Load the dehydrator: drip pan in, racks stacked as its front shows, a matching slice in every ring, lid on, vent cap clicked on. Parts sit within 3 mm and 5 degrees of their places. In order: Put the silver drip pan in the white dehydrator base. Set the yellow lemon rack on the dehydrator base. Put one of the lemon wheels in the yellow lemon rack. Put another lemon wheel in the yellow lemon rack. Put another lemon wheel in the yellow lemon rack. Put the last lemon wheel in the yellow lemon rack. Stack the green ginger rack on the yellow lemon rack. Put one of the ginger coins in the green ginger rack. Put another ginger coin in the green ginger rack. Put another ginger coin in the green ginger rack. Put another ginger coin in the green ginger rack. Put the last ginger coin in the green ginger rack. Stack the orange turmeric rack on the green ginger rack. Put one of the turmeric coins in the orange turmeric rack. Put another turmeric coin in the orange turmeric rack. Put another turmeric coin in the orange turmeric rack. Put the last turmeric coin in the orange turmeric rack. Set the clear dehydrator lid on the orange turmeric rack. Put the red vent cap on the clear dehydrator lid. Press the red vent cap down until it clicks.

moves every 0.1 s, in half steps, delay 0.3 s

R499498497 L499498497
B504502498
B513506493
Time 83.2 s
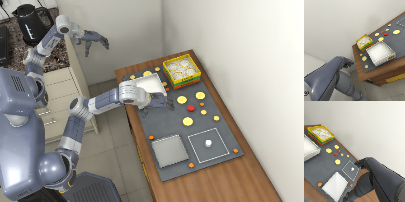C553 R483759430500600500590500544096t515488623i521606624m504606625r487607622l472604602e402753431 L406763533500600500410500456096t515512623i521394624m504394625r487393622l472396602e324763524

B525512486
B536517479
B545521475
B550523473
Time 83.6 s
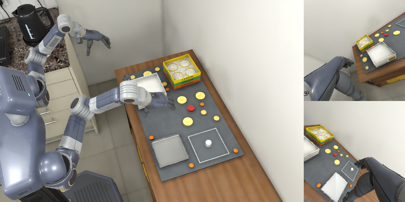C553 R485758430500600500591500543096t515488623i521606624m504606625r487607622l472604602e404753433 L410762535501600500410501457096t515512623i521394624m504394625r487393622l472396602e327763526

B550523472
B546521474
B539518477
B530514483
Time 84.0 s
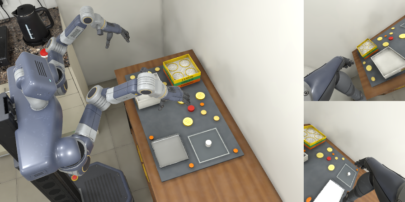C553 R503759438500600499594500535096t515488623i521606624m504606625r487607622l472604602e420753445 L437763548500600499406500465096t515512623i521394624m504394625r487393622l472396602e350763543

B519509489
B507505496
B500507500
B499517501
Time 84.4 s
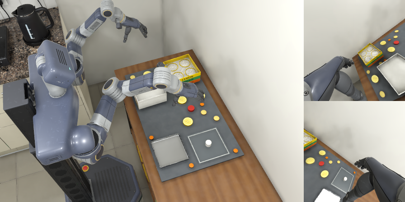C553 R517759441500600500596500529096t515488623i521606624m504606625r487607622l472604602e436753455 L458763555500600500404500471096t515512623i521394624m504394625r487393622l472396602e373762558

B501529500
B502539500
B502547500
B502553500
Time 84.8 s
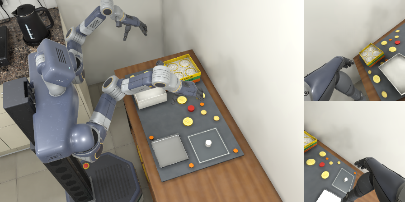C553 R515758444500600500596500529096t515488623i521606624m504606625r487607622l472604602e436753459 L456762558500600501404501471096t515512623i521394624m504394625r487393622l472396602e374762563

B502555500
B502555500
B502552500
B502548500
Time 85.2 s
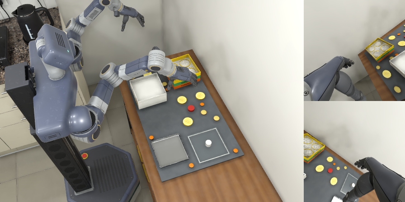C553 R512759464500600500596500529096t515488623i521606624m504606625r487607622l472604602e431753478 L452763578500600500404500471096t515512623i521394624m504394625r487393622l472396602e369763582

B502541500
B501532500
B500521501
B500510501
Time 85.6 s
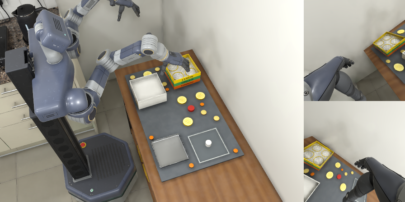C553 R504758490500600499596500529096t515488623i521606624m504606625r487607622l472604602e426753501 L445763604500600499404500471096t515512623i521394624m504394625r487393622l472396602e363762605

hold
hold
hold
R497500503
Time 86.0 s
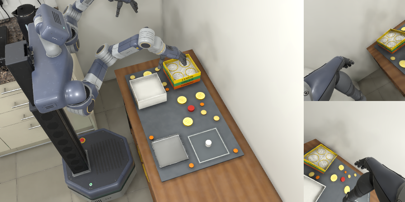C553 R502758497500600499596500529096t515488623i521606624m504606625r487607622l472604602e423753511 L443763611500600499404500471096t515512623i521394624m504394625r487393622l472396602e360762615

hold
hold
hold
hold
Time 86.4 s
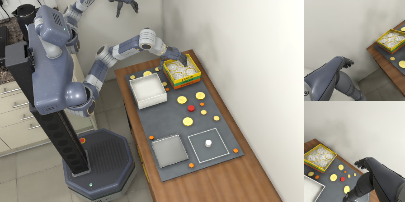C553 R503759496500600500596500529096t515488623i521606624m504606625r487607622l472604602e423753511 L443763610500600500404500471096t515512623i521394624m504394625r487393622l472396602e360762614

hold
Li499500500m500510500r500504501
Li497500500m500534493r500524499l501512505
Li495500500m501555471r501558481l504543504
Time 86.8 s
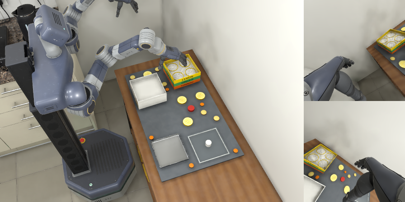C553 R502759497500600500596500529096t515488623i521606624m504606625r487607622l472604602e423753511 L443763611500600500404500471096t515512623i521394624m504394625r487393622l472396602e360763615

Li495500500m502549457r502560455l507563481
Lm502527461r503538450l506550456
Lm501508479l503523457
Lm500502493l500502475
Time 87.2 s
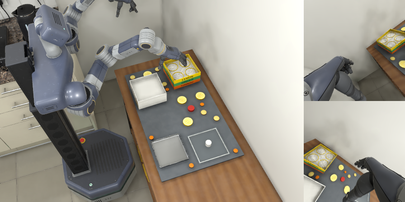C553 R502759497500600500596500529096t515488623i521606624m504606625r487607622l472604602e423753511 L443763611500600500404500471080t515512623i517395624m505441608r488437613l474425609e360763615

Lm500501495l500500494
Lm500500496r500500496l500499496
Rm500497500
Ri498500500m500480498r500487501l500497502 Lr500500498l501500499
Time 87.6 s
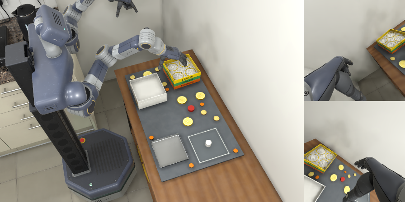C553 R502759497500600500596500529096t515488623i521606624m504606625r487607622l472604602e423753511 L443763611500600500404500471072t515512623i515395624m506456578r490460570l479462563e360763615

Ri496500500m501453483r500460494l502476507 Lr500500499l501500500
Ri495500500m502444459r502439468l506444494
Rm502460454r503449451l507439465
Ri498500500m501484467r502475453l504462454
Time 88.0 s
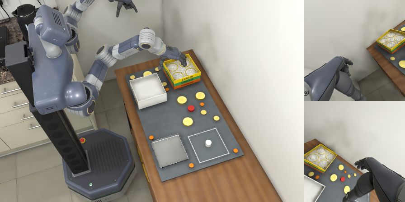C553 R502759497500600500596500529096t515488623i520606624m504593624r487599622l472602603e423753511 L443763611500600500404500471072t515512623i515395624m506456574r490460567l479461560e360763615

Rm501497486r501495474l501490464
Rl500500488
Rr500500497l501500498
Rl501500498
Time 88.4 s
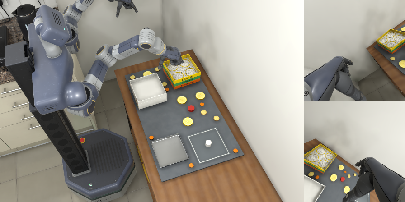C553 R502759497500600500596500529071t515488623i516604624m506544577r490540572l478538569e423753511 L443763611500600500404500471072t515512623i515395624m506456574r490460566l479461560e360763615

R499496497l501500498
R504490495501500496500
R512484490501500492500l500501499e515504495
R518476486502500490500e527512491
R524468483503498486500e535512488 L499498497
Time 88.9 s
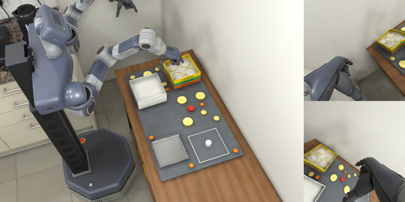C553 R502758497500600500596500529072t515488623i516605624m506543575r490540566l479538561e423753511 L443763611500600500404500471072t515512623i515395624m506456574r490460566l479461560e360763615

R528460478503498482500e538510485
R531452475502496479500e546510479
R532446472500496477500e552510475
R533440470499494474500e557512468 Le502502501
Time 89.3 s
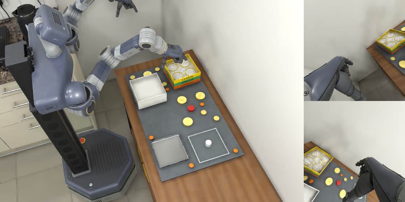C553 R507753495508600501595492530072t515488623i516605624m506543575r490540566l479539560e428754509 L443763611500600500404500471072t515512623i515395624m506456574r490460566l479461560e360762614

R533438470496492473500e563514460
R532438467492492471500e565516452
R527440468487490472500e566522444
R524446471483488472500e564518439
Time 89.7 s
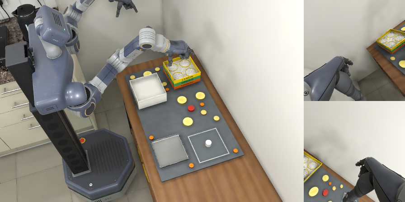C553 R515741489525597501591476533072t515488623i516605624m506543575r490540566l479539560e439756503 L443763611500600500404500471072t515512623i515395624m506456574r490460566l479461560e360763615

R523454473478486474500e563520430
R523466474474484477500e563520419
R522480476470482482500e558522411
R521494474466480487500e552522404
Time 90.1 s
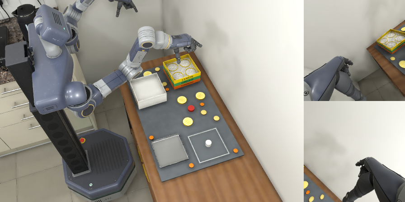C553 R523728483546589494581461543072t515488623i516606624m506543575r490540566l479539560e454760491 L443763611500600500404500471072t515512623i515395624m506456574r490460566l479461560e360762615

R522512470460476491500e546516396
R527526463456474496500e538516388
R529538451454474502500e528512387
R529550441453472506500e517516382
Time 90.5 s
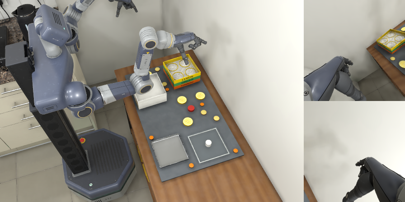C553 R528722478558580483571462560072t515488623i516606624m506543575r490540566l479539560e467764472 L443763611500600500404500471072t515512623i515395624m506456574r490460566l479461560e360763615

R526560433454470508500e507514381
R520570424458468514500e496514381
R514578418463468518500e487510384
R506582412467470519500e477510386
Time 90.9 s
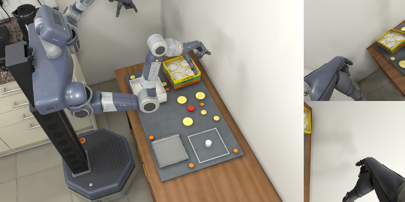C553 R535731467564569466554491584072t515488623i516606624m506543575r490540566l479539560e473767446 L443763611500600500404500471072t515512623i515395624m506456574r490460566l479461560e360763615

R496586409472470523500e469506392
R489590406479472526500e460506397
R480588407487474527500e450508402
R469586409494474528500e446506411
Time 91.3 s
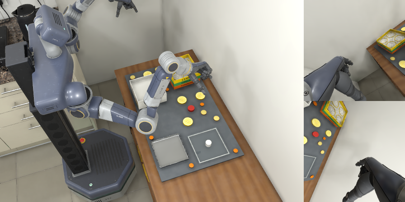C553 R539748449564566460532524592072t515488623i516606624m506543575r490540566l479539560e470770420 L443763611500600500404500471072t515512623i515395624m506456574r490460566l479461560e360763615

R461582412498476527500e443504420
R455578416503480525500e442502428
R452570424509482523500e440506438
R449562431512484520500e443506448
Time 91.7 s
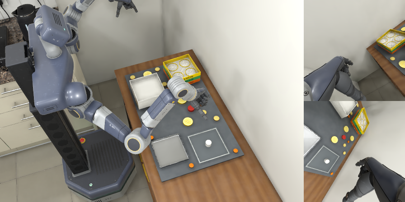C553 R534768429558574465506539592072t515488623i516606624m506543575r490540566l479539560e459772398 L443763611500600500404500471072t515512623i515395624m506456574r490460566l479461560e360763615

R447556437514488518500e441500452
R449548444516490515500e443500459
R452540452515492510500e448502467
R456536459516494508500e452504473
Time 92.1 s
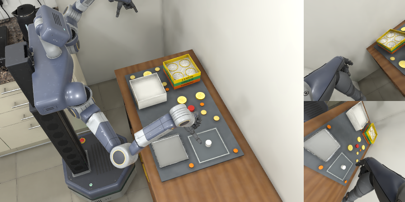C553 R524785412549584477487534593072t515488623i516606624m506543575r490540566l479539560e445773383 L443763611500600500404500471072t515512623i515395624m506456574r490460566l479461560e360763615

R460530465514496508500e459502478
R464522471513498505500e466500483
R470516478511498504500e471498487
R476512484509498504500e479502492
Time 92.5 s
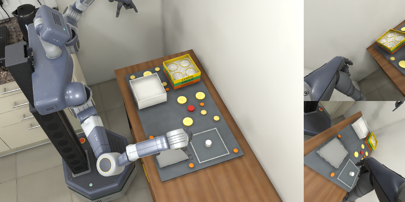C553 R513795401542590490478521595072t515488623i516606624m506543575r490540566l479539560e433774375 L443763611500600500404500471072t515512623i515395624m506456574r490460566l479461560e360763614

R483508489507500503500e487502495
R490504494504500501500e493500497
Re498498499
hold
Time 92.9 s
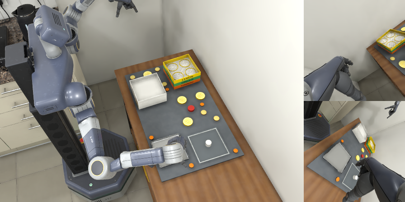C553 R506799396539592499476511596072t515488623i516606624m506543575r490540566l479539560e426774372 L443763611500600500404500471072t515512623i515395624m506456574r490460566l479461560e360763615

hold
hold
hold
hold
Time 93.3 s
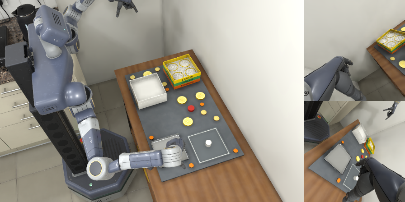C553 R505800396538592501476510597072t515488623i516606624m506543575r490540566l479539560e424774372 L443763611500600500404500471072t515512623i515395624m506456574r490460566l479461560e360763615

hold
R496498499
hold
hold
R497498501
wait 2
R497514503t500503501i500497501 L501506485500504500500t500497501i500508502
R495532507t500511501i500489501 L506512468503508499500t500489502i500517500
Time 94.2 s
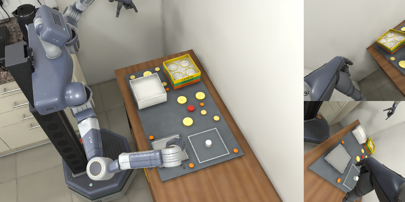C553 R505800396538592500476510597072t515488623i516606624m506543575r490540566l479539560e424774372 L443763611500600500404500471072t515512623i515395624m506456574r490460566l479461560e360763615

R494554510t500511501i500489501 L513520449504514500500t500489501i500516497
R492572516t500512500i500487497e484540509 L518528432504518500500t500488500i500512492
R491586518t500509497i500487489e483544511 L521534418505520498500t500491497i501512484
R490594520t500511490i500486483e480548514 L522536408507524498500t500490491i501511486
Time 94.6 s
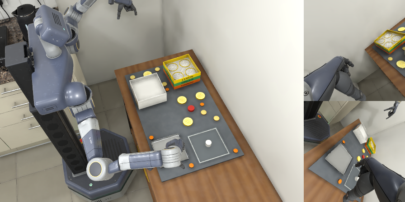C553 R505805397538592500476510597061t515495625i516598625m506543575r490540566l479539560e424776372 L444765606501600501403501475059t515506625i515408625m506456574r490460566l479461560e361764614

R490586520t501512483i501489486 L523538406507526498500t500488483i501510491
R491572514t500509486i501490493 L523538406505524498500t501490485i501508498e539512498
R494552510t501511491i501492498 L523540406505524498500t501489490i501505500e545504496
R495534507t501510497 L523538406507526498500t500494499i500501500
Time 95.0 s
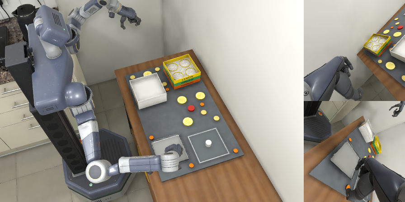C553 R503825401538592500476510597037t516509619i516579612m506543575r490540566l479539560e420786374 L450773587502600506400502492037t516491619i516424608m506456574r490460566l479461560e367767614

R497516501t500502499l500500499 L523538406507526498500t500494498i501507497m500500498r500500498l500500499
Rt500507497i502490496m500500497r500501498l500500498 L523540406505524498500t500499499i500501500m501500500r500500499
Rt500501499i500499500m499500500r500501500l501500500 L523540406506524496500t501498499m500500501e566504485
L524538409508524497500t501498500m500500501r500500501e569498482
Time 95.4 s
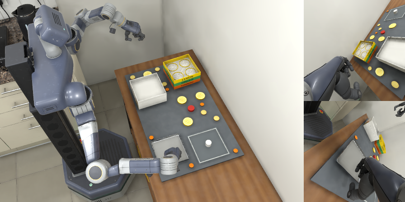C553 R502835403538592500476510597020t517522607i517570607m506543575r490540566l479539560e417793377 L455782566504599511401503512022t516480608i517429608m506456574r490460566l479461560e377769613

Rt500500501m500500501r500500501 L524536409507526498500t500494499i501505498m500500499r500499500e575502473
R497498501 L522538408505526498500t500488496i502513495m500500497r500500497l500499498e572504468
L522540408505524498500t499500500i500499500m500500501r499500500l500500501
L522538408507524498500t500503501m500500501r500500501l500500501
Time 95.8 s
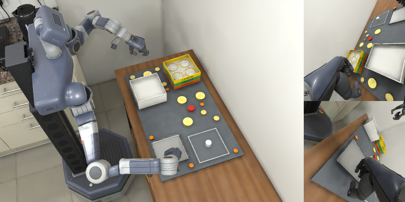C553 R502835403539592500476510597017t517524606i517568607m506543574r490541566l479539560e417793377 L461791545508599515405503530019t517477606i517431608m506456574r490460566l479461559e393770610

L523538406507524498500t500506502r500500502
L522538408506524496500e566506446
L522538408506526496500e560504444
L522538408505526498500e556508438
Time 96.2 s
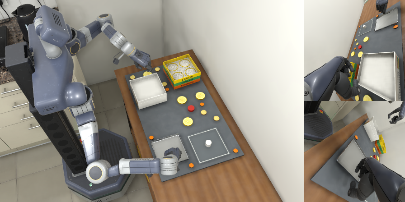C553 R502836403538592500476510597016t517525606i517569607m506543574r490540566l479539560e417793377 L466798527512598518411502546013t516473606i518434607m506456574r490460565l479461559e410771601

L524538409505524498500e553508435
L524538411505524498500e547506432
L522538410507526498500e544504429
L524538409506526496500e539504427
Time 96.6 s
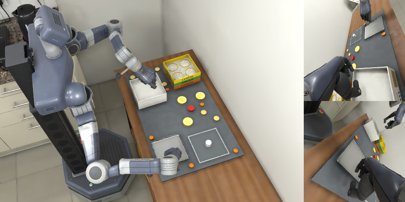C553 R502835403538592500476510597016t517525606i517569607m506543574r490540566l479539560e417793377 L472807506517596520422500563017t517475606i517431607m506456574r490460566l479461559e425772587

L524538409506524496500
L524538411505524498500
L524538411505526498500
L524538409505524498500e520502415
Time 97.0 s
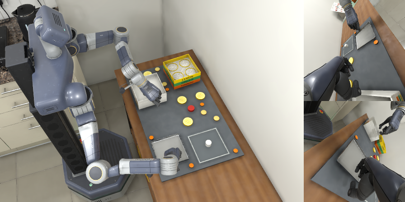C553 R502836403538592500476510597016t517525606i517569607m506543574r490540566l479539560e417793377 L478816485522595522436497576017t517476606i517431607m506456574r490460566l479461559e435773571

L524538409505522498500
L523536412503520499500
L520534424503518499500
L517528438503516497500
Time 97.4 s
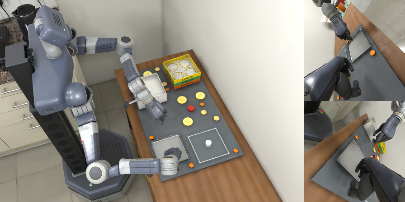C553 R502836403538592500476510597016t517525606i517569607m506543574r490540566l479539560e417793377 L485827462528593523453493588017t517476606i517431607m506456574r490460566l479461559e440774552

L511520461501514498500
L506512485501510498500
L501504498
hold
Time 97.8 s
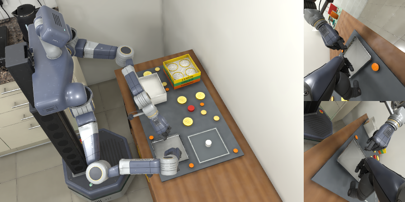C553 R502836403538592501476510597016t517525606i517569607m506543574r490540566l479539560e417793377 L489834445532592522465490593017t517476606i517431607m506456574r490460566l479461559e441776534

hold
hold
hold
hold
L497496503
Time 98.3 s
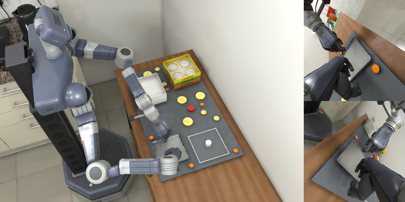C553 R502836403538592501476510597016t517525606i517569607m506543574r490540566l479539560e417793377 L490835444533592521468490594017t517476606i517431607m506456574r490460566l479461559e440776532

hold
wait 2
R497510501501500498500 L498510499e500496494
R498520499501498498500 L500522500
R498524499 L500526500
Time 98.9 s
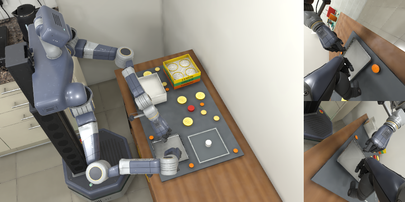C553 R502836403538592501476510597016t517525606i517569607m506543574r490540566l479539560e417793377 L489835444533592521468490594017t517476606i517431607m506456574r490460566l479461559e440776532

R498522499 L497526501
R500514496 L496514505
R501502492 L494502510
R502498488 L492500514
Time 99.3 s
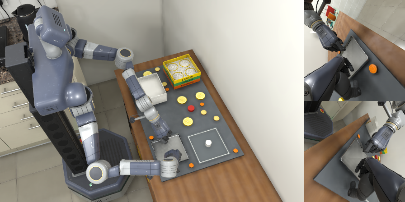C553 R502839403539592501475509596016t517525606i517569607m506543574r490540566l479539560e417795378 L490839444533592521468490594017t517476606i517431607m506456574r490460566l479461559e440777531

R502498488 L494498515
R501494492 L496496511
R500490496 L496490509
R497480503 L495482513i500505499
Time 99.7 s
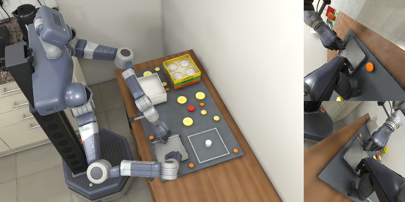C553 R503841401539592502475509596017t517525606i517571608m506543574r490540566l479539560e418795379 L489841446533592521468490594018t517476606i517429608m506456574r490460566l479461559e440779533

R492472514i501495499 L493474523i500506499
R486466535i501494499e491494495 L487468544i501507499
R480462557i501493498e489498496 L481464566
R476462574i501492498e492504499 L477462583i501508498
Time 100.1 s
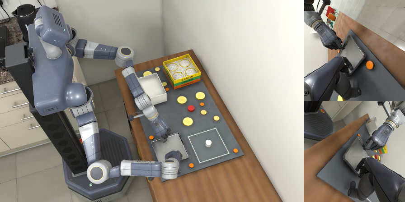C553 R503839401539592502475509596019t517525606i516573609m506543574r490540566l479539560e418794378 L488839447533592521468490594020t517476606i516426608m506456574r490460566l479461559e440778535

R473462586e497506503 L472464594i501508497e490488593
R472462590i501491497e502504505 L471466598i501509497e483486594
R472464590i501491497e509502505 L470466600502498501500e477488594
R473466588i501490497e518502505 L470466600i501509497e469488593
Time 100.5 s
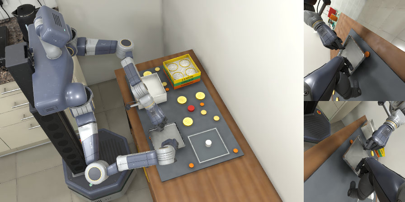C553 R499832413539592501475509596019t517525606i517573609m506543574r490540566l479539560e416795378 L485832459533592520468491594019t517476606i517427609m506456574r490460566l479461559e440776549

R473466588500500500500e525500507 L471468603i501510496e462488593
R474470591i502490496e531498510 L470472602i502510496e452490591
R473474593500500500500i502489496e538496512 L469476604502498501500e445490588
R471480592e541498516 L470484606i502511496e437492587
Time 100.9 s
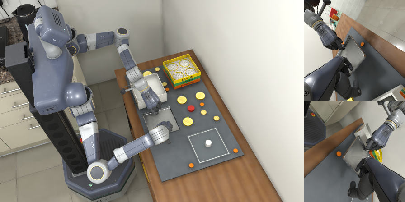C553 R493824436539592501474509596018t517525606i516572609m506543574r490540566l479539560e417795379 L478823482533592520468491594019t517476606i516428609m506456574r490460566l479461559e435774569

R471488592e545500522 L469490608501498503500e425494583
R473494593i501488495e551502528 L467494607e416496579
R473496593500500500500i502488495e556500532 L467498607502498501500i501512496e410496573
R473496593 L469498608e401498567
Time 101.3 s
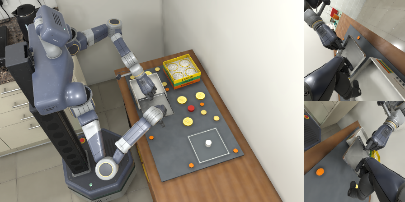C553 R487819458539592501474509596018t517525606i517572608m506543574r490540566l479539560e426795382 L472819503533592521467491594019t517476606i517428608m506456574r490460566l479461559e424772588

R475496589501500498500i502487495 L470498606i502512495e399496556
R476498579 L472500594i502513495e408494544
R481498566 L476500581e421492532
R488500543i502487495 L482500559
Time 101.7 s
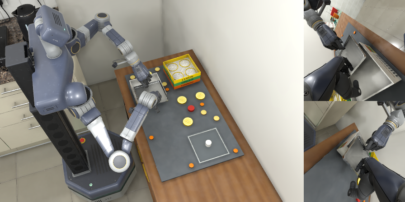C553 R480818480538592502473509596018t517525606i517572608m506543574r490540566l479539560e438795389 L466818525533592521466491594019t517476606i517428608m506456574r490460566l479461559e405771604

R493500523 L488500543502498501500i502513495
R499500508 L494500526
Ri502487494 L497500514i502513494
Ri502486494 Li502513494
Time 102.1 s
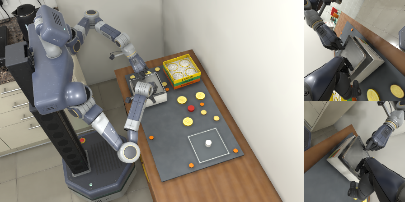C553 R476818494539592502473509596017t517525606i517571608m506543574r490540566l479539560e448794398 L462818539533592521466491594018t517476606i517429608m506456574r490460566l479461559e389770611

hold
L498502510i502514494
R504506489 L500508511
R504514489 L503516510502500501500
R504520489498504499500 L503520510
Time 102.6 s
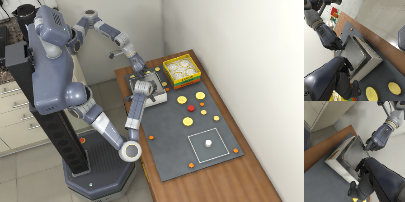C553 R476818495539592502473509596017t517525606i517570608m506543574r490540566l479539560e450794400 L461818540533592521466491594018t517476606i517429608m506456574r490460566l479461559e387770612

R504520489 L500520511500500500500
R504520489i502486494 L498520510
R504520489 L498522510
R504522489 L498522510
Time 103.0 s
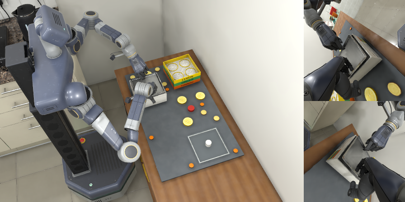C553 R476822495539592502474509596017t517525606i517570608m506543574r490540566l479539560e448796400 L462822540532592521467491594018t517476606i517430608m506456574r490460566l479461559e387772611

R504520491 L498520512
R505512491 L498514512
Ri502486494 Li502514494
hold
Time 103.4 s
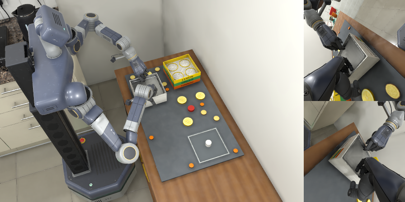C553 R476826495539592502474509596017t517525606i517570608m506543574r490540566l479539560e446798400 L462826539533592520467491594018t517476606i517430608m506456574r490460566l479461559e386775611

R504500489
hold
R505500491 L501500509
R507500494 L503500508
R504498495 L503500508
R501498496i502487494 L502500505
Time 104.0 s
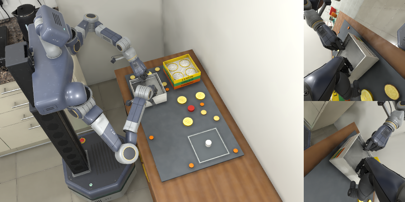C553 R476827495539592502474509596017t517525606i517570608m506543574r490540566l479539560e445799400 L462827539533592520467491594018t517476606i517430607m506456574r490460566l479461559e386776610

R501498498 L501500503i502512495
R501498498500500500500i502489495 L499498502
R501498498i501491496 L500498500
R500498500i501493497 L501500498i501508496
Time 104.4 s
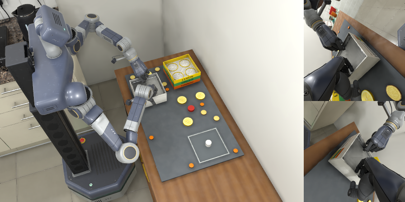C553 R476827496539592501474510596015t517525606i517566607m506543574r490540566l479539560e446799400 L463827539533592520467491594016t517476606i517433607m506456574r490460566l479461559e387776610

Ri501494497 Li501506497
R501496498i500496498 L499498504i500503498
R500490496i500498499 L499490504i500502499
R500484496i500499499 L500484504i500501500
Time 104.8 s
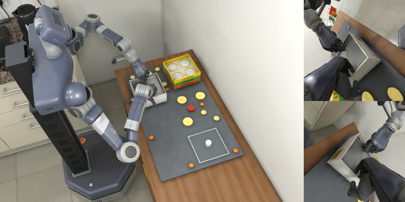C553 R476827497539592501474510596013t517525606i518563606m506543574r490540566l479539560e447799401 L463827538532592521467491594014t517476606i518438605m506456574r490460566l479461559e388776610

R500474496i500500499 L506476507i499500500e505480504
R503466499i500501500 L515470512i499499500
R517458511503500499500 L539472528499500497500i499498500
R538458525504498500500i499501501 L563478543497500497500i499497501
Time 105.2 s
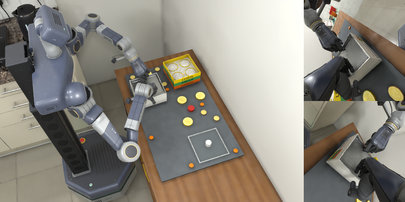C553 R476825497539592501474510596014t517525606i518564606m506543574r490540566l479539560e448798401 L463825538532592521467491594015t517476606i518436606m506456574r490460566l479461559e388775610

R559474542504496501500i499504502 L579486552495500496500i499496501
R576490553504496501500e547472550 L587492557i499497501e530500490
R583500557504496500500e543474555 L589494560497500497500e537500486
R584502556505496498500e535480559 L589492560497500497500i500499501e541506482
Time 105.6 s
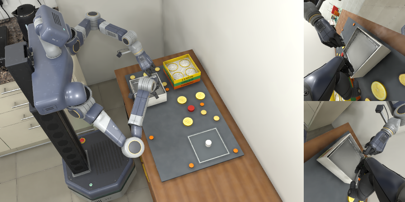C553 R482816501539592503473508596015t517525606i518566606m506543574r490540566l479539560e453793404 L474820545534592520466492594016t517476606i517433607m506456574r490460566l479461559e391772610

R584502556505496498500i500501500e531482563 L587496557495500496500e545510477
R584504556505496498500e529482569 L587498557496498494500e551508473
R583504557505496498500e526480572 L578500553498498495500e550504470
R582504555505496498500e522476577 L566502545498500495500e547502471
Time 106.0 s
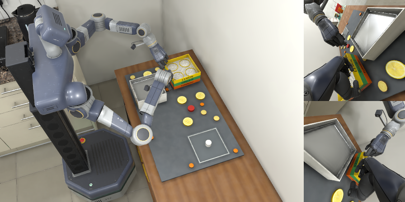C553 R499816512538592506470506595016t517525606i517569608m506543574r490540566l479539560e463788416 L492819557535592517466495594017t517476606i517431607m506456574r490460566l479461559e398773607

R571504549505498498500e516476575 L547502533
R558504539505498498500 L528500521
R541504527 L512496509
R524506516503498499500 L502498501
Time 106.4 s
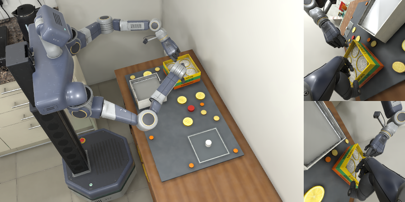C553 R520818526538592511467502594017t517525606i517570608m506543574r490540566l479539560e469783433 L511819569538592514466500594017t517476606i517431608m506456574r490460566l479461559e409774601

R510502506
R503500499
hold
hold
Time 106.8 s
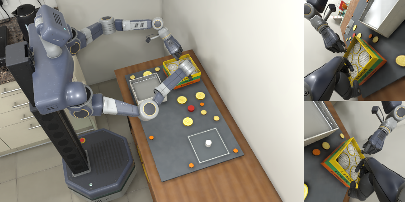C553 R528819532538591514466500594017t517525606i517570608m506543574r490540566l479539560e470779444 L514819572538591514466500594017t517476606i517431608m506456574r490460566l479461559e412773598

hold
hold
R497498497 L497498497
L498498495
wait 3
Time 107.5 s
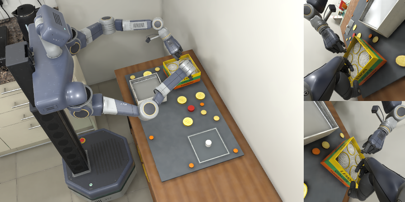C553 R529819532539591514466500594017t517525606i517570608m506543574r490540566l479539560e470779444 L514819572538591514466500594017t517476606i517431608m506456574r490460566l479461559e412774599

R499502497t501505500i501495500 L498500499498500499500t501495500i501505500
R499506497 L498504499
R496508499 L498506499i500505500
R496506499i500495500 L499504497t500498500i500505500
R499506497t500501500i500495500 L499504497i500505500
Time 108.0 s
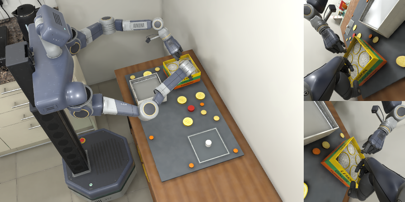C553 R529819532539591514466500594015t517525606i517569608m506543574r490540566l479539560e470779444 L514820571538591514466500594016t517475606i517432608m506456574r490460566l479461559e412774598

R499508497t500501500i500495500 L498506499t500498500i501505500
R497508497t500503500i501495500 L500506500t500497500i501505500
R497508497t500504500i501495500 L500506500t500496500i501505500
R498516499t500504500i501495500 L498516499t500496500i500505500
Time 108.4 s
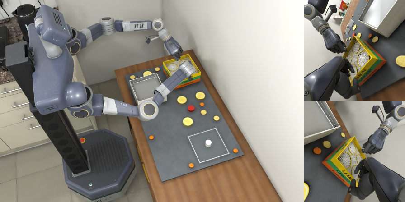C553 R529821532539591514466500594008t518530606i518562608m506543574r490540566l479539560e470780444 L514821571539591513466501594008t517470606i518438608m506456574r490460566l479461559e412775598

R498524499t500503500i500495500 L496524499t500496500i500505500
R498516499t500503500i500495500 L497516497t500497500i500503500
Rt500503500i499500500 Lt500497500i500500499
Rt500503500i500501500 L498498499t500497500
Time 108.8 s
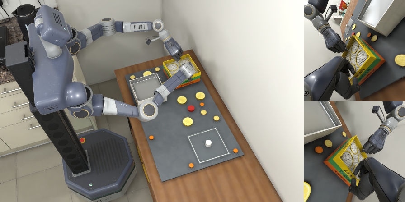C553 R529824532538591514466500594001t518534606i519556608m506543574r490540566l479539560e469782445 L514824571539591513466501594002t518466607i519444608m506456574r490460566l479461559e412776597

Rt500503500 Lt500497500
Rt500504500 Lt500496500
Rt500505500 Lt500495500
Rt500500499i500499499 Lt500497498i500503498
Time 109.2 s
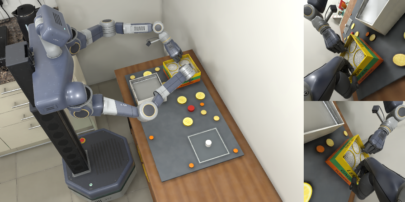C553 R529826532539591514466500594000t518538607i519555608m506543574r490540566l479539560e469783445 L514826571538591514466500594000t518462607i519445608m506456574r490460566l479461559e412777597

Rt501507495i502491495m500500499r500500499l500500499 Lt501489492i502511493m500500498r500499498l500500498
Rt502515489i503484489m500500497r500500497l500500497 Lt503482486i504518487m500500497r500500497l501500497
Rt503521485i504480485 Lt503480485i504520485m500500497
R497492497m500500497r500500497l501500497 L496492499m500500497r500500497l501499497
R497486497i504480485m500500497r500500497l501501497 L496486499i504521485m500500497r500500497
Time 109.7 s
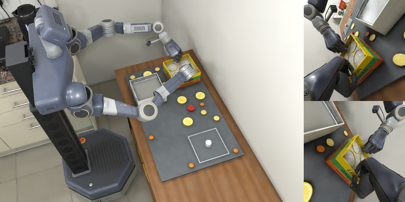C553 R529826532539591514466500594000t518540606i519554608m506543574r490540566l479539560e469783445 L514826571538591514466501594000t518459606i520445607m506456574r490460566l479461559e412777597

R498480499m500500497 L498480499m500500497r500500497l500500498
R498476499t504521484m500500497r500500497l500500498 L498476499m500500497r500500497l500500498
R497474497m500500497r500501497l500500498 L498474499t505479484m500500497l500500498
R497476497 L498476499m500500497r500499497l500499498
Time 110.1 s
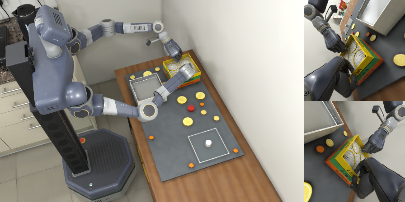C553 R529825532538591514466500594000t517540606i519554608m506544570r490540562l479539556e469782445 L514825571539591513466501594000t516459606i519445608m506456570r490460562l479460555e412777597

R499486497m500500497r500501497l500501498 L498486499
R499494497 Lm500500497l500499498
Lm500499498r499499499
Rm500501498r500501499l500501499 L496498499
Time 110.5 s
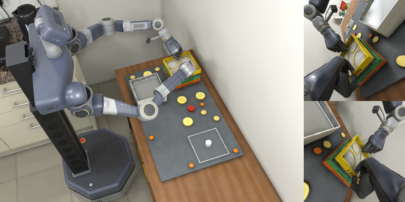C553 R529820532539591514466500594000t517540606i519554608m506544566r490541559l479540553e470781444 L514820571539591513466501594000t516459607i519446608m507456566r490460559l479460553e412775598

hold
R495498496 L494498498r500499499l500499500
R483496489 L485496490e495494507
R469494480e498508465 L469494480
R449490465e494516444 L451488466
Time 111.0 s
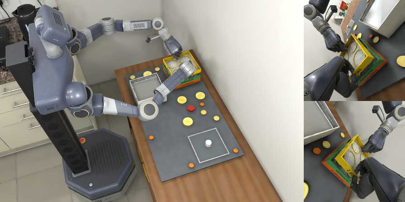C553 R529820532538591514466500594000t517540606i519554608m506544563r490542556l478541551e470780445 L514819571539591513466501594000t516459607i519446608m507455563r490458557l478459551e412775598

R432486455e486524430 L434486455
R418486445499502502500e480526424 L419488448500502500500
R411490440499502502500e472528421 L413490443
R410494440e465530424 L411494440
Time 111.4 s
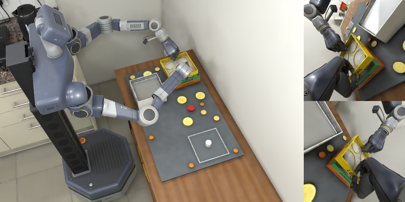C553 R524819529539591514466500594000t517540606i519554608m506545563r490542556l478542551e469783436 L510819568539591513466501594000t516459607i519446608m507455563r490458556l478458551e407774602

R408496439500502500500e460530431 L410496440501502503500
R408496439e456530436 L410498440
R410498440e452528441 L411500442
R420500446e455524451 L421500448500502500500
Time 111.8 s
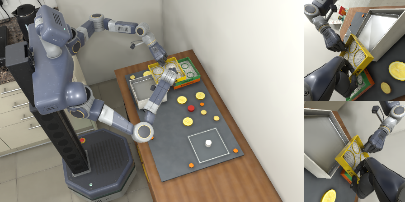C553 R506817517539591514467500594000t517540606i519554608m506545563r490542556l478542551e463789418 L492817557539591513466501594000t516459607i519446608m507455563r490458556l478458551e395774608

R432500455e459520461 L433500457
R451502466499502502500 L452502469
R469504480 L471502480
R485502490 L486502491
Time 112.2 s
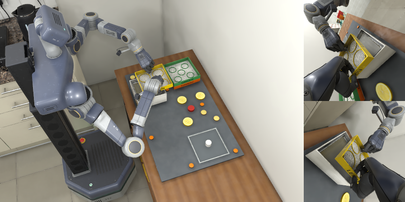C553 R486816504539591514468500595000t517540606i519554608m506545563r490542556l478542551e452796405 L473816544539591513467500595000t516459607i519446608m507455563r490458556l478458551e386774611

R495500496
R498498499497500501500
hold
hold
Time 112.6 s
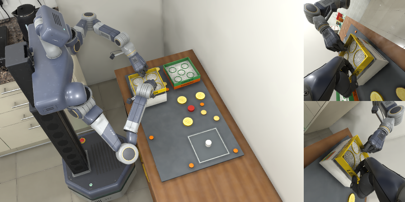C553 R477817498539591514469499595000t517540606i519554608m506545563r490542556l478542551e446799400 L463817537539591513468500595000t516459607i519446608m507455563r490458556l478458551e384774611

R498506499 L498504499
R500514500 L498512499
R500520500 L500520500
R498520499 L498520499
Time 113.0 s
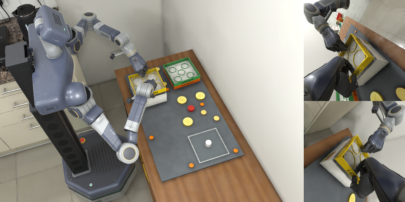C553 R477817498539591512469500595000t517540606i519554608m506545563r490542556l478542551e446799400 L463817537539591513468500595000t516459607i519446608m507455563r490458556l478458551e384774611

R498512499 L496512499
hold
hold
R498498499
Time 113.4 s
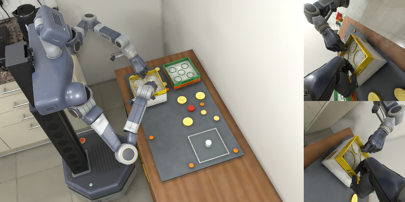C553 R477821498538591512469500595000t517540606i519554608m506545563r490542556l478542551e444801400 L464821537539591513468500595000t517459607i519446608m507455563r490458556l478458551e383777611

hold
hold
R500498500 Lt506479484i505520484r500499499
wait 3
Rt502512493i502489493 L498502499t503489493i502511493
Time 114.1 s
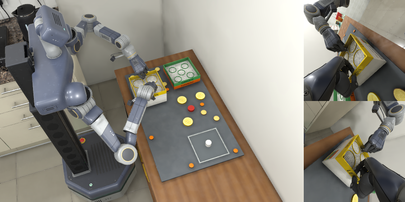C553 R477822498538591513469500595000t517540606i519554608m506545563r490542556l478542551e444801400 L463821537539591513468500595000t517459607i519446608m507455563r490457556l478458551e383777611

Rt500499500i500499500 Lt499500500i500501500
Rt500498500i500501500 Lt500502500i500499500
Rt499497500i499503500 Lt499503500i499497500
Rt500496500i499504500 Lt500504500i499496500
Rt500492500i499508500m500499503r500499502l500499501 Lt500508500i498492500m500501503r500501502l500501501
Rt500492501i499508500m500499506l500498504 Lt501508500i499492500m500501506r500504504l501502505
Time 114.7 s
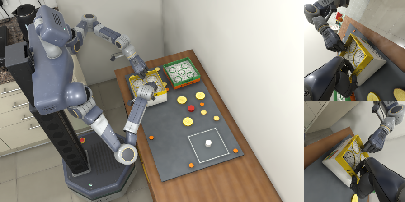C553 R477821498539591513469500595000t518539607i519554608m506545563r490542556l478542551e444801400 L464821537539591513468500595000t517460607i519446608m507455563r490457556l478458551e383777611

Rm500500507r500499506l500499503 Lm500500506r500501505l500501503
Rt500498500m500500506r500499504l501499505 Lm500500506r500501503l501502504
Rm500500505l501499504 Lm500500505r500499505l501502503
R498492499m500500504r500500502l501499504 L498490499m500501504
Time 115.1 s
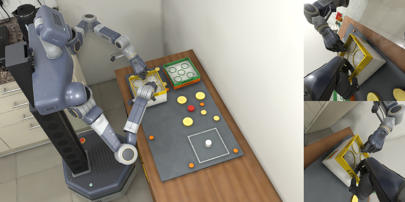C553 R477821498539591512469500595006t517531607i518562608m506544565r490541558l478541553e444801400 L463821537539591513468500595006t517468607i518438608m507456566r490459558l478459553e383777611

R498476499r500500502l500500502 L498474499l500500502
R505464498502504501500l500500502 L506460502499498502500r500500502
R520460499501510503500r500500502 L518454505497492503500l500500501
R546468498500518506500r500500502 L536464505496484505500l500500502
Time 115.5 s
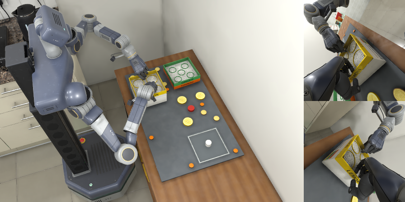C553 R477821498539591512469500595009t517530607i518564608m506544573r490540562l479539558e445801400 L463821537539591513468500595010t517470607i518435608m507456573r490459563l479462557e383776611

R577482495501524509500e532472512 L559486503495474509500r500501501e553484486
R596496494500528511500e528474515 L578502493491468512500e572488480
R603502494502530511500e528480521 L588506478491466512500e586492466
R603504494503530510500e529480526 L590508462492468510500e593494454
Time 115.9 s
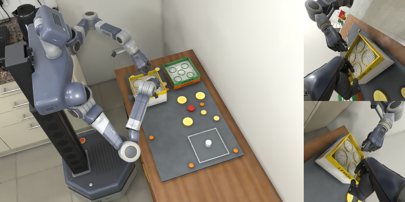C553 R482813498537592510476499597010t517529607i518564608m506544574r491540565l479539560e450796402 L468812538536593513462501592010t517470607i518435608m507457574r490459565l479462559e388772611

R602504492501530509500 L585512447493470508500e592498445
R602504492501532509500 L579522438493472506500e586504437
R603504494501532509500 L573532434493474506500e580508430
R603506494500532511500 L570536430495478507500
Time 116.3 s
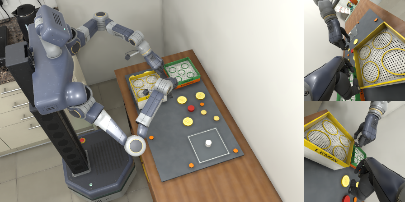C553 R502813497531595504496497600010t517529607i518564608m506544574r490540565l479539560e456791406 L484813536524596515443502582010t517470607i518435608m507457574r490460566l478461560e406770604

R603504494502532511500 L567536427496482505500
R595504493501530509500 L561534429497484503500
R581504495500528506500 L552530436497486503500e548506420
R563502496500522504500 L538522450497488501500e533502436
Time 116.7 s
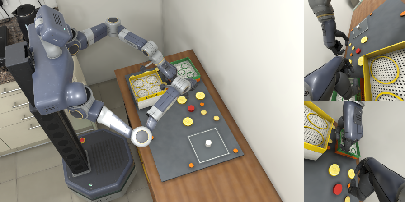C553 R528815495521598497523498597010t517529607i518564608m506544574r490540565l479539560e464785415 L503820520513598513426501567010t517470607i518435608m507457574r490460566l478461560e424771588

R542500497501514503500 L526514467498492499500e522502453
R522500500500508500500 L513508482498496499500
R506498500
R500498500
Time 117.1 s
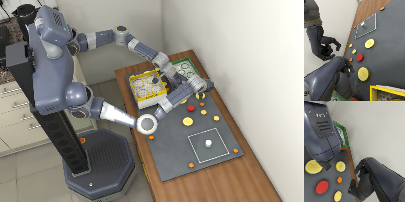C553 R546816493513599494542499591010t517529607i518564608m506544574r490540565l479539560e469778426 L515827506508599512419500558010t517470607i518435608m507457574r490460566l478461560e435772571

L497498501
hold
hold
R496500500
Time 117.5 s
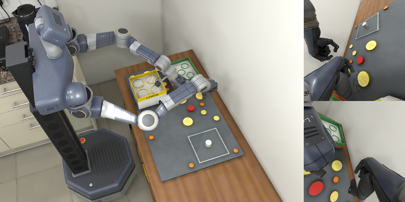C553 R550816493513599494546499589010t517529607i518564608m506544574r490540565l479539560e470777429 L517828503508599512418500557010t517470607i518435608m507457574r490460566l478461560e436772568

L497498503
hold
R496498500
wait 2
R497498501
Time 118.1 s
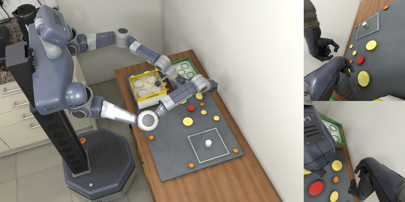C553 R550816493513599494545499589010t517529607i518564608m506544574r490540565l479539560e470777429 L517828504508599512418500557010t517470607i518435608m507457574r490460566l478461560e436773568

Lt501503504i499496506
Lt500514514i497484515
Lt501525518i497469516
Lt499534512i499466508
Lt499528503
Lt497517498i501490498
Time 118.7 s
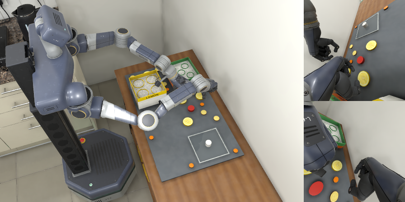C553 R550816493513599494545499589010t517529607i518564608m506544574r490540565l479539560e470777429 L517828504508599512418500557023t518479616i516424620m507457574r490460566l478461560e436773568

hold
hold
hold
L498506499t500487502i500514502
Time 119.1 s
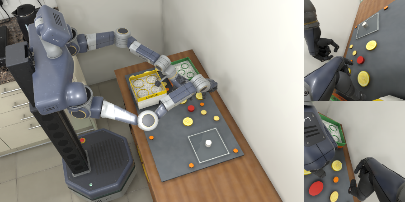C553 R550816493513599494545499589010t517529607i518564608m506544574r490540565l479539560e470777429 L517828504508599512418500557070t516511623i515395624m507457574r490460566l478461560e436773568

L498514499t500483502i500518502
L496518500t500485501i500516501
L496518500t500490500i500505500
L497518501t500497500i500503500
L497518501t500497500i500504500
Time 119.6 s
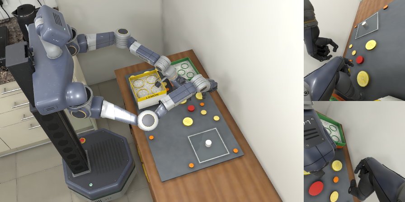C553 R550816493513599494545499589010t517529607i518564608m506544574r490540565l479539560e470777429 L517829503508599512418500557061t515506624i515402625m507457574r490460566l478461560e436773568

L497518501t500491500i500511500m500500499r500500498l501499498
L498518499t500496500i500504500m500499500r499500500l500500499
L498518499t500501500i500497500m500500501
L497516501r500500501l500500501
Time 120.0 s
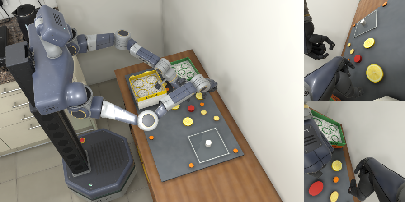C553 R550816493513599494545499589010t517529607i518564608m506544574r490540565l479539560e470777429 L517834503508599512418500557043t515493625i515414625m507457574r490460566l478461560e436776567

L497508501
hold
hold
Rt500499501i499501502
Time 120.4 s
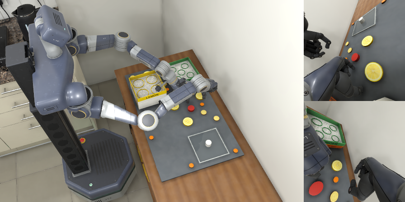C553 R550816493513599494545499589010t517529607i518564608m506544574r490540565l479539560e470777429 L517838503508599512418500557039t515490625i515417626m507457574r490460566l478461559e435778566

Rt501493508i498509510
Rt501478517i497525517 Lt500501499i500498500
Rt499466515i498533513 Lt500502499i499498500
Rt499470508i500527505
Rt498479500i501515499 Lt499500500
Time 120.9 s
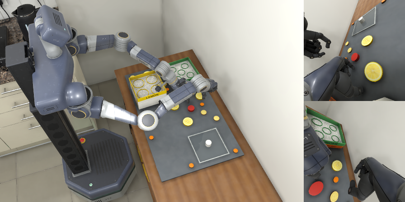C553 R550816493513599494545499589017t518525612i516570616m506544574r490540565l479539560e470777429 L517838503508599512418500557041t515491625i515415625m507457574r490460566l479461560e435778566

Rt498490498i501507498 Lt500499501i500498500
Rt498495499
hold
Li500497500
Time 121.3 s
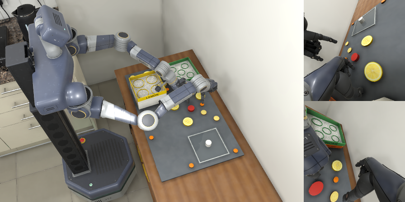C553 R549816493513599494545499589065t517493624i515602625m506544574r490540565l479539560e470777429 L517838503508599512418500557042t515493624i515415625m507457574r490460566l479461560e435778566

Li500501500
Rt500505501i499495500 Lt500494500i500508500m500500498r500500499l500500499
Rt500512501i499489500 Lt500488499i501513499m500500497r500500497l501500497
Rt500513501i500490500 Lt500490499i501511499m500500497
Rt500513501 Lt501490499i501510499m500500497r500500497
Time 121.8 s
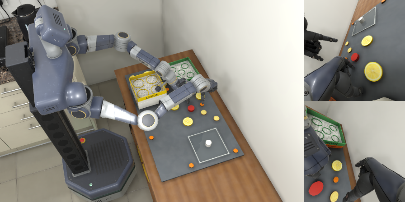C553 R550816493513599494545499589070t515488623i515602625m506544574r490540565l479539560e470777429 L517838503508599512418500557042t515492625i515414626m507457574r490460566l479461560e435778566

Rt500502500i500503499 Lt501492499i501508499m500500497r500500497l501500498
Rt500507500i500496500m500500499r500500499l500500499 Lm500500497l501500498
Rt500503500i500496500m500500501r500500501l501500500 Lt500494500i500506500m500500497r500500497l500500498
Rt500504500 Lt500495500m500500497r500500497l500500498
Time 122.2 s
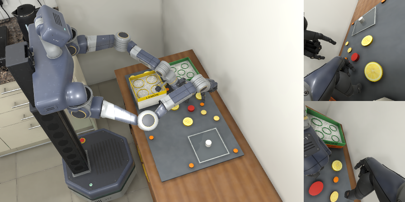C553 R550816493513599494545499589049t515503625i515590626m506544574r490540565l479539560e470777429 L517838503508599512418500557025t515482624i516427625m507457570r490460563l479461557e435778566

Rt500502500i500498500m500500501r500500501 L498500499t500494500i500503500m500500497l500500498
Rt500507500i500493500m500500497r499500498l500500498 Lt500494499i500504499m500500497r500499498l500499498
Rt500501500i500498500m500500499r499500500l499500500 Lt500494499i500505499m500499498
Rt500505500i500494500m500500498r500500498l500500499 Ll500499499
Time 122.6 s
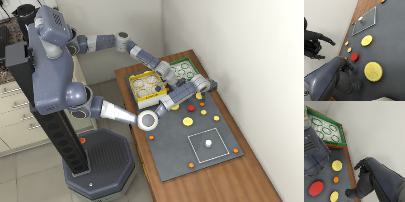C553 R549816493513599494545499589044t515506625i515587626m506544574r491540566l479539560e470777429 L517838503508599512418500557016t515476624i516434625m507457567r490460559l479461554e435778566

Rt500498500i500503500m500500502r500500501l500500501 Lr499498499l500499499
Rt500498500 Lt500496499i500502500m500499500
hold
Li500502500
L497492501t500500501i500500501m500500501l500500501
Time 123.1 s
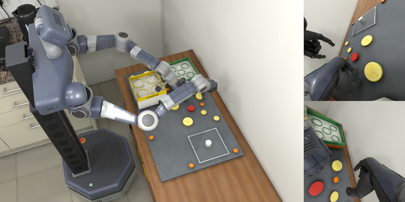C553 R550816493513599494545499589037t515511625i515582626m507544573r490540565l479539559e470777429 L517839503508599512418500557010t515472623i516438624m507456564r490459558l479459552e435778566

L497480501t500508502i499492502m500500502r500500502l501501503
L497462501t500519502i499480502m500502507r500501504l500501503
L497440501t500522501i499477501m500501505r500502508l501502506
L494424498l500500504
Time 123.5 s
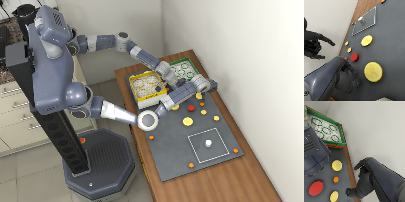C553 R550816493513599494545499589041t515508625i515585626m506544574r490540566l479539560e470777429 L517839503508599512418500557006t515468622i516439624m507455564r490458557l478459552e435778566

L491416496499498502500m499500505r500501505e509458505
L480424486494494504500l500500502e506460507
L457454466486488508500m500500504
L444492455484484509500
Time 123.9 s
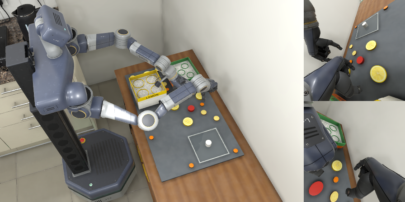C553 R550816493513599494545500589041t515508625i515585626m506544574r490540566l479539560e470777429 L517826503508599512418500557038t515489625i515417626m507457570r490460564l479461558e436773568

L454534463486484508500
L472560479492490505500
L486568491497496503500e494532493
L494560498
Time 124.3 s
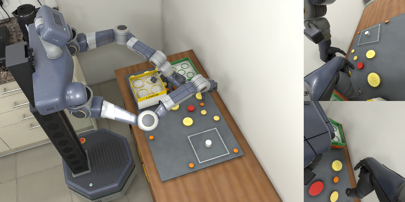C553 R550816493513599494545499589041t515508625i515585626m506544574r490540566l479539560e470777429 L509816496503600504413501550042t515492624i515415626m506457574r490460566l478461559e436769570

L497544501
L497526501
hold
hold
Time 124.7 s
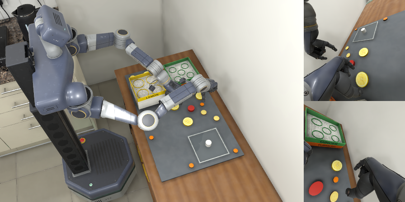C553 R550816493513599494545499589041t515508625i515585626m506544574r490540566l479539560e470777429 L505830493500600500411500545042t515492624i515415626m506457575r490460566l478461559e435776569

hold
L497504501
L497512501
L498522499
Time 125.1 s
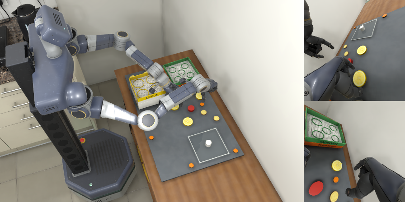C553 R550816493513599494545499589041t515508625i515585626m506544574r490540566l479539560e470777429 L505834493500600500411500545042t515492624i515415626m506457575r490460566l478461559e434778568

L498524499
L499514502
hold
L497500501
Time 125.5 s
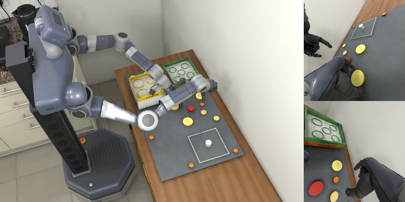C553 R550816493513599494545499589041t515508625i515585626m506544574r490540566l479539560e470777429 L505837493500600500411500546042t515492624i515415626m506457575r490460566l478461559e434780568

hold
Lt500496500i500502500
Lt500495500i500503500
hold
Lt500496500
Lt500497500i500504500
Lt500497500
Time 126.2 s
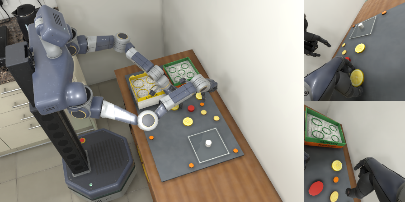C553 R550816493513599494545499589041t515508625i515585626m506544574r490540566l479539560e470777429 L506838493500600500411500546039t515490624i515415626m506457575r490460566l478461559e434781567

Lt500497500
Lt500497500i500504500
Lt500497500
Lt500497500
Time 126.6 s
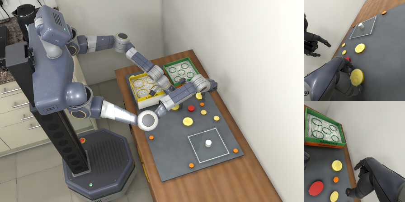C553 R550816493513599494545499589041t515508625i515585626m506544574r490540566l479539560e470777429 L506838493500600500411500546034t515486624i515416626m506457575r490460566l478461559e434781567

Lt501500500i501501500
Lt501496499i501505499m500500498r500500498l501500499
R496500499 L497498501t501494499i501507499m500500497r500500497l501500497
R488504491 L497484501t500493499i501508499m500500497
R479510483 L497464501m500500497r500500497l501500497e505482504
R467516470 L498440499t500493499i500507500m500500497r500500497l500500498e508468507
R454524457 L498420499m500500497l500500498e510460506
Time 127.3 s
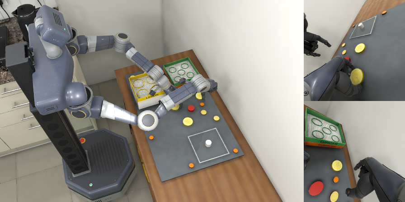C553 R549816493513599494545499589041t515508625i515585626m506544574r490540566l479539560e470777429 L506838493500600500411500545031t515483624i515418625m506457573r490460565l479461558e434781567

R445532447 L498404499t500492499m500500497r500500497l500500498e511452504
R439536442 L490400503e508452507
R437536442 L458424510i501507500m500500497r500499498l500499498e494468528
R439536442 L424456518e480484546
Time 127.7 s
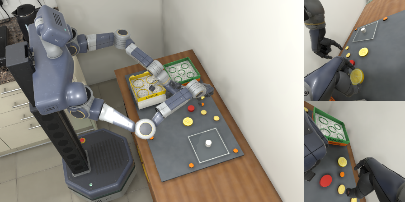C553 R544820488513599494546499589041t515508625i515585626m506544574r490540566l479539560e466783419 L506829493500600500411500545030t515482624i515419625m506457570r490460562l479461555e435775569

R447532450 L405480526
R455526461 L397494529t501493499m500499499r500499499l500499499
R468518473 L395502528e460512555
R481512482 L396504525e462508548
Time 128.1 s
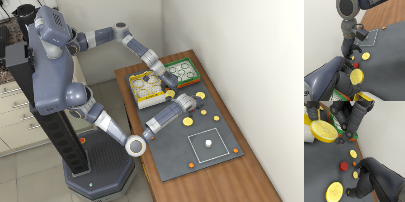C553 R531828475513599494546499589041t515508625i515585626m506544574r490540566l479539560e454794405 L500811494500600500411500546029t515482624i515419625m507457566r490460559l478460553e434767575

R490506492 L408506523r500499499e465508540
R496502499499500502500 L422508519e469512531
L446512513e478510519
L469516508
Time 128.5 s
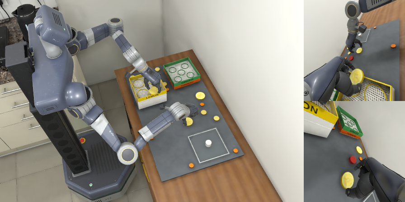C553 R523833466513599494545499589041t515508625i515585626m506544574r490540566l479539560e446799400 L475809501501600500411501545029t515481624i515419626m506456565r490459558l478459552e425769587

L487510501
hold
hold
hold
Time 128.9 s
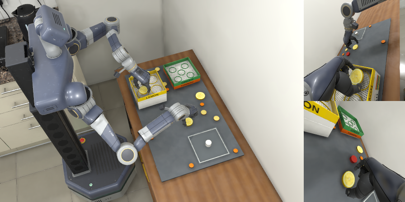C553 R522834466512599494545500589041t515508625i515585626m506544574r490540566l479539560e446799400 L463811504501600500411501545029t515481624i515419626m506456565r490458557l478459552e420771592

R496504500 L495504502
R496512500 L492510503
R498520499498500499500 L495514502
R500522500 L497516501
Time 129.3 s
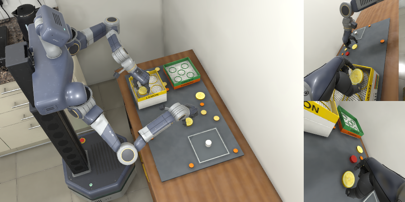C553 R522834466512599494546500589041t515508625i515585626m506544574r490540566l479539560e446799400 L462812504500600500411500546029t515481624i515419626m506456565r490458557l478459552e420771592

R497514501 L497516501
L497514501
L497508501
hold
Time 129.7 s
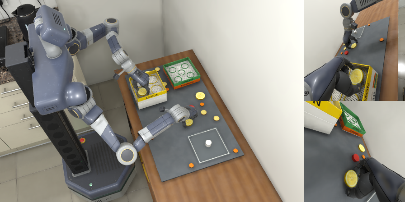C553 R522838466512599493546500589041t515508625i515585626m506544574r490540566l479539560e445801401 L462816504500600500411500546029t515481624i515419626m506456565r490458557l478459552e419773593

L498500499t502494499i500507499
hold
hold
hold
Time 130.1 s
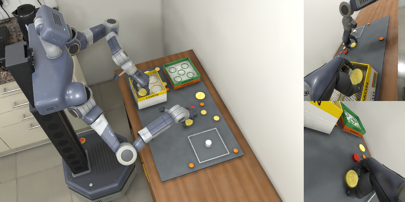C553 R522839466513599493546500589041t515508625i515586625m506544574r490540566l479539560e444801401 L461818505500600500411500546029t515481624i515419626m506456565r490458557l478459552e418775593

Rt500504500i500495500 Lt500496500i500503500
Lt499500500i501500500
R498500499t500504500 Lt500501500i500498500
Rt500504500i500495500 Lt500503500i500497500
Lt500504500i500496500
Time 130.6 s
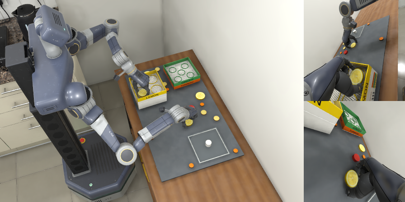C553 R522839466513599493546500589041t515509625i515585625m506544574r490540566l479539560e444801401 L461818504500600500411500546030t516482624i515420625m506456565r490458557l478459552e418775593

Rt500503500i500495500
Rt501503500i501495500 Lt500504500i500501500m500501504r500500503l500500502
Ri501495500 Li500502500m500500506r500501504l500500503
Rt500504500 Lt499502500m500501507l500501503
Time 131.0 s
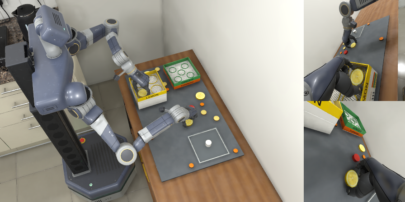C553 R522839466513599493545500589035t515513625i514581625m506544574r490540566l479539560e444801401 L461818504500600500411500546035t516486624i515416625m506456565r490458557l478459552e418775593

Rt500502500i501497500 Lm500500505l500501502
Rt500506499i501493499m500500497r500501498l500500498 Lt499501500m500500503r500500502l501502504
Rt500506499i501492499r500500497l501500497 Lm500500502
Rt500507499i501491499m500500497 Lr500500502
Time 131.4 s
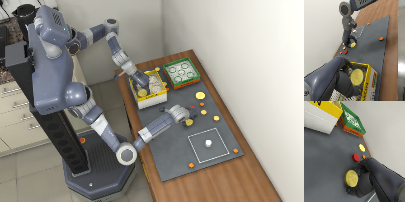C553 R522838466513599493545500589033t515514625i515580626m506544574r490540566l479539560e444801401 L461818504500600500411500546037t515489624i515417625m506457571r490459561l478459555e418775593

Rm500500497r500500497l501501497 Lr500500502l500500502
Rm500500497r500500497 Lr500500502
Rt501507499m500500497l500500498 L500500500r500500502
Rm500500497r500500497l500500498
Lr500501501
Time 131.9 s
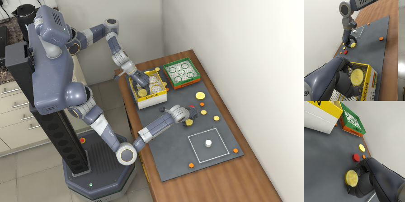C553 R522839466513599493546500589031t515515624i515579625m507544571r490540563l479539557e444801401 L461818504500600500411500546038t515489624i515417625m506457574r490459563l479461558e418775593

Rm500500497r500501498l500501498 L498490499
L498476499
R497492503 L499464513
R493478506t500505500m500501499r500501499l500501499 L500458532503500499500e486466525
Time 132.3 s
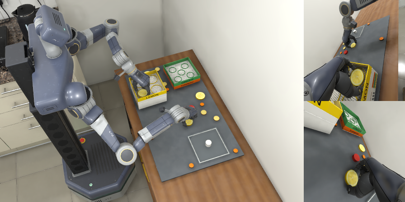C553 R522839466513599493546500589030t515516624i515579625m507544567r490540559l479540554e444801401 L462818504500600500411500546038t515489624i515417625m506457574r490459566l478461560e419775593

R482460519e508486495 L503464559505500498500e466470538
R466448534e510484495 L506480586505500498500e438488551
R454440549e515486501 L507494599505500498500e422496554
R444438562e519486507 L507502604506500496500e419500548
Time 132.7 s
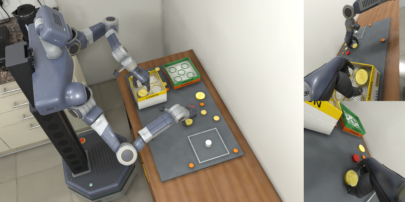C553 R522837466512599493546500589030t515516624i515578625m507544565r490541558l478541552e445801401 L462811508501600501411500545038t515489624i515417625m506457574r490460566l478461560e418770595

R439440564e525484514 L510504602508500497500e420500540
R436442566e529482520 L509504600507500498500e425500533
R436444567e533480526 L509508600508500497500e428502526
R435450569e535478531 L509516600508500497500e432506521
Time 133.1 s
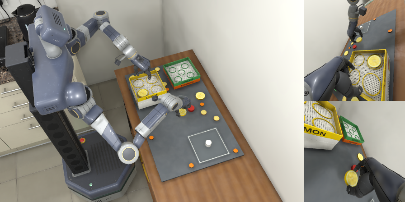C553 R514826475513599493546500589031t515515624i515578625m507545564r490542558l478541552e448798401 L464808525503600505411500546038t515489624i515417625m506457574r490460566l478461560e402768606

R432460570e536482540 L507536578505500498500
R431470574e535486548 L503568544503500497500
R432486570e530490550 L500584517
R440502561502500501500e521498546 L499580504
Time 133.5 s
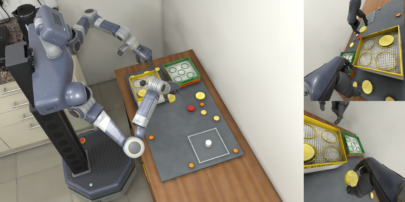C553 R500814490513599493546500589031t515515624i515578625m507545564r490542558l478541552e455793406 L467810548505599510411500545038t515489624i515417625m506457574r490460566l478461560e385769612

R456514543 L499562497
R474520522 L499542497
R490518509 L499522497
Rt501508499r499501500 L499508497
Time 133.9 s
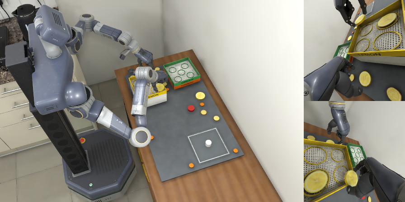C553 R484809507513599493546500589031t515515624i515578625m507545564r490542558l478541552e461791417 L468827557506599512411500546038t515489624i515417625m506457574r490460566l478461560e379778611

hold
hold
hold
hold
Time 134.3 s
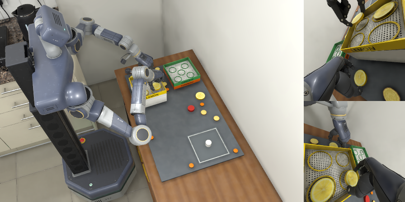C553 R481813511513599494546500589031t515515624i515578625m507545564r490542557l478541552e461793419 L468834557507599512411500546038t515489624i515417625m506457574r490460566l478461560e379782610

hold
R500500496 L499498497
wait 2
R498498499
hold
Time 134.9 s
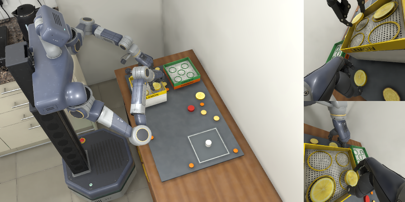C553 R481813511512599494546500589031t516516624i515578625m507545564r489542558l478541552e461793419 L468834557507599512411500545038t515489624i515417625m506457574r490460566l478461560e379782610

R498500499 L498502499t500503500i500497500
R500506500 L497508497502500501500
R499512502 L497516497
R498514499 L498524499
R498514499 L498520499
R498514499 L498508499
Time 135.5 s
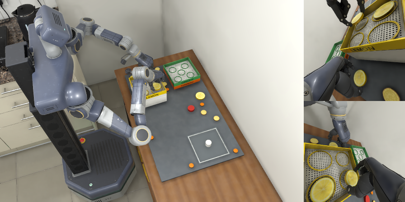C553 R481813511512599494546500589031t516516624i515578625m507545564r489542558l478541552e461794419 L468835557506599512411500545041t515491624i515415625m506457574r490460566l478461560e379782610

R499512497
hold
hold
hold
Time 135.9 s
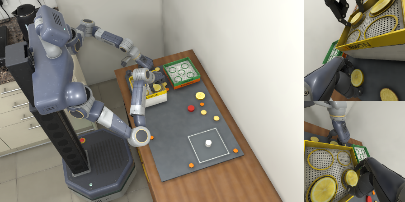C553 R481817511512599494546500589031t516516624i515578625m507545564r489542558l478541552e459795419 L468838557507599513411500545042t515492624i515414625m506457574r490460566l478461560e378784609

Rt500503500i500497500 Lt500494500i500506500
Rt500499500i500499500
Rt500498500i500501500
Rt500497500i500503500 Lt500496500i500505500
Rt500497500i500504500 Li500505500
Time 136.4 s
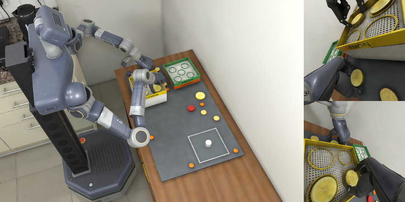C553 R481818511512599494546500589031t516515624i515578625m507545564r489542558l478541552e459796418 L468838557507599513411500546041t515491624i515414625m506457574r490460566l478461560e378784609

Rt500494500i500506500m500499502r500500502l500500502 Li501505500
Rt500495500m500499505r500500503l501498503 Lt501497500i501505500
Rm500500506r500498506l500499502 Lt501496500i501505500
R498500499m500500506l501498503
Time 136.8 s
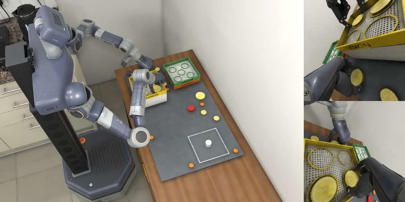C553 R481817511512599494546500589035t516513624i515580625m507545564r489542558l478541552e459796418 L468838557507599513411500546035t515486624i514417625m506457574r490460566l478461560e378784609

Rm500500505r500500502l501498503 Lt500499500i500502500
Rr500500502 Lt500495500i501507500m500500498r500499498l501500498
Rr500500502l500500502 Lt500494500i501508500m500500497r500500497
R498490499t499501500m500500501 L498494499t500493499m500500497l501500497
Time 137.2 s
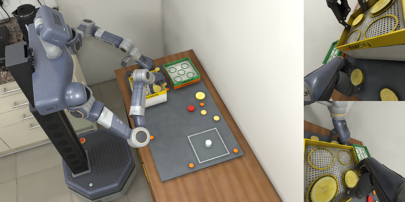C553 R481818511512599494546500589042t516507624i515585625m507544570r490541563l478540555e459796418 L468838557507599513411500545032t515485624i515418625m506457574r490460566l478461560e378784609

R498478499l500500501 L498480499t501493499i501509499m500500497r500500497
R509464499l500500501 L498456499t501492499m500500497r500500497l500500497e507472509
R527454497501504503500 L498436499m500500497r500500497e510460512
R553462497501508503500r500500501 L499420497m500500497r500500497l500500498e515454512
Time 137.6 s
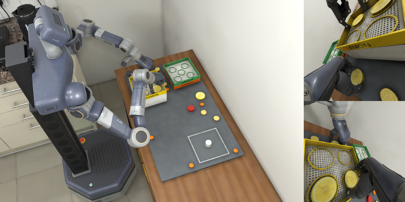C553 R481817511512599494546500589042t516507624i515585625m507544574r490541565l479538558e459796419 L468838557506599513411500545031t515484625i515420625m506457572r490460564l479461558e378784609

R578486498503512503500 L499406497m500500497l500499498e515450512
R593506497504512506500 L505412482e527454508
R593522497504512506500 L511432455500502500500m500499498r499499499e553462497
R591532496505510504500 L518458430500504500500e571474487
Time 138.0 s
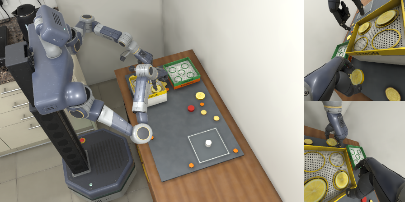C553 R488809511511599494548500588042t515508624i515585625m507544574r490541566l478539559e463790420 L467825557506599513411500545030t515484624i515421625m507457568r491460560l479461555e380776611

R589540496504510501500 L523482412l500499499e584486476
R588544495504510501500 L524496411500502500500r500499499e585498468
R585544496503508503500l501500501 L519502422500502500500e572500468
R584544498503508503500 L512508440e551504474
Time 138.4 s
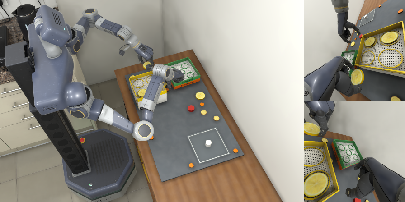C553 R508813511506600496556500583042t515508624i515585625m507544574r490541566l478539559e464789423 L470810548507599513412500547030t515483624i515422625m507456565r490459559l479460553e390768611

R584546500504508501500 L507514466500502500500e527508485
R575544499502508501500 L501514485
R563538498502508501500
R548530499503506499500
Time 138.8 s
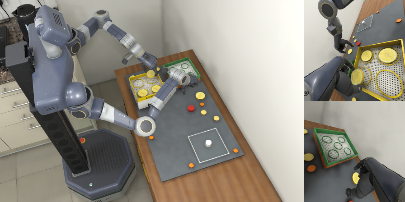C553 R528823510502600497561501579042t515508624i515585625m507544574r490541566l479539560e466788429 L475810531506599513412500548030t515483624i515422625m506456565r490459558l478459552e406767604

R529524498503506499500
R511514498
R501506498500502500500
R498500499
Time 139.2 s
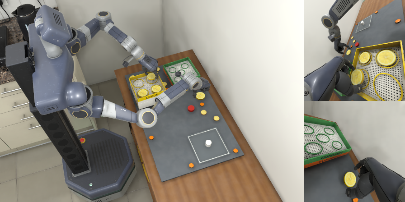C553 R543832510500600499566501576042t515508624i515585625m507544574r490541566l479539560e468785439 L475812530506599512413499549030t515483624i515422625m506456565r490459558l478459552e408768603

hold
hold
hold
hold
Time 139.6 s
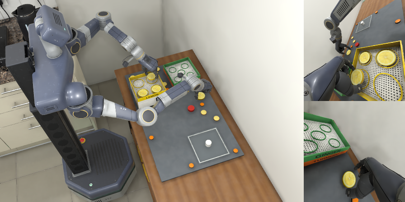C553 R545834509500600500567500574042t515508624i515585625m507544574r490541566l479539560e468785440 L475812530506599512413500549030t515483624i515422625m506456565r490459558l478459552e408768603

R497498501
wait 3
R496504499 L498504499499500497500
R494510498 L497512501
R494520498 L497514501
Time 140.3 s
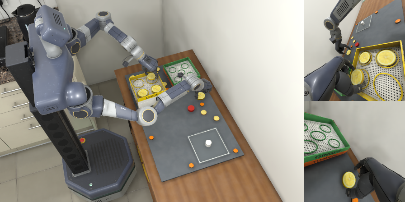C553 R545834510500600500567500574042t515508624i515585625m507544574r490541566l479539560e468785441 L475812530506599512413500549030t515483624i515422625m506456565r490459558l478459552e408768603

R496524499 L498516499
R496516499 L498516499
L498514499
R498498499 L498508499
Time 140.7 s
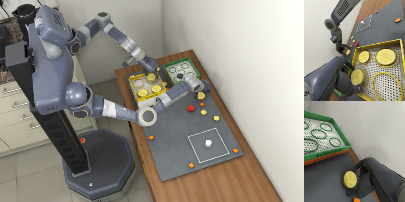C553 R544836510500600500567500574042t515508624i515585625m507544574r490541566l479539560e468786440 L475814530507599512413501549030t515483624i515422625m506456565r490459558l478459552e407770603

hold
hold
hold
Rt500504500i500495500 Lt500496500i500503500
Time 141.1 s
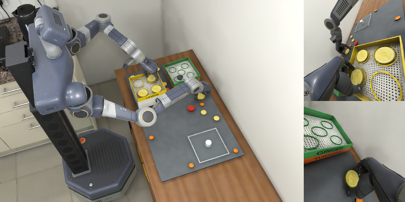C553 R544839510500600500567500574042t515508624i515585625m507544574r490541566l479539560e467787441 L475818530507599512413501549030t515483624i515422625m506456565r490459558l478459552e406772603

Lt500501500i500501500
Rt500504500i500495500 Lt500502500i500498500
Rt500504500i500495500 Lt500503500i500497500
Ri500495500 Lt500503500i500496500
Rt500503500i500495500 Lt500504500m500500502r500500502l500501501
Rt500501500i500498500 Lm500501505r500500503l501502503
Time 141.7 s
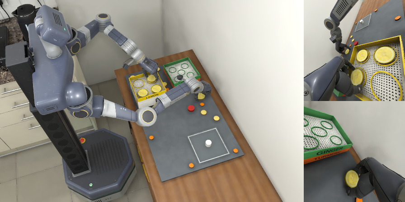C553 R544839510500600500567500574036t515511624i515581625m507544574r490541566l479539560e467787441 L475818530507599512413501549032t515485625i515421625m506456565r490459558l478459552e406772603

Rt501506499i501494499m500500498r500500497l500501498 Lm500500506r500501503l501502503
R494492500t501507499m500500497l501500497 L498490499m500500506r500500502l500501505
R489478500500498500500t501508499i501492499m500500497r500500497l501500497 L498474499m500500504r500500502l500500504
R478464502m500500497r500500497l501500497 L504462506501504498500m500500503r500500502
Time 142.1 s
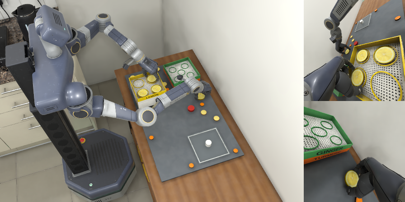C553 R544838510500600500567500574033t515513624i515579625m507544574r490541566l479539560e467787441 L475818530507599512413501549038t515489625i515417625m506456567r490459559l478460553e406772603

R457454505500496500500m500500497r500500497e501496468 L517456517503510497500r500500502e500468506
R438450506500494500500t500507500m500500497r500500497l500500498 L526468532506518496500r500500502l501500501
R425446510500494500500m500500497r500500497l500501498 L534492541507526492500r500500502
R416446513500494500500 L545510551508532490500r500500502
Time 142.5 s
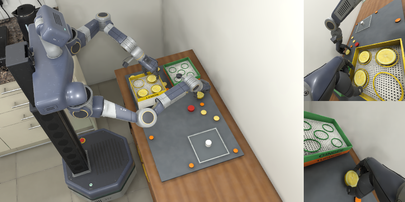C553 R542834510500600500566500575031t515514624i516577625m507544571r490541563l479539556e467787439 L476813530508599512413501550038t515489625i515417625m506456573r490459562l478461558e406770603

R411446513499494502500m500500497r500501498l500501498 L557520565509534488500
R411448513499492502500 L565524572509532488500r500501501e494516500
R411454513499492502500 L566526573508530490500
R407460514499492502500t500507499r500501499l500501499e498498489 L565526572510530491500
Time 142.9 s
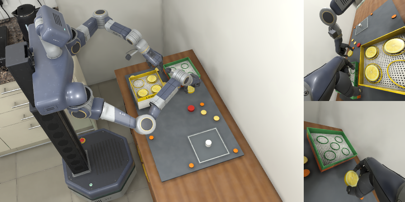C553 R529824512501600500564500577031t515515624i516577625m507544567r490541560l479540554e466788430 L482810538514598515422502563038t515490625i515417625m506456574r490459564l479461559e403767606

R404466515499492502500e499498491 L563524571510532491500
R403472514499492502500e499502497 L558522567509532488500
R401480513499492502500e497508503 L551520558509530488500
R398488515500490500500e496512505 L540516545507524492500
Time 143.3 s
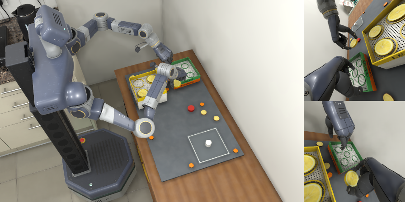C553 R507813516501600500559500581031t515515624i516577625m507544565r490542558l478540552e465789426 L499816556526595516442502581038t515490625i515417625m506456574r490460566l479461559e404772604

R398494515500490500500e498510510 L527510530507516494500
R401498513499492502500e499508515 L515504516504510495500
R401500513499492502500e498508521
R407504514500494500500e498510523
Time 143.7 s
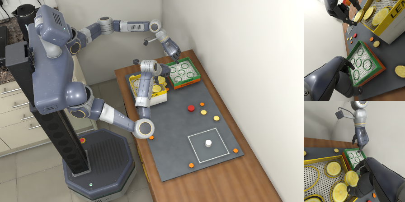C553 R485808519501600500553500585031t515515624i516577625m507544565r490542558l478541552e464790426 L512820569536592514460501592038t515490625i515417625m506456574r490460566l479461559e410775599

R421510510500494500500e498512523
R443514508499494502500e496512516
R467518502499496502500e494512504
R485514501 L498498499
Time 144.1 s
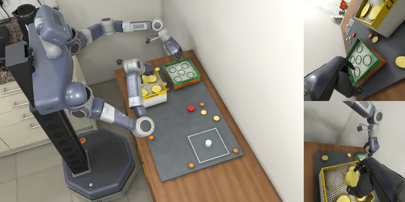C553 R464809522501600500548500587030t515515624i516577625m507544565r490542558l478541552e464792430 L514821571538591514465501594038t515490625i515417625m506456574r490460566l479461559e412776598

hold
L498498499
hold
hold
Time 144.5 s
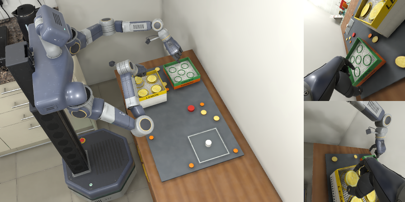C553 R455812524500600499546500589030t515515624i516577625m507544565r490542558l478541552e463795432 L514821571538591514465500594038t515490625i515417625m506456574r490460566l479461559e412776598

hold
R499500497
R501502498
hold
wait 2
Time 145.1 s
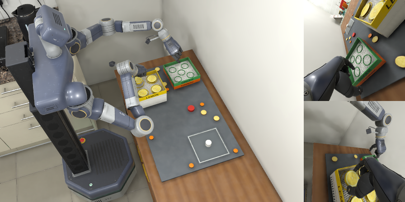C553 R455812524500600499546500589030t515515624i516577625m507544565r490542558l478541552e463795432 L514821571538591514465500593038t515490625i515417625m506456574r490460566l479461559e412776598

R498502499
R498508499503498499500
R498512499
R498514499
R499516497
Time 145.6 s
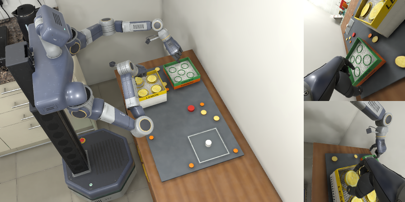C553 R456813524500600500546500589030t515515624i516577625m507544565r490542558l478541552e462795432 L514821571538591514465500593038t515490625i515417625m506456574r490460566l479461559e412776598

R499514497
R498508499
hold
hold
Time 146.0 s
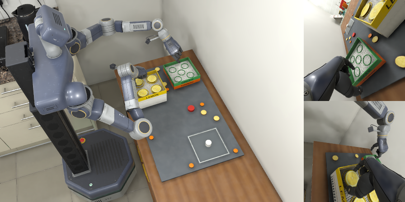C553 R456816524500600500545499589030t515515624i516577625m507544565r490542558l478541552e461797430 L514821571538591514465500593038t515490625i515417625m506456574r490460566l479461559e412776598

hold
Rt500503500i500497500
Rt499500500i500499500
Rt500498500i500501500
Rt500497500i500503500
Rt500497500i500504500
Rt500497500
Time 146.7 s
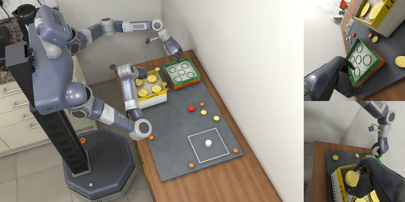C553 R456818524500600501545499589031t515514624i515578625m507544565r490542558l478541552e460798430 L514821571538591514465500593038t515490625i515417625m506456574r490460566l479461559e412776598

Ri500503500m500499504r500500503l501498502
Rm500500506r500500504l501497503
R499492497m500500506r500499503l500499505
R499480497m500500505r500500502l500500504
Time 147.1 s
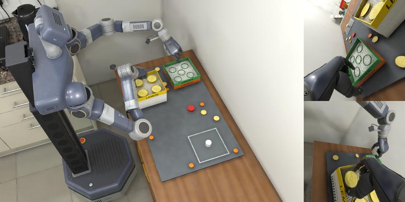C553 R456818524500600501545499589037t515511624i515581625m507544565r490542558l478541552e460798430 L514821571538591514465500593038t515490625i515417625m506456574r490460566l479461559e412776598

R498464499m500500504r500500502
R498452499t500501500r500500502l500500502
R498452499r500500502
R498464499r500500502l500500502
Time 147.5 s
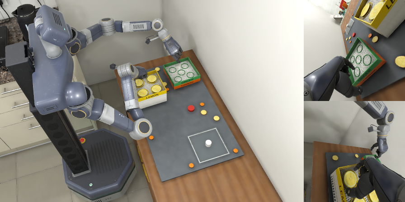C553 R456816524500600500545499589038t515510624i515583625m507543572r490541561l478539556e461797431 L514821571538591514465500593038t515490625i515417625m506456574r490460566l479461559e412776598

R498478499
Rr500499501l501500501
R499498497r500499501
hold
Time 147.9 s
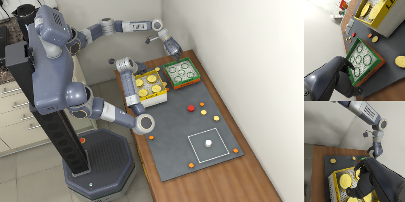C553 R456806524501600501545499589038t515510624i515583625m507544574r490542564l478539559e464792434 L514821571538591514465500593038t515490625i515417625m506456574r490460566l479461559e412776598

Rr500499501
Rt500499500i499502500
Rt500494501i499507501
Rt500487501i500515501
Rt500481499i500518499
Rt501484498i501514498
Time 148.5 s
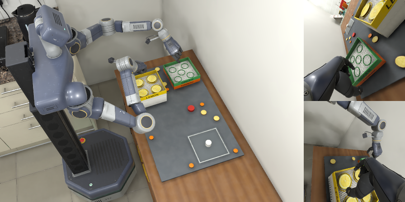C553 R456805524500600501545499589038t515510624i515583625m507544574r490540566l479539560e465792434 L514821571538591514465500593038t515490625i515417625m506456574r490460566l479461559e412776598

hold
Rt500496499
hold
Ri500501500
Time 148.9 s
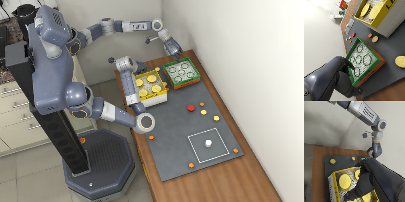C553 R456805524500600500545499589062t515495625i515601625m507544574r490540566l479539560e465792434 L514821571538591514465500593038t515490625i515417625m506456574r490460566l479461559e412776598

hold
Rt500503501i500492502 Lt500497500i500504500
R513500501499496497500t500511501i500488502e505490493 L497498497499500504500t500489500i500512500
R529500503500492496500t500511501i500488501 L497498497496500509500t500489500i500512500
R548502503501484492500t500512500i500488494 L497500497495502513500t500489500i500512500
R566504506501478487500t500509496i500489489 L495500496494502517500t500490500i500505500
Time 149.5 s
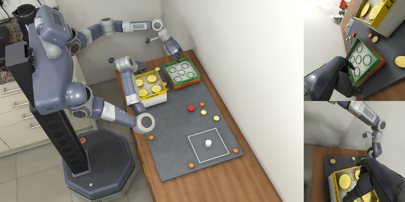C553 R456805524501600500545499590068t515490624i515601625m507544574r490540566l479539560e465792434 L514821571538591514465500593036t515488625i515419625m506456574r490460566l479461559e412776598

R583506508499472485500t500510490i501488483 L495500496496502516500t500492500i500505500
R591508509499470485500t501512483i501490487 L495498496496500509500t500496500i500505500
R591510509500468483500i501490493e506484490 L497498497498500506500t500497499i500504499
R589514508499468480500t501511491i501490498 Lt501486496i502515496m500500498r500499498l500500499
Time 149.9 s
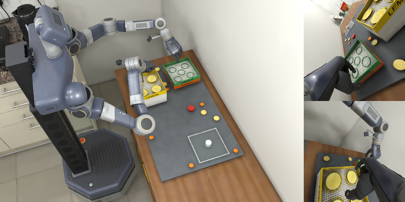C553 R469806525508600500532497595043t515505623i516583618m507544574r490540566l479539560e465790431 L513822571528596510466500594016t515474625i515431625m507456574r490460566l479461559e416774596

R591522507499468480500t500511497i501489500 Lt500495499i501505499m500501500r500499500l499500500
R593530510500468483500t501510499i501495500 Lt501488497i502512497m500500498r500500498l500500498
R593534510500470483500t500507500 Lt499507502i498492502m500500502r500500501l500500501
R591538509500472483500t500501499i501496498m500500499r500500499l500500499 Li498492502
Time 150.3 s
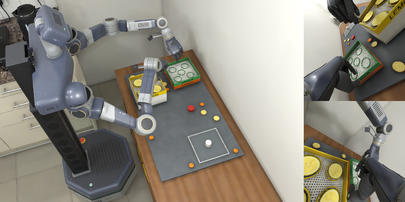C553 R490809528520598502508496600023t517519607i517570607m507544574r490540566l479539560e467787429 L512822570524597509466500594001t516465623i516442623m507456573r490460565l479461559e418773594

R591542509499474485500t500495500i500498500m499500500r499500500l500499500 Lr500500502
R590544506501478487500t501501500l500500501
R575538505501480487500m500500501l500500501e506486547 Li500499500
R559532503499480487500t500504500e504484545
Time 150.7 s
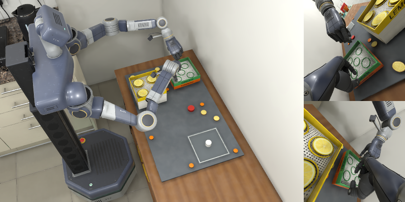C553 R512818530530595508485497599013t517526606i518565607m507544574r490540566l479539559e467786434 L513822570524597509466500594007t515468624i515437625m507456574r490459565l478461559e418773594

R534518500500484489500t500502499i500497499r501500500l500500499e502490533
R513506499501488492500t500509496i501490496m500500497r501501498l501500497e500498517
Rt500502499i500498499m500500499r501500500l501500499e501498509
Rt500500501i499503501m500500501l500500501
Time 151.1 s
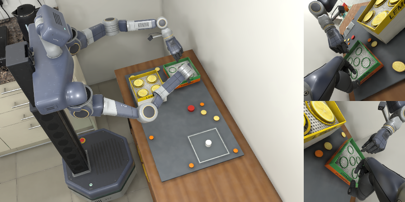C553 R528826532536592512469499595011t518528607i518565608m506543574r489540566l478539560e469784444 L513822570524597509466500594010t515470624i515436625m507456575r490460566l478461560e418773594

R496500499m500500502r500500501
Rl500500501
hold
R499498497
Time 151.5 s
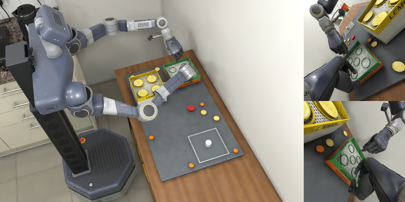C553 R529826532538591514466500594007t518531606i518562607m506543574r491540566l479539559e469783445 L512822570524597509466500594010t515470624i515436625m507456575r490460566l478461560e418773594

R499502497t500505500i501495500 L496504499t500495500i500504500
R497514497 L496516499501500498500
R496524499 L496526500t500495500i500504500
R498528499498500499500i500495500 L498528499t500495500i500504500
R498524499t500501500 L498522499t500495500i500504500
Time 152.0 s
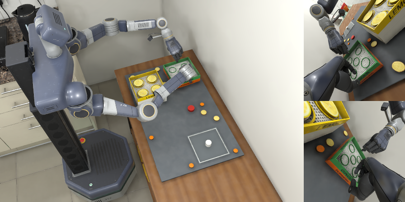C553 R529826532538591514466500594008t518531606i518563608m506543574r491540566l479539560e468784445 L512822570524597509466500594009t515470624i515436625m507456575r490460566l478461560e418773594

Rt500501500i500495500 L497510497t500495500i500504500
R497500497t500502500i501495500 Lt500495500i500504500
Rt500503500i501495500 Lt500495500i501504500
Rt500503500i500501500 Lt500501500i501505500
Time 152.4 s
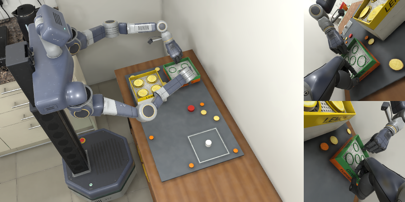C553 R529832532538591513466501594000t518535606i518557608m506543574r491540566l479539560e467786447 L512828571525596509466500594000t515463625i516442625m507456575r490460566l478461560e417776593

Rt500503500i500501500 Lt501486495i502513495m500500498r500500499l500500499
Rt500502498i500496498 Lt503471486i505527486m500500497r500500497l501500497
Rt501510494i502487493m500500497r499500498l500500498 Lt506459475i508536475m500500497
R498498499t502517488i504481487r500500497 L498498499t506461476m500500497r500500497l501499497
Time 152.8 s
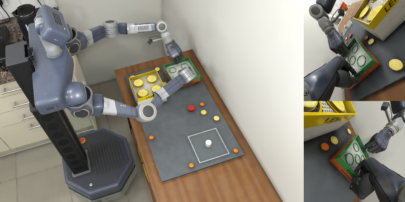C553 R529833532538591513466501594000t518538607i519554608m506543574r491540566l479539560e467786446 L512828570525596509466500594000t515460625i516445626m507456575r490460566l478461560e417777593

Rt503520486i505480484m500500497r500500497l501500497 Lt506461477i508537476m500500497r500500497l501500497
R499496497t503521485i504479483m500500497r500500497l501501497 L498494499m500500497
R499490497m500500497r500500497 L498490499m500500497r500500497l500500498
R497482497i505479483m500500497r500500497l500500498 L496484499
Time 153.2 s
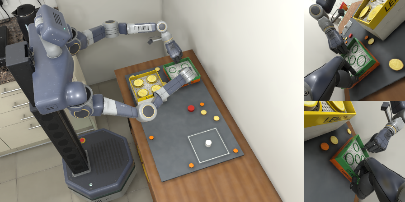C553 R529833532538591513466501594000t518539606i520553608m506543572r490540564l479539558e467786447 L512829570525596509466500594000t515457624i516446625m507456571r490460563l479461557e417777593

R496478499m500500497r500500497l500500498 L496478499m500500497r500500497l500500498
R496476499 L496474499
R499474497m500500497r500501497l500501498 L496474499m500500497r499499498l500499498
R499480497 L499480497
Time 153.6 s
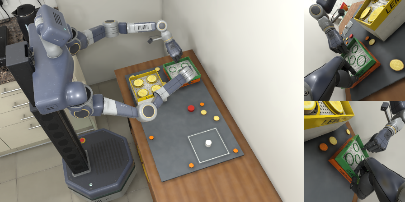C553 R529831532539591513466501594000t518539606i519553608m507544569r490540561l479540555e468785446 L512827571525596509466500594000t515457624i516446625m507456568r491460560l479460554e417776594

R499488497m500500497l500501498 L499490497m500499498
Rm500501498r499501499 Lm500499498r500499499l500499499
hold
hold
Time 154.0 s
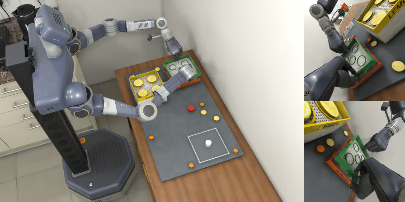C553 R529826532539591513466501594000t518539606i519553608m507544565r490541558l479540553e468784446 L512822571525596509466500594000t515457624i516446625m507456565r490459557l479460552e417774594

Rm500501499r500501499l500501499 Li509538475r500499499
hold
R494498498
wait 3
R490488494 L490486494e495490507
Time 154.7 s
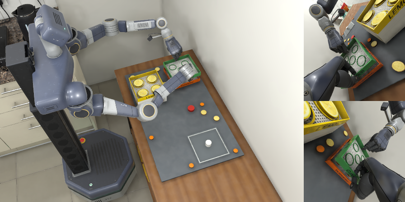C553 R529826532538591513466501594000t518539606i519553608m507545563r490542556l478542551e468784446 L512822570525596509466500594000t515457624i516446625m507455563r490458556l478459551e417774594

R479474488e503496475 L479474488
R466458478 L467460479
R456448470 L456450470
R442446463 L442444461
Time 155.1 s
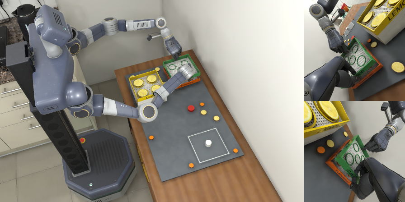C553 R527825531538591513466501594000t518539606i519552609m507545562r490542556l478542551e468784444 L511820570525596509466500594000t515457624i516446625m507455563r490458556l478459551e416773595

R430450454500502500500 L432448455e461484530
R421460448 L425460450499502502500e460486527
R418474447e478516434 L420474446e458492525
R416486444499502502500e473520436 L416484444502502501500e458498520
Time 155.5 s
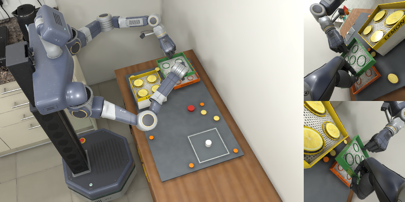C553 R517814524539591513466501594000t518539606i519552609m507545562r490542556l478542551e468784433 L500810563525596509466500594000t515457624i516446625m507455563r490458556l478459551e409771601

R414492444e467524440 L416492444e461500517
R414498444e461526444 L416496444499502502500e463502518
R416500446e460528448 L418500447e467502513
R426502452e461526457 L428502453500502500500e473502509
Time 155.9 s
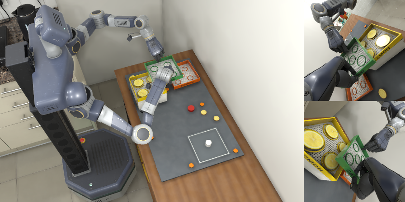C553 R498809512539591513468500595000t518539606i519552609m507545562r490542556l478542551e463788418 L483805551525596509467500594000t515457624i516446625m507455563r490458556l478459551e399769608

R440504462499502502500e463522467 L442502461500502500500e481502505
R459508473e473516477 L459506473e488502504
R476510484 L476510484499502502500e496504500
R490508494 L490506492
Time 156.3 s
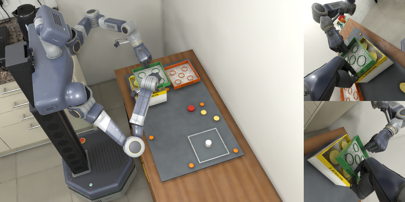C553 R481809501539591513468500595000t518539606i519552609m507545562r490542556l478542551e454795406 L466805540525596509468500595000t515457624i516446625m507455563r490458556l478459551e391769611

R496502499
hold
hold
hold
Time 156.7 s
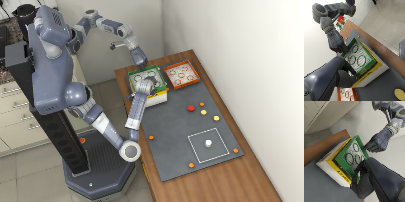C553 R477811498539591513469500595000t518539606i519552609m507545562r490542556l478542551e449798403 L462806537525597508469500595000t515457624i516446625m507455563r490458556l478459551e389770611

R497506501 L496506500
R496512500 L496514500
R496518500 L497518501
R498520499 L498520499
R498512499 L498512499
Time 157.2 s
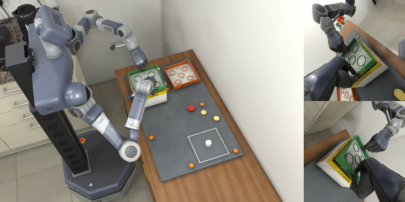C553 R477812499538591513468500595000t518539606i519552609m507545562r490542556l478542551e449798403 L461807537525597508469500595000t515457624i516446625m507455563r490458556l478459551e388770611

hold
hold
R498500499
Rt503516490i504483487 Lt505471485i507530483r500499500
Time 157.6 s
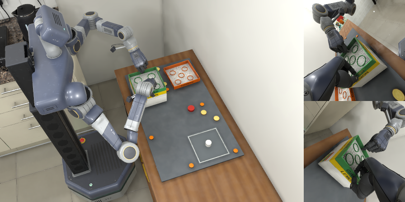C553 R476815499539591513468500595000t518539606i519552609m507545562r490542556l478542551e447800402 L461811538525597508469500595000t515457624i516446625m507455563r490458556l478459551e388772611

Rt501506497i501494496 Lt501489496i502511496r500499500
Rt500499500i500501500 Lt500501500i500499500r500501500
Rt500498500i500502500 Lt500502500i500498500r500501500
Rt500496500i500504500 Lt500503500i500497500
Rt500495500i499504500 Lt500503500i499496500
Rt500490501i499511500m500499505r500500503l500498504 L498500499t500514500i499487500m500502503r500500503l500500503
Rt500494501i499509499m500498507r500499504l500499503 Lt500520500i499481500m500501503r500501504l500501503
Rt500497500m500499508r500500505l501498506 Li499486500m500501508r500502507l501502506
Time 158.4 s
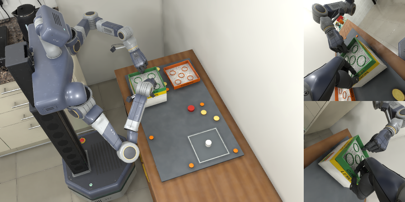C553 R476815499538591513468500595000t518537606i519555609m507545562r490542556l478542551e447800403 L461811538525597508469500595000t515460624i516443625m507455563r490458556l478459551e388772611

Rm500500506r500500504l500500503 Ll500501504
Rm500500505r500500504l500500503 Li500499500m499500506r500500504l500500503
Rr500500502l500500502 Lm499500504r500500502l500500502
Rr500500502 Lr500500502l501501502
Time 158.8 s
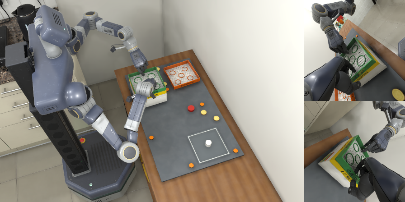C553 R476815499539591513468500595010t517529607i518565608m507543569r490542560l478540555e447800403 L461811538525597508469500595021t515477624i515426626m507456567r490459560l478460554e388772611

Lm500500502l500500501
R498498499r500499501l501500501 L498496499l500500501
R498486499r500499501 L500482500l500500501
R501470498 L503468499
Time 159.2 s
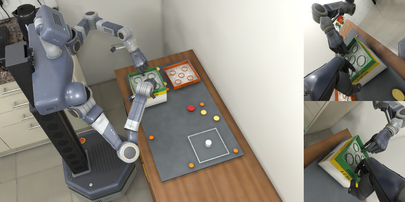C553 R476815499539591513468500595010t518529607i518565608m507543574r490542564l478540558e447800403 L461811538525597508469500595025t515481624i515425626m506457573r490460565l479461559e388772611

R512462496499504502500r500499501l500499501 L516460498500506504500
R528460494500510504500 L532460500500512511500e551468490
R553478486503520510500 L550474498498520516500e571472478
R572498480503526514500 L562488496498526521500
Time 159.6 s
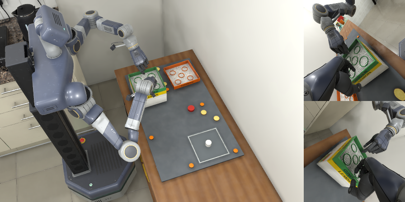C553 R477812499539591513468500595010t518529607i518565608m507543574r490541565l479540559e448798403 L462807538525597508469500595026t515481624i515425626m506457574r490460566l478461559e389771611

R581514479501528515500 L569496494498528523500
R579522479501528515500e510490506 L570498495498528523500
R579526479501528513500 L570502497498528523500
R580530477501526513500 L566504495498526521500
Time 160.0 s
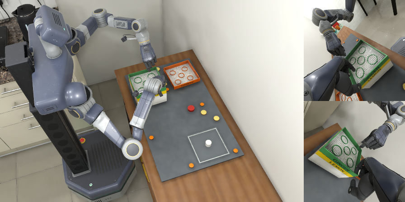C553 R490808495532594508484497599010t518529607i518565608m507543574r490540566l478539560e452795404 L474802537512599504486498599026t515481624i515425626m506457574r490460566l478461560e403765606

R581534478502524511500 L557522496500522517500
R584538476500522511500 L546544498499518515500
R586540477499524513500 L525574501499510508500e537518443
R588540478501528513500 L507596503e510538474
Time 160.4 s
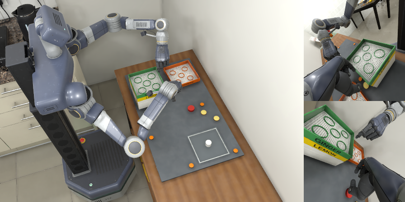C553 R508815490522598503506496600010t518529607i518565608m507543574r490540566l478539560e454793405 L488803535495600501508499600026t515481624i515425626m506457574r490460566l478461560e424763590

R586538477501528513500 L499598504e501544485
R583538478501528513500 L497586503e501538485
R576534482500526511500 L497562501
R564530484501522509500 L498540499
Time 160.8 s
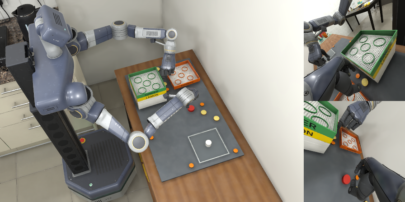C553 R527824485511599500525497597010t518529607i518565608m507543574r490540566l478539560e458792411 L493821535489599501514501599026t515481624i515425626m506457574r490460566l478461560e432767578

R547520488500516506500 L496520500
R529512492500510504500
R514504497 L497498501
R503500499
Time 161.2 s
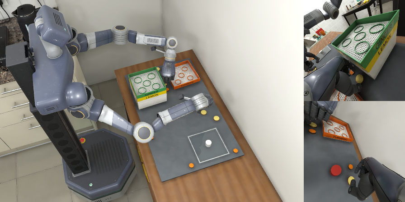C553 R543832480501600500543499590010t518529607i518565608m507543574r490540566l478539560e464787420 L493833535489599501514500599026t515481624i515425626m506457574r490460566l478461560e432774576

hold
hold
hold
hold
hold
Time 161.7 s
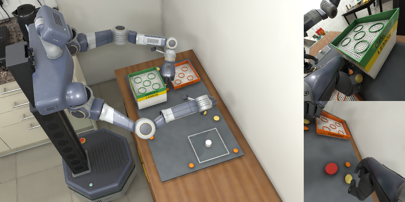C553 R546833479500600500545500589010t518529607i518565608m507543574r490540566l478539560e466785424 L493834535490599501514500599026t515481624i515425626m506457574r490460566l478461560e432774576

R495498502 L495498502
hold
R497498501
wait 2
L496506499
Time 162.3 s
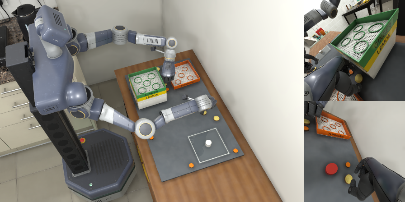C553 R546833480500600500545500589010t518529607i518565608m507543574r490540566l478539560e466785424 L493834536490599501514500599026t515481624i515425626m506457574r490460566l478461560e432774576

L496514499
L498522499
L498524499
L496516500
L496504500
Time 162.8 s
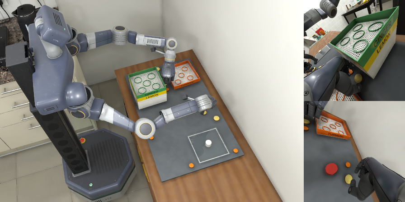C553 R546833480500600500545500589010t518529607i518565608m507543574r490540566l478539560e466785424 L493835536490599501514500599026t515481624i515425626m506457574r490460566l478461560e432775576

hold
hold
R497510501t499491501i499508500 Lt501495500i500506500
R497520501t499490500i499509500
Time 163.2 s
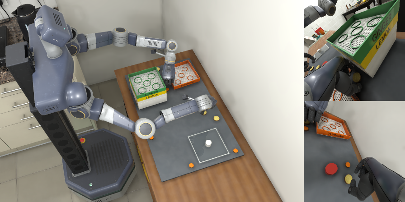C553 R546833480500600500545500589010t518529607i518565608m507543574r490540566l478539560e466785424 L493839535490599501514500599026t514481624i515425626m506457574r490460566l478461560e432777574

R496522499i499508500
R496518499 L497502503502500501500t500496500i500507499
R497508501 Li500507499
Lt500497500
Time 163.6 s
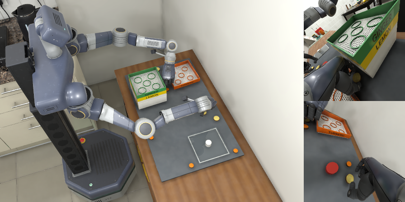C553 R546835480500600500545500589020t517523607i517571608m507543574r490540566l478539560e466786425 L493838535490599501514501599022t515478624i515426626m506457574r490460566l478461560e432777574

R497498501 Lt500496500i501506500
Lt500499500i501501500
Lt500497499i501506499m500500499l500500499
L497498503t500494498i501509498m500500497r500500497l501500497
L497486503
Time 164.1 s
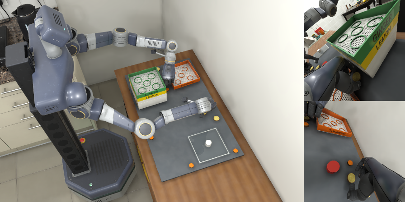C553 R546838480500600500545500589024t517520607i517575608m507543574r490540566l478539560e466787425 L493839535489599501514500599017t515474624i515429626m506457574r490460566l478461560e432776574

L497466501m500500497r500500497
L496440499t501494499i501506499m500500497r500500497l500500498
L496422499t501496499i500504499m500500497l500500498e501462513
L496408500m500500497r500499498l500499498e504454512
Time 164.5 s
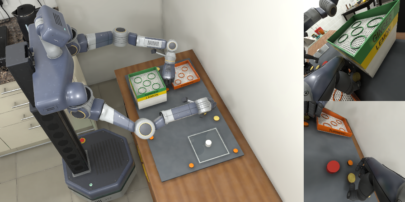C553 R546838480500600500545500589024t517519607i517575608m507543574r490540566l478539560e466787425 L493838536489599502514500599015t515474624i515431625m506457572r490460564l479461558e432776574

L496398499e503452508
L495402496500498500500e504454506
L493416491500492500500e499466508
L489448483500480500500e488486519
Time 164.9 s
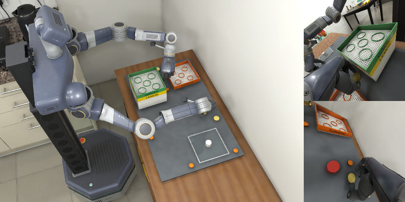C553 R546838480500600500545500589024t517519607i517575608m507543574r490540566l478539560e466787425 L493821536490599502514500599016t515474624i515431625m506457568r491460561l479461555e432769578

L487478478500470500500e478500530
L484494475500464500500e474504535
L483498472498464499500
L484498470498464499500
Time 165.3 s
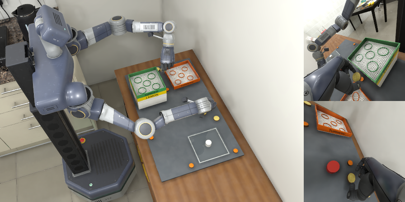C553 R546838480500600500545500589024t517519607i517575608m507543574r490540566l478539560e466787425 L492804533490599501506499600016t515474624i515431625m506457567r491459560l479460554e431761582

L484500468500464500500
L482502469500464500500
L484504470500464500500
L484504470500464500500e485488516
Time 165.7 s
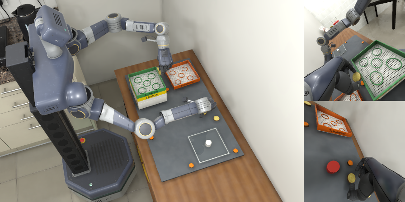C553 R546838480500600500545500589024t517519607i517575608m507543574r490540566l478539560e466787425 L489803527490599498479500598016t515474624i515431625m506457567r491459560l479460554e425762590

L482504468498464499500
L481506465498464499500
L478508462500466500500
L482506469500468500500
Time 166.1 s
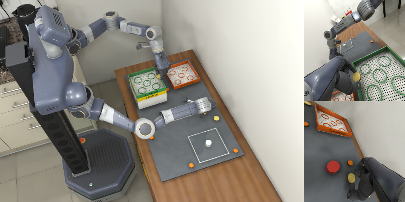C553 R546838480500600500545500589024t517519607i517575608m507543574r490540566l478539560e466787425 L486804521491599496456499590016t515474624i515431625m506457567r491459560l479460554e421761594

L488502480498474499500e499476502
L493502491498480499500e502482501
L497502497500488500500
L498500499500494500500
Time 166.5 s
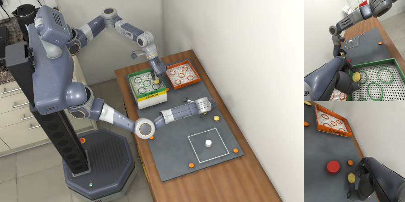C553 R546838480500600500545500589024t517519607i517575608m507543574r490540566l478539560e466787425 L482806512492599493432500573016t515474624i515431625m506457567r491459560l479460554e419758595

hold
hold
R498504499 L497504501
R498512499500502500500 L495510502
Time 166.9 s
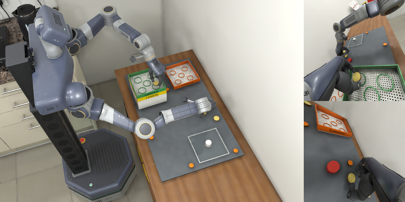C553 R546838480500600500545500589024t517519607i517575608m507543574r490540566l478539560e466787425 L482806511493599492425500566016t515474624i515431625m506457567r491459560l479460554e419755596

R497520501 L497514501502500501500
R497524501 L498516499
R496516500 L498516499
Re504494501 L497514501
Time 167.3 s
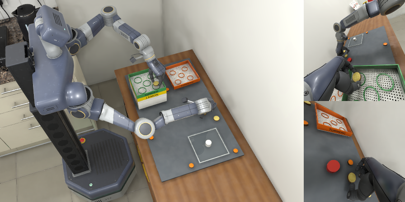C553 R546840480500600500546500589024t517519607i517575608m507543574r490540566l478539560e466787426 L481807511493599492425500566016t515474624i515431625m506457567r491459560l479460554e419755596

L497508501
hold
hold
hold
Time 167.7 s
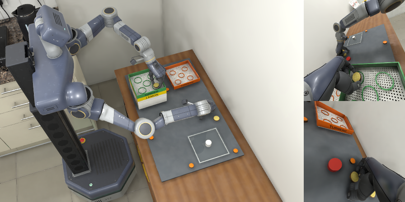C553 R546843480500600500546500589024t517519607i516575607m507543574r490540566l478539560e465788426 L482811511493599493425500566016t515474624i515431625m506457567r491459560l479460554e419757595

Rt500504500i500495500 Lt500498500i500502500
Lt500501500i500501500
Lt500502500i500498500
Ri500495500 Lt500502500i500498500
Rt501502500i501495500
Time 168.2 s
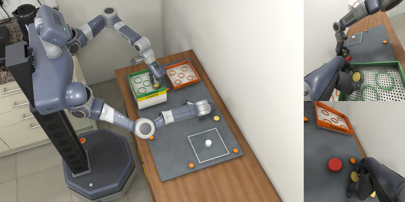C553 R546843480500600500546500589022t517521607i517572608m507543574r490540566l478539560e465788426 L481811511493599493425500566016t515475624i515431625m506457567r491459560l479460554e419757595

Rt501502500i501495500 Lt500501500m500500502r500500502l500500501
Rt500499500i500499500 Lt500501500i500499500m500500504l500500502
Rt499502499i500498499m500500498r500500498l501500498 Lt500502500m500500505r500500504
R496492500i500497498m500500497r500500497 L497490501m500500504r499500504l500500502
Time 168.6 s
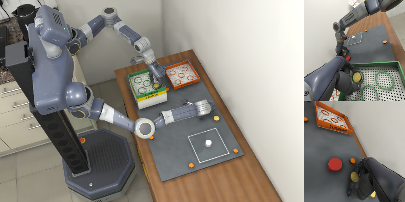C553 R546843480500600500546500589017t517524607i517567608m507543574r490540566l478539560e465788426 L481811511493599493425500566019t515477624i515429625m506457567r491459560l479460554e419757595

R490478503t500505499i501496499m500500497l501500497 L497474501r499500502
R479464509m500500497r500500497l501500497 L496460509500496500500m500500502r500500502l500500502
R459454518m500500497r500500497 L497452525498490499500
R441446527m500500497r500500497l500500498 L498458544498482499500
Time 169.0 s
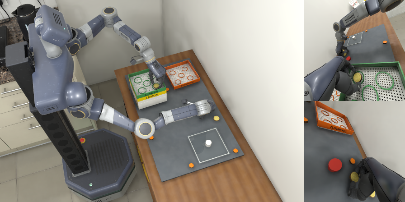C553 R546842480500600500546500589016t517524606i517567607m507544572r490540564l479539558e465788426 L482810511493599493425499566021t515478624i515428625m506457572r490460565l479460557e419757596

R430442533i500495498m500500497r500500497l500500498 L499470564497470501500l500501501e461470528
R424444537e490502470 L500484579497464501500e450476535
R421444538m500500497r500501498l500501498 L500494590497464501500e443488536
R418444539 L501500588497464501500
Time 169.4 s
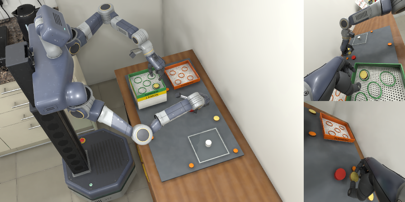C553 R536832484501600500546500589015t517525607i518567608m507544568r490540560l479539555e463789419 L482801518494599491418500557022t515479624i515428625m506457574r490459566l478460558e415753599

R419446538 L500504577498462499500
R421446538m500501499r499502499l500501499 L498510566498462499500
R421448538 L500520562497464501500e472500513
R418454539499498502500 L501540565497466501500e474510512
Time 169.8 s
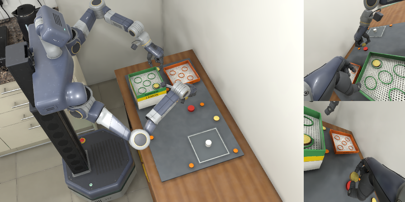C553 R519820493501600500546500589015t517525607i517567608m507544565r490541558l479540553e460790413 L482800537496599487405501531022t515479624i515428625m506457574r490460566l478461559e403749606

R414460540 L499562570498470499500e469526514
R411472541e508496507 L498576572498474499500e470538512
R409488542e507496509 L499580570497474501500e476544508
R408498544500500500500e507504526 L499578558500476500500e483544504
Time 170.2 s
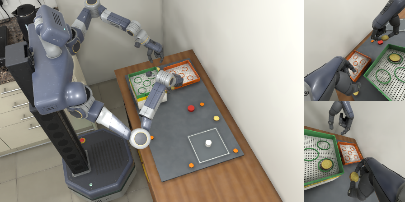C553 R503810501500600500546500589016t517525607i517567608m507545564r490542557l478541552e461788413 L483805550499599484400501507022t515479624i515428625m506457574r490460566l478461559e396750610

R408502544 L499570536500480500500
R409502542 L500556517500488500500
R407504541 L498540506
R415506538 L497524501
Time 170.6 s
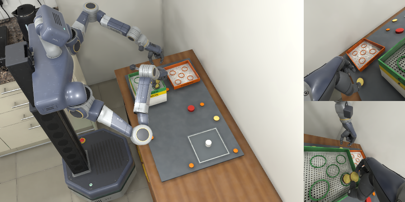C553 R483806510500600500546500589016t517525607i517567608m507545564r490542557l478541552e463788416 L483823565502598483401500488022t515479624i515428625m506457574r490460566l478461559e389759612

R426508532 L498508499
R446512524e505500532 L499500497
R467516513
R483512504
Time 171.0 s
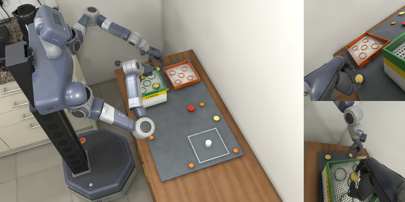C553 R462808521500600500546500589016t517525607i517567608m507545564r490542557l478541552e465789426 L483833568503598483402500482022t515479624i515428625m506457574r490460566l478461559e389765612

hold
hold
hold
hold
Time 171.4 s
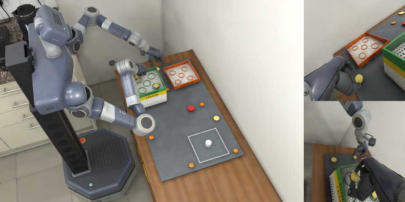C553 R456811524500600500546500589016t517525607i517567608m507545564r490542557l478541552e465790431 L483833568503598483402500482022t515479624i515428625m506457574r490460566l478461559e389766612

hold
R501500496 L500498496
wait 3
Lt500501500i500498500
Lt500508502i500490502
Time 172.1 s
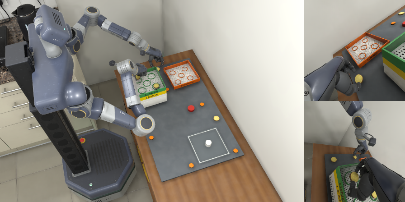C553 R456811524500600500546500589016t517525607i517567608m507545564r490542557l478541552e465790431 L483832567503598483402500482022t515479624i515428625m506457574r490460566l478461559e389766612

Lt500520502i500479501
Lt500528500i500472499
Lt500525497i500477496
hold
hold
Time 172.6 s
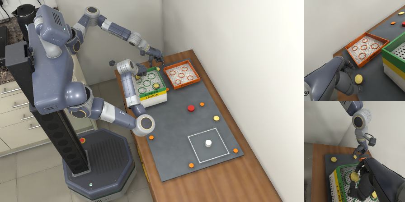C553 R456811524500600500546500589016t517525607i517567608m507545564r490542557l478541552e465790431 L483832567503598483402500482043t515492626i515412627m506457574r490460566l478461559e389766612

hold
hold
R500504500 L498502499500498500500t500494502i500506502
R502510501 L499504497t500485501i500517500
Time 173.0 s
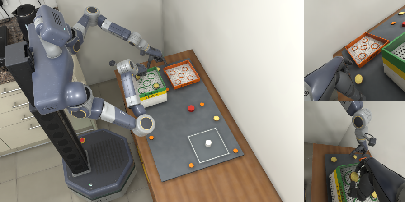C553 R456811524500600500546500589016t517525607i517567608m507545564r490542557l478541552e465790431 L483832567503598483402500482071t515511623i515395623m506457574r490460566l478461559e389766612

R500514500 L499504497t500484500i500518497
R498516499 L499504497t500489498i500513493
R499516497 L498504499t500493494i501512484
R499514497 L498504499t501490487i501511487
L499504497t501490485i501508491
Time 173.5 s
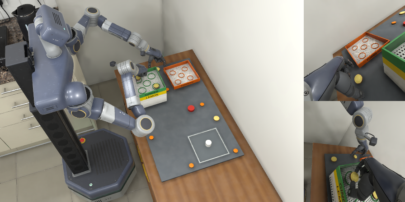C553 R456813524500600500546500589016t517525607i517567608m507545564r490542557l478541552e464792430 L483833567503598483402500482051t515499625i515410624m506457574r490460566l478461559e389766611

R498502499 L499504497t501490488i501502497
L499506497t500496494i500501499
L499506497t500497498
L499504497t500500499i500502500l501500500e504498500
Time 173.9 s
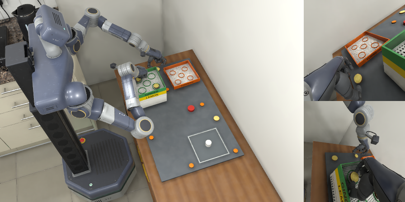C553 R456816524500600500546500589016t517525607i517567608m507545564r490542557l478541552e463793430 L483835567503598483402500482031t516486613i516424608m506457574r490460566l478461559e389767611

R499498497 L498504499t500498499i501505499m500500498r500500498l501500498e504498500
L498510499t500499500i500501500m500499500r499500500l501500500e503504499
L499516497i500499500l500500501
L499518497r500500501
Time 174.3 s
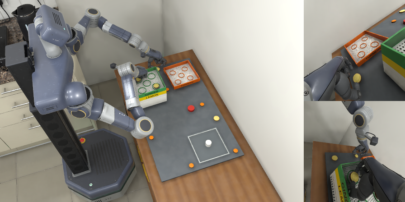C553 R456816524500600500546500589016t517525607i517567608m507545564r490542557l478541552e463794430 L483836567503598483402500482026t516482607i516425607m506457574r490460566l478461559e390768611

L498518499m500500501
L498518499
L499516497
L499508497
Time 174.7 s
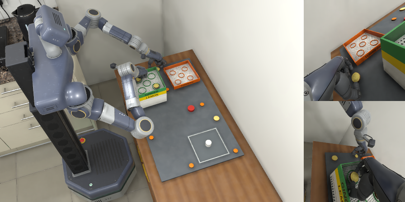C553 R456816524500600500546500589016t517525607i517567608m507545564r490542557l478541552e463794430 L483839567503598483402500482025t516481607i517426607m506456574r490460566l479461559e390770611

hold
hold
Rt500501499i501497499 Lt501496500i501505501
Rt500501500i500499500
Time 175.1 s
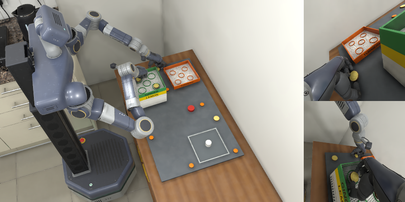C553 R456816524500600500546500589016t517525607i517567608m507545564r490542557l478541552e463794430 L483843567503598483402500482025t516481607i517426607m506456574r490460566l479461560e390772610

Rt500498500i500502500
Rt499497500i499503500 Lt500497500i500505500
Rt500496500 Li500506500
Ri500502500 Lt500499500i500503500
Rt500500499i500502500m500499504r500500502l500500502 Lt500500499i500502498m500500499l500500499
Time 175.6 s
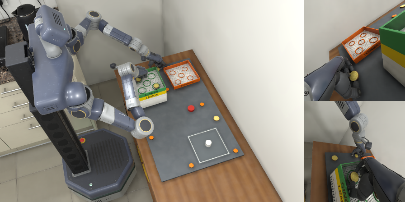C553 R456816524500600500546500589017t517524607i517568608m507545564r490542557l478541552e463794430 L483843567503598483402500482019t517477607i517431608m506456574r490460566l479461560e390772610

Rm500499507l501498503 L498500499t500497498i500503497m500500497r500500497l500500497
R498490499m500499507r500498506l501499505 L498492499i501503498l501500497
R499476497m500500505l500500503 L499476497t501496499i501505499m500500497r500500497
R512462490500504500500i500500499m500500503r500500503l500500503 L498454495t500497499m500500497r500500497l501499498e502470505
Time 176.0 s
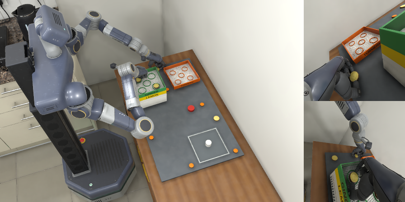C553 R456816524500600500546500589022t517521607i517571608m507544565r490542558l478541552e463794430 L483843567503598483402500482017t517477607i517433608m506456574r490460566l479461560e390772610

R536458478500510500500m500500502r500500502 L494434487500504500500m500500497l500500498e502458507
R562464466500514500500r500500502l500500502 L491422473500508500500m500500497r500500497l500500498e507450505
R581480456500516500500 L487416456500514500500m500500497r500500497l500500498e507450503
R592492450500518500500r500500502l501500501 L483414444500516500500e508452501
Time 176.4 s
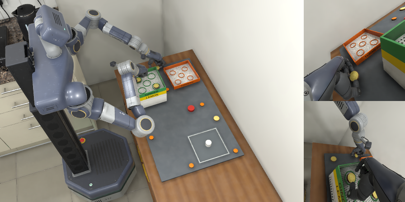C553 R457811523500600500547500589021t517522606i517572608m507543573r490541563l478540557e464791430 L483838567503598483402500482016t517475606i517433608m506456570r490460562l479461556e390769611

R592500450500520500500e491500473 L479416438500516500500m500500497r499499498l500499498e511452498
R592504450500520500500e489500462 L477426431500518500500e517456494
R592510450501520498500e487496461 L475440426500522500500e523466491
R592516450501520498500e486500469 L473460419500526500500r500498499l500499499e528480489
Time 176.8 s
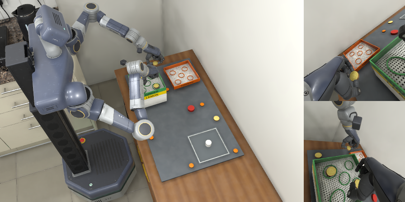C553 R472806516500600500556500583020t517522606i517572607m507543574r490541565l478540559e464789422 L481822560502598483401500489016t517475606i517433608m506456567r490460559l479460554e390758612

R590522451500520500500e489506479 L471482414499530502500e533494487
R589526453500520500500e491506484 L470496411499532502500e541502483
R586532454501518498500e492506488 L467502406500528500500e546504479
R586534454501518498500 L467504402498524499500e552504475
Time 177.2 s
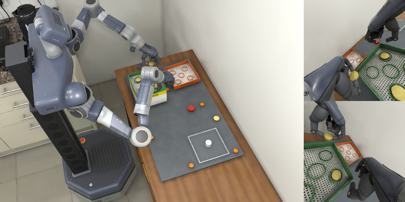C553 R495809503500600500569500572020t517522606i517572607m507543574r490541566l479539559e461789414 L475807542499599483400501507016t517475606i517433608m506456564r490459558l478459552e395750610

R584536453501520498500 L465504401498522499500e557504468
R584536453501520498500 L468506411500522500500
R586538454499518497500 L475510426500522500500
R586538456498518499500 L481514448500518500500
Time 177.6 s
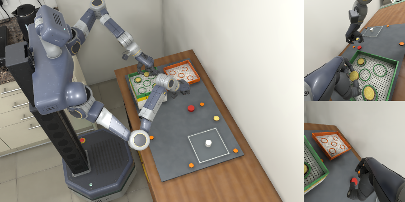C553 R516816493499600500579500562020t517522606i517572607m507543574r490541566l479539559e460790411 L468807522495599483404500529016t517475606i517433608m506456564r490457557l478459552e405750606

R585536458500518500500 L488516474500512500500
R585536458501518498500 L495510492
R583538457499516497500e519482529
R578534459499514497500 L498500499498500499500
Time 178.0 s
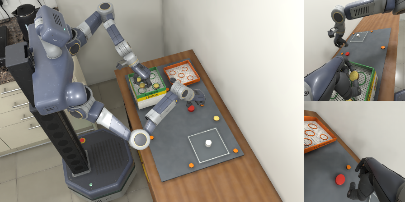C553 R533824484500600500586500551020t517522606i517572607m507543574r490541566l479539559e460790413 L463808506493599485409500542016t517475606i517433608m506456564r490457557l478459552e415752599

R569530464501514498500
R551526474501512498500
R528518487499510497500
R512508496499508497500
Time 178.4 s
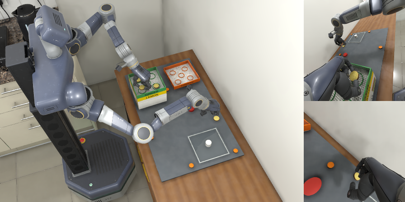C553 R554833472499600500592501538020t517522606i517572607m507543574r490541566l479539559e465787420 L462810504492598485411500546016t517475606i517433608m506456564r490457557l478459552e416753598

R503500499
R497498501501500498500
hold
hold
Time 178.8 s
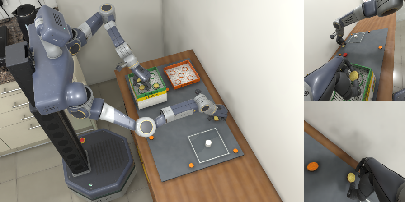C553 R562838468500600500595501531020t517522606i517572607m507543574r490541566l479539559e467785426 L462811504492598484411500546016t517475606i517433608m506456564r490457557l478459552e416753598

hold
hold
R497498503 L497500501
L497500503
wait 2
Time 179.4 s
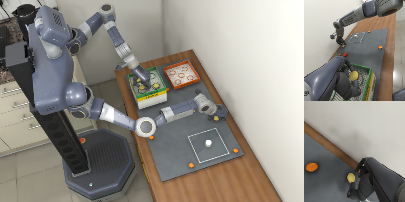C553 R562838468500600500595500531020t517522606i517572607m507543574r490541566l479539559e467785425 L462810504492598484411500546016t517475606i517433608m506456564r490457557l478459552e416753598

hold
R496504500t500497500i500503500 L498504499
R494512500 L498510499
R494520498 L498514499e503502497
R496524499 L498516499
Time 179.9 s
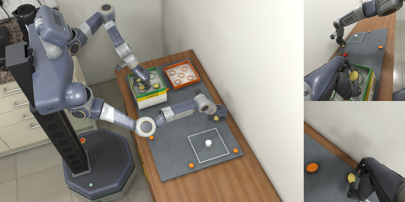C553 R562838469500600500595500531020t517522606i517572607m507543574r490541566l479539559e467785426 L462811504492598484411500546016t517475606i517433608m506456564r490457557l478459552e416753599

R497514501 L498516499
L497514501
L497508501
hold
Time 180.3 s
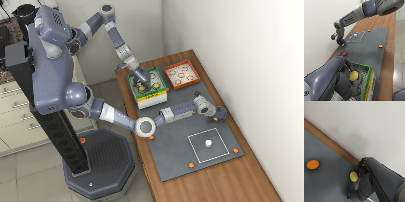C553 R562843468500600500595500531025t517519606i517575607m507543574r490541566l479539559e466786426 L462814504492598484411500546016t517475606i517433608m506456564r490457557l478459552e416754598

hold
L498498499
Rt500503500i500496500 Lt499498499i500505498
Rt500504500i500495500 Lt500499500i500502500
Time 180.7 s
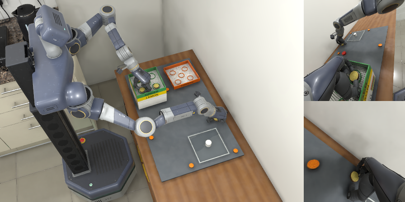C553 R562843469500600500595500531025t517519606i517575607m507543574r490541566l479539559e466787427 L462816504492598484411500546016t517475606i517433608m506456564r490457557l478459552e416756598

Lt500501500i500499500
Ri500495500 Lt500502500i500498500
Rt500501500i500496500 Lt500504500i500497499
Rt501503500i501496500
Rt500499500i500499500 Lt500501500i500497500m500500501r500500501l500500501
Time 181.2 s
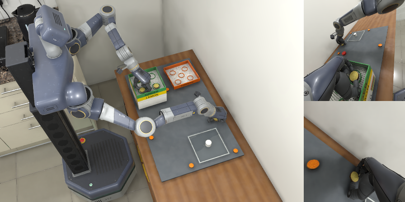C553 R562843469500600500595500531019t516523606i517570607m507543574r490541566l479539559e466787427 L462816504492598484411500546017t517476607i517432609m506456564r490457557l478459552e416756598

Rt500502499i500498499m500500499r500500498l500500499 Lm500501505r500500502l500500503
Rt500503499i500497499m500500497r500500497l500500497 Li500499500m500500506r500503504l500501503
Rt500504499i500496499 Lm500500506r500503504l500500503
Rm500500497r500500497 Lm500500505r500501502l501502504
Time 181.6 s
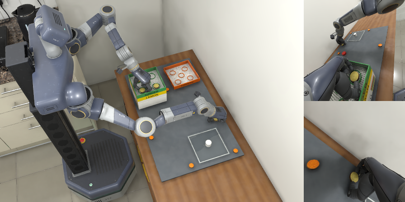C553 R562843469500600500595500531017t517523606i517567608m507543574r490541566l479539559e466787427 L462816504492598484411500546022t517479607i517428608m506456565r490457558l478459552e416756598

Ri501495499m500500497r500500497l501501498 L496500500r500500502
Rt500503499m500500497l501501498 Lm500500502r500500502l501501503
Rm500500497r500500497l500501498 Lr500501503
L497496501r500500502l500500502
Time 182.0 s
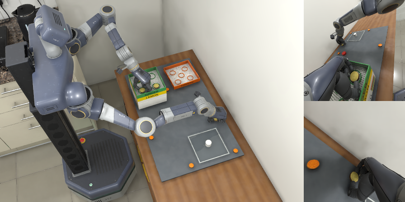C553 R562843469500600500595500531015t517525606i517567608m507543571r490541563l479540557e466787427 L462816504492598484411500546021t517478607i517428608m506457572r490460562l478459556e416756598

Rm500500497r500501497l500500498 L497484501r500500502
R497498501 L497470501500502500500
R492488503500498500500 L496462511500506500500
R483476511500494500500 L494462528500514500500
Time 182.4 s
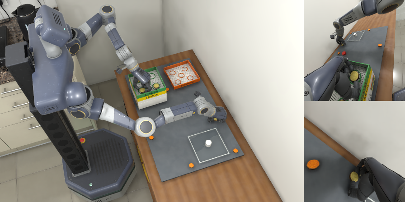C553 R562843469500600500595500531015t517525606i517567608m507543567r490541560l478541554e466787427 L461816504492598484411500546021t517478607i517428608m506457574r490460565l479461559e416756598

R464464522500488500500 L487474555500522500500
R446458535500484500500 L484486580500528500500
R433456545500484500500e490506470 L481496594499530502500e417522543
R424456552499484502500 L482502598499530502500e417534537
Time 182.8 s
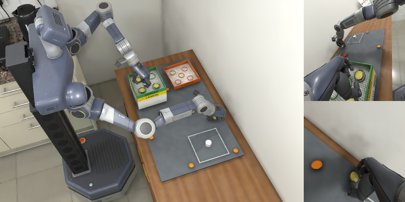C553 R560840470500600500594500534015t517525606i517567608m507543565r490541558l479541553e466787425 L461808509491599485415500552021t517478607i517428608m506457574r490460566l478461560e412752601

R421456555499482502500 L482506596500530500500e425542527
R421458555500480500500 L483510594500530500500e440540516
R422458554500478500500 L483514588500532500500
R422456554499478502500 L484514580501534498500
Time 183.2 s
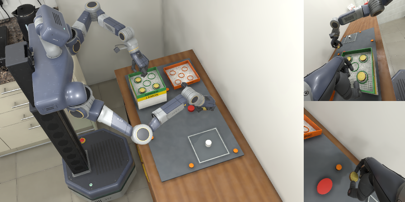C553 R545830481500600500589500546015t517525606i517567608m507543565r490541558l479541553e463788418 L457807530488598487428500569021t517478607i517428608m506457574r490460566l478461560e394756611

R421458555501478503500 L487518568503532499500
R421456555502478501500 L490520554502526501500
R420458553500482500500e511488511 L493518540502518501500e500506500
R420458553499484502500e515482516 L494512526502510501500
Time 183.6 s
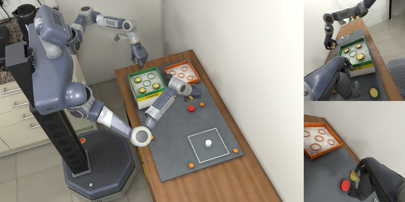C553 R527821493501600499580500559015t517525606i517567608m507543565r490541558l479541553e462789416 L454810549486598490446501584021t517478607i517428608m506457574r490460566l478461560e382765613

R419462555499482502500e515484523 L496504511
R419466555500478500500e513488527 L497500503500502500500
R419478555500474500500e511494528 L498500499
R421488555501474503500e509498531
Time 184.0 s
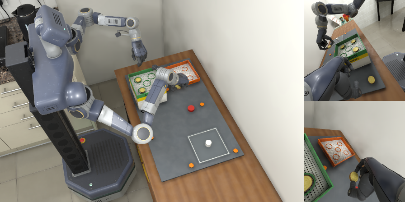C553 R510812505500600500571500570015t517525606i517567608m507543565r490541558l479541553e463787418 L453814557484598492457500590021t517478607i517428608m506457574r490460566l478461560e381768613

R418498557501474503500e508500535
R417502554500476500500e507502537
R426504549500482500500e505502536
R439508541500486500500
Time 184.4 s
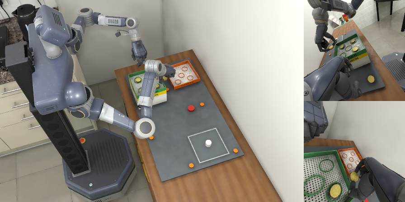C553 R492808518500600500557500583015t517525606i517567608m507543565r490541558l479541553e466786424 L453814557484598492457500590021t517478607i517428608m506457574r490460566l478461560e381768613

R458510527502488501500
R475510514502492501500
R488506504
hold
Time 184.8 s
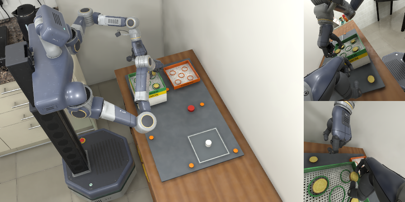C553 R478809528500600499546500589015t517525606i517567608m507543565r490541558l479541553e467786432 L453814557484598492457500590021t517478607i517428608m506457574r490460566l478461560e381768613

R499500497
hold
hold
hold
L499498497
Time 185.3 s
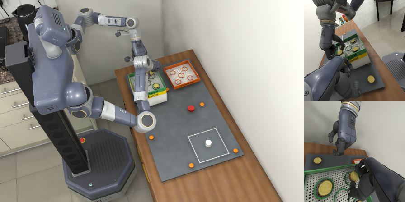C553 R475811530500600500543500590015t517525606i517567608m507543565r490541558l479541553e467787433 L453814557484598492457500590021t517478607i517428608m506457574r490460566l478461560e381768613

R501498496 L500498496
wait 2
R499500497
hold
R499502497
R499506497
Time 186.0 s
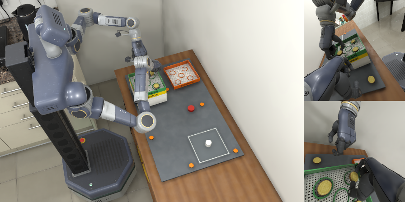C553 R476811530500600500543500590015t517525606i517567608m507543565r490541558l479541553e467787433 L453814557484598492457500590021t517478607i517428608m506457574r490460566l478461560e381768613

R501512498
R501516498
R499516497
R499516497
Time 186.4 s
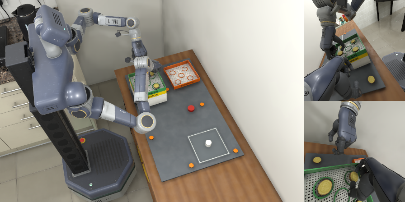C553 R476812530500600500543500590015t517525606i517567608m507543565r490541558l479541553e466788432 L453814557484598492457500590021t517478607i517428608m506457574r490460566l478461560e381768613

R498512499
hold
hold
hold
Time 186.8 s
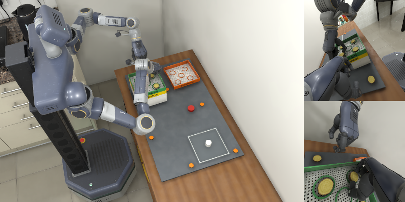C553 R476816530500600500543500590015t517525606i517567608m507543565r490541558l479541553e465790432 L453814557484598492457500590021t517478607i517428608m506457574r490460566l478461560e381768613

Rt500501500i500497499m500501500 Lt499503500i499498500
Rt500501500i500499500m500500501
Rt500498500i500502500m500499500
Rt500497500i500503500m500499500
Rt500496500
Ri500502500
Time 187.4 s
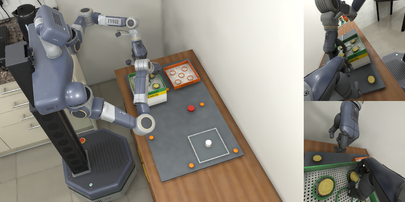C553 R476816530500600500543500590015t517525607i517567608m507544565r490541558l479541553e465791432 L453814557484598492457500590023t517479607i517427608m506457574r490460566l478461560e381768613

Rt500500499i500502500m500500502r500500502l500500502
hold
R499490497 L497506497
R499474497 L491522495
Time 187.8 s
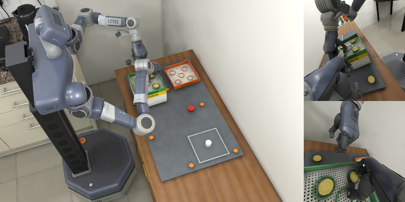C553 R476816530500600500543500590021t517521607i517571608m507543565r490541558l479541553e465791432 L453814557484598492457500590025t516481607i516426608m506457574r490460566l478461560e381768613

R505462498499496497500m500500503r500500502l501499502 L482542491
R515458499500490496500m500500505r500498503l501498503e516468504 L473564487e482530495
R532466501499482491500i500500499m500501506r500498503 L472574485
R551484500501474485500r500499503l500500502 L472574485
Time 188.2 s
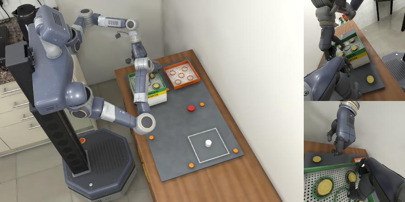C553 R476812530500600500542500591020t517522606i517572608m507543567r490541560l478540555e466789432 L452817557484598492457500590025t516481607i516426608m506457574r490460566l478461560e380769613

R558502501500470483500l500500502 L475560486
R558512499500470483500m500500501r500500502 L483542489
R562520500500468483500r500500502 L490524494e499506497
R570530501500468483500l500500501
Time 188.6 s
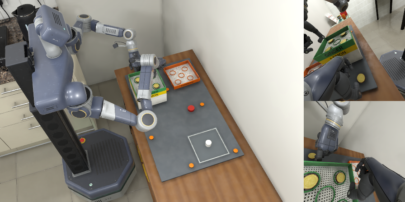C553 R485807530509600500527497596021t517522606i517572607m507544573r490540564l479539558e468784432 L446834554484598492457500590025t516481607i516426608m506457574r490460566l478461560e375777612

R578538502500468483500r500501501
R584544500501468481500
R581544501501468481500e501500524
R575542501501468481500
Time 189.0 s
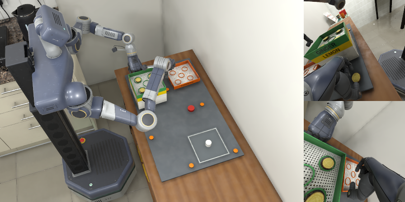C553 R501813531521598503503496600020t517522606i517572607m507544574r490540566l479539559e468784432 L444838553484598492457500590025t516481607i516426608m506457574r490460566l478461560e373780611

R566538500500470483500
R556534500499474485500
R545524500499480487500
R530516499500486489500
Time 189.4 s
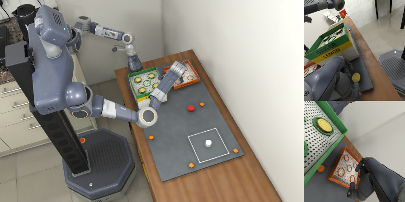C553 R519823532532594510478497598020t517522606i517572607m507544574r490540566l478539560e468784438 L444838553484598492457500590025t516481607i516426608m506457574r490460566l478461560e373780611

R516508498500492494500
L499500497
hold
hold
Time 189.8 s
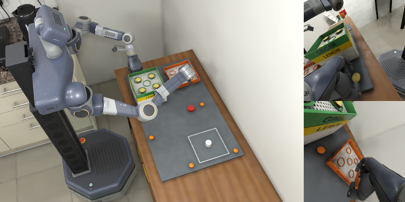C553 R528828532537592514465500594020t517522606i517572607m507544574r490540566l478539560e469783446 L444838553484598492457500590025t516481607i516426608m506457574r490460566l478461560e373780611

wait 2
L498504499
R499498497 L498512499502500501500
L498520499
L498524499
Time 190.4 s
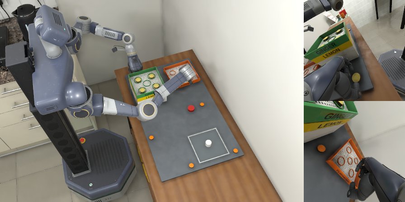C553 R529828532538591514464500593020t517522606i517572607m507544574r490540566l478539560e469783446 L444838553484598492457500590025t516481607i516426608m506457574r490460566l478461560e373780611

L498516499
hold
L499500497501500498500i500499500
hold
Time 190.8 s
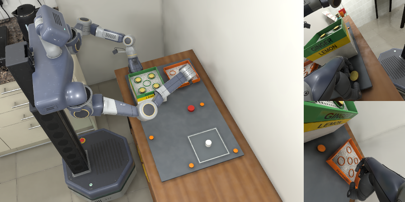C553 R529828532538591514464500593020t517522606i517572607m507544574r490540566l478539560e469783446 L444843553484598493457500590025t516481607i516426608m506457574r490460566l478461560e373782610

Lt500496500i500504500
Li501505500
hold
Li501505500
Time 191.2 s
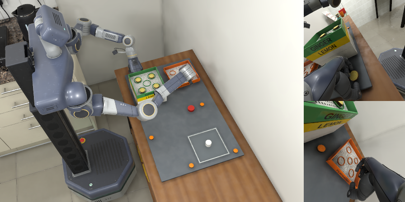C553 R529828532538591514464500593020t517522606i517572607m507544574r490540566l478539560e469783446 L444843553485599493457500590025t516481607i516426608m506457574r490460566l478461560e373782610

Lt500498500i500505500
Lt500496500i500505500
Lt500500499i500501500
Lt500497499i500502499m500500499r500499499l500500499
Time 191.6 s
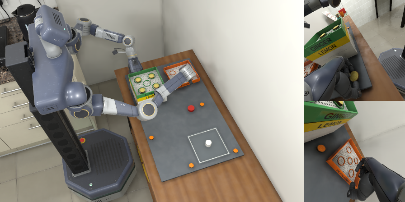C553 R529828532538591514464500593020t517522606i517572607m507544574r490540566l478539560e469783446 L444843553485599493457500590019t516478607i517432608m506457574r490460566l478461560e373782610

L501496498i501503498m500500497r500500497l501500497
L500484500t501495499i501504498
L498470499i501505498m500500497r500500497
L497450497t500497499m500500497r500500497l501500497e505474508
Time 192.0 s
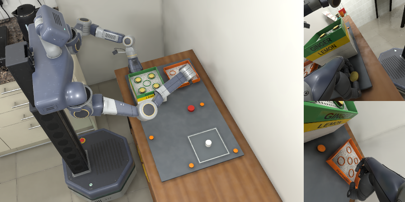C553 R529828532538591514464500593020t517522606i517572607m507544574r490540566l478539560e469783446 L444843553485599493457500590017t516477606i517434608m506457573r490460565l478461559e373782610

L499432497t499499499i500504499m500500497e506464511
L499416497m500500497r500499498l500499498e506460511
L499406497e509458510
L501404496e514454509
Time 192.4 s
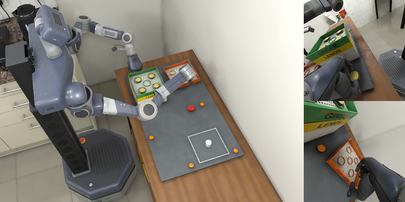C553 R529828532538591514464500593020t517522606i517572607m507544574r490540566l478539560e469783446 L444834553485599493457500590016t517476607i517433608m506457569r490460561l479461556e373779611

L507410488m500500501e521452508
L524438460e549466500
L543468433m500499500e579482490
L554488420t500498499i501505498e593490480
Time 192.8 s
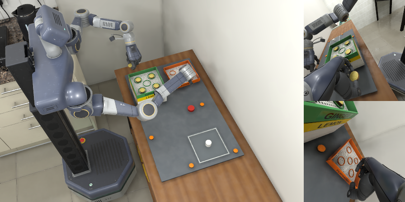C553 R529828532538591514464500593020t517522606i517572607m507544574r490540566l478539560e469783446 L445814552485599493457500590016t517476606i517433608m506457567r490459560l479460554e374769614

L556498416r499499499l500500499e591490475
L553504417m500500499e587494469
L550506421e583498463
L542508430t499497499m500500498r500499499l500499499e570502463
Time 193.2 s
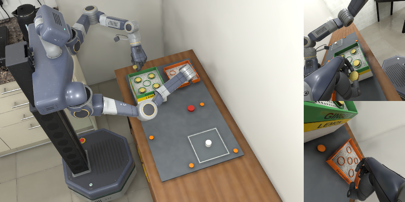C553 R529828532538591514464500593020t517522606i517572607m507544574r490540566l478539560e469783446 L455808538484598493457500590017t517476606i517433608m506456567r490459560l479460554e389764612

L534510445e556502466
L526510461t499498499e537504476
L514506473t500500499i501504498m500500501l501500500e524504483
L505502487r500501501l501501501
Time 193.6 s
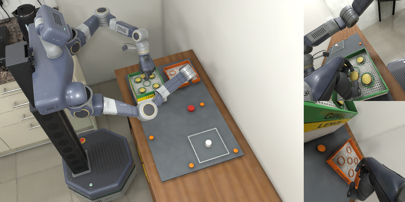C553 R529828532538591514464500593020t517522606i517572607m507544574r490540566l478539560e469783446 L465809522484598493457499590016t517475607i517433608m506456566r490458559l478459553e407762604

Lm500500502
Li500504499r500501502
hold
hold
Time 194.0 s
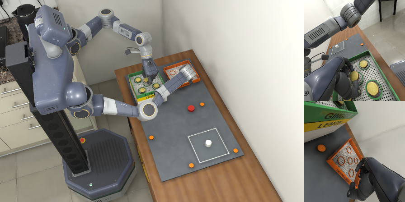C553 R529828532538591514464500593020t517522606i517572607m507544574r490540566l478539560e469783446 L468811517484598493457500590017t517476606i518434607m506456566r490458559l479459554e413763600

hold
L501504498
L501512496498500499500
L501516498
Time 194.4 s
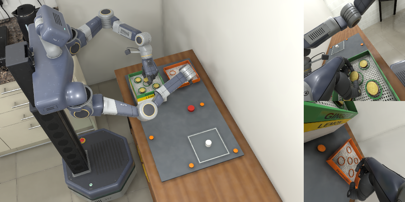C553 R529828532538591514464500593020t517522606i517572607m507544574r490540566l478539560e469783446 L468811517484599493457500590017t517476606i517434608m506456567r490459560l479460554e413763600

L500514500
L498514499
L498514499
L498508499
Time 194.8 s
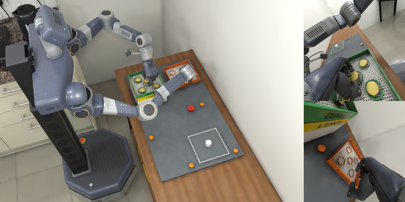C553 R529828532538591514464500593020t517522606i517572607m507544574r490540566l478539560e469783446 L469813517485598492457501590017t517476606i517434608m506456567r490459560l479460554e413765600

hold
hold
R497510497t500504500i500496500 L498500499t499499500i500503499m500500501l500500501
R497520497500502500500t500505500i500495500 Li500501500l500500501
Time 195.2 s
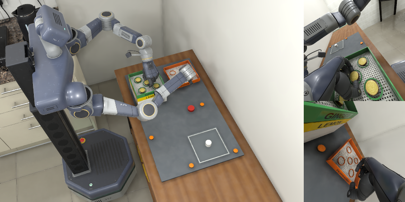C553 R529828532538591514464500593020t517522606i517572607m507544574r490540566l478539560e469783446 L469816517485598492457501590017t517476606i517434608m506456567r490459560l479460554e413766600

R499520497 L497500501t500501500i500499500m500500499l500500499
R499516497i500496500 Lt500503500i500498500m500500499l500500499
L497500501t500504500i500498499
R496502499500502500500t500501500 L497500501i500498500
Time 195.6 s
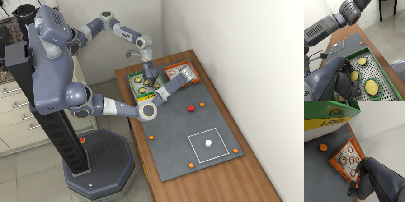C553 R529831532538592514465500594015t517526606i517568607m507544574r490540566l478539560e468784446 L469816517485598492457501590017t517476607i517433608m506456568r490459560l478460555e413766600

Rt500499500
Rt501504499i501495498m500500499r500500499l500500499 L498496499
Rt500502500i500499500m500500501r499500500l501500500 L498482499
Rt501505499i501496499m500500499r500500499l501500499 L501468503t500499500i500498500m500500502r500500501l501500501e504476501
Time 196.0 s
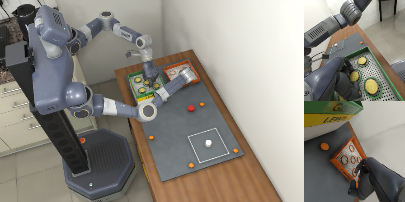C553 R529833532538592513466500594012t517528606i517565607m507544574r490540566l478539560e468785446 L469816517485598492457501590022t517480606i517431608m506456567r490459560l478460554e412766600

Rt500500501i500502501m500500501r500500501l500500501 L514458518503500493500t500498500m500501505r500500502l501501503e501474503
L531456537507502488500t500498500m500501505l501501504e499478504
L544470558509504482500m500500505r500500502l500501504e493486506
L556490571509504478500m500500503r500500502l500500502e488498508
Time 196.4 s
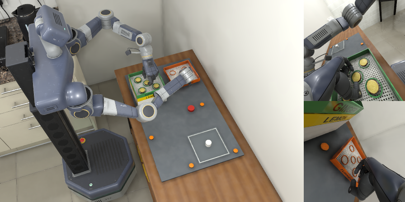C553 R529833532538592513466500594007t518531605i518562607m507543573r490540566l479539559e468786446 L469811518485599492457501590022t517480607i517429608m506456568r490459561l479460554e413764600

L561508577509504476500r500500502l500500502e492508505
L561522575512504475500r500500502e492518503
L560532572511504476500e499526497
L559540570510504480500r500501501e500528496
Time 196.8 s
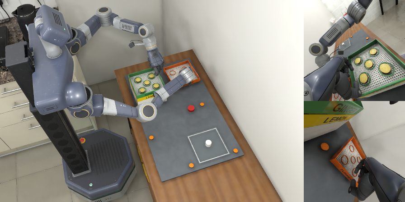C553 R529833532538592513466500594009t517530607i518564607m507543574r490540567l478539560e468785446 L481807532500600499460501591021t517478607i517429608m506456574r490459564l479461559e411761602

L555548568507502481500r500501501e503532493
L553552568507502481500e504534491
L552552565510504480500
L551552562510504480500
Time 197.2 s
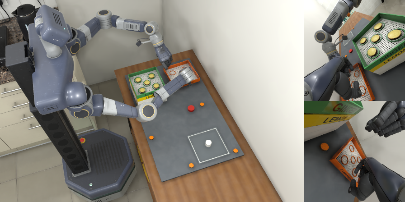C553 R529833532538592513466500594009t517530607i518564607m507543574r490540567l478539560e468785446 L496815549517598506462501593021t517478607i517429608m506457574r490460565l479461560e410766602

L546546554507504481500
L538540547506502483500
L528528534507502488500
L517516522505502493500
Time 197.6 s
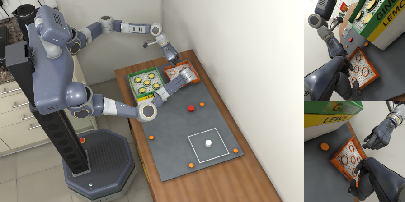C553 R529833532538592513466500594009t517530607i518564607m507543574r490540567l478539560e468786446 L508827564531595511465501594021t517478607i517429608m506457574r490460566l479461560e411774600

L507506509501500496500
hold
hold
hold
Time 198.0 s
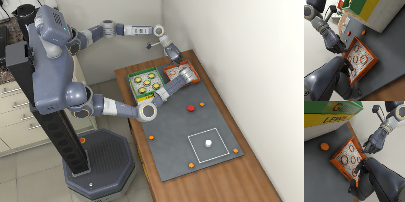C553 R529833532538592513466500594009t517530607i518564607m507543574r490540567l478539560e468786446 L514832571537592513466500594021t517478607i517429608m506457574r490460566l479461560e413779596

hold
hold
hold
R496498499
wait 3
R498500499t500505500i500496501 L499500497t500495500i500505500
R498504499 L499504497
R498504499i500495500 L498504499i500505500
R499504497501500498500t500502500i501494500 L498504499i501505500
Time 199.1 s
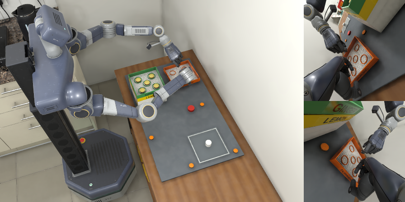C553 R529833532538592513466500594009t517530607i518564607m507543574r490540567l478539560e468786446 L514832571538592513466500594021t517478607i517429608m506457574r490460566l479461560e413779596

R497504497i501495500 L498504499t501499500i501505500
R497504497t500501500i501495500 L497504497501500498500t501498500i501505500
R498504499t500502500i500495500 L497502497t500497500i500505500
R498504499t500503500i500495500 L498502499t500496500i500505500
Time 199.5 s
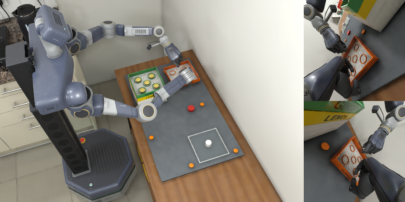C553 R529834532538592514466500594002t517534607i518560608m507543574r490540567l478539560e467786446 L514833571538592513466500594013t517473607i517434608m506457574r490460566l479461560e413779596

R496504499t500503500 L498504499t500496500i501505500
R497506497t500503499i500500499 L498506499t500496500i501505500
R499516497t500504499 L498514499t500496500i501505500e506500496
R499526497t501504498i501494497r500500499l501500499 L499522497t500496500i500501500
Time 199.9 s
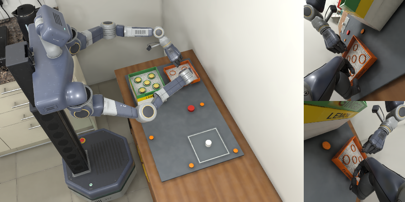C553 R529835532539591514466500594000t517537607i519553609m507543574r490540567l478539560e467787447 L514835571539591514466500594007t518470607i518441608m506457574r490460566l479461560e412780596

R496520499t502511493i503486491m500500497r500500497l501500497 L498516499
Rt503519487i505479485 L497506501t500497499
Rt504521485i505479483m500500497r500500497l501500497 Lt500497499
Ri505479483m500500497r500500497l501500497 Lt500497500
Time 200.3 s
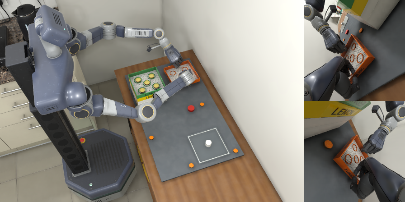C553 R529838532539591514466500594000t517539606i519553608m507543574r490540566l479539560e466788447 L515838571539591514466500594000t518465607i519445609m506457574r490460566l479461560e413781595

R499504497m500500497r500500497 Lt500496500
Rm500500497r500500497l500500498 Lt500496500
Rm500500497r500500497l500500498 Lt500496500
Lt501494496i501509495m500500499r500500499l500500499
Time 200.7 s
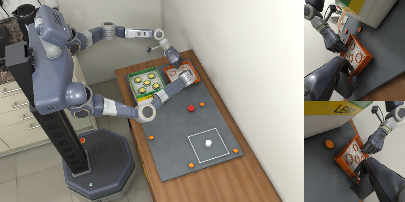C553 R529839532539591514466500594000t517538606i519552608m507544571r490540563l479539556e466788447 L514839571539591514466500594000t518462606i519444608m506457574r490460566l479461560e413781595

Rm500500497r500501497l500501498 Lt502486490i503516489m500500497r500500497l501500497
L499498497t503481484i505521483
R499498497m500500497 L498492499i505521484m500500497r500500497
R499492497 L498486499t503480485m500500497r500500497l501500497
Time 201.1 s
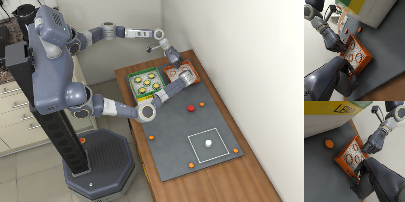C553 R529839532539591514466500594000t517538606i519552608m507544567r491540559l479539553e466788447 L514839571539591514466500594000t518459606i519445608m506457573r490460565l479461559e413781595

R499482497m500501498r499501499l500501499 L498480499m500500497
R497474497t503518488i504482486e508484497 L498476499m500500497r500500497
R497474497t502514492i503485490m500501498r500501498l500501498 L496474499t503480484m500500497r500500497l500500498
R499476497t502511494i503488492m500501499r500501498l500501499 L496476499
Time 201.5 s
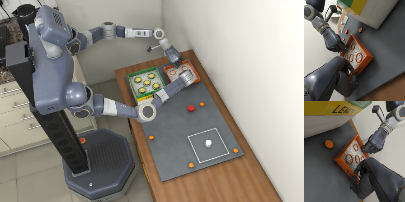C553 R529838532538591514466500594000t517538606i519552608m507544563r491541557l479540552e466788447 L515838571539591514466500594000t518459606i519445608m507456569r490460561l479461556e413781595

R499484497t502510494 L498484499m500500497r500499498l500499498
Rt502511493r499502500
L499498497502500501500
Rt502513492i503486490m500500501 Lm500499498r499499499l500499499
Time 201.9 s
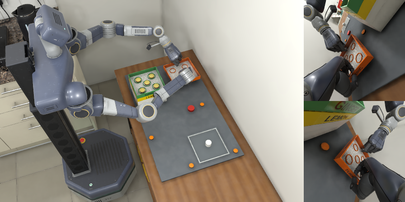C553 R529833532538591514466500594000t517538606i519552609m507545562r490542555l478541550e468786446 L514833571539591514466500594000t518459606i519445608m507456566r490460559l479461553e412779596

hold
R497496497t502510494i503489492 L496496499
R493484495 L494484498r500499499l500499499
R490468494 L490466494
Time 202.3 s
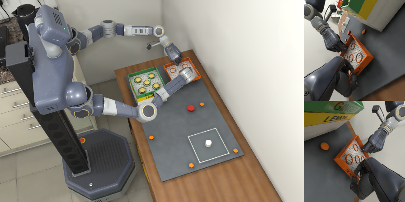C553 R529833532538591514466500594000t517538606i519552609m507545562r489544556l478542550e468785446 L515833571539591514466500594000t518459606i519445608m507456564r490459558l479460552e413778596

R483446489t502512493i503487491 L483446489
R474430484t502511493 L474430484r500498499e485466522
R466416476t502510494i503489492 L467416479e482456525
R459410473t502512493i503487491 L461412474e478458524
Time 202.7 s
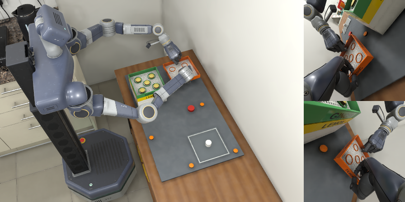C553 R528828531539591514466500594000t517538606i519552608m507545563r489544556l478542550e468785444 L513828570539591514466500594000t518459606i519445608m507455563r490458556l478458551e412777598

R447418465t502514492i503485489e504478450 L448420467e474460524
R435432458t503516490i504483487e499486442 L437432459499502502500e467464524
R425450450499502502500t503518488i504481485 L426450452e461472524
R418464445t503520486i505480483 L419466448498502499500e460478521
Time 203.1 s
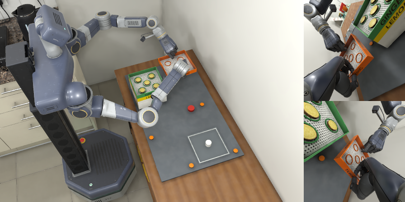C553 R520810526539591514466500594000t517538606i519552609m507545563r489544556l478542550e470781435 L506810565539591514466500594000t518459606i519445608m507455563r490457556l478458551e407768603

R414480444500502500500t503521485i505479482 L416480444
R411492442 L416490446499502502500
R411498442499502502500 L414498446e463488514
R414504444 L416502446e469488509
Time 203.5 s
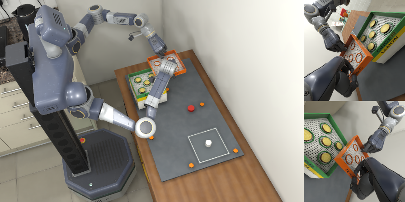C553 R505800517539591513467500594000t518538606i519552609m507545563r489544556l478542550e467780421 L492800556539591513467500595000t518459606i519445608m507455563r490457556l478458551e398761609

R425508450 L426506452500502500500e476492506
R438510459499502502500e467520462 L440512460e481496505
R459516473e473516475 L462516475
R480518486e482514487 L481518488
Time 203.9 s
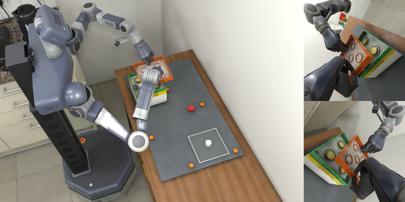C553 R484800503539591513468500595000t517538606i519552609m507545563r489544556l478542550e460786408 L471800542539591513468500595000t518459606i519445608m507455563r490457556l478458551e389759612

R491514495
L498502499
hold
hold
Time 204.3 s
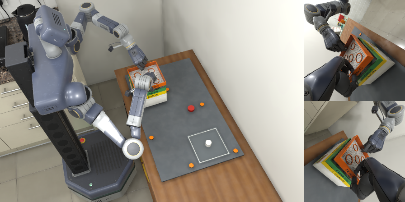C553 R476803498539591513469500595000t517538606i519552609m507545563r489544556l478542550e453791402 L463803538539591512469500595000t518459606i519445608m507455563r490457556l478458551e386759613

R500504500 L497506501
R499512502 L497514501
R500518500 L499518502
R500520500501498498500 L498520499
R498512499 L498512499
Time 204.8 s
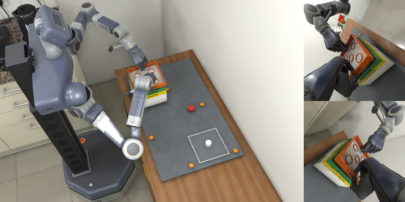C553 R476804498538591513469500595000t517538606i519552609m507545563r489544556l478542550e453791402 L463804538539591512469500595000t518459606i519445608m507455563r490457556l478458551e385759613

hold
hold
hold
R498502499t502511494i503488492 L498500499t501489493i502512493
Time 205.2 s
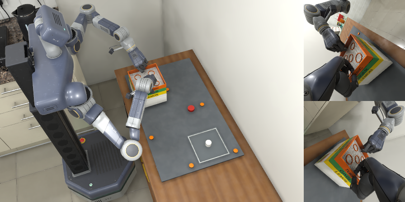C553 R477808499539591513468500595000t517538606i519552609m507545563r489544556l478542550e451794401 L464808538539591512469500595000t518459606i519445608m507455563r490457556l478458551e385762613

Rt500501500i500499500 Lt500499500i500501500
Rt500498500i500501500 Lt500502500i500499500
Rt500497500i500503500 Lt500503500i499497500
Rt501496500i500504500 Lt500504500i499496500
Rt500492500i499511500m500499503r500499502l500499501 Lt500508500i499492500m500501503r500501502l500501501
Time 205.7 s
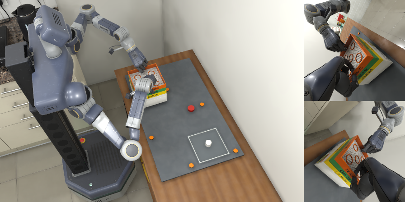C553 R476808499539591513468500595000t517538606i519552609m507545563r489544556l478542550e451794401 L464808538539591512469500595000t518459607i519445609m507455563r490457556l478458551e385762613

Rt500492501i499510499m500499506r500498505l501498505 Lt499512498i498487499m500501506r500504504l501503503
Rt500496500r500499504l500499504 Lt499513500m500500507r500501505l501502505
Rm499500506r500498506l501498504 Lm500500506r500501503
Rm499500505r500500504l501499504 Lm500500505r500499505l500500502
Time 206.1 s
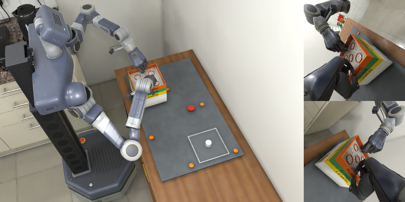C553 R477808499539591513468500595006t518532606i518560609m507545564r490543557l478541551e451794401 L464808538539591512469500595004t518465606i518438609m507456564r490457557l478459551e385762613

Rm500499505r500500502l501499504 Lm500500504l500500503
Rr500500502l500501503
R498490499m500500502l500500502 L498490499r500500502l500500503
R499474497 L498474499
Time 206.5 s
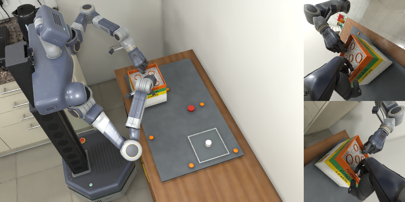C553 R477808499539591513468500595010t518529606i518565608m506544572r490541563l479539557e451794401 L464808538539591512469500595019t517476606i517429608m507456572r490459562l479461556e385762613

R511460498r500499501 L507462505500494500500r500501501e506474500
R533454498 L525458514499488502500r500501501e516468498
R553464495r500499501 L548470525499480504500
R567484492 L568492535496472505500
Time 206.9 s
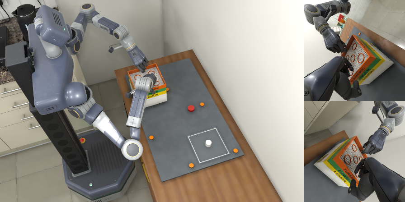C553 R477804498539591513468500595010t518529606i518565608m506544574r490541565l478539560e452793402 L464804538539591513468500595019t517476606i517429608m507456574r490459565l478461559e385761613

R565498493 L579512541497468503500e536498490
R546502496 L582526544497466503500e540500485
R525500497 L581534546497468503500e542508484
Re502500501 L581540546497470503500e546518479
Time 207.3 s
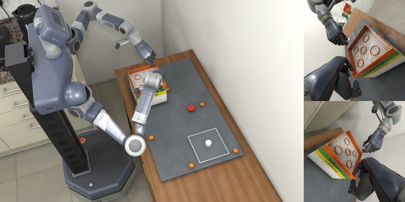C553 R488799497539591513468500595010t518529606i518565608m506544574r490540566l478539560e457787403 L474800544534593516455501589019t517476606i517429608m507456574r490460566l478461559e390756612

L581546546497472503500e547524477
L582552544497472501500e549524474
L582556544499472502500e553528467
L582554544497470503500e556530461
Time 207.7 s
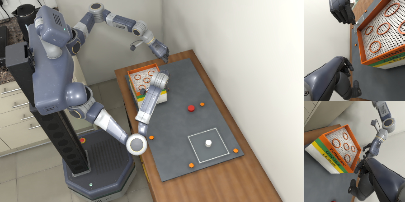C553 R495799497539591513468500595010t518529606i518565608m506544574r490540566l478539560e458786404 L494808555525594521433501574019t517476606i517429608m507456574r490460566l478461559e400758608

L574550541497472503500e552526460
L565546538499476502500e548524458
L551536528500480500500e542516463
L535522520500486500500
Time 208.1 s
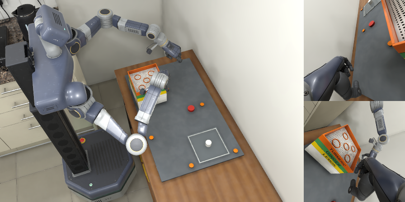C553 R495799497539591513468500595010t518529606i518565608m506544574r490540566l478539560e458786404 L513821565517596523418500557019t517476606i517429608m507456574r490460566l478461559e411763601

L519512512500492500500
hold
hold
hold
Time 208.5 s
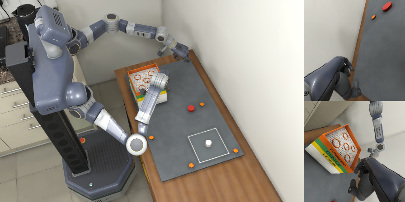C553 R495799497539591513468500595010t518529606i518565608m506544574r490540566l478539560e458786404 L522827571512596525411499546019t517476606i517429608m507456574r490460566l478461559e420767594

hold
hold
B500494500
B500484500
B499472500
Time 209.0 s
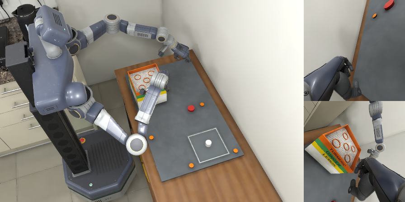C553 R495799497539591513468500595010t518529606i518565608m506544574r490540566l478539560e458786404 L523828571512596525411500545019t517476606i517429608m507456574r490460566l478461559e421767593

B499461499
B499452499
B499445499
B499440499
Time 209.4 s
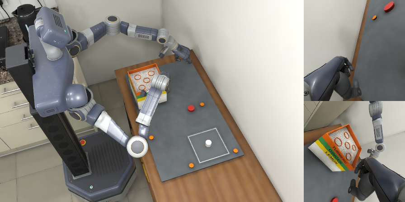C553 R496799492539591513468501595010t518529606i518565608m506544574r490540566l478539560e460786398 L525829566512596524411500545019t517476606i517429608m507456574r490460566l478461559e422767587

B499438499
B499437499
R498498499 B499438499
B499441499
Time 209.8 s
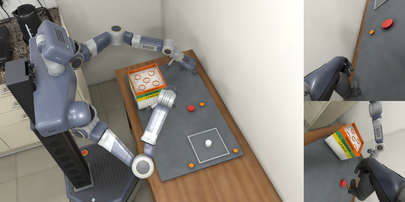C553 R503799467539591513469500595010t518529606i518565608m506544574r490540566l478539560e466786375 L532828542512596525411500546019t517476606i517429608m507456574r490460566l478461559e429767564

B499446499
B499454499
B500463499
B500473499
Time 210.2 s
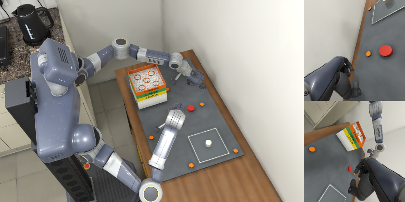C553 R510799443539591513469500595010t518529606i518565608m506544574r490540566l478539560e473786348 L539828517512596525411499546019t517476606i517429608m507456574r490460566l478461559e437767537

B500484500
hold
hold
hold
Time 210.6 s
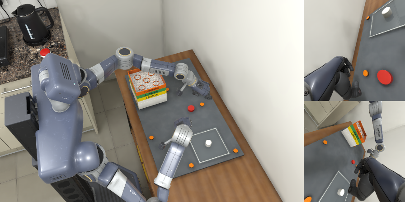C553 R515799424539591513469499595010t518529606i518565608m506544574r490540566l478539560e478786331 L545828498512596525411499546019t517476606i517429608m507456574r490460566l478461559e442767520

hold
hold
hold
hold
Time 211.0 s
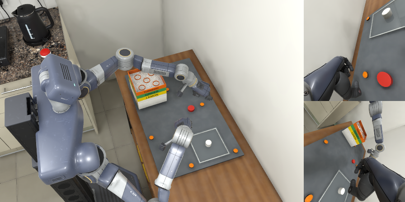C553 R516799423539591513469500595010t518529606i518565608m506544574r490540566l478539560e478786330 L545828497512596525411500546019t517476606i517429608m507456574r490460566l478461559e442767519

hold
L499514497
L500530494
L500534494
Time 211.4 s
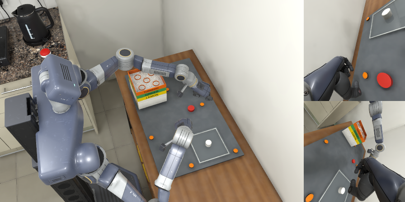C553 R516799422539591513469500595010t518529606i518565608m506544574r490540566l478539560e478786330 L545828496512596525411499546019t517476606i517429608m507456574r490460566l478461559e443767519

L499532497499500497500
L498534499
L497534501
L498528499
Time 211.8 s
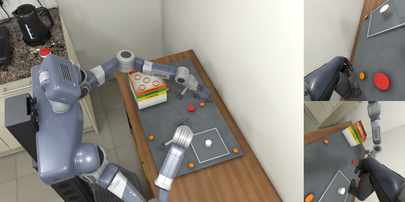C553 R516799422539591513469500595010t518529606i518565608m506544574r490540566l478539560e478786330 L546834495512596525411499546019t517476606i517429608m507456574r490460566l478461559e443770517

L498522499
L498510499
hold
hold
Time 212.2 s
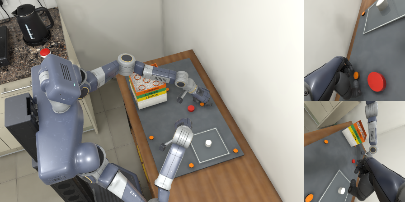C553 R516799422539591513469500595010t518529606i518565608m506544574r490540566l478539560e478786330 L546840495513596524411500546019t517476606i517429608m507456574r490460566l478461559e443775516

hold
hold
L496498499
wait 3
Rt499493501i499506500 Lt500495500i500505500
hold
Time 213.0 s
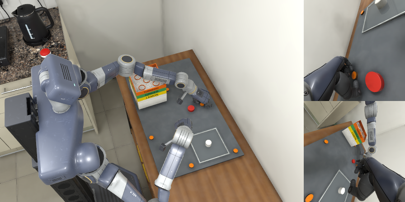C553 R516799422539591513469500595010t518529606i518565608m506544574r490540566l478539560e478786330 L545843495513596524411501546019t517476606i517429607m507456574r490460566l478461559e443776516

Rt499495500 Li501505500
Li501505500
Li500505500
Lt500503500i500501500
Lt500500499i500501499m500500499r500500499l501500499
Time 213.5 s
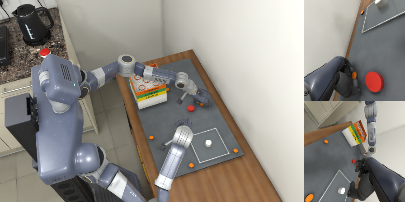C553 R516799422539591513469500595019t517523607i517571608m506544574r490540566l478539560e478786330 L546843495513596524411501546012t517472607i518434608m507456574r490460566l478461559e443776516

Lt500498498i500502498m500500497r500500497l501500497
R504502500500502500500 L493492502t501496499i501504499
R515510499500508500500 L488478504m500500497r500500497e496484511
R530520499501514503500 L477462511500498500500m500500497r500500497l500500498e485474524
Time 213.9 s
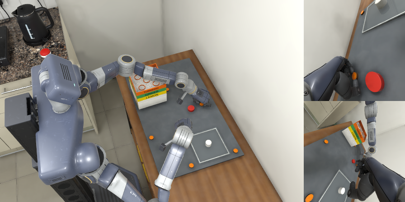C553 R516799422539591513469500595019t517523607i517571608m506544574r490540566l478539560e478786330 L546843495513596524411501546012t517473606i518437607m507456573r490460565l479461559e443776516

R548528499500520504500 L458448521t500496499i500504499m500500497l500500498e468472539
R561536497500526504500 L442440530m500500497r500500497l500499498e453464551
R571544499500530504500 L432436534500498500500i501505498m500500497l500499498e442462553
R578546497500532504500 L427434537
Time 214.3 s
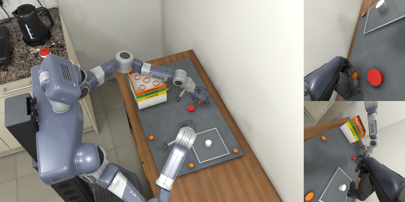C553 R521802421538592510477499597019t517523607i517571608m506544574r490540566l478539560e478787330 L542837497513596524411501545010t518471606i518438608m507456569r490460561l479461555e441772519

R581546496501534503500 L424432538499498502500m500499498r499499498l500499498
R581546496501534503500 L424434538
R578548497500534504500 L425434536499498502500
R581548496500534504500e518492537 L422434537m500500499r500498499e426464526
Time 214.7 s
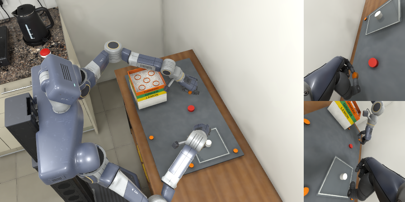C553 R538812421536593501500498600019t517523607i517571608m506544574r490540566l478539560e479789334 L527823505513596525410501544008t518470606i518438608m507456566r490460559l479460553e427764531

R581548496501534503500 L421436539500498500500e424464521
R581546496501534503500 L419446540500498500500e422474516
R581544496501534503500 L414460543499498502500e415486511
R575540498501532503500 L410474546499496502500e411494505
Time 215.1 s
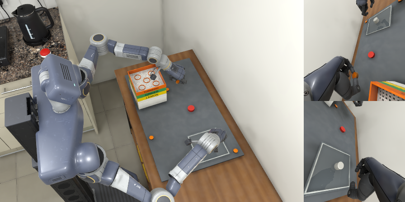C553 R556824419531595493526499597019t517523607i517571608m506544574r490540566l478539560e483789341 L510808514512596525410501543008t518470606i518438608m507455565r490458557l478459552e410757539

R563536498501528503500 L406490546e406508499
R550526497502520501500 L411498544500498500500e411512492
R533516497502514501500 L422504537e423512488
R518510498500508500500 L443510526
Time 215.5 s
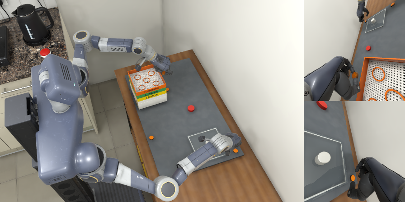C553 R571833419526596487547500588019t517523607i517571608m506544574r490540566l478539560e487786353 L494801522512596525409500541008t518469606i518438608m507455564r490457557l478459552e389753541

L467512515499498502500
L483512506
L494506500
hold
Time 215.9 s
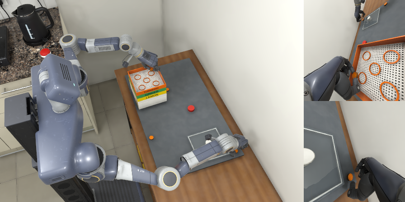C553 R580838418523596484557500582019t517523607i517571608m506544574r490540566l478539560e489783362 L476802531512596525408501540008t518469606i518438608m507455564r490457557l478459552e371756539

hold
hold
R499506497 L503502497
R499516497502502501500 L507508498503500499500
R497522497 L505512498
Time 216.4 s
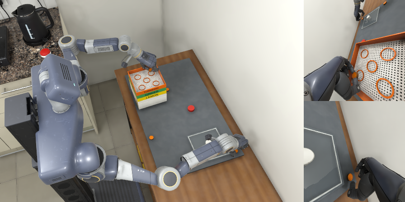C553 R580838418523596484557500582019t517523607i517571608m506544574r490540566l478539560e489783362 L475804532511596525408500539008t518469606i518438608m507455564r490457557l478459552e369757539

R497522497 L501514498
R498514499 L499514497
L498514499
L499508497
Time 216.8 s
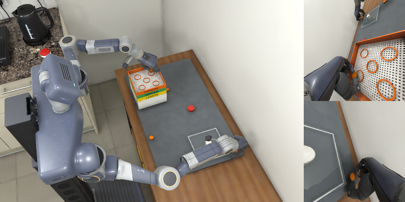C553 R580841418522596485557500582019t517523607i517571608m506544574r490540566l478539560e489785363 L476806532511596526408500539008t518469606i518438608m507455564r490457557l478459552e370758539

hold
R497500497
hold
hold
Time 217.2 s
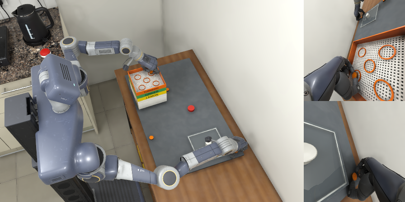C553 R580843418522596485557500582019t517523607i517570607m506544574r490540566l478539560e489785364 L476809532511596526408500539008t518469606i518438608m507455564r490457557l478459552e370760539

hold
Rt501505500i500496501 Lt500499499i500502499
L496498499t501500500i500501500
Ri501495501 Lt500502500i500498500
Ri501495500 Lt500503501i500497500
Rt500501500i501494500 Lt499504500i500496500
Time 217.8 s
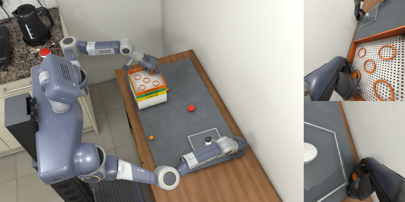C553 R580843418522596485557500582019t517523607i517570607m506544574r490540566l478539560e489785364 L476809532511596526408500539008t518469606i518438608m507455564r490457557l478459552e370760539

Rt500501500i501494500
Rt500502500i500497500 Li499497500m500501504r500500502l500501502
Rt500500499i500498499m500500499 Lm500500506r500500504l500501504
Rt500502498i500497498m500500497r500500497l501501498 Lm500500506r500502506l500501503
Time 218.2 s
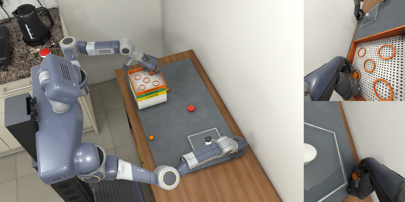C553 R580843418523596485557499582011t518528607i518566608m506544574r490540566l478539560e489785364 L476809532511596526408500539012t518472607i518435608m507455564r490457557l478459552e370760539

Lm500500506r500501504l501502503
Rt501504499i501496499m500500497r500500497l501501497 Ll501501503
Rt500503499m500500497r500500497 Lr500500502l501501503
Rm500500497l500500498 L498498499r500500502
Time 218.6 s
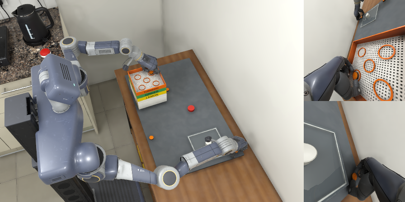C553 R580843418523596485557500582010t517528606i518564608m506544573r490540565l478539559e489785364 L476809532511596526408500539015t517474607i517432608m507456570r490458561l478460555e370760539

Ri500496499m500500497r500500497l500500498 Lm499500501l500500502
Ri500495499m500500497l500500498 Lr500501501
Lr500501501
Rm500500497r500501498l501501498 L497492497
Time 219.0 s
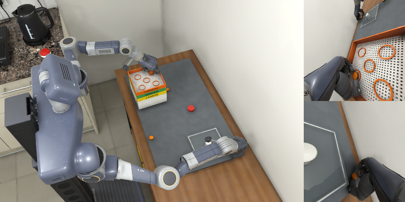C553 R580843418522596485557500582009t518530606i518563607m506544569r490540561l479540556e489785364 L476809532511596526408500539015t517474607i517432608m507456573r490459564l479461558e370760539

L497480497
R497492497 L503464503e509478503
R497476497 L511454511e517472506
R491456507r500502499l500500499 L527454525e533482510
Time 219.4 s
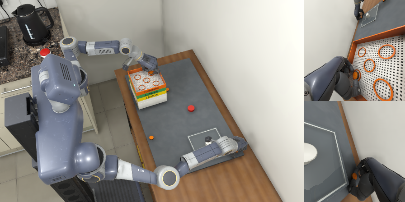C553 R580843418522596485557500582008t517531606i518563608m506544566r490540559l479540554e489785364 L476808532511596526408500539015t517474607i517432608m506456574r490460566l479461560e370760539

R475442523t500501500i500498499m500500501r500501500l500500501 L545464545e553490513
R453444540500498500500m500500502r500501501 L556474557e563496513
R435456559m500500503r500500502e502498490 L559480560e567498508
R425466568e501502498 L554486554500500500500e564498505
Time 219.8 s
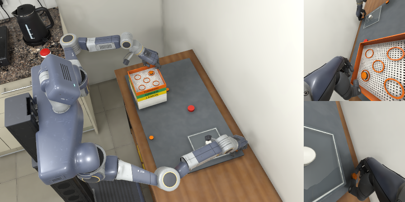C553 R579838419522596485557500582007t517531606i518562608m506544565r490541558l479541553e489784362 L479799535511596526408500539015t517474607i517432608m506456574r490460566l479461560e373755540

R422468571500498500500e502500507 L545486547e557498502
R423468569i500497499e500498511 L534488534e545500500
R423468569500498500500 L522492521e530500499
R422470571t501503498i501495498m500500499 L511496511e522500499
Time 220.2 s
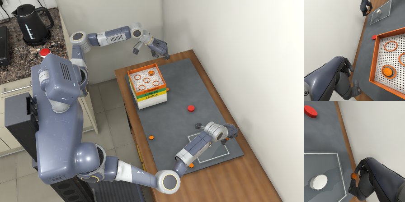C553 R566828431523596485557500582007t518531607i518563608m506544567r490542559l479541554e489783359 L492795548511596525408500539015t517474607i517432608m506456574r490460566l479461560e387755541

R420470571m500500498r500500499l500500499 L503496503e509500499
R421470569499498502500 Le504498500
R424470568t500503499m500501498r499501498
R425470568500498500500
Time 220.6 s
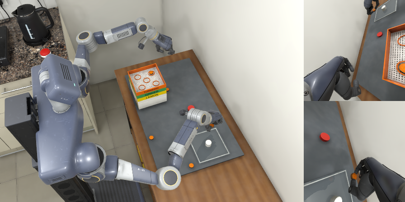C553 R551822445523596485556500583007t518531607i518562608m506544568r490542559l479541554e490782363 L497794554511596525408500539015t517474607i517432608m506456574r490460566l479461560e394754541

R423472569t499502499i500497499m500500501r499500500
R423470569500498500500r500499502l501500501
R423470569m500499502e493476564
R424470568e490472567
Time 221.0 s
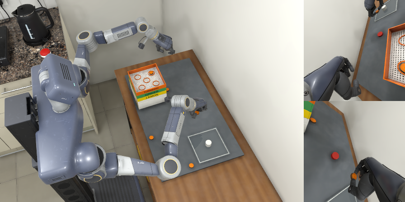C553 R534816461523596485555500584007t518531606i518562608m506545565r490542558l478541553e490780373 L498794554511596526408500539015t517474607i517432608m506456574r490460566l479461560e394754541

R424470568500498500500e484474571
R423472569
R423474569 L499498497
R421476569
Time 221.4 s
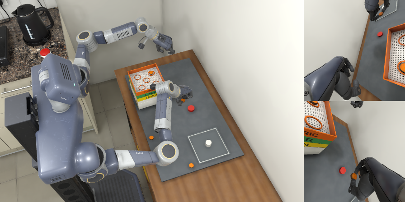C553 R515809479523596485554500584007t518531606i518562608m506544567r490542559l479541554e489775387 L498794554511596526408500539015t517474607i517432608m506456574r490460566l479461560e394754541

R421478569500498500500
R426486566e455476569
R433496558502498501500e457480559
R450504541
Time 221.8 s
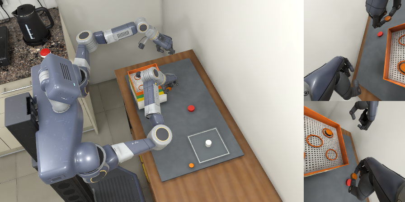C553 R498803495523596485553500585007t518531606i518562608m506544567r490542560l479541554e483770404 L498794554511596526408500539015t517474607i517432608m506456574r490460566l479461560e394754541

R470514523
R486514510
R496508500
hold
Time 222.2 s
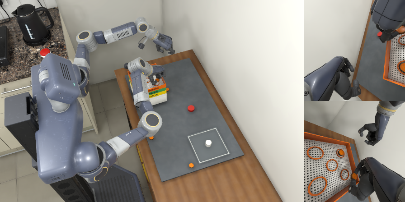C553 R484802509523596485552500585007t518531606i518562608m506544567r490542560l479541554e473766417 L498794555511596526408500539015t517474607i517432608m506456574r490460566l479461560e394754541

hold
hold
R500500496
R501506496501500498500
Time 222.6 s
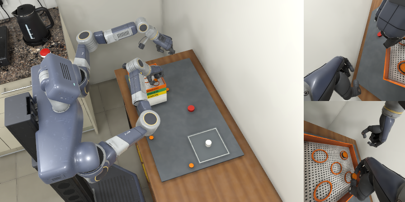C553 R483804510523596486552500585007t518531606i518562608m506544567r490542560l479541554e472767418 L498794554511596526408500539015t517474607i517432608m506456574r490460566l479461560e394754541

R501510496
R499514497
R499514497
R499514497
R499508497
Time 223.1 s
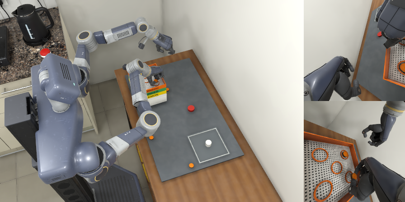C553 R483806510524596486552500585007t518531606i518562608m506544567r490542560l479541554e472768418 L498794554511596526408500539015t517474607i517432608m506456574r490460566l479461560e394754541

hold
hold
Rt500501500i500498500
Rt499500500i500499500
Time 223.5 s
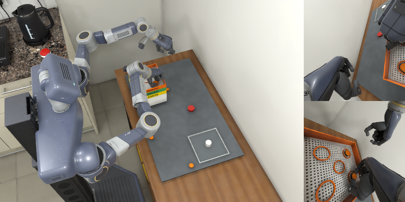C553 R483809510524596486552500585007t518531606i518562608m506544567r490542560l479541554e472770418 L498794554511596526408500539015t517474607i517432608m506456574r490460566l479461560e394754541

Rt500498500i500501500
Rt500497500i500503499
Rt500496500i500504499
Rt500497500
Ri500503500m500500502r500500502l500500501
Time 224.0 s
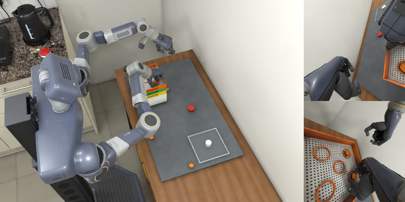C553 R483809510524596486552500585008t517530607i518563609m506544567r490542560l479541554e472770418 L498794554511596526408500539015t517474607i517432608m506456574r490460566l479461560e394754541

Rm500500505r500498503
R499490497m500500505r500499505l500500502
R499476497m500500504r500499503
R501462485m500500503r500500502l500500502
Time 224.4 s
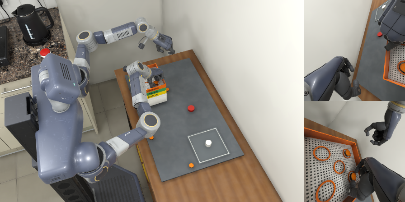C553 R483809510524596486552500585014t517526607i518567608m506544567r490542560l479541554e472770418 L498794554511596526408500539015t517474607i517432608m506456574r490460566l479461560e394754541

R509456465501498503500r500500502
R520470439502496505500l500500502
R530496415502494507500e554520424
R534518404502494507500e554532407
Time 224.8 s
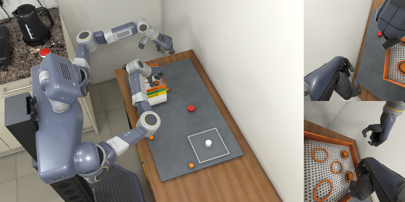C553 R483805510524596486552500586015t518526607i518568608m506544573r490540564l478541556e473768417 L498794554511596526408500539015t517474607i517432608m506456574r490460566l479461560e394754541

R534528402504496508500l500499501e543542403
R533532406502496507500e530546402
R530532407502496505500e521542403
R531536405502496505500l501499501e512542400
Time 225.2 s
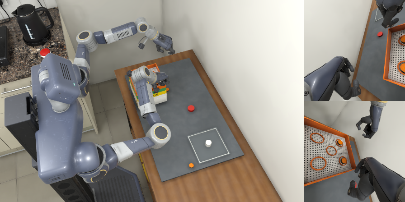C553 R489802493521597489548500588015t517526607i518568608m506544574r490540566l478541558e484772401 L498794554511596526408500539015t517474607i517432608m506456574r490460566l479461560e394754541

R533536406502496507500e502540403
R533536406502496507500e492540401
R533536406502494507500e483540402
R533536406502494507500e475536405
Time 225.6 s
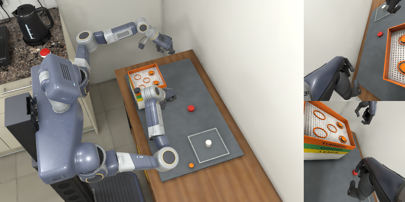C553 R495809475517598492546500589015t517526607i518568608m506544574r490540566l478540559e489782378 L498794554511596526408500539015t517474607i517432608m506456574r490460566l479461560e394754541

R533536406502496505500e468534409
R532534407502496505500e462532413
R531536407502494507500e457528420
R533536406502494507500e453524427
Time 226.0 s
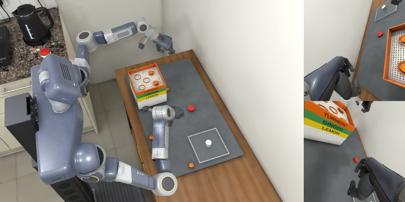C553 R504818451511599494542501591015t517526607i518568608m506544574r490540566l479539560e485791356 L498794554511596526408500539015t517474607i517432608m506456574r490460566l479461560e394754541

R534534404502496507500e450520434
R533536406502496507500e453516444
R532536407502496505500e454514451
R530532413502496505500e462510460
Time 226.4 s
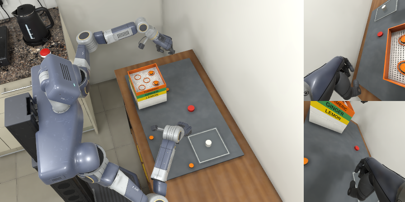C553 R511826431507600497538500592015t517526607i518568608m506544574r490540566l479539560e475798337 L498794554511596526408500539015t517474607i517432608m506456574r490460566l479461560e394754541

R527528422502496505500
R520522439500496504500
R513514460501498503500
R508508478
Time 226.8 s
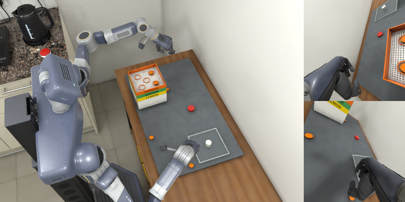C553 R518834411502600499536500593015t517526607i518568608m506544574r490540566l479539560e465801326 L498794554511596526408500539015t517474607i517432608m506456574r490460566l479461560e394754541

hold
R499498497
hold
hold
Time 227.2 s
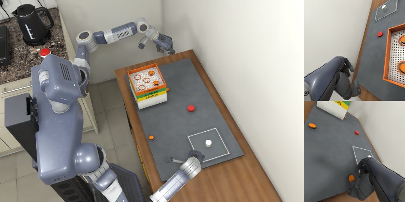C553 R521838402500600500534500594015t517526607i518568608m506544574r490540566l479539560e461802323 L498794554511596526408500539015t517474607i517432608m506456574r490460566l479461560e394754541

R498506499500498500500t499497500i499503500
R498514499
R498522499
R499524497
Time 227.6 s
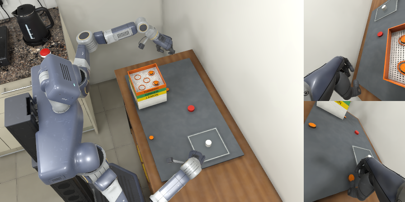C553 R522838401500600500534500594015t517526607i518568608m506544574r490540566l479539560e461802323 L498794554511596526408500539015t517474607i517432608m506456574r490460566l479461560e394754541

R499516497
hold
hold
Rt501505499i501496500
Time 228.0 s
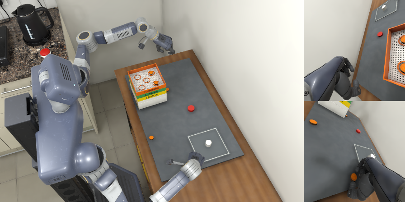C553 R522842401500600500533500594019t517523607i517571608m506544574r490540566l479539560e459804324 L498794554511596526408500539015t517474607i517432608m506456574r490460566l479461560e394754541

Ri501495500
Rt501505500
Ri500495500
Ri500495500
Rt500499500i499500500
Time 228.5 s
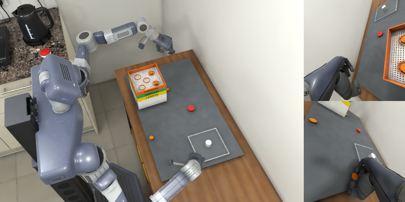C553 R522843401500600500533500594014t517526606i517568608m506544574r490540566l479539560e459804324 L498794554511596526408500539015t517474607i517432608m506456574r490460566l479461560e394754541

Rt499499499i500499499m500500499r500500499l500500499
Rt500501498i501498498m500500497r500500497l500500497
R497498501l501500497
R493486508t500503499i500496499m500500497r500500497
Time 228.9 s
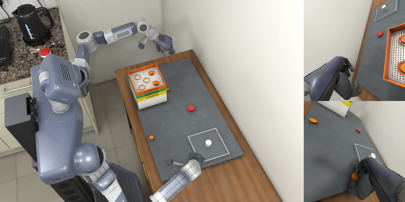C553 R522843401500600500533500594011t518528607i518564608m506543574r490540566l479539560e459804324 L498794554511596526408500539015t517474607i517432608m506456574r490460566l479461560e394754541

R489472517m500500497r500500497l501501498
R479464539500502500500m500500497l500500498e523484507
R467462560t500503499i500496499m500500497r500500497l500500498
R457460576500502500500m500500497l500500498
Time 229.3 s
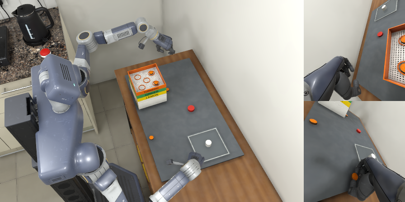C553 R521843401500600500533500594010t517528605i518564607m506544571r490540563l479539557e460804324 L498794554511596526408500539015t517474607i517432608m506456574r490460566l479461560e394754541

R451458584500504500500i501496499m500500497r500501498
R450458588r500501498l500501498
R450460588500502500500e549480550
R450460588500504500500e551476557
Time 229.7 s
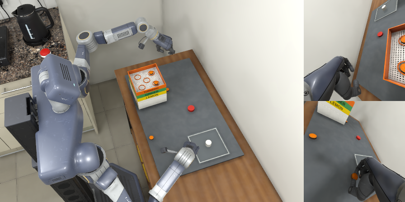C553 R516835412500600500534500594008t517530606i518563607m506544568r490540560l479539555e465802327 L498794554511596526408500539015t517474607i517432608m506456574r490460566l479461560e394754541

R450460588t500501500m500501499r500501499l500501499e548478567
R450460588503502499500e544476576
R450460588502504501500
R451458586502504501500
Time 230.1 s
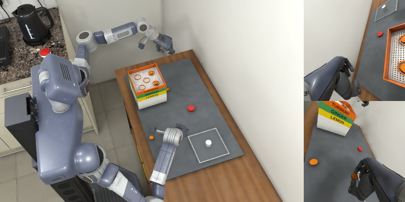C553 R504825434500600499537501593007t518531606i518563607m506544565r490541558l478540552e476798339 L498794554511596526408500539015t517474607i517432608m506456574r490460566l479461560e394754541

R451458586
R451460586500502500500e523462594
R451460586500504500500e516458595
R451460586e507460596
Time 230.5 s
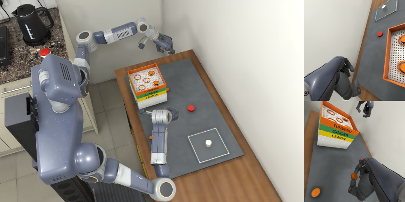C553 R493816455500600500539500592008t518530606i518562607m506545564r490541557l478541552e485792357 L498794554511596526408500539015t517474607i517432608m506456574r490460566l479461560e394754541

R451462586503502499500e496462597
R450466588e485464597
R449472590502502501500e477464596
R447482589500504500500e467468594
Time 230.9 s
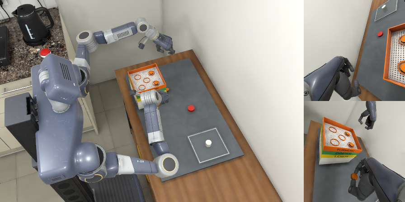C553 R484808472500600499541501591008t518530606i518562607m506545564r490541557l478541552e488783379 L498794554511596526408500539015t517474607i517432608m506456574r490460566l479461560e394754541

R447494591501504498500e458472591
R446502593503504499500e449478586
R449504590e442480581
R455504581e441480572
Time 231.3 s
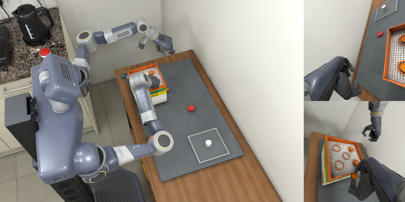C553 R471802495500600499543501590008t518530606i518562607m506545564r490541557l478541552e483775401 L498794554511596526408500539015t517474607i517432608m506456574r490460566l479461560e394754541

R462508567500502500500e444480558
R472510545
R483508528503502499500
R494504511
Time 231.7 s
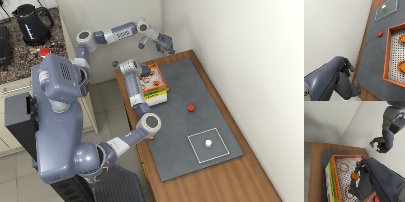C553 R460802516500600499544501590008t518530606i518562607m506545564r490541557l478541552e471770419 L498794554511596526408500539015t517474607i517432608m506456574r490460566l479461560e394754541

hold
R501500496
hold
hold
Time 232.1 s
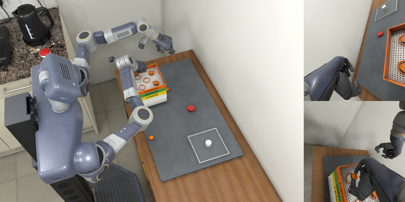C553 R456804524500600500546500589008t518530606i518562607m506545564r490541557l478541552e464768425 L498794554511596526408500539015t517474607i517432608m506456574r490460566l479461560e394754541

hold
R499504497
R499510497
R499514497
R499514497
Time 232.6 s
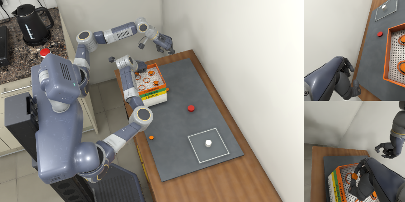C553 R456804524500600500546500589008t518530606i518562607m506545564r490541557l478541552e464768425 L498794554511596526408500539015t517474607i517432608m506456574r490460566l479461560e394754541

R499516497
R499514497
R499508497
hold
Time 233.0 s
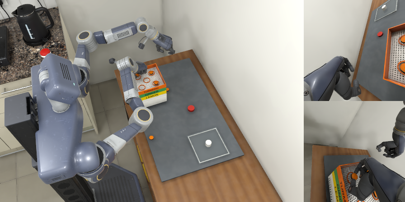C553 R456807524500600500546500589008t518530606i518562607m506545564r490541557l478541552e464769425 L498794554511596526408500539015t517474607i517432608m506456574r490460566l479461560e394754541

hold
hold
Ri500498499 Lt500503500i500497500
Rt500501500i500499500
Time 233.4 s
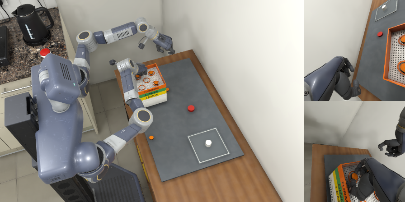C553 R456810524500600500546500589008t518530606i518562607m506545564r490541557l478541552e464771424 L498794554511596526408500539015t517474607i517432608m506456574r490460566l479461560e394754541

Rt500498500i500502500
Rt500496501i500503500
Rt500496500i500504500
hold
Rm500500502r500500502l500500501
Rm500499503
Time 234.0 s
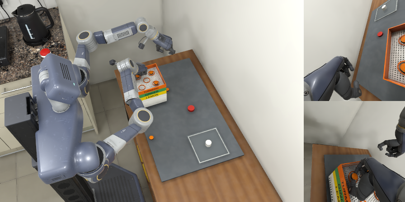C553 R456810524500600500546500589011t518528607i518564608m506545564r490541557l478541552e464771424 L498794554511596526408500539020t517477607i517429608m506456574r490460566l479461560e394754541

R498490495l500500502 L500504494497502501500
R498476495r500499501 L502512490497506503500
R501462485i499500500m500500503r500499503l501498503 L504524482494510504500
R506450468501498498500m500500505r500499505l500499503 L507536475491516507500
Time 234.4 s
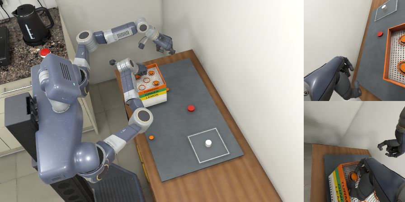C553 R456809524500600500546500589014t518526607i518567608m506544567r490541559l478541553e464771424 L498794554511596525408500539020t517477607i517429608m506456574r490460566l479461560e394754541

R510456444499498497500m500500505l500500503 L510550467488520510500
R516472418497496497500m500500504r500500503l500500502e553502449 L512558462487524512500
R519486404497496497500r500500502e558510436 L511564459484526513500
R519494398497496497500l501499502e554518430 L512566457484526513500
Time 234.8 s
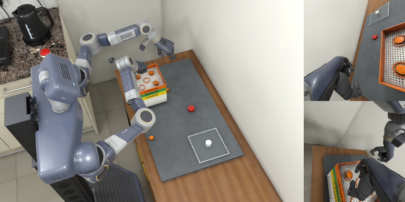C553 R457801519501600500545499589014t518526607i517567608m506543571r490540563l478540556e467769423 L499801550508598519412498548020t517477607i517429608m506456574r490460566l479461560e398758541

R518502400497494497500m500500501e546524429 L512566457485526511500
R517514402496494494500e541524425 L514566458485524511500
R516530406496494494500l500500501 L514570456487522512500
R516544410497496497500 L513574454487522512500
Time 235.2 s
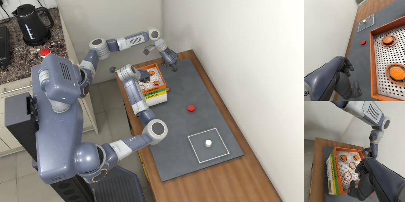C553 R461798501504600499543499590014t518526607i517567608m506543573r490540565l478540558e479771409 L502814542502600507422497563020t517477607i517429608m506456574r490460566l479461560e408765539

R517552415497496497500 L513566460488522510500
R516556416e510542416 L509546471490520509500
R515558420497498497500e505540412 L504524484491514507500
R513560419497496497500e495542411 L501510492494508504500
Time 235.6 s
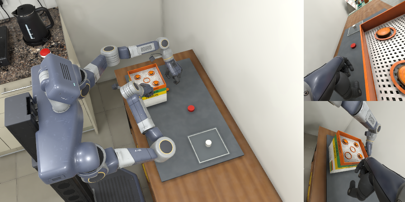C553 R466805478508600498539499592014t518526607i517567608m506543574r490540566l479539559e486778392 L505832531491600495437498578020t517477607i517429608m506456574r490460566l479461560e422773532

R512560421497496497500e488542406 L500502496497506503500
R514560422499496497500e481538403 L497498497
R515556426499496497500e477528408
R511548436499498497500
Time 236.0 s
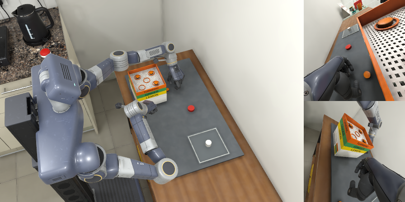C553 R469817463510599496537500593014t518526607i517567608m506543574r490540566l479539560e487788372 L506838528486599491445500583020t517477607i517429608m506456574r490460566l479461560e434775524

R507536452499498497500
R506524468
R503514480498500499500
hold
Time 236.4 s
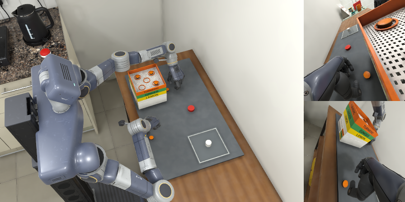C553 R473831446513599496534499594014t518526607i517567608m506543574r490540566l479539560e482795351 L506838528485598490446500584020t517477607i517429608m506456574r490460566l479461560e436774523

hold
hold
hold
L497498497
L498498495
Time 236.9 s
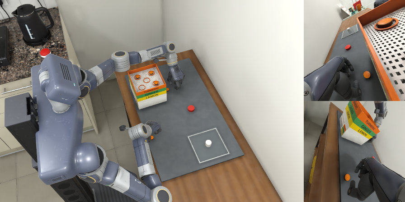C553 R473833442513599495534500594014t518526607i517567608m506543574r490540566l479539560e479797345 L506838528485598490446500584020t517477607i517429608m506456574r490460566l479461560e436774523

hold
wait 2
L487498495
L479498492
L476498491
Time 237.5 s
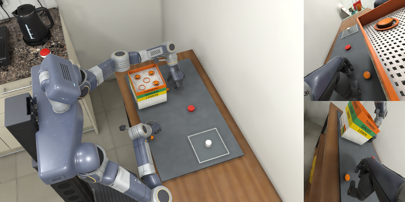C553 R473833442513599495534500594014t518526607i517567608m506543574r490540566l479539560e479797346 L506838528485598490446500584020t517477607i517429608m506456574r490460566l479461560e436774523

L476498491e467502520
L478498492
L478498490
L478498490
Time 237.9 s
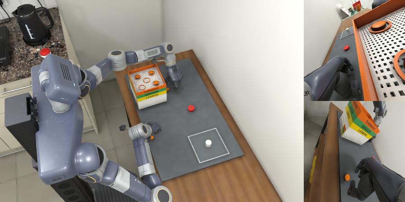C553 R473833442513599495534500594014t518526607i517567608m506543574r490540566l479539560e479797346 L503838527485598490446500584020t517477607i517429608m506456574r490460566l479461560e430776527

L479500492
L485508494
L493516495
L499520497503500499500
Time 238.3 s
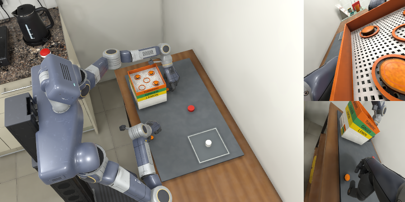C553 R473833442513599495534500594014t518526607i517567608m506543574r490540566l479539560e479797346 L499838525485598490446500584020t517477607i517429608m506456574r490460566l479461560e423777530

L501520498
L499512497500500500500
hold
hold
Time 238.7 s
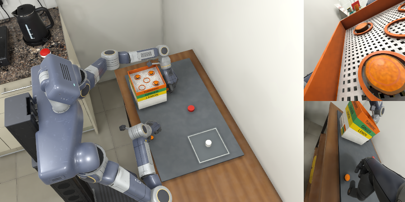C553 R473833442513599495534500594014t518526607i517567608m506543574r490540566l479539560e479797346 L497841525486599491446500584020t517477607i517429608m506456574r490460566l479461560e421779531

Rt499497500i500503500 Lt500495500i500504500
Li500505500
Li500505500
Lt500498500i500505500
Li501505500
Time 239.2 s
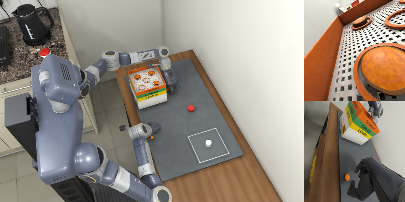C553 R473833442513599495534500594015t518525607i517568608m506543574r490540566l479539560e479797346 L497843525486599491446500584019t517476607i517430608m506456574r490460566l479461560e421780530

Lt500498500i501505500
Lt500501499i500501499
Lt500498498i500503498m500500498r500500499l500499498
R499500497 L498496499m501500497r500500497l501500497
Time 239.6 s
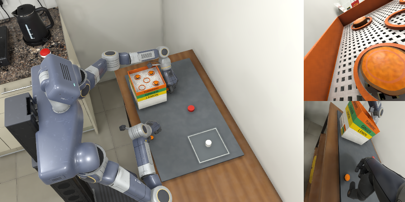C553 R473833442513599495534500594019t517523607i517570608m506543574r490540566l479539560e479797346 L497843525486599491446500584012t517472607i517435608m506456574r490460566l479461560e421780530

R498510499 L498484499t501496499i501504499l501500497
R496520500 L499468497m500500497r500500497l501499497
R496522500 L499446497i501504499m500500497r500500497l501500498e497476509
R497518501 L499428497t500497499i501505498m500500497l500500498e495464513
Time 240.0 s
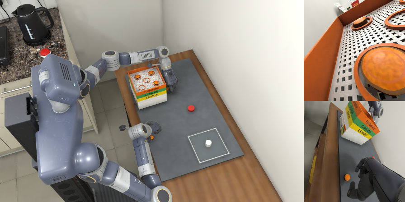C553 R473833442513599495534500594019t517523607i517570608m506543574r490540566l479539560e479797346 L497843525486599491446500584010t517472606i518437608m506456572r490460565l479461558e421780530

R497510501 L499414497i500505498m500500497r500500497l500500498e495458513
L499406497e496454511
L499400497m500500497r500499498l500499498
L495400496
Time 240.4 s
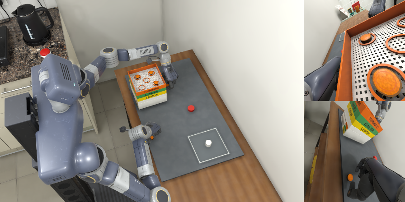C553 R473838443513599495534500594019t517523607i517570608m506543574r490540566l479539560e478799345 L497832525486599491446500584009t518470606i518438608m506456569r490460561l479461555e420775533

L485412490499494502500
L471432481499486502500m500499499r499499499l500499499e460476517
L453462472500478500500e425490523
L437488464500470500500e402504523
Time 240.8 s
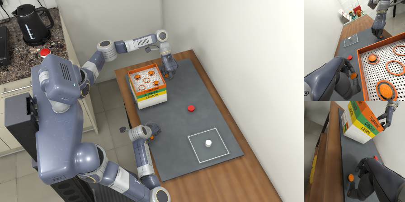C553 R473838443513599495534500594019t517523607i517570608m506543574r490540566l479539560e478799346 L497813525486599491446500584008t518470606i518438608m506456566r490459559l479460553e418765535

L423500454498468499500e389514516
L418502450498468499500
L417504448500470500500
L419506448500474500500e399512490
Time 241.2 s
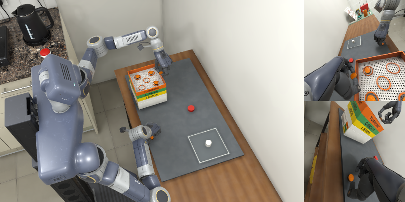C553 R473838443513599495534500594019t517523607i517570608m506543574r490540566l479539560e478799346 L487801519487599489433499574008t518469606i518438608m506455564r490458558l478459552e403762540

L431506457497478501500e419502487
L449506466497480501500
L471508481500484500500
L488506491500490500500
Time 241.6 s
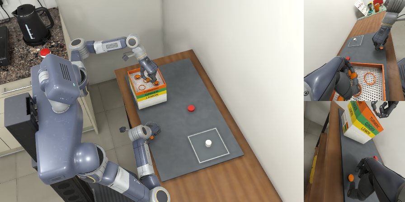C553 R473838443513599495534500594019t517523607i517570608m506543574r490540566l479539560e478799345 L469802509491599486417500556008t518469606i518438608m506455564r490458558l478459552e378765540

L495504496
hold
L499498497
hold
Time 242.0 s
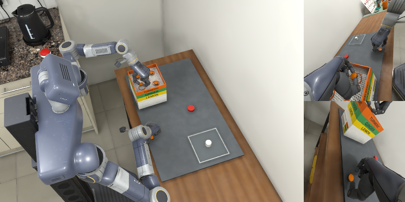C553 R473838443513599495534500594019t517523607i517570608m506543574r490540566l479539560e478799346 L462804504492599485411500546008t518469606i518438608m506455564r490458558l478459552e368766538

hold
hold
L501500498
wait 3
R500506496 L501502498
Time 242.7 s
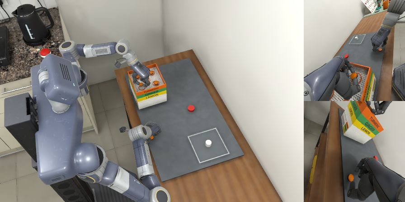C553 R473838443513599495534500594019t517523607i517570608m506543574r490540566l479539560e478799346 L462804504492598484411500546008t518469606i518438608m506455564r490458558l478459552e368766538

R500514496 L501508498
R501522498 L501512498
R501524498 L498514499
R499514497 L498516499
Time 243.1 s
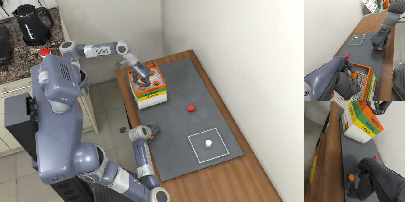C553 R473839443513599495534500594019t517523607i517570608m506543574r490540566l479539560e477799345 L462805504492598484411500546008t518469606i518438608m506455564r490458558l478459552e368766538

L499514497
L499508497
hold
R499500497i499501500
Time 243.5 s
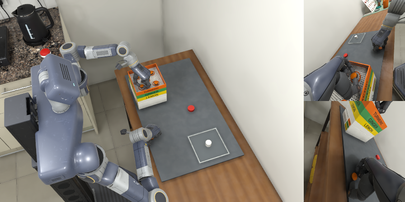C553 R473843443513599495534500594019t517523607i517570608m506543574r490540566l479539560e476801344 L462809504492598484411500546008t518469606i518438608m506455564r490458558l478459552e368768537

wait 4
R501502498
hold
hold
Rt500505500i500497501 Lt499499499i501504498r500499500
Ri500496501 Lt499500500i500501500r500499500
Lt500501500i500499500r500501500
Ri501495500 Lt500502500i499498500r500501500
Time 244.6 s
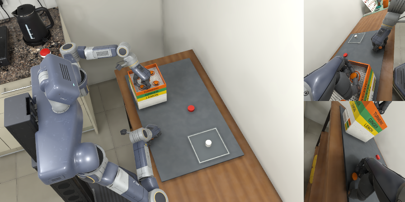C553 R473843443513599495534500594019t517523607i517570607m506543574r490540566l479539560e476801344 L462809504492598484411500546008t518469606i518438608m506455564r490458558l478459552e368769537

Rt501502500i501495500 Lt500504500i499497500
Ri501495500 Lt500504500i500497500
Rt500502499i500498500
Rt500500499 Lt500501500i500498500m500501504r500500502l500501502
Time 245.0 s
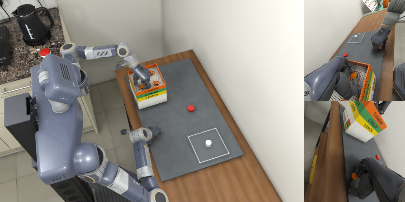C553 R473843443513599496534500594012t517528607i517567608m506543574r490540566l479539560e476801344 L462809504492598484411500546010t518471606i518437608m506455564r490459558l478459552e368769537

Rt500502498i500497498m500500497r500500497l500500497 Lm500500506l500502505
Rl501500497 Lt499499500m500500506r500501506
R499498497t500503499i501496499m500500497r500500497 L499496497m500500505
R499486504m500500497r500500497l501501498 L499482497m500501504r500500504l501499503
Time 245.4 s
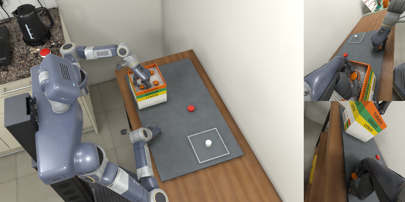C553 R473843443513599496534500594010t517529606i518565608m506543574r490540566l479539560e476801344 L462809504492598484411500546015t518474606i518434608m506455565r490459558l478459552e368769537

R498470512m500500497l500500498 L496466499503500499500r500500502l501500502e499476504
R497456526i500496499m500500497r500500497l500500498 L482454513507496498500r500500502
R497444542t500503499m500500497l500500498e535474560 L465452530512490496500m500500501l500500501
R495436558m500500497r499501498l500501498 L445462550515486493500r500500501l500500501
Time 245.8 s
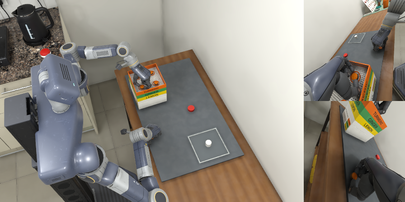C553 R473842443513599495534500594009t517530606i518563607m506543570r491540562l479540556e476801345 L462808504492598484411500546014t517474606i517433608m506456573r490460564l478461557e368768537

R494432566 L431474564515486493500e420490462
R493440559m500501498l500501499 L435482559515488495500
R495450547i501496499r500501499l500501499 L448488547514488497500
R497456542 L455490541514490497500e468548471
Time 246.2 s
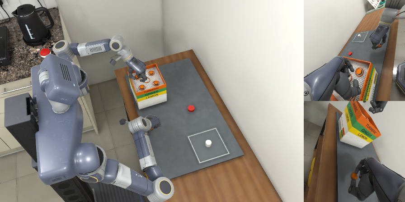C553 R473831453513599495534500594008t517530606i518563607m506544567r490540559l479540554e483796357 L455799511496600493408500540014t517473606i517433608m506457574r490460566l478461559e359763534

R498448551 L453488545515490495500e499622470
R497438565t500501500i500497499r500501500 L449490551515488495500e523644468
R495436577t500500501i500498499m500500501l501499501 L454494545512488496500e526604471
R493440581m500500502r500500501 L466496528509492499500e520558482
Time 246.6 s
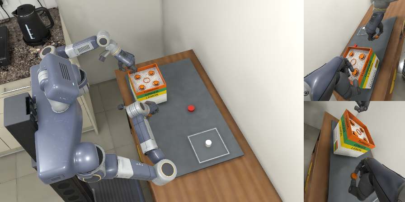C553 R472820464513599495534500594008t517531606i518563607m506544565r490541558l478541553e487789372 L444796523500600502405499532014t517473606i517433608m506457574r490460566l478461559e346766526

R495454583t500500499m500499503r500500502l501499502 L482496513506496500500e514528492
R494470590t500501499 Le506508500
R495488594 L499498497
R494502596t500503499i501496499
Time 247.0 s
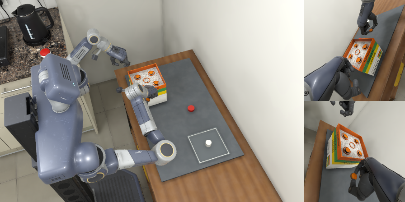C553 R471805482513599495534501594008t518530607i518563608m506544565r490542558l479541553e487778391 L434794534504599512403501523014t517473606i517433608m506457574r490460566l478461559e350790520

R495508588m500500499e458476566
R496512573r500500499l500500499
R498510552t500504498i500496498m500501498r500500498
R498508533m500501498l500501498
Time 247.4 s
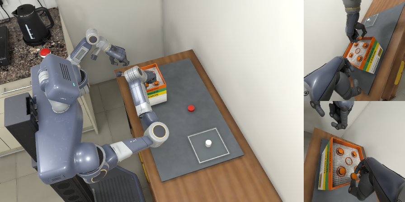C553 R470802503513599495534501594008t518530607i518562608m506544568r490542560l479540554e479771409 L433794535503599514403500523014t517473606i517433608m506457574r490460566l478461559e350791519

R500504517t500503499
Rt500501500i501497499
Rm500500501r500500501l500499501
Rm500499502
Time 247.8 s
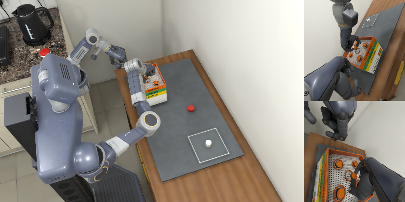C553 R470804516513599495534501594007t518531606i518562608m506544566r490542558l479541553e472768418 L433794535503599514403500523014t517473606i517433608m506457574r490460566l478461559e350791519

Rt500502499i500497499r500500502l500499502
R501502498m500500502
R503508499
R501512498
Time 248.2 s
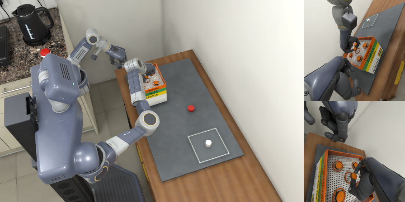C553 R470804517513599495534500594007t518531607i518562608m506544566r490542559l478540553e471768419 L433794535503599514403500523014t517473606i517433608m506457574r490460566l478461559e350791519

R499514497
R499516497
R499516497
R499508497
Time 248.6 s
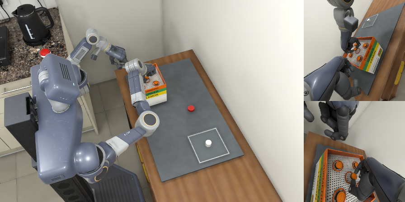C553 R470806517513599495534500594007t518531607i518562608m506544568r490542560l478540555e471769419 L433794535503599514403500523014t517473606i517433608m506457574r490460566l478461559e350791519

R499502497
hold
hold
Rt500501499i501498499
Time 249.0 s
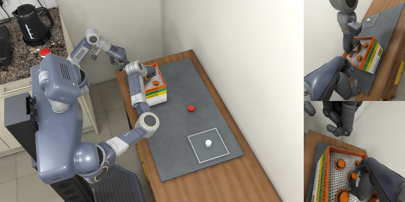C553 R470809517513599495534500594007t518531607i518562608m506544568r490542560l478540555e471771418 L433794535503599514403500523014t517473606i517433608m506457574r490460566l478461559e350791519

Rt500501500i500499500
Rt500499500i500501500
Rt500497500i499503500
Rt500496501i500504500
Rt500496500
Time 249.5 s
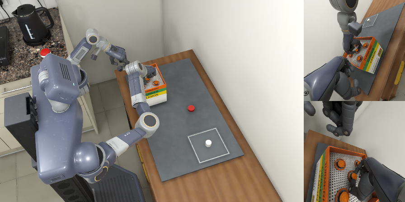C553 R470809517513599495534500594008t518530607i518562608m506544568r490542560l478540555e471771418 L433794535503599514403500523014t517473606i517433608m506457574r490460566l478461559e350791519

Ri500503500
Ri499502500
R499494497i499502500 L500500500
R499480497 L507508511e520518503
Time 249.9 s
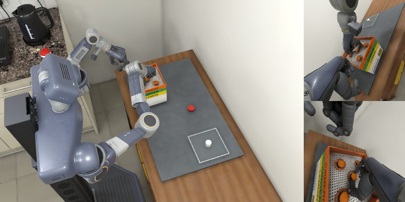C553 R470809517513599495534500594014t518526607i518566608m506544568r490542560l478540555e471771418 L433794535503599514403500523014t517473606i517433608m506457574r490460566l478461559e350791519

R503464493m500500502r500500502l500500501 L517520523e535528504
R517456477t500501499m500499504r500498503l500500502 L526532540
R536460456m500499505r500498503 L532540552
R552480436r500499503l500500502e546502447 L539548561
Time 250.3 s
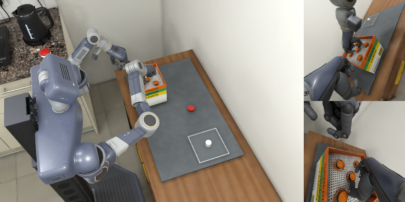C553 R470807517513599495534500594016t518525607i517568608m506544568r490542560l478540555e471770418 L435796537503599514403500523014t517473606i517433608m506457574r490460566l478461559e352792520

R563498423m500500502e549514431 L542552565
R569510419r500500502l500500502e544522427 L537546561
R566516420m500500501r500500502e537526424 L531538550
R564520421l501499502e530526426 L519526535
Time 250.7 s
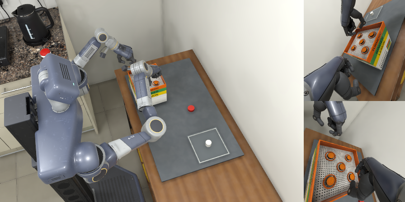C553 R480801506513599496534500594014t518526606i517568608m506543573r490540564l478540557e478769411 L443806550503599513403500523014t517473606i517433608m506457574r490460566l478461559e359796522

R563522423e524526426 L509514521
R563528423e516528427 L504504508
R563532423500502500500e510530427
R563532423e505528429
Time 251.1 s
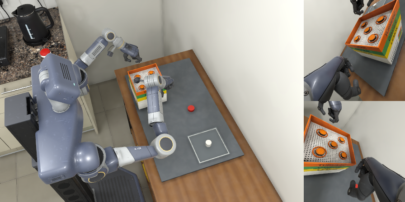C553 R495805489513599496534500594014t518526606i517568608m506543574r490540566l478539559e487774393 L449814560503599513403500523014t517473606i517433608m506457574r490460566l478461559e365796524

R563532423e502526432
R565534424e497524435
R563534423e493524440 L499498497
R563532423e491520443
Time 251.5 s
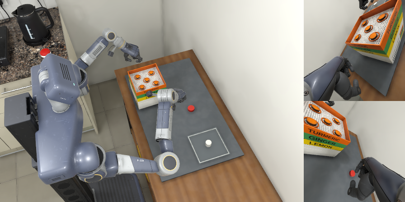C553 R507811474513599496535499594014t518526606i517568608m506543574r490540566l479539560e490781376 L449814560503599514403500523014t517473606i517433608m506457574r490460566l478461559e365796525

R563532423e490518447
R565532424498502499500e488516453
R563534423e487516461
R562532425e486514463
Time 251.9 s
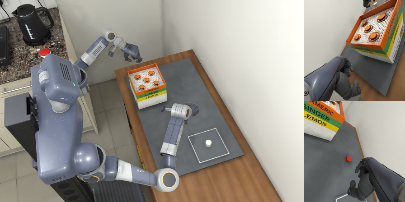C553 R523820455513599496535500594014t518526606i517568608m506543574r490540566l479539560e488786362 L449814560503599514403500523014t517473606i517433608m506457574r490460566l478461559e365796525

R561532429e488510468
R552530434e490508475
R541526447e491506484
R526522465
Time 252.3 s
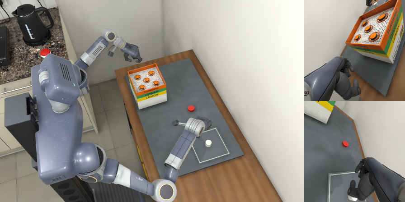C553 R538827439513599495535500594014t518526606i517568608m506543574r490540566l479539560e485790352 L449814560503599514403500523014t517473606i517433608m506457574r490460566l478461559e365796525

R513518481
R505508491
hold
hold
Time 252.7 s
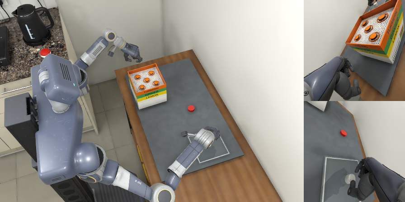C553 R546833429513599495535500594014t518526606i517568608m506543574r490540566l479539560e483791348 L449814560503599514403500523014t517473606i517433608m506457574r490460566l478461559e365796525

hold
hold
R498498499
hold
R498498499
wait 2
R497502497502502501500t498493501i499506500
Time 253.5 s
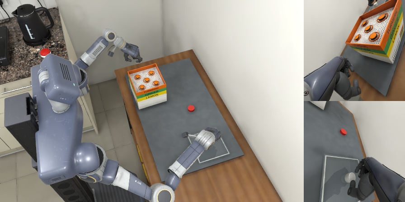C553 R546834429513599495535500593014t518526606i517568608m506543574r490540566l479539560e483792348 L449814560503599514403500523014t517473606i517433608m506457574r490460566l478461559e365796525

R497504497t498492500i499507500
R497506497t499493500
R499508497
R499516497i500501500
R499522497
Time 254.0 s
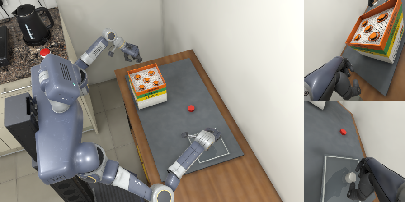C553 R546834429513599495536500593023t516520606i516574608m506543574r490540566l479539560e483792347 L449814560503599514403500523014t517473606i517433608m506457574r490460566l478461559e365796525

R499514497
R498504499
hold
hold
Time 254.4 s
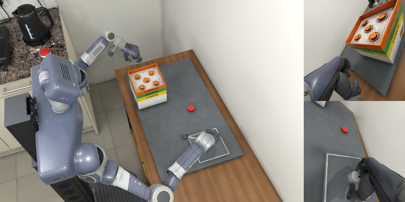C553 R546838428512599495536500593026t516518606i516575608m506543574r490540566l479539560e482794348 L449814560503599514403500523014t517473606i517433608m506457574r490460566l478461559e365796525

Rt500504500i500496500
Ri500495500
Ri501495500
Rt501502500i501495500
Ri501495500
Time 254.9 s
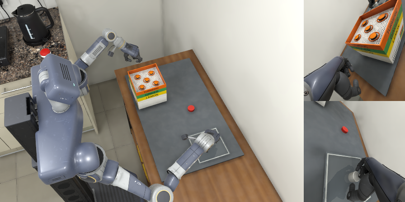C553 R546839429513599495536500593025t516519606i516575608m506543574r490540566l479539560e482794348 L449814560503599514403500523014t517473606i517433608m506457574r490460566l478461559e365796525

Rt500501500i500495500
Rt500503500i499500500
Rt500504500
Rt500504499i501495498r500500499
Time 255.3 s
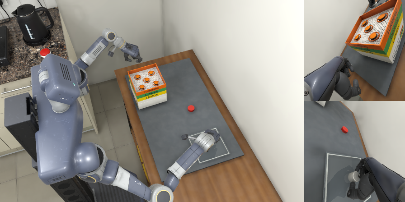C553 R546839429513599495536500593018t517523606i517568608m506543574r490540566l479539560e482794348 L449814560503599514403500523014t517473606i517433608m506457574r490460566l478461559e365796525

R499498497t501512496i503486494m500500497r500500497l500500498
Rt502519492i504479489
Rt502521490i504479488m500500497r500500497l501500497
R496496499t502523489i503478487m500500497r500500497
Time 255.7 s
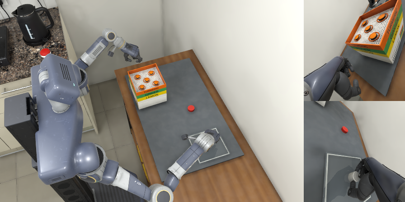C553 R546838429513599495536500593014t517525606i517567608m506543574r490540566l479539560e482794348 L449814560503599514403500523014t517473606i517433608m506457574r490460566l478461559e365796525

R492486504m500500497r500500497l501501497
R487472512m500500497r500500497
R474460529m500500497r500500497l500500498
R460454545m500500497r500500497l500500498e513482511
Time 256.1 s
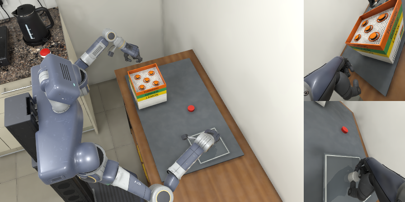C553 R546838429513599495536500593013t517526607i518566608m506543570r490540562l479539556e481794348 L449814560503599514403500523014t517473606i517433608m506457574r490460566l478461559e365796525

R447450557e516480519
R440448563500498500500m500500497r499501498l500501498e517480528
R439448567e518478537
R438448569e518476543
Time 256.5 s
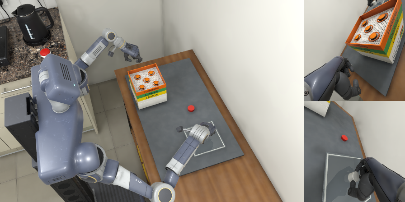C553 R541831435513599495536500593013t517526607i517566608m506543566r491540559l479540554e483792349 L449814560503599514403500523014t517473606i517433608m506457574r490460566l478461559e365796525

R438450569m500501499r500501499l500501499e518474549
R439450567e516472553
R439448567500498500500e514470559
R439448567m500501500r500502499e511468562
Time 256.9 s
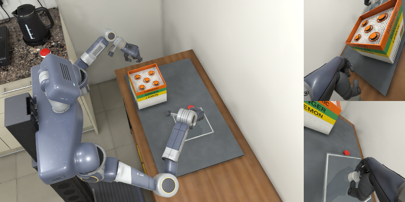C553 R526818452513599495536500593013t517526607i517566608m506543564r490541557l479541552e487787357 L449814560503599514403500523014t517473606i517433608m506457574r490460566l478461559e365796525

R439450567e508466565
R439452567e502468569
R436456568e497468571
R434460569e492468574
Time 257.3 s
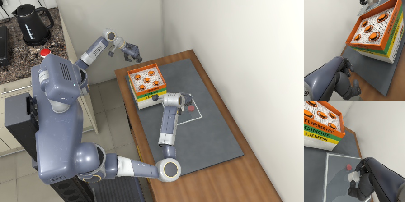C553 R514809466513599495535500594014t517526607i517566608m506544563r490542556l478542551e491780369 L449814560503599514403500523014t517473606i517433608m506457574r490460566l478461559e365796525

R433468571e485472575
R432478573e478476575
R432488575e471478577
R432496575501498498500e465482577
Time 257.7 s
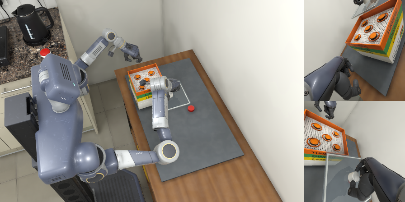C553 R498798484513599495535500594014t517526607i517566608m506545563r490543556l478542551e490773385 L449814560503599514403500523014t517473606i517433608m506457574r490460566l478461559e365796525

R432498575e459482576
R432498573e453482574
R438498564e452484565
R449500551
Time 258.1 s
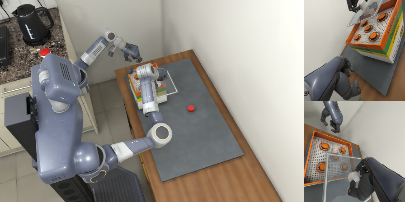C553 R483797501513599495534500594014t517526607i517566608m506545563r490543556l478542551e484768403 L449814560503599514403500523014t517473606i517433608m506457574r490460566l478461559e365796525

R466504534
R480506520
R491502507
hold
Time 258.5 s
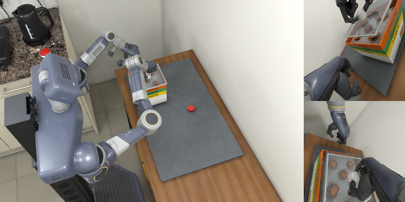C553 R471797515514599495534500594014t517526607i517566608m506545563r490543556l478542551e474764417 L449814560503599514403500523014t517473606i517433608m506457574r490460566l478461559e365796525

R497498497
hold
hold
hold
R501502496499498502500
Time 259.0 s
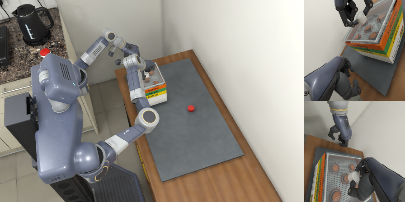C553 R469798517514599495534500594014t517526607i517566608m506545563r490543556l478542551e471764420 L449814560503599514403500523014t517473606i517433608m506457574r490460566l478461559e365796525

R501508496499496502500
R501514498
R499514497
R499508497
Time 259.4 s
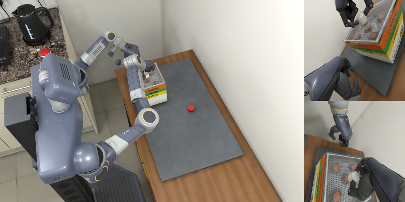C553 R470799517513599495533500594014t517526607i517566608m506545563r490543556l478542551e471764420 L449814560503599514403500523014t517473606i517433608m506457574r490460566l478461559e365796525

hold
hold
Rt501512495i502487494 Lt499508501i499492500
Rt500499500i500499500 Lt498510502i498490499
Rt500498500i500501500 Lt499509501i499491499
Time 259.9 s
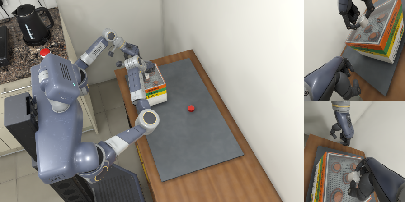C553 R470801517513599495532500595014t517526607i517566608m506545563r490543556l478542551e471766419 L449814560503599514403500523014t517473606i517433608m506457574r490460566l478461559e365796525

Rt500497500i500503500 Lt499504499
Rt499496500i499504500 Lt500501499i500499500
Rt499493501i499508500m500499503r500499502l500499501
Rt499495500m500499507r500497503l500499504
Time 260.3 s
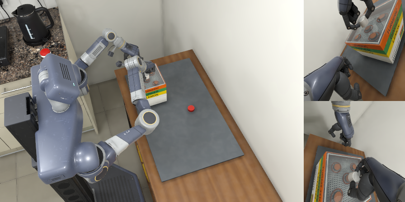C553 R470801517513599495532500595016t517525607i517567608m506545563r490543556l478542551e471766419 L449814560503599514403500523029t516483608i516423607m506457574r490460566l478461559e365796525

Rt500498499i500504499m500498507r500498506l500499503
Rm500500506r500499504l501499506
Rm500500505l501499504
Ri500499500r500500502l501499504
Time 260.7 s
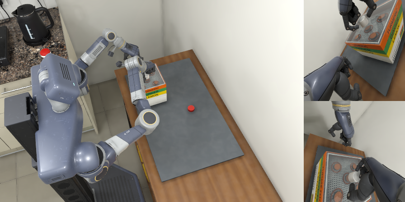C553 R470801517513599495532501595026t516518607i516575608m506544568r490541558l478540553e471766419 L449814560503599514403500523029t516483607i516423607m506457574r490460566l478461559e365796525

Rr500500502l500500502
Rr500500502 L506494496
Rr500500502l500500501 L517486489
Rr500500502 L532476482
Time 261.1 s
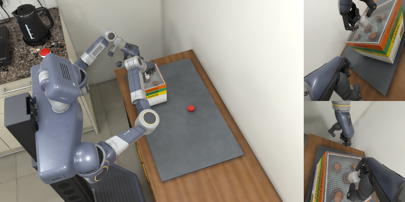C553 R470801517513599495532500595025t517519606i517575608m506544574r490540562l479539558e471766419 L449814560503599514403500523029t516483607i516423607m506457574r490460566l478461559e365796525

Rr500500502 L550466476
R499490497 L565458469
R499474497 L574454461
R504460484 L579458455500498500500e555466529
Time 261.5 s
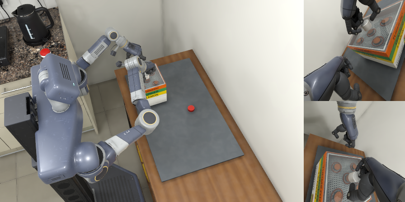C553 R470801517513599495532500595025t517519606i517574608m506544574r490540565l479539560e471766419 L455810558503599514403500523029t516483607i516423607m506457574r490460566l478461559e368795527

R515456461500506500500 L580468446e557470524
R529464434500510500500 L579480438e560480516
R538480414500510500500e552504436 L578492433e562488510
R545494403500510500500e553512426 L575496430e564490505
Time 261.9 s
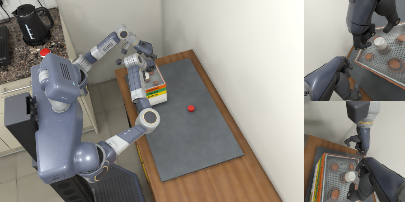C553 R471795515513599495533500594025t517519606i517574608m506544574r490540566l479539560e472764419 L472802549503599513402500522029t516483607i516423607m506457574r490460566l478461559e379788533

R546500400500512500500e546518421 L573498429e566490501
R543502401500514500500e538520420 L570500428e567490497
R543502401498512499500e532520420 L568504427501498498500e567492493
R545502402498512499500e526520418 L566512426e564496488
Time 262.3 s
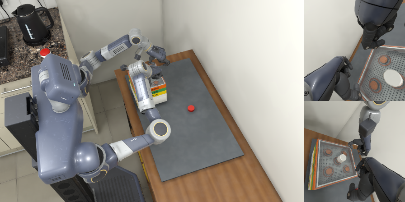C553 R480792496513599495541500591025t517519606i517574608m506544574r490540566l479539560e483765405 L489800535503599513402500522029t516483607i516423607m506457574r490460566l478461559e393784536

R545502402499514502500e521518416 L561524427e561502484
R546504400499514502500e515518414 L556540429e555512480
R546502400498512499500e509518414 L550556435e546522474
R543502401498512499500e502518415 L546566440e540526472
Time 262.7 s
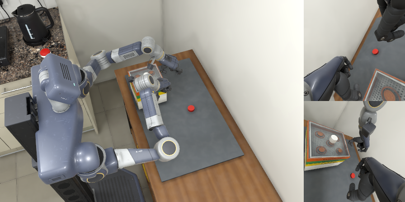C553 R489792477513599494548499588025t517519606i517574608m506544574r490540566l479539560e490769387 L503802521503599514402500521029t516483607i516423607m506457574r490460566l478461559e407782534

R543502403500512500500e497516418 L543568441
R545502402500512500500e490516417 L543568441
R545502402498514499500e485518420 L543568441
R543502407498512499500e481516425 L539564446
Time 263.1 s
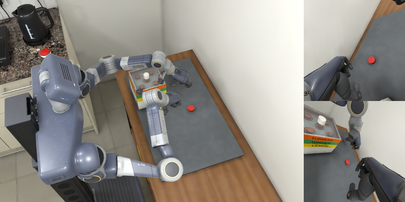C553 R500793453512599492558499581025t517519606i517574608m506544574r490540566l479539560e493774367 L516816505503599513402500521029t516483607i516423607m506457574r490460566l478461559e418786529

R536502420499510502500e480514435 L534556455
R528500438500508500500e482510451 L525544467
R518500458500506500500 L514530480
R509498476 L506516489
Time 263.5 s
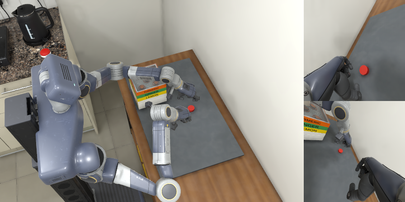C553 R510794432511599491565500576025t517519606i517574608m506544574r490540566l479539560e489778348 L526830493503599513402500521029t516483607i516423607m506457574r490460566l478461559e427791522

R503498491 L501506496
hold
hold
hold
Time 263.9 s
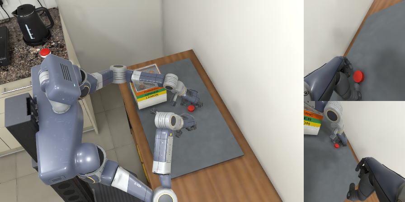C553 R514794423510599491568500573025t517519606i517574608m506544574r490540566l479539560e486780340 L529837488503599513402500521029t516483607i516423607m506457574r490460566l478461559e430793518

hold
hold
L497498501
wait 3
L499508497
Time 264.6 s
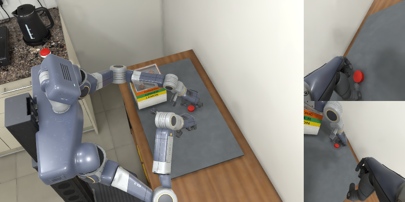C553 R514794424510599491568500573025t517519606i517574608m506544574r490540566l479539560e486780340 L529837489503599513402500521029t516483607i516423607m506457574r490460566l478461559e430793517

L499520497
L499526497
L498524499
L496516499
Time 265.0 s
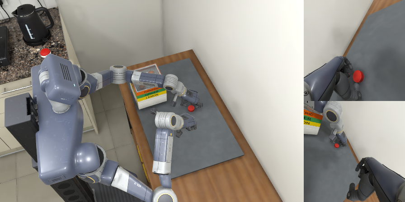C553 R514794424510599491568500573025t517519606i517574608m506544574r490540566l479539560e486780340 L529838488503599513402500521029t516483607i516423607m506457574r490460566l478461559e430794517

L498504499
hold
hold
Lt501495499i500505500
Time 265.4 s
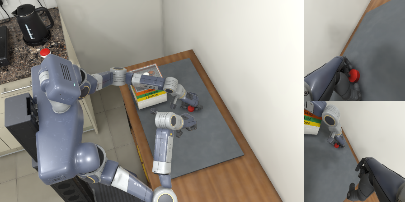C553 R514794424510599491568500573025t517519606i517574608m506544574r490540566l479539560e486780340 L529843488503599513402500521029t516483607i516423607m506457574r490460566l478461559e429796516

hold
Lt501495500i501505500
Li501505500
Lt500498500i500505500
Lt500500499i500502499
Lt500494498i501506497m500500497r500500498l501500498
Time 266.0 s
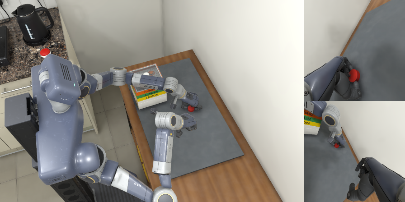C553 R514794424510599491568500573025t517519606i517574608m506544574r490540566l479539560e486780340 L529843488503599513402500521022t516479606i517427608m506457574r490460566l478461559e429796516

Lt501488497i502511495r500500497
L498490499t501488497m500500497l501500497
L498474499t501486496i502514495m500500497r500500497
L492454504m500500497r500500497l501500498
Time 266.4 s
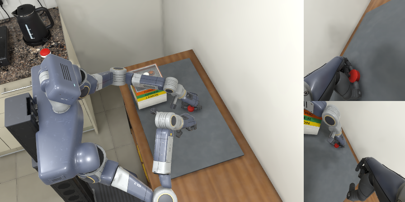C553 R514794424510599491568500573025t517519606i517574608m506544574r490540566l479539560e486780340 L529843488503599513402500521021t516479606i517430607m506456574r490460566l478461559e429796516

L482436508m500500497l501500498e497476520
L472420513m500500497r500500497l500500498e492470527
L460412517e484470530
L452410520m500500497r500499497l500500498e477470532
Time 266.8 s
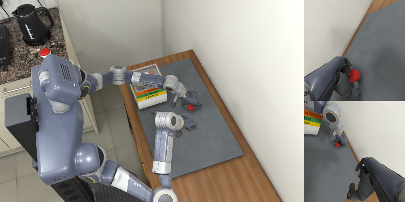C553 R514794424510599491568500573025t517519606i517574608m506544574r490540566l479539560e486780340 L529837489503599514402500521020t516477606i517430607m506456569r490460562l479461556e429794517

L448412525e475470531
L443416528t502486495m500500497r500499498l500499498e472472530
L436422529e465474530
L427430535
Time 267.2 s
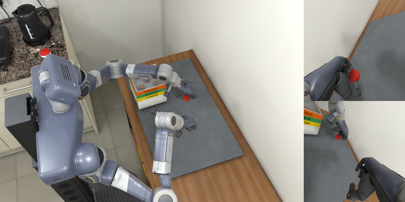C553 R514794424510599491568500573025t517519606i517574608m506544574r490540566l479539560e486780340 L521819492504599514402501521019t516477606i517430608m506456566r490460559l479461554e425788524

L421442539m500499499r500499499l500499499
L414456541
L409468543
L407478544r499499499l500499500e420506513
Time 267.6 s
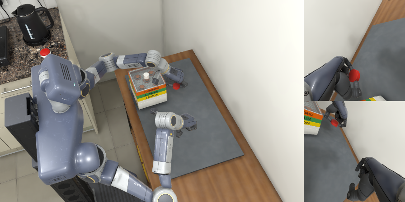C553 R514794424510599491568500573025t517519606i517574608m506544574r490540566l479539560e486780340 L509803498504599514402501521019t517477606i517430608m506456563r490459557l478460552e417783531

L407484544e416506509
L412490542e421514500
L422496537
L443504528
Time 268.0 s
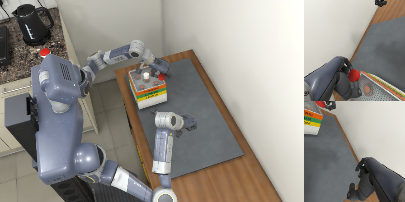C553 R514794424510599491568500573025t517519606i517574608m506544574r490540566l479539560e486780340 L490794508504599514402501521020t517477606i517430608m506455563r490458556l478459551e400783535

L467514515
L483514504
hold
hold
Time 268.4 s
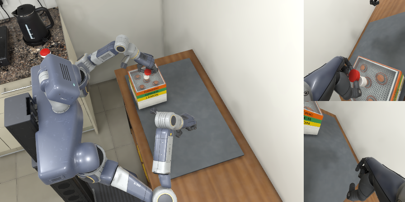C553 R514794424510599491568500573025t517519606i517574608m506544574r490540566l479539560e486780340 L471793517504599514402501521020t517477606i517430608m506455563r490457556l478458551e384788534

hold
L500504500
L502508501
L500510500
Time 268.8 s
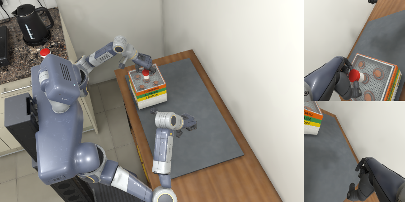C553 R514794424510599491568500573025t517519606i517574608m506544574r490540566l479539560e486780340 L469795518503599514402500521020t517477606i517430608m506455563r490457556l478458551e382789533

L498512499
L498514499
L499514497
L499508497
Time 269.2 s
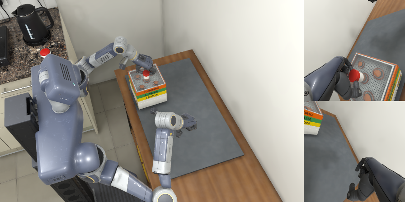C553 R514794424510599491568500573025t517519606i517574608m506544574r490540566l479539560e486780340 L469797519503599514402500521020t517477606i517430608m506455563r490457556l478458551e382791532

hold
hold
Lt500493498i501508498
Lt500499500i500501500
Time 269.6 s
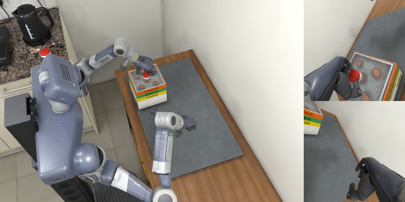C553 R514794424510599491568500573025t517519606i517574608m506544574r490540566l479539560e486780340 L469799518503599514402500521020t517477606i517430608m506455563r490457556l478458551e381793531

Lt500502500i500499500
Lt500503500i500497500
Lt498504500i499496500
Lt498505501i499494500m500501503r500501502l500501501
Lt499503500i499496500m500501506r501503503l501502505
Lr500502506l500501503
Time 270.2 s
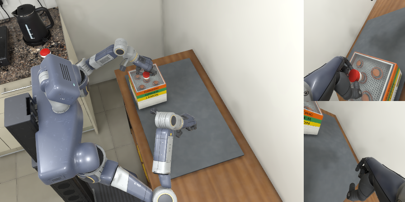C553 R514794424510599491568500573025t517519606i517574608m506544574r490540566l479539560e486780340 L469800518503599514402500521023t517480606i517428608m506455563r490457556l478458551e381793531

Lm500500506r500501504l501501505
Lm500500506r500500503l501501504
L498494499r500500502
L496488499r500500502l501501502
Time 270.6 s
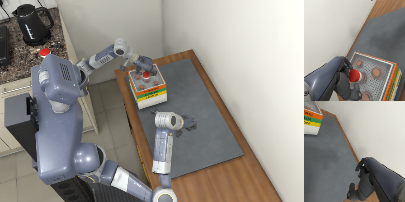C553 R514794424510599491568500573025t517519606i517574608m506544574r490540566l479539560e486780340 L469800518503599514402500521029t516483607i516423608m506456568r490460560l478460555e381793531

L496482499m500500501r500500502
L499480497r500500502l500500501
L499484497r500500502
hold
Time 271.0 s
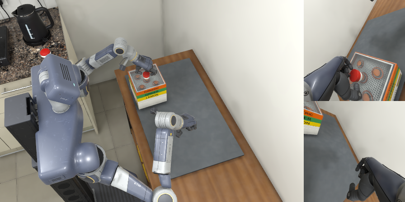C553 R514794424510599491568500573025t517519606i517574608m506544574r490540566l479539560e486780340 L469798519503599514402500521029t516483607i516423608m506457574r490460563l479461559e381792531

L498496499
hold
hold
L499500497t501492500i501509500
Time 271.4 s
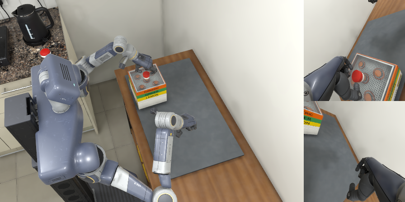C553 R514794424510599491568500573025t517519606i517574608m506544574r490540566l479539560e486780340 L469795519503599514402500521028t516483607i516423608m506457574r490460565l478461559e382790533

L499502497t501488500i501512500
Li501512500
Lt501493500i501508500
Li501505500
Lt501496500i501504500
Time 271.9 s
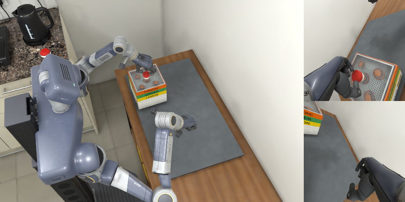C553 R514794424510599491568500573025t517519606i517574608m506544574r490540566l479539560e486780340 L469796518503599514402500521016t517475607i517432608m506457574r490460566l478461559e382790533

Lt500499499i500503499
Lt500496496i501510495m500500498r500499499l500500499
L498500499t500498500i500501500m500500501r500500501l501500500
L498504499t501495498i501505498m500500499r500499500l501500499
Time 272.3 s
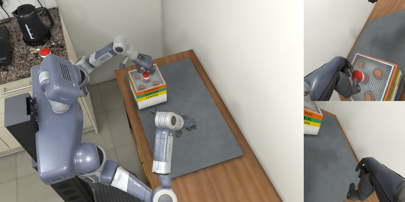C553 R514794424510599491568500573025t517519606i517574608m506544574r490540566l479539560e486780340 L469796518503599514402500521007t518469607i518439608m506457574r490460566l478461559e382790533

L498510499t501489496i501508496m500500498r500500497l501500498
L499516497t499500501i499497502m500500501r500500501l500500501
L497518497t499503503i498493504r500500501l500500501
L496520499t499506504i498490506e493506495
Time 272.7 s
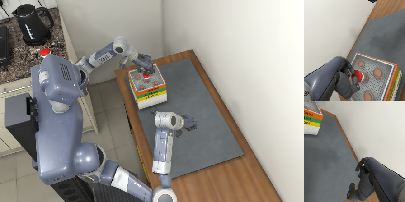C553 R514794424510599491568500573025t517519606i517574608m506544574r490540566l479539560e486780340 L469796519503599514402500521001t518466605i519443606m506457574r490460566l479461559e382791532

L498526499t500507504i498489506
L498528499500500504500t500508505i498488507
L498528499t499510506i497487508
Li497486510
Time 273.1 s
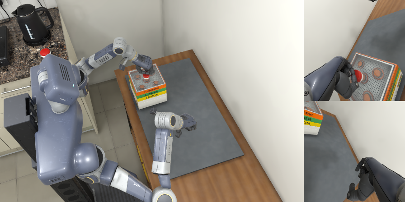C553 R514794423510599491568500573025t517519606i517574608m506544574r490540566l479539560e486780340 L469797519505599514402502521000t518460603i520446603m507457574r490460566l479461559e381792532

Lt499511507i496484510
L498528499t500506505i498493506m500500499
L498526499t500500502i499499503m500500497r500500498l500500498
L500514500t501496500i500503501r500500497
L498502499t501495499i500504500m500500497l501500497
L498492499t501496500i500502502m500500497r500500497
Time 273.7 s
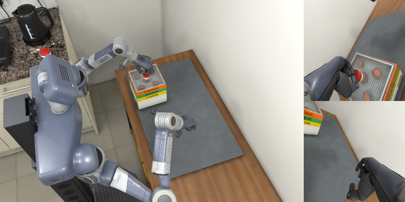C553 R514794423510599491568500573025t517519606i517574608m506544574r490540566l479539560e486780340 L469797518504599514402502520000t517461602i519446603m507457575r490460566l479461559e381792532

L497486497t501499501i500499503m500500497r500500497l501499498
L495488496t500506503i499493504m500500502r500500502l500500503
Lm499499503r500499504
Lm499500505l500500503
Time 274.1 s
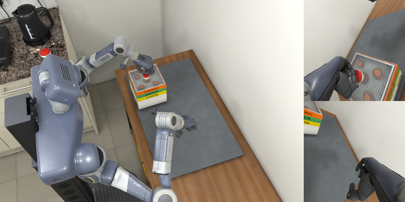C553 R514794424510599491568500573025t517519606i517574608m506544574r490540566l479539560e486780340 L469797519502599513402500521000t518459603i520447604m507457571r490460563l479461557e382790533

Lm500500502r500500502l500500501
Lt499502501i499498500m500500502
Lt499510501i498490500
Lt498517501i497482500
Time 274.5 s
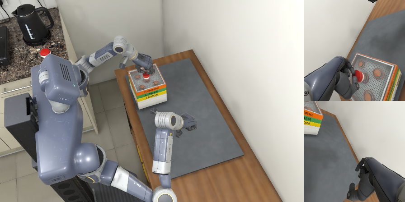C553 R514794424510599491568500573025t517519606i517574608m506544574r490540566l479539560e486780340 L469795518503599514402500521000t518464606i519441608m506456572r490459565l479461559e382790533

Lt498515501i498485500
Lt499510501
L501502498t499504500
L501506498
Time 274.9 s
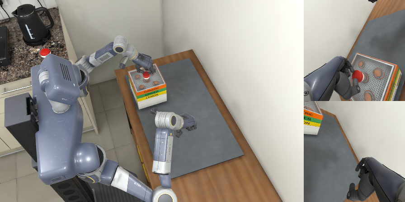C553 R514794424510599491568500573025t517519606i517574608m506544574r490540566l479539560e486780340 L469795518502599514402500521015t517474607i517431608m506456574r490460566l479461559e382790533

L499514497t500500499
L496522499
L496518499
hold
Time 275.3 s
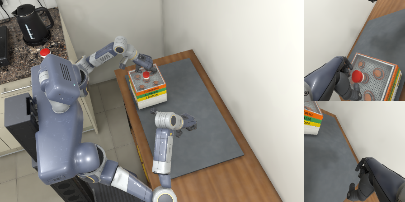C553 R514794424510599491568500573025t517519606i517574608m506544574r490540566l479539560e486780340 L469796518502599514402500521029t515483607i516423608m506456575r490460566l479461559e382790533

hold
Lt500499500i500502500
Lt501495500i501505500
Lt501495500i501505500
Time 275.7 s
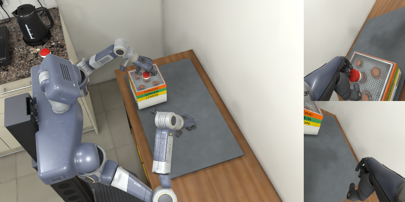C553 R514794424510599491568500573025t517519606i517574608m506544574r490540566l479539560e486780340 L469800518502599514402500521029t516483607i516423608m506456575r490460566l479461559e381793531

Lt501495500i501505500
Li500505500
Lt500503500i500501500
Lt500500499i500503499m500500499r500500499
Lt500496498i501505497m500500497r500500497l500500497
Lt500493498i501507497
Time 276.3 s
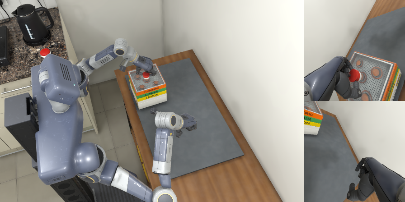C553 R514794424510599491568500573025t517519606i517574608m506544574r490540566l479539560e486780340 L469800518503599514402500521021t517478607i517429608m506456575r490460566l479461559e381793531

Lm500500497r500500497l501500497
L499494497t500493499i501508498m500500497r500500497l501499498
L499492497m500500497l501499498
L498492499t501493498i501509497m500500497r500500497l500500498
Lm500500497l500500498
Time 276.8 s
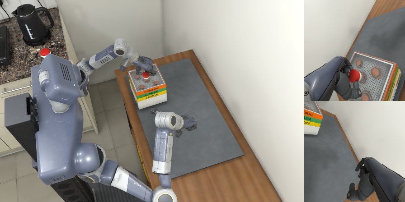C553 R514794424510599491568500573025t517519606i517574608m506544574r490540566l479539560e486780340 L469800518502599514402500521020t516478606i517430607m506456572r491460563l479461557e381793531

Lm500500497r499500497l500500498
L499498497
Lm500500497r500499498l500499498
hold
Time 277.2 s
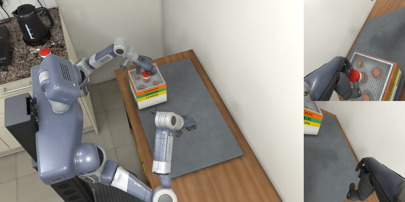C553 R514794424510599491568500573025t517519606i517574608m506544574r490540566l479539560e486780340 L469799519503599514402500521020t517478607i517431608m506456568r491460560l479460554e381792532

hold
Lm500499498r499499499l500499499
L499498497
hold
Lr500498499
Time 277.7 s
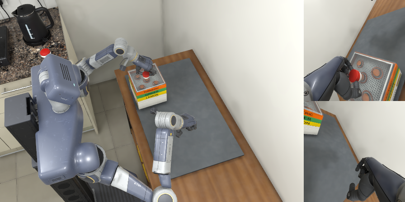C553 R514794424510599491568500573025t517519606i517574608m506544574r490540566l479539560e486780340 L469799518502599514402500521020t517478607i517431608m506456564r490459557l479459552e381792532

hold
hold
L499502497499500497500
L499506497
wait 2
R499498497 Lt500495498i501507498
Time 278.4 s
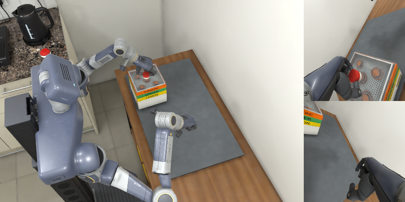C553 R514794424510599491568500573025t517519606i517574608m506544574r490540566l479539560e486780340 L469799518503599513402501521020t517478607i517430608m506455562r490457556l478458551e381793531

L499500497500502500500t500498499i500502499
Lt500501500i500499500
Lt500503500i500498500
Lt500504500i500497500
Lt498504501i499496500
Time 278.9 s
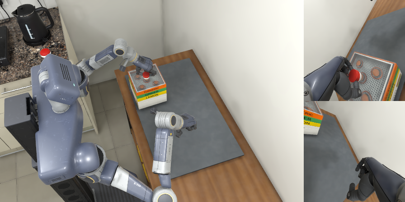C553 R514794424510599491568500573025t517519606i517574608m506544574r490540566l479539560e486780340 L469800518504599513402501522020t517478607i517430608m506455562r490457556l478458551e381793531

Lt499504500i499495499m500501505r500502504l500502504
Lt500502500m500502507l500501503
Li500498500m500501509r500502507l501502506
Lm500500506r500500504l500500503
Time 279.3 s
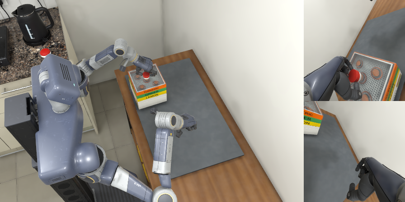C553 R514794424510599491568500573025t517519606i517574608m506544574r490540566l479539560e486780340 L469800518504599513402501522027t516482607i516426608m506455562r490457556l478458551e381793531

L498496499m500500505r500500504l500500503
L498484499r500500502l500500502
L496470499r500500502
L487458501r500500502
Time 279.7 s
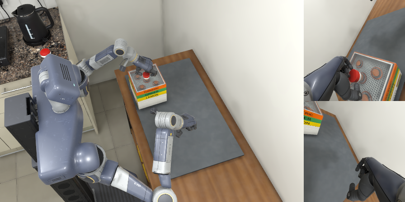C553 R514794424510599491568500573025t517519606i517574608m506544574r490540566l479539560e486780340 L469800518504599513402501522029t516483607i516423607m506457571r490459562l478460556e381793531

L470452506l501500501
L444454513r500501501e466478506
L423464518
L413472521l500501501
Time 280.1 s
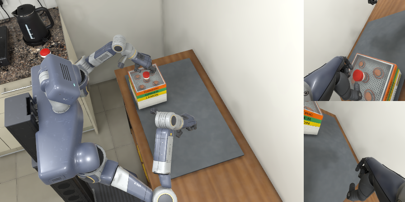C553 R514794424510599491568500573025t517519606i517574608m506544574r490540566l479539560e486780340 L467793519504599513402501522029t516483607i516423608m506457574r490459565l478460558e382790533

L415476522
L425482519
L439486516
L456490509e474496488
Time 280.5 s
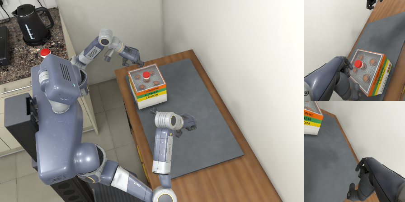C553 R514794424510599491568500573025t517519606i517574608m506544574r490540566l479539560e486780340 L451785523504599514402501521029t516483607i516423608m506457574r490460566l479461559e371788532

L472494507e481494493
L486496503
hold
L499498497
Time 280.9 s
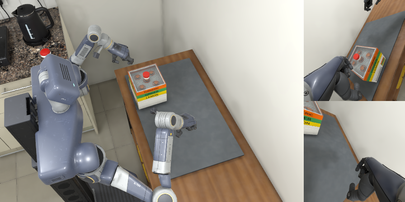C553 R514794424510599491568500573025t517519606i517574608m506544574r490540566l479539560e486780340 L439783526504599513402501521029t516483607i516423608m506457574r490460566l478461560e362789528

hold
hold
hold
hold
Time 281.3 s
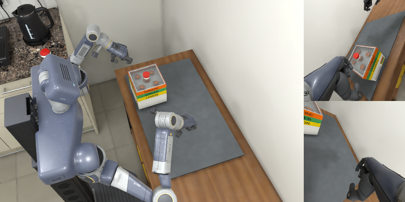C553 R514794424510599491568500573025t517519606i517574608m506544574r490540566l479539560e486780340 L438782527504599513402501522029t516483607i516423608m506457574r490460566l478461560e361789527

hold
hold
hold
hold
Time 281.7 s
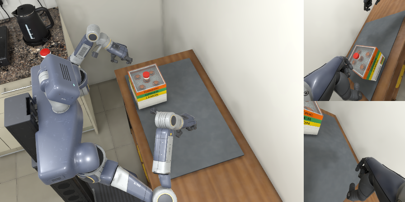C553 R514794424510599491568500573025t517519606i517574608m506544574r490540566l479539560e486780340 L438782527504599513402501522029t516483607i516423608m506457574r490460566l478461560e361789527

done
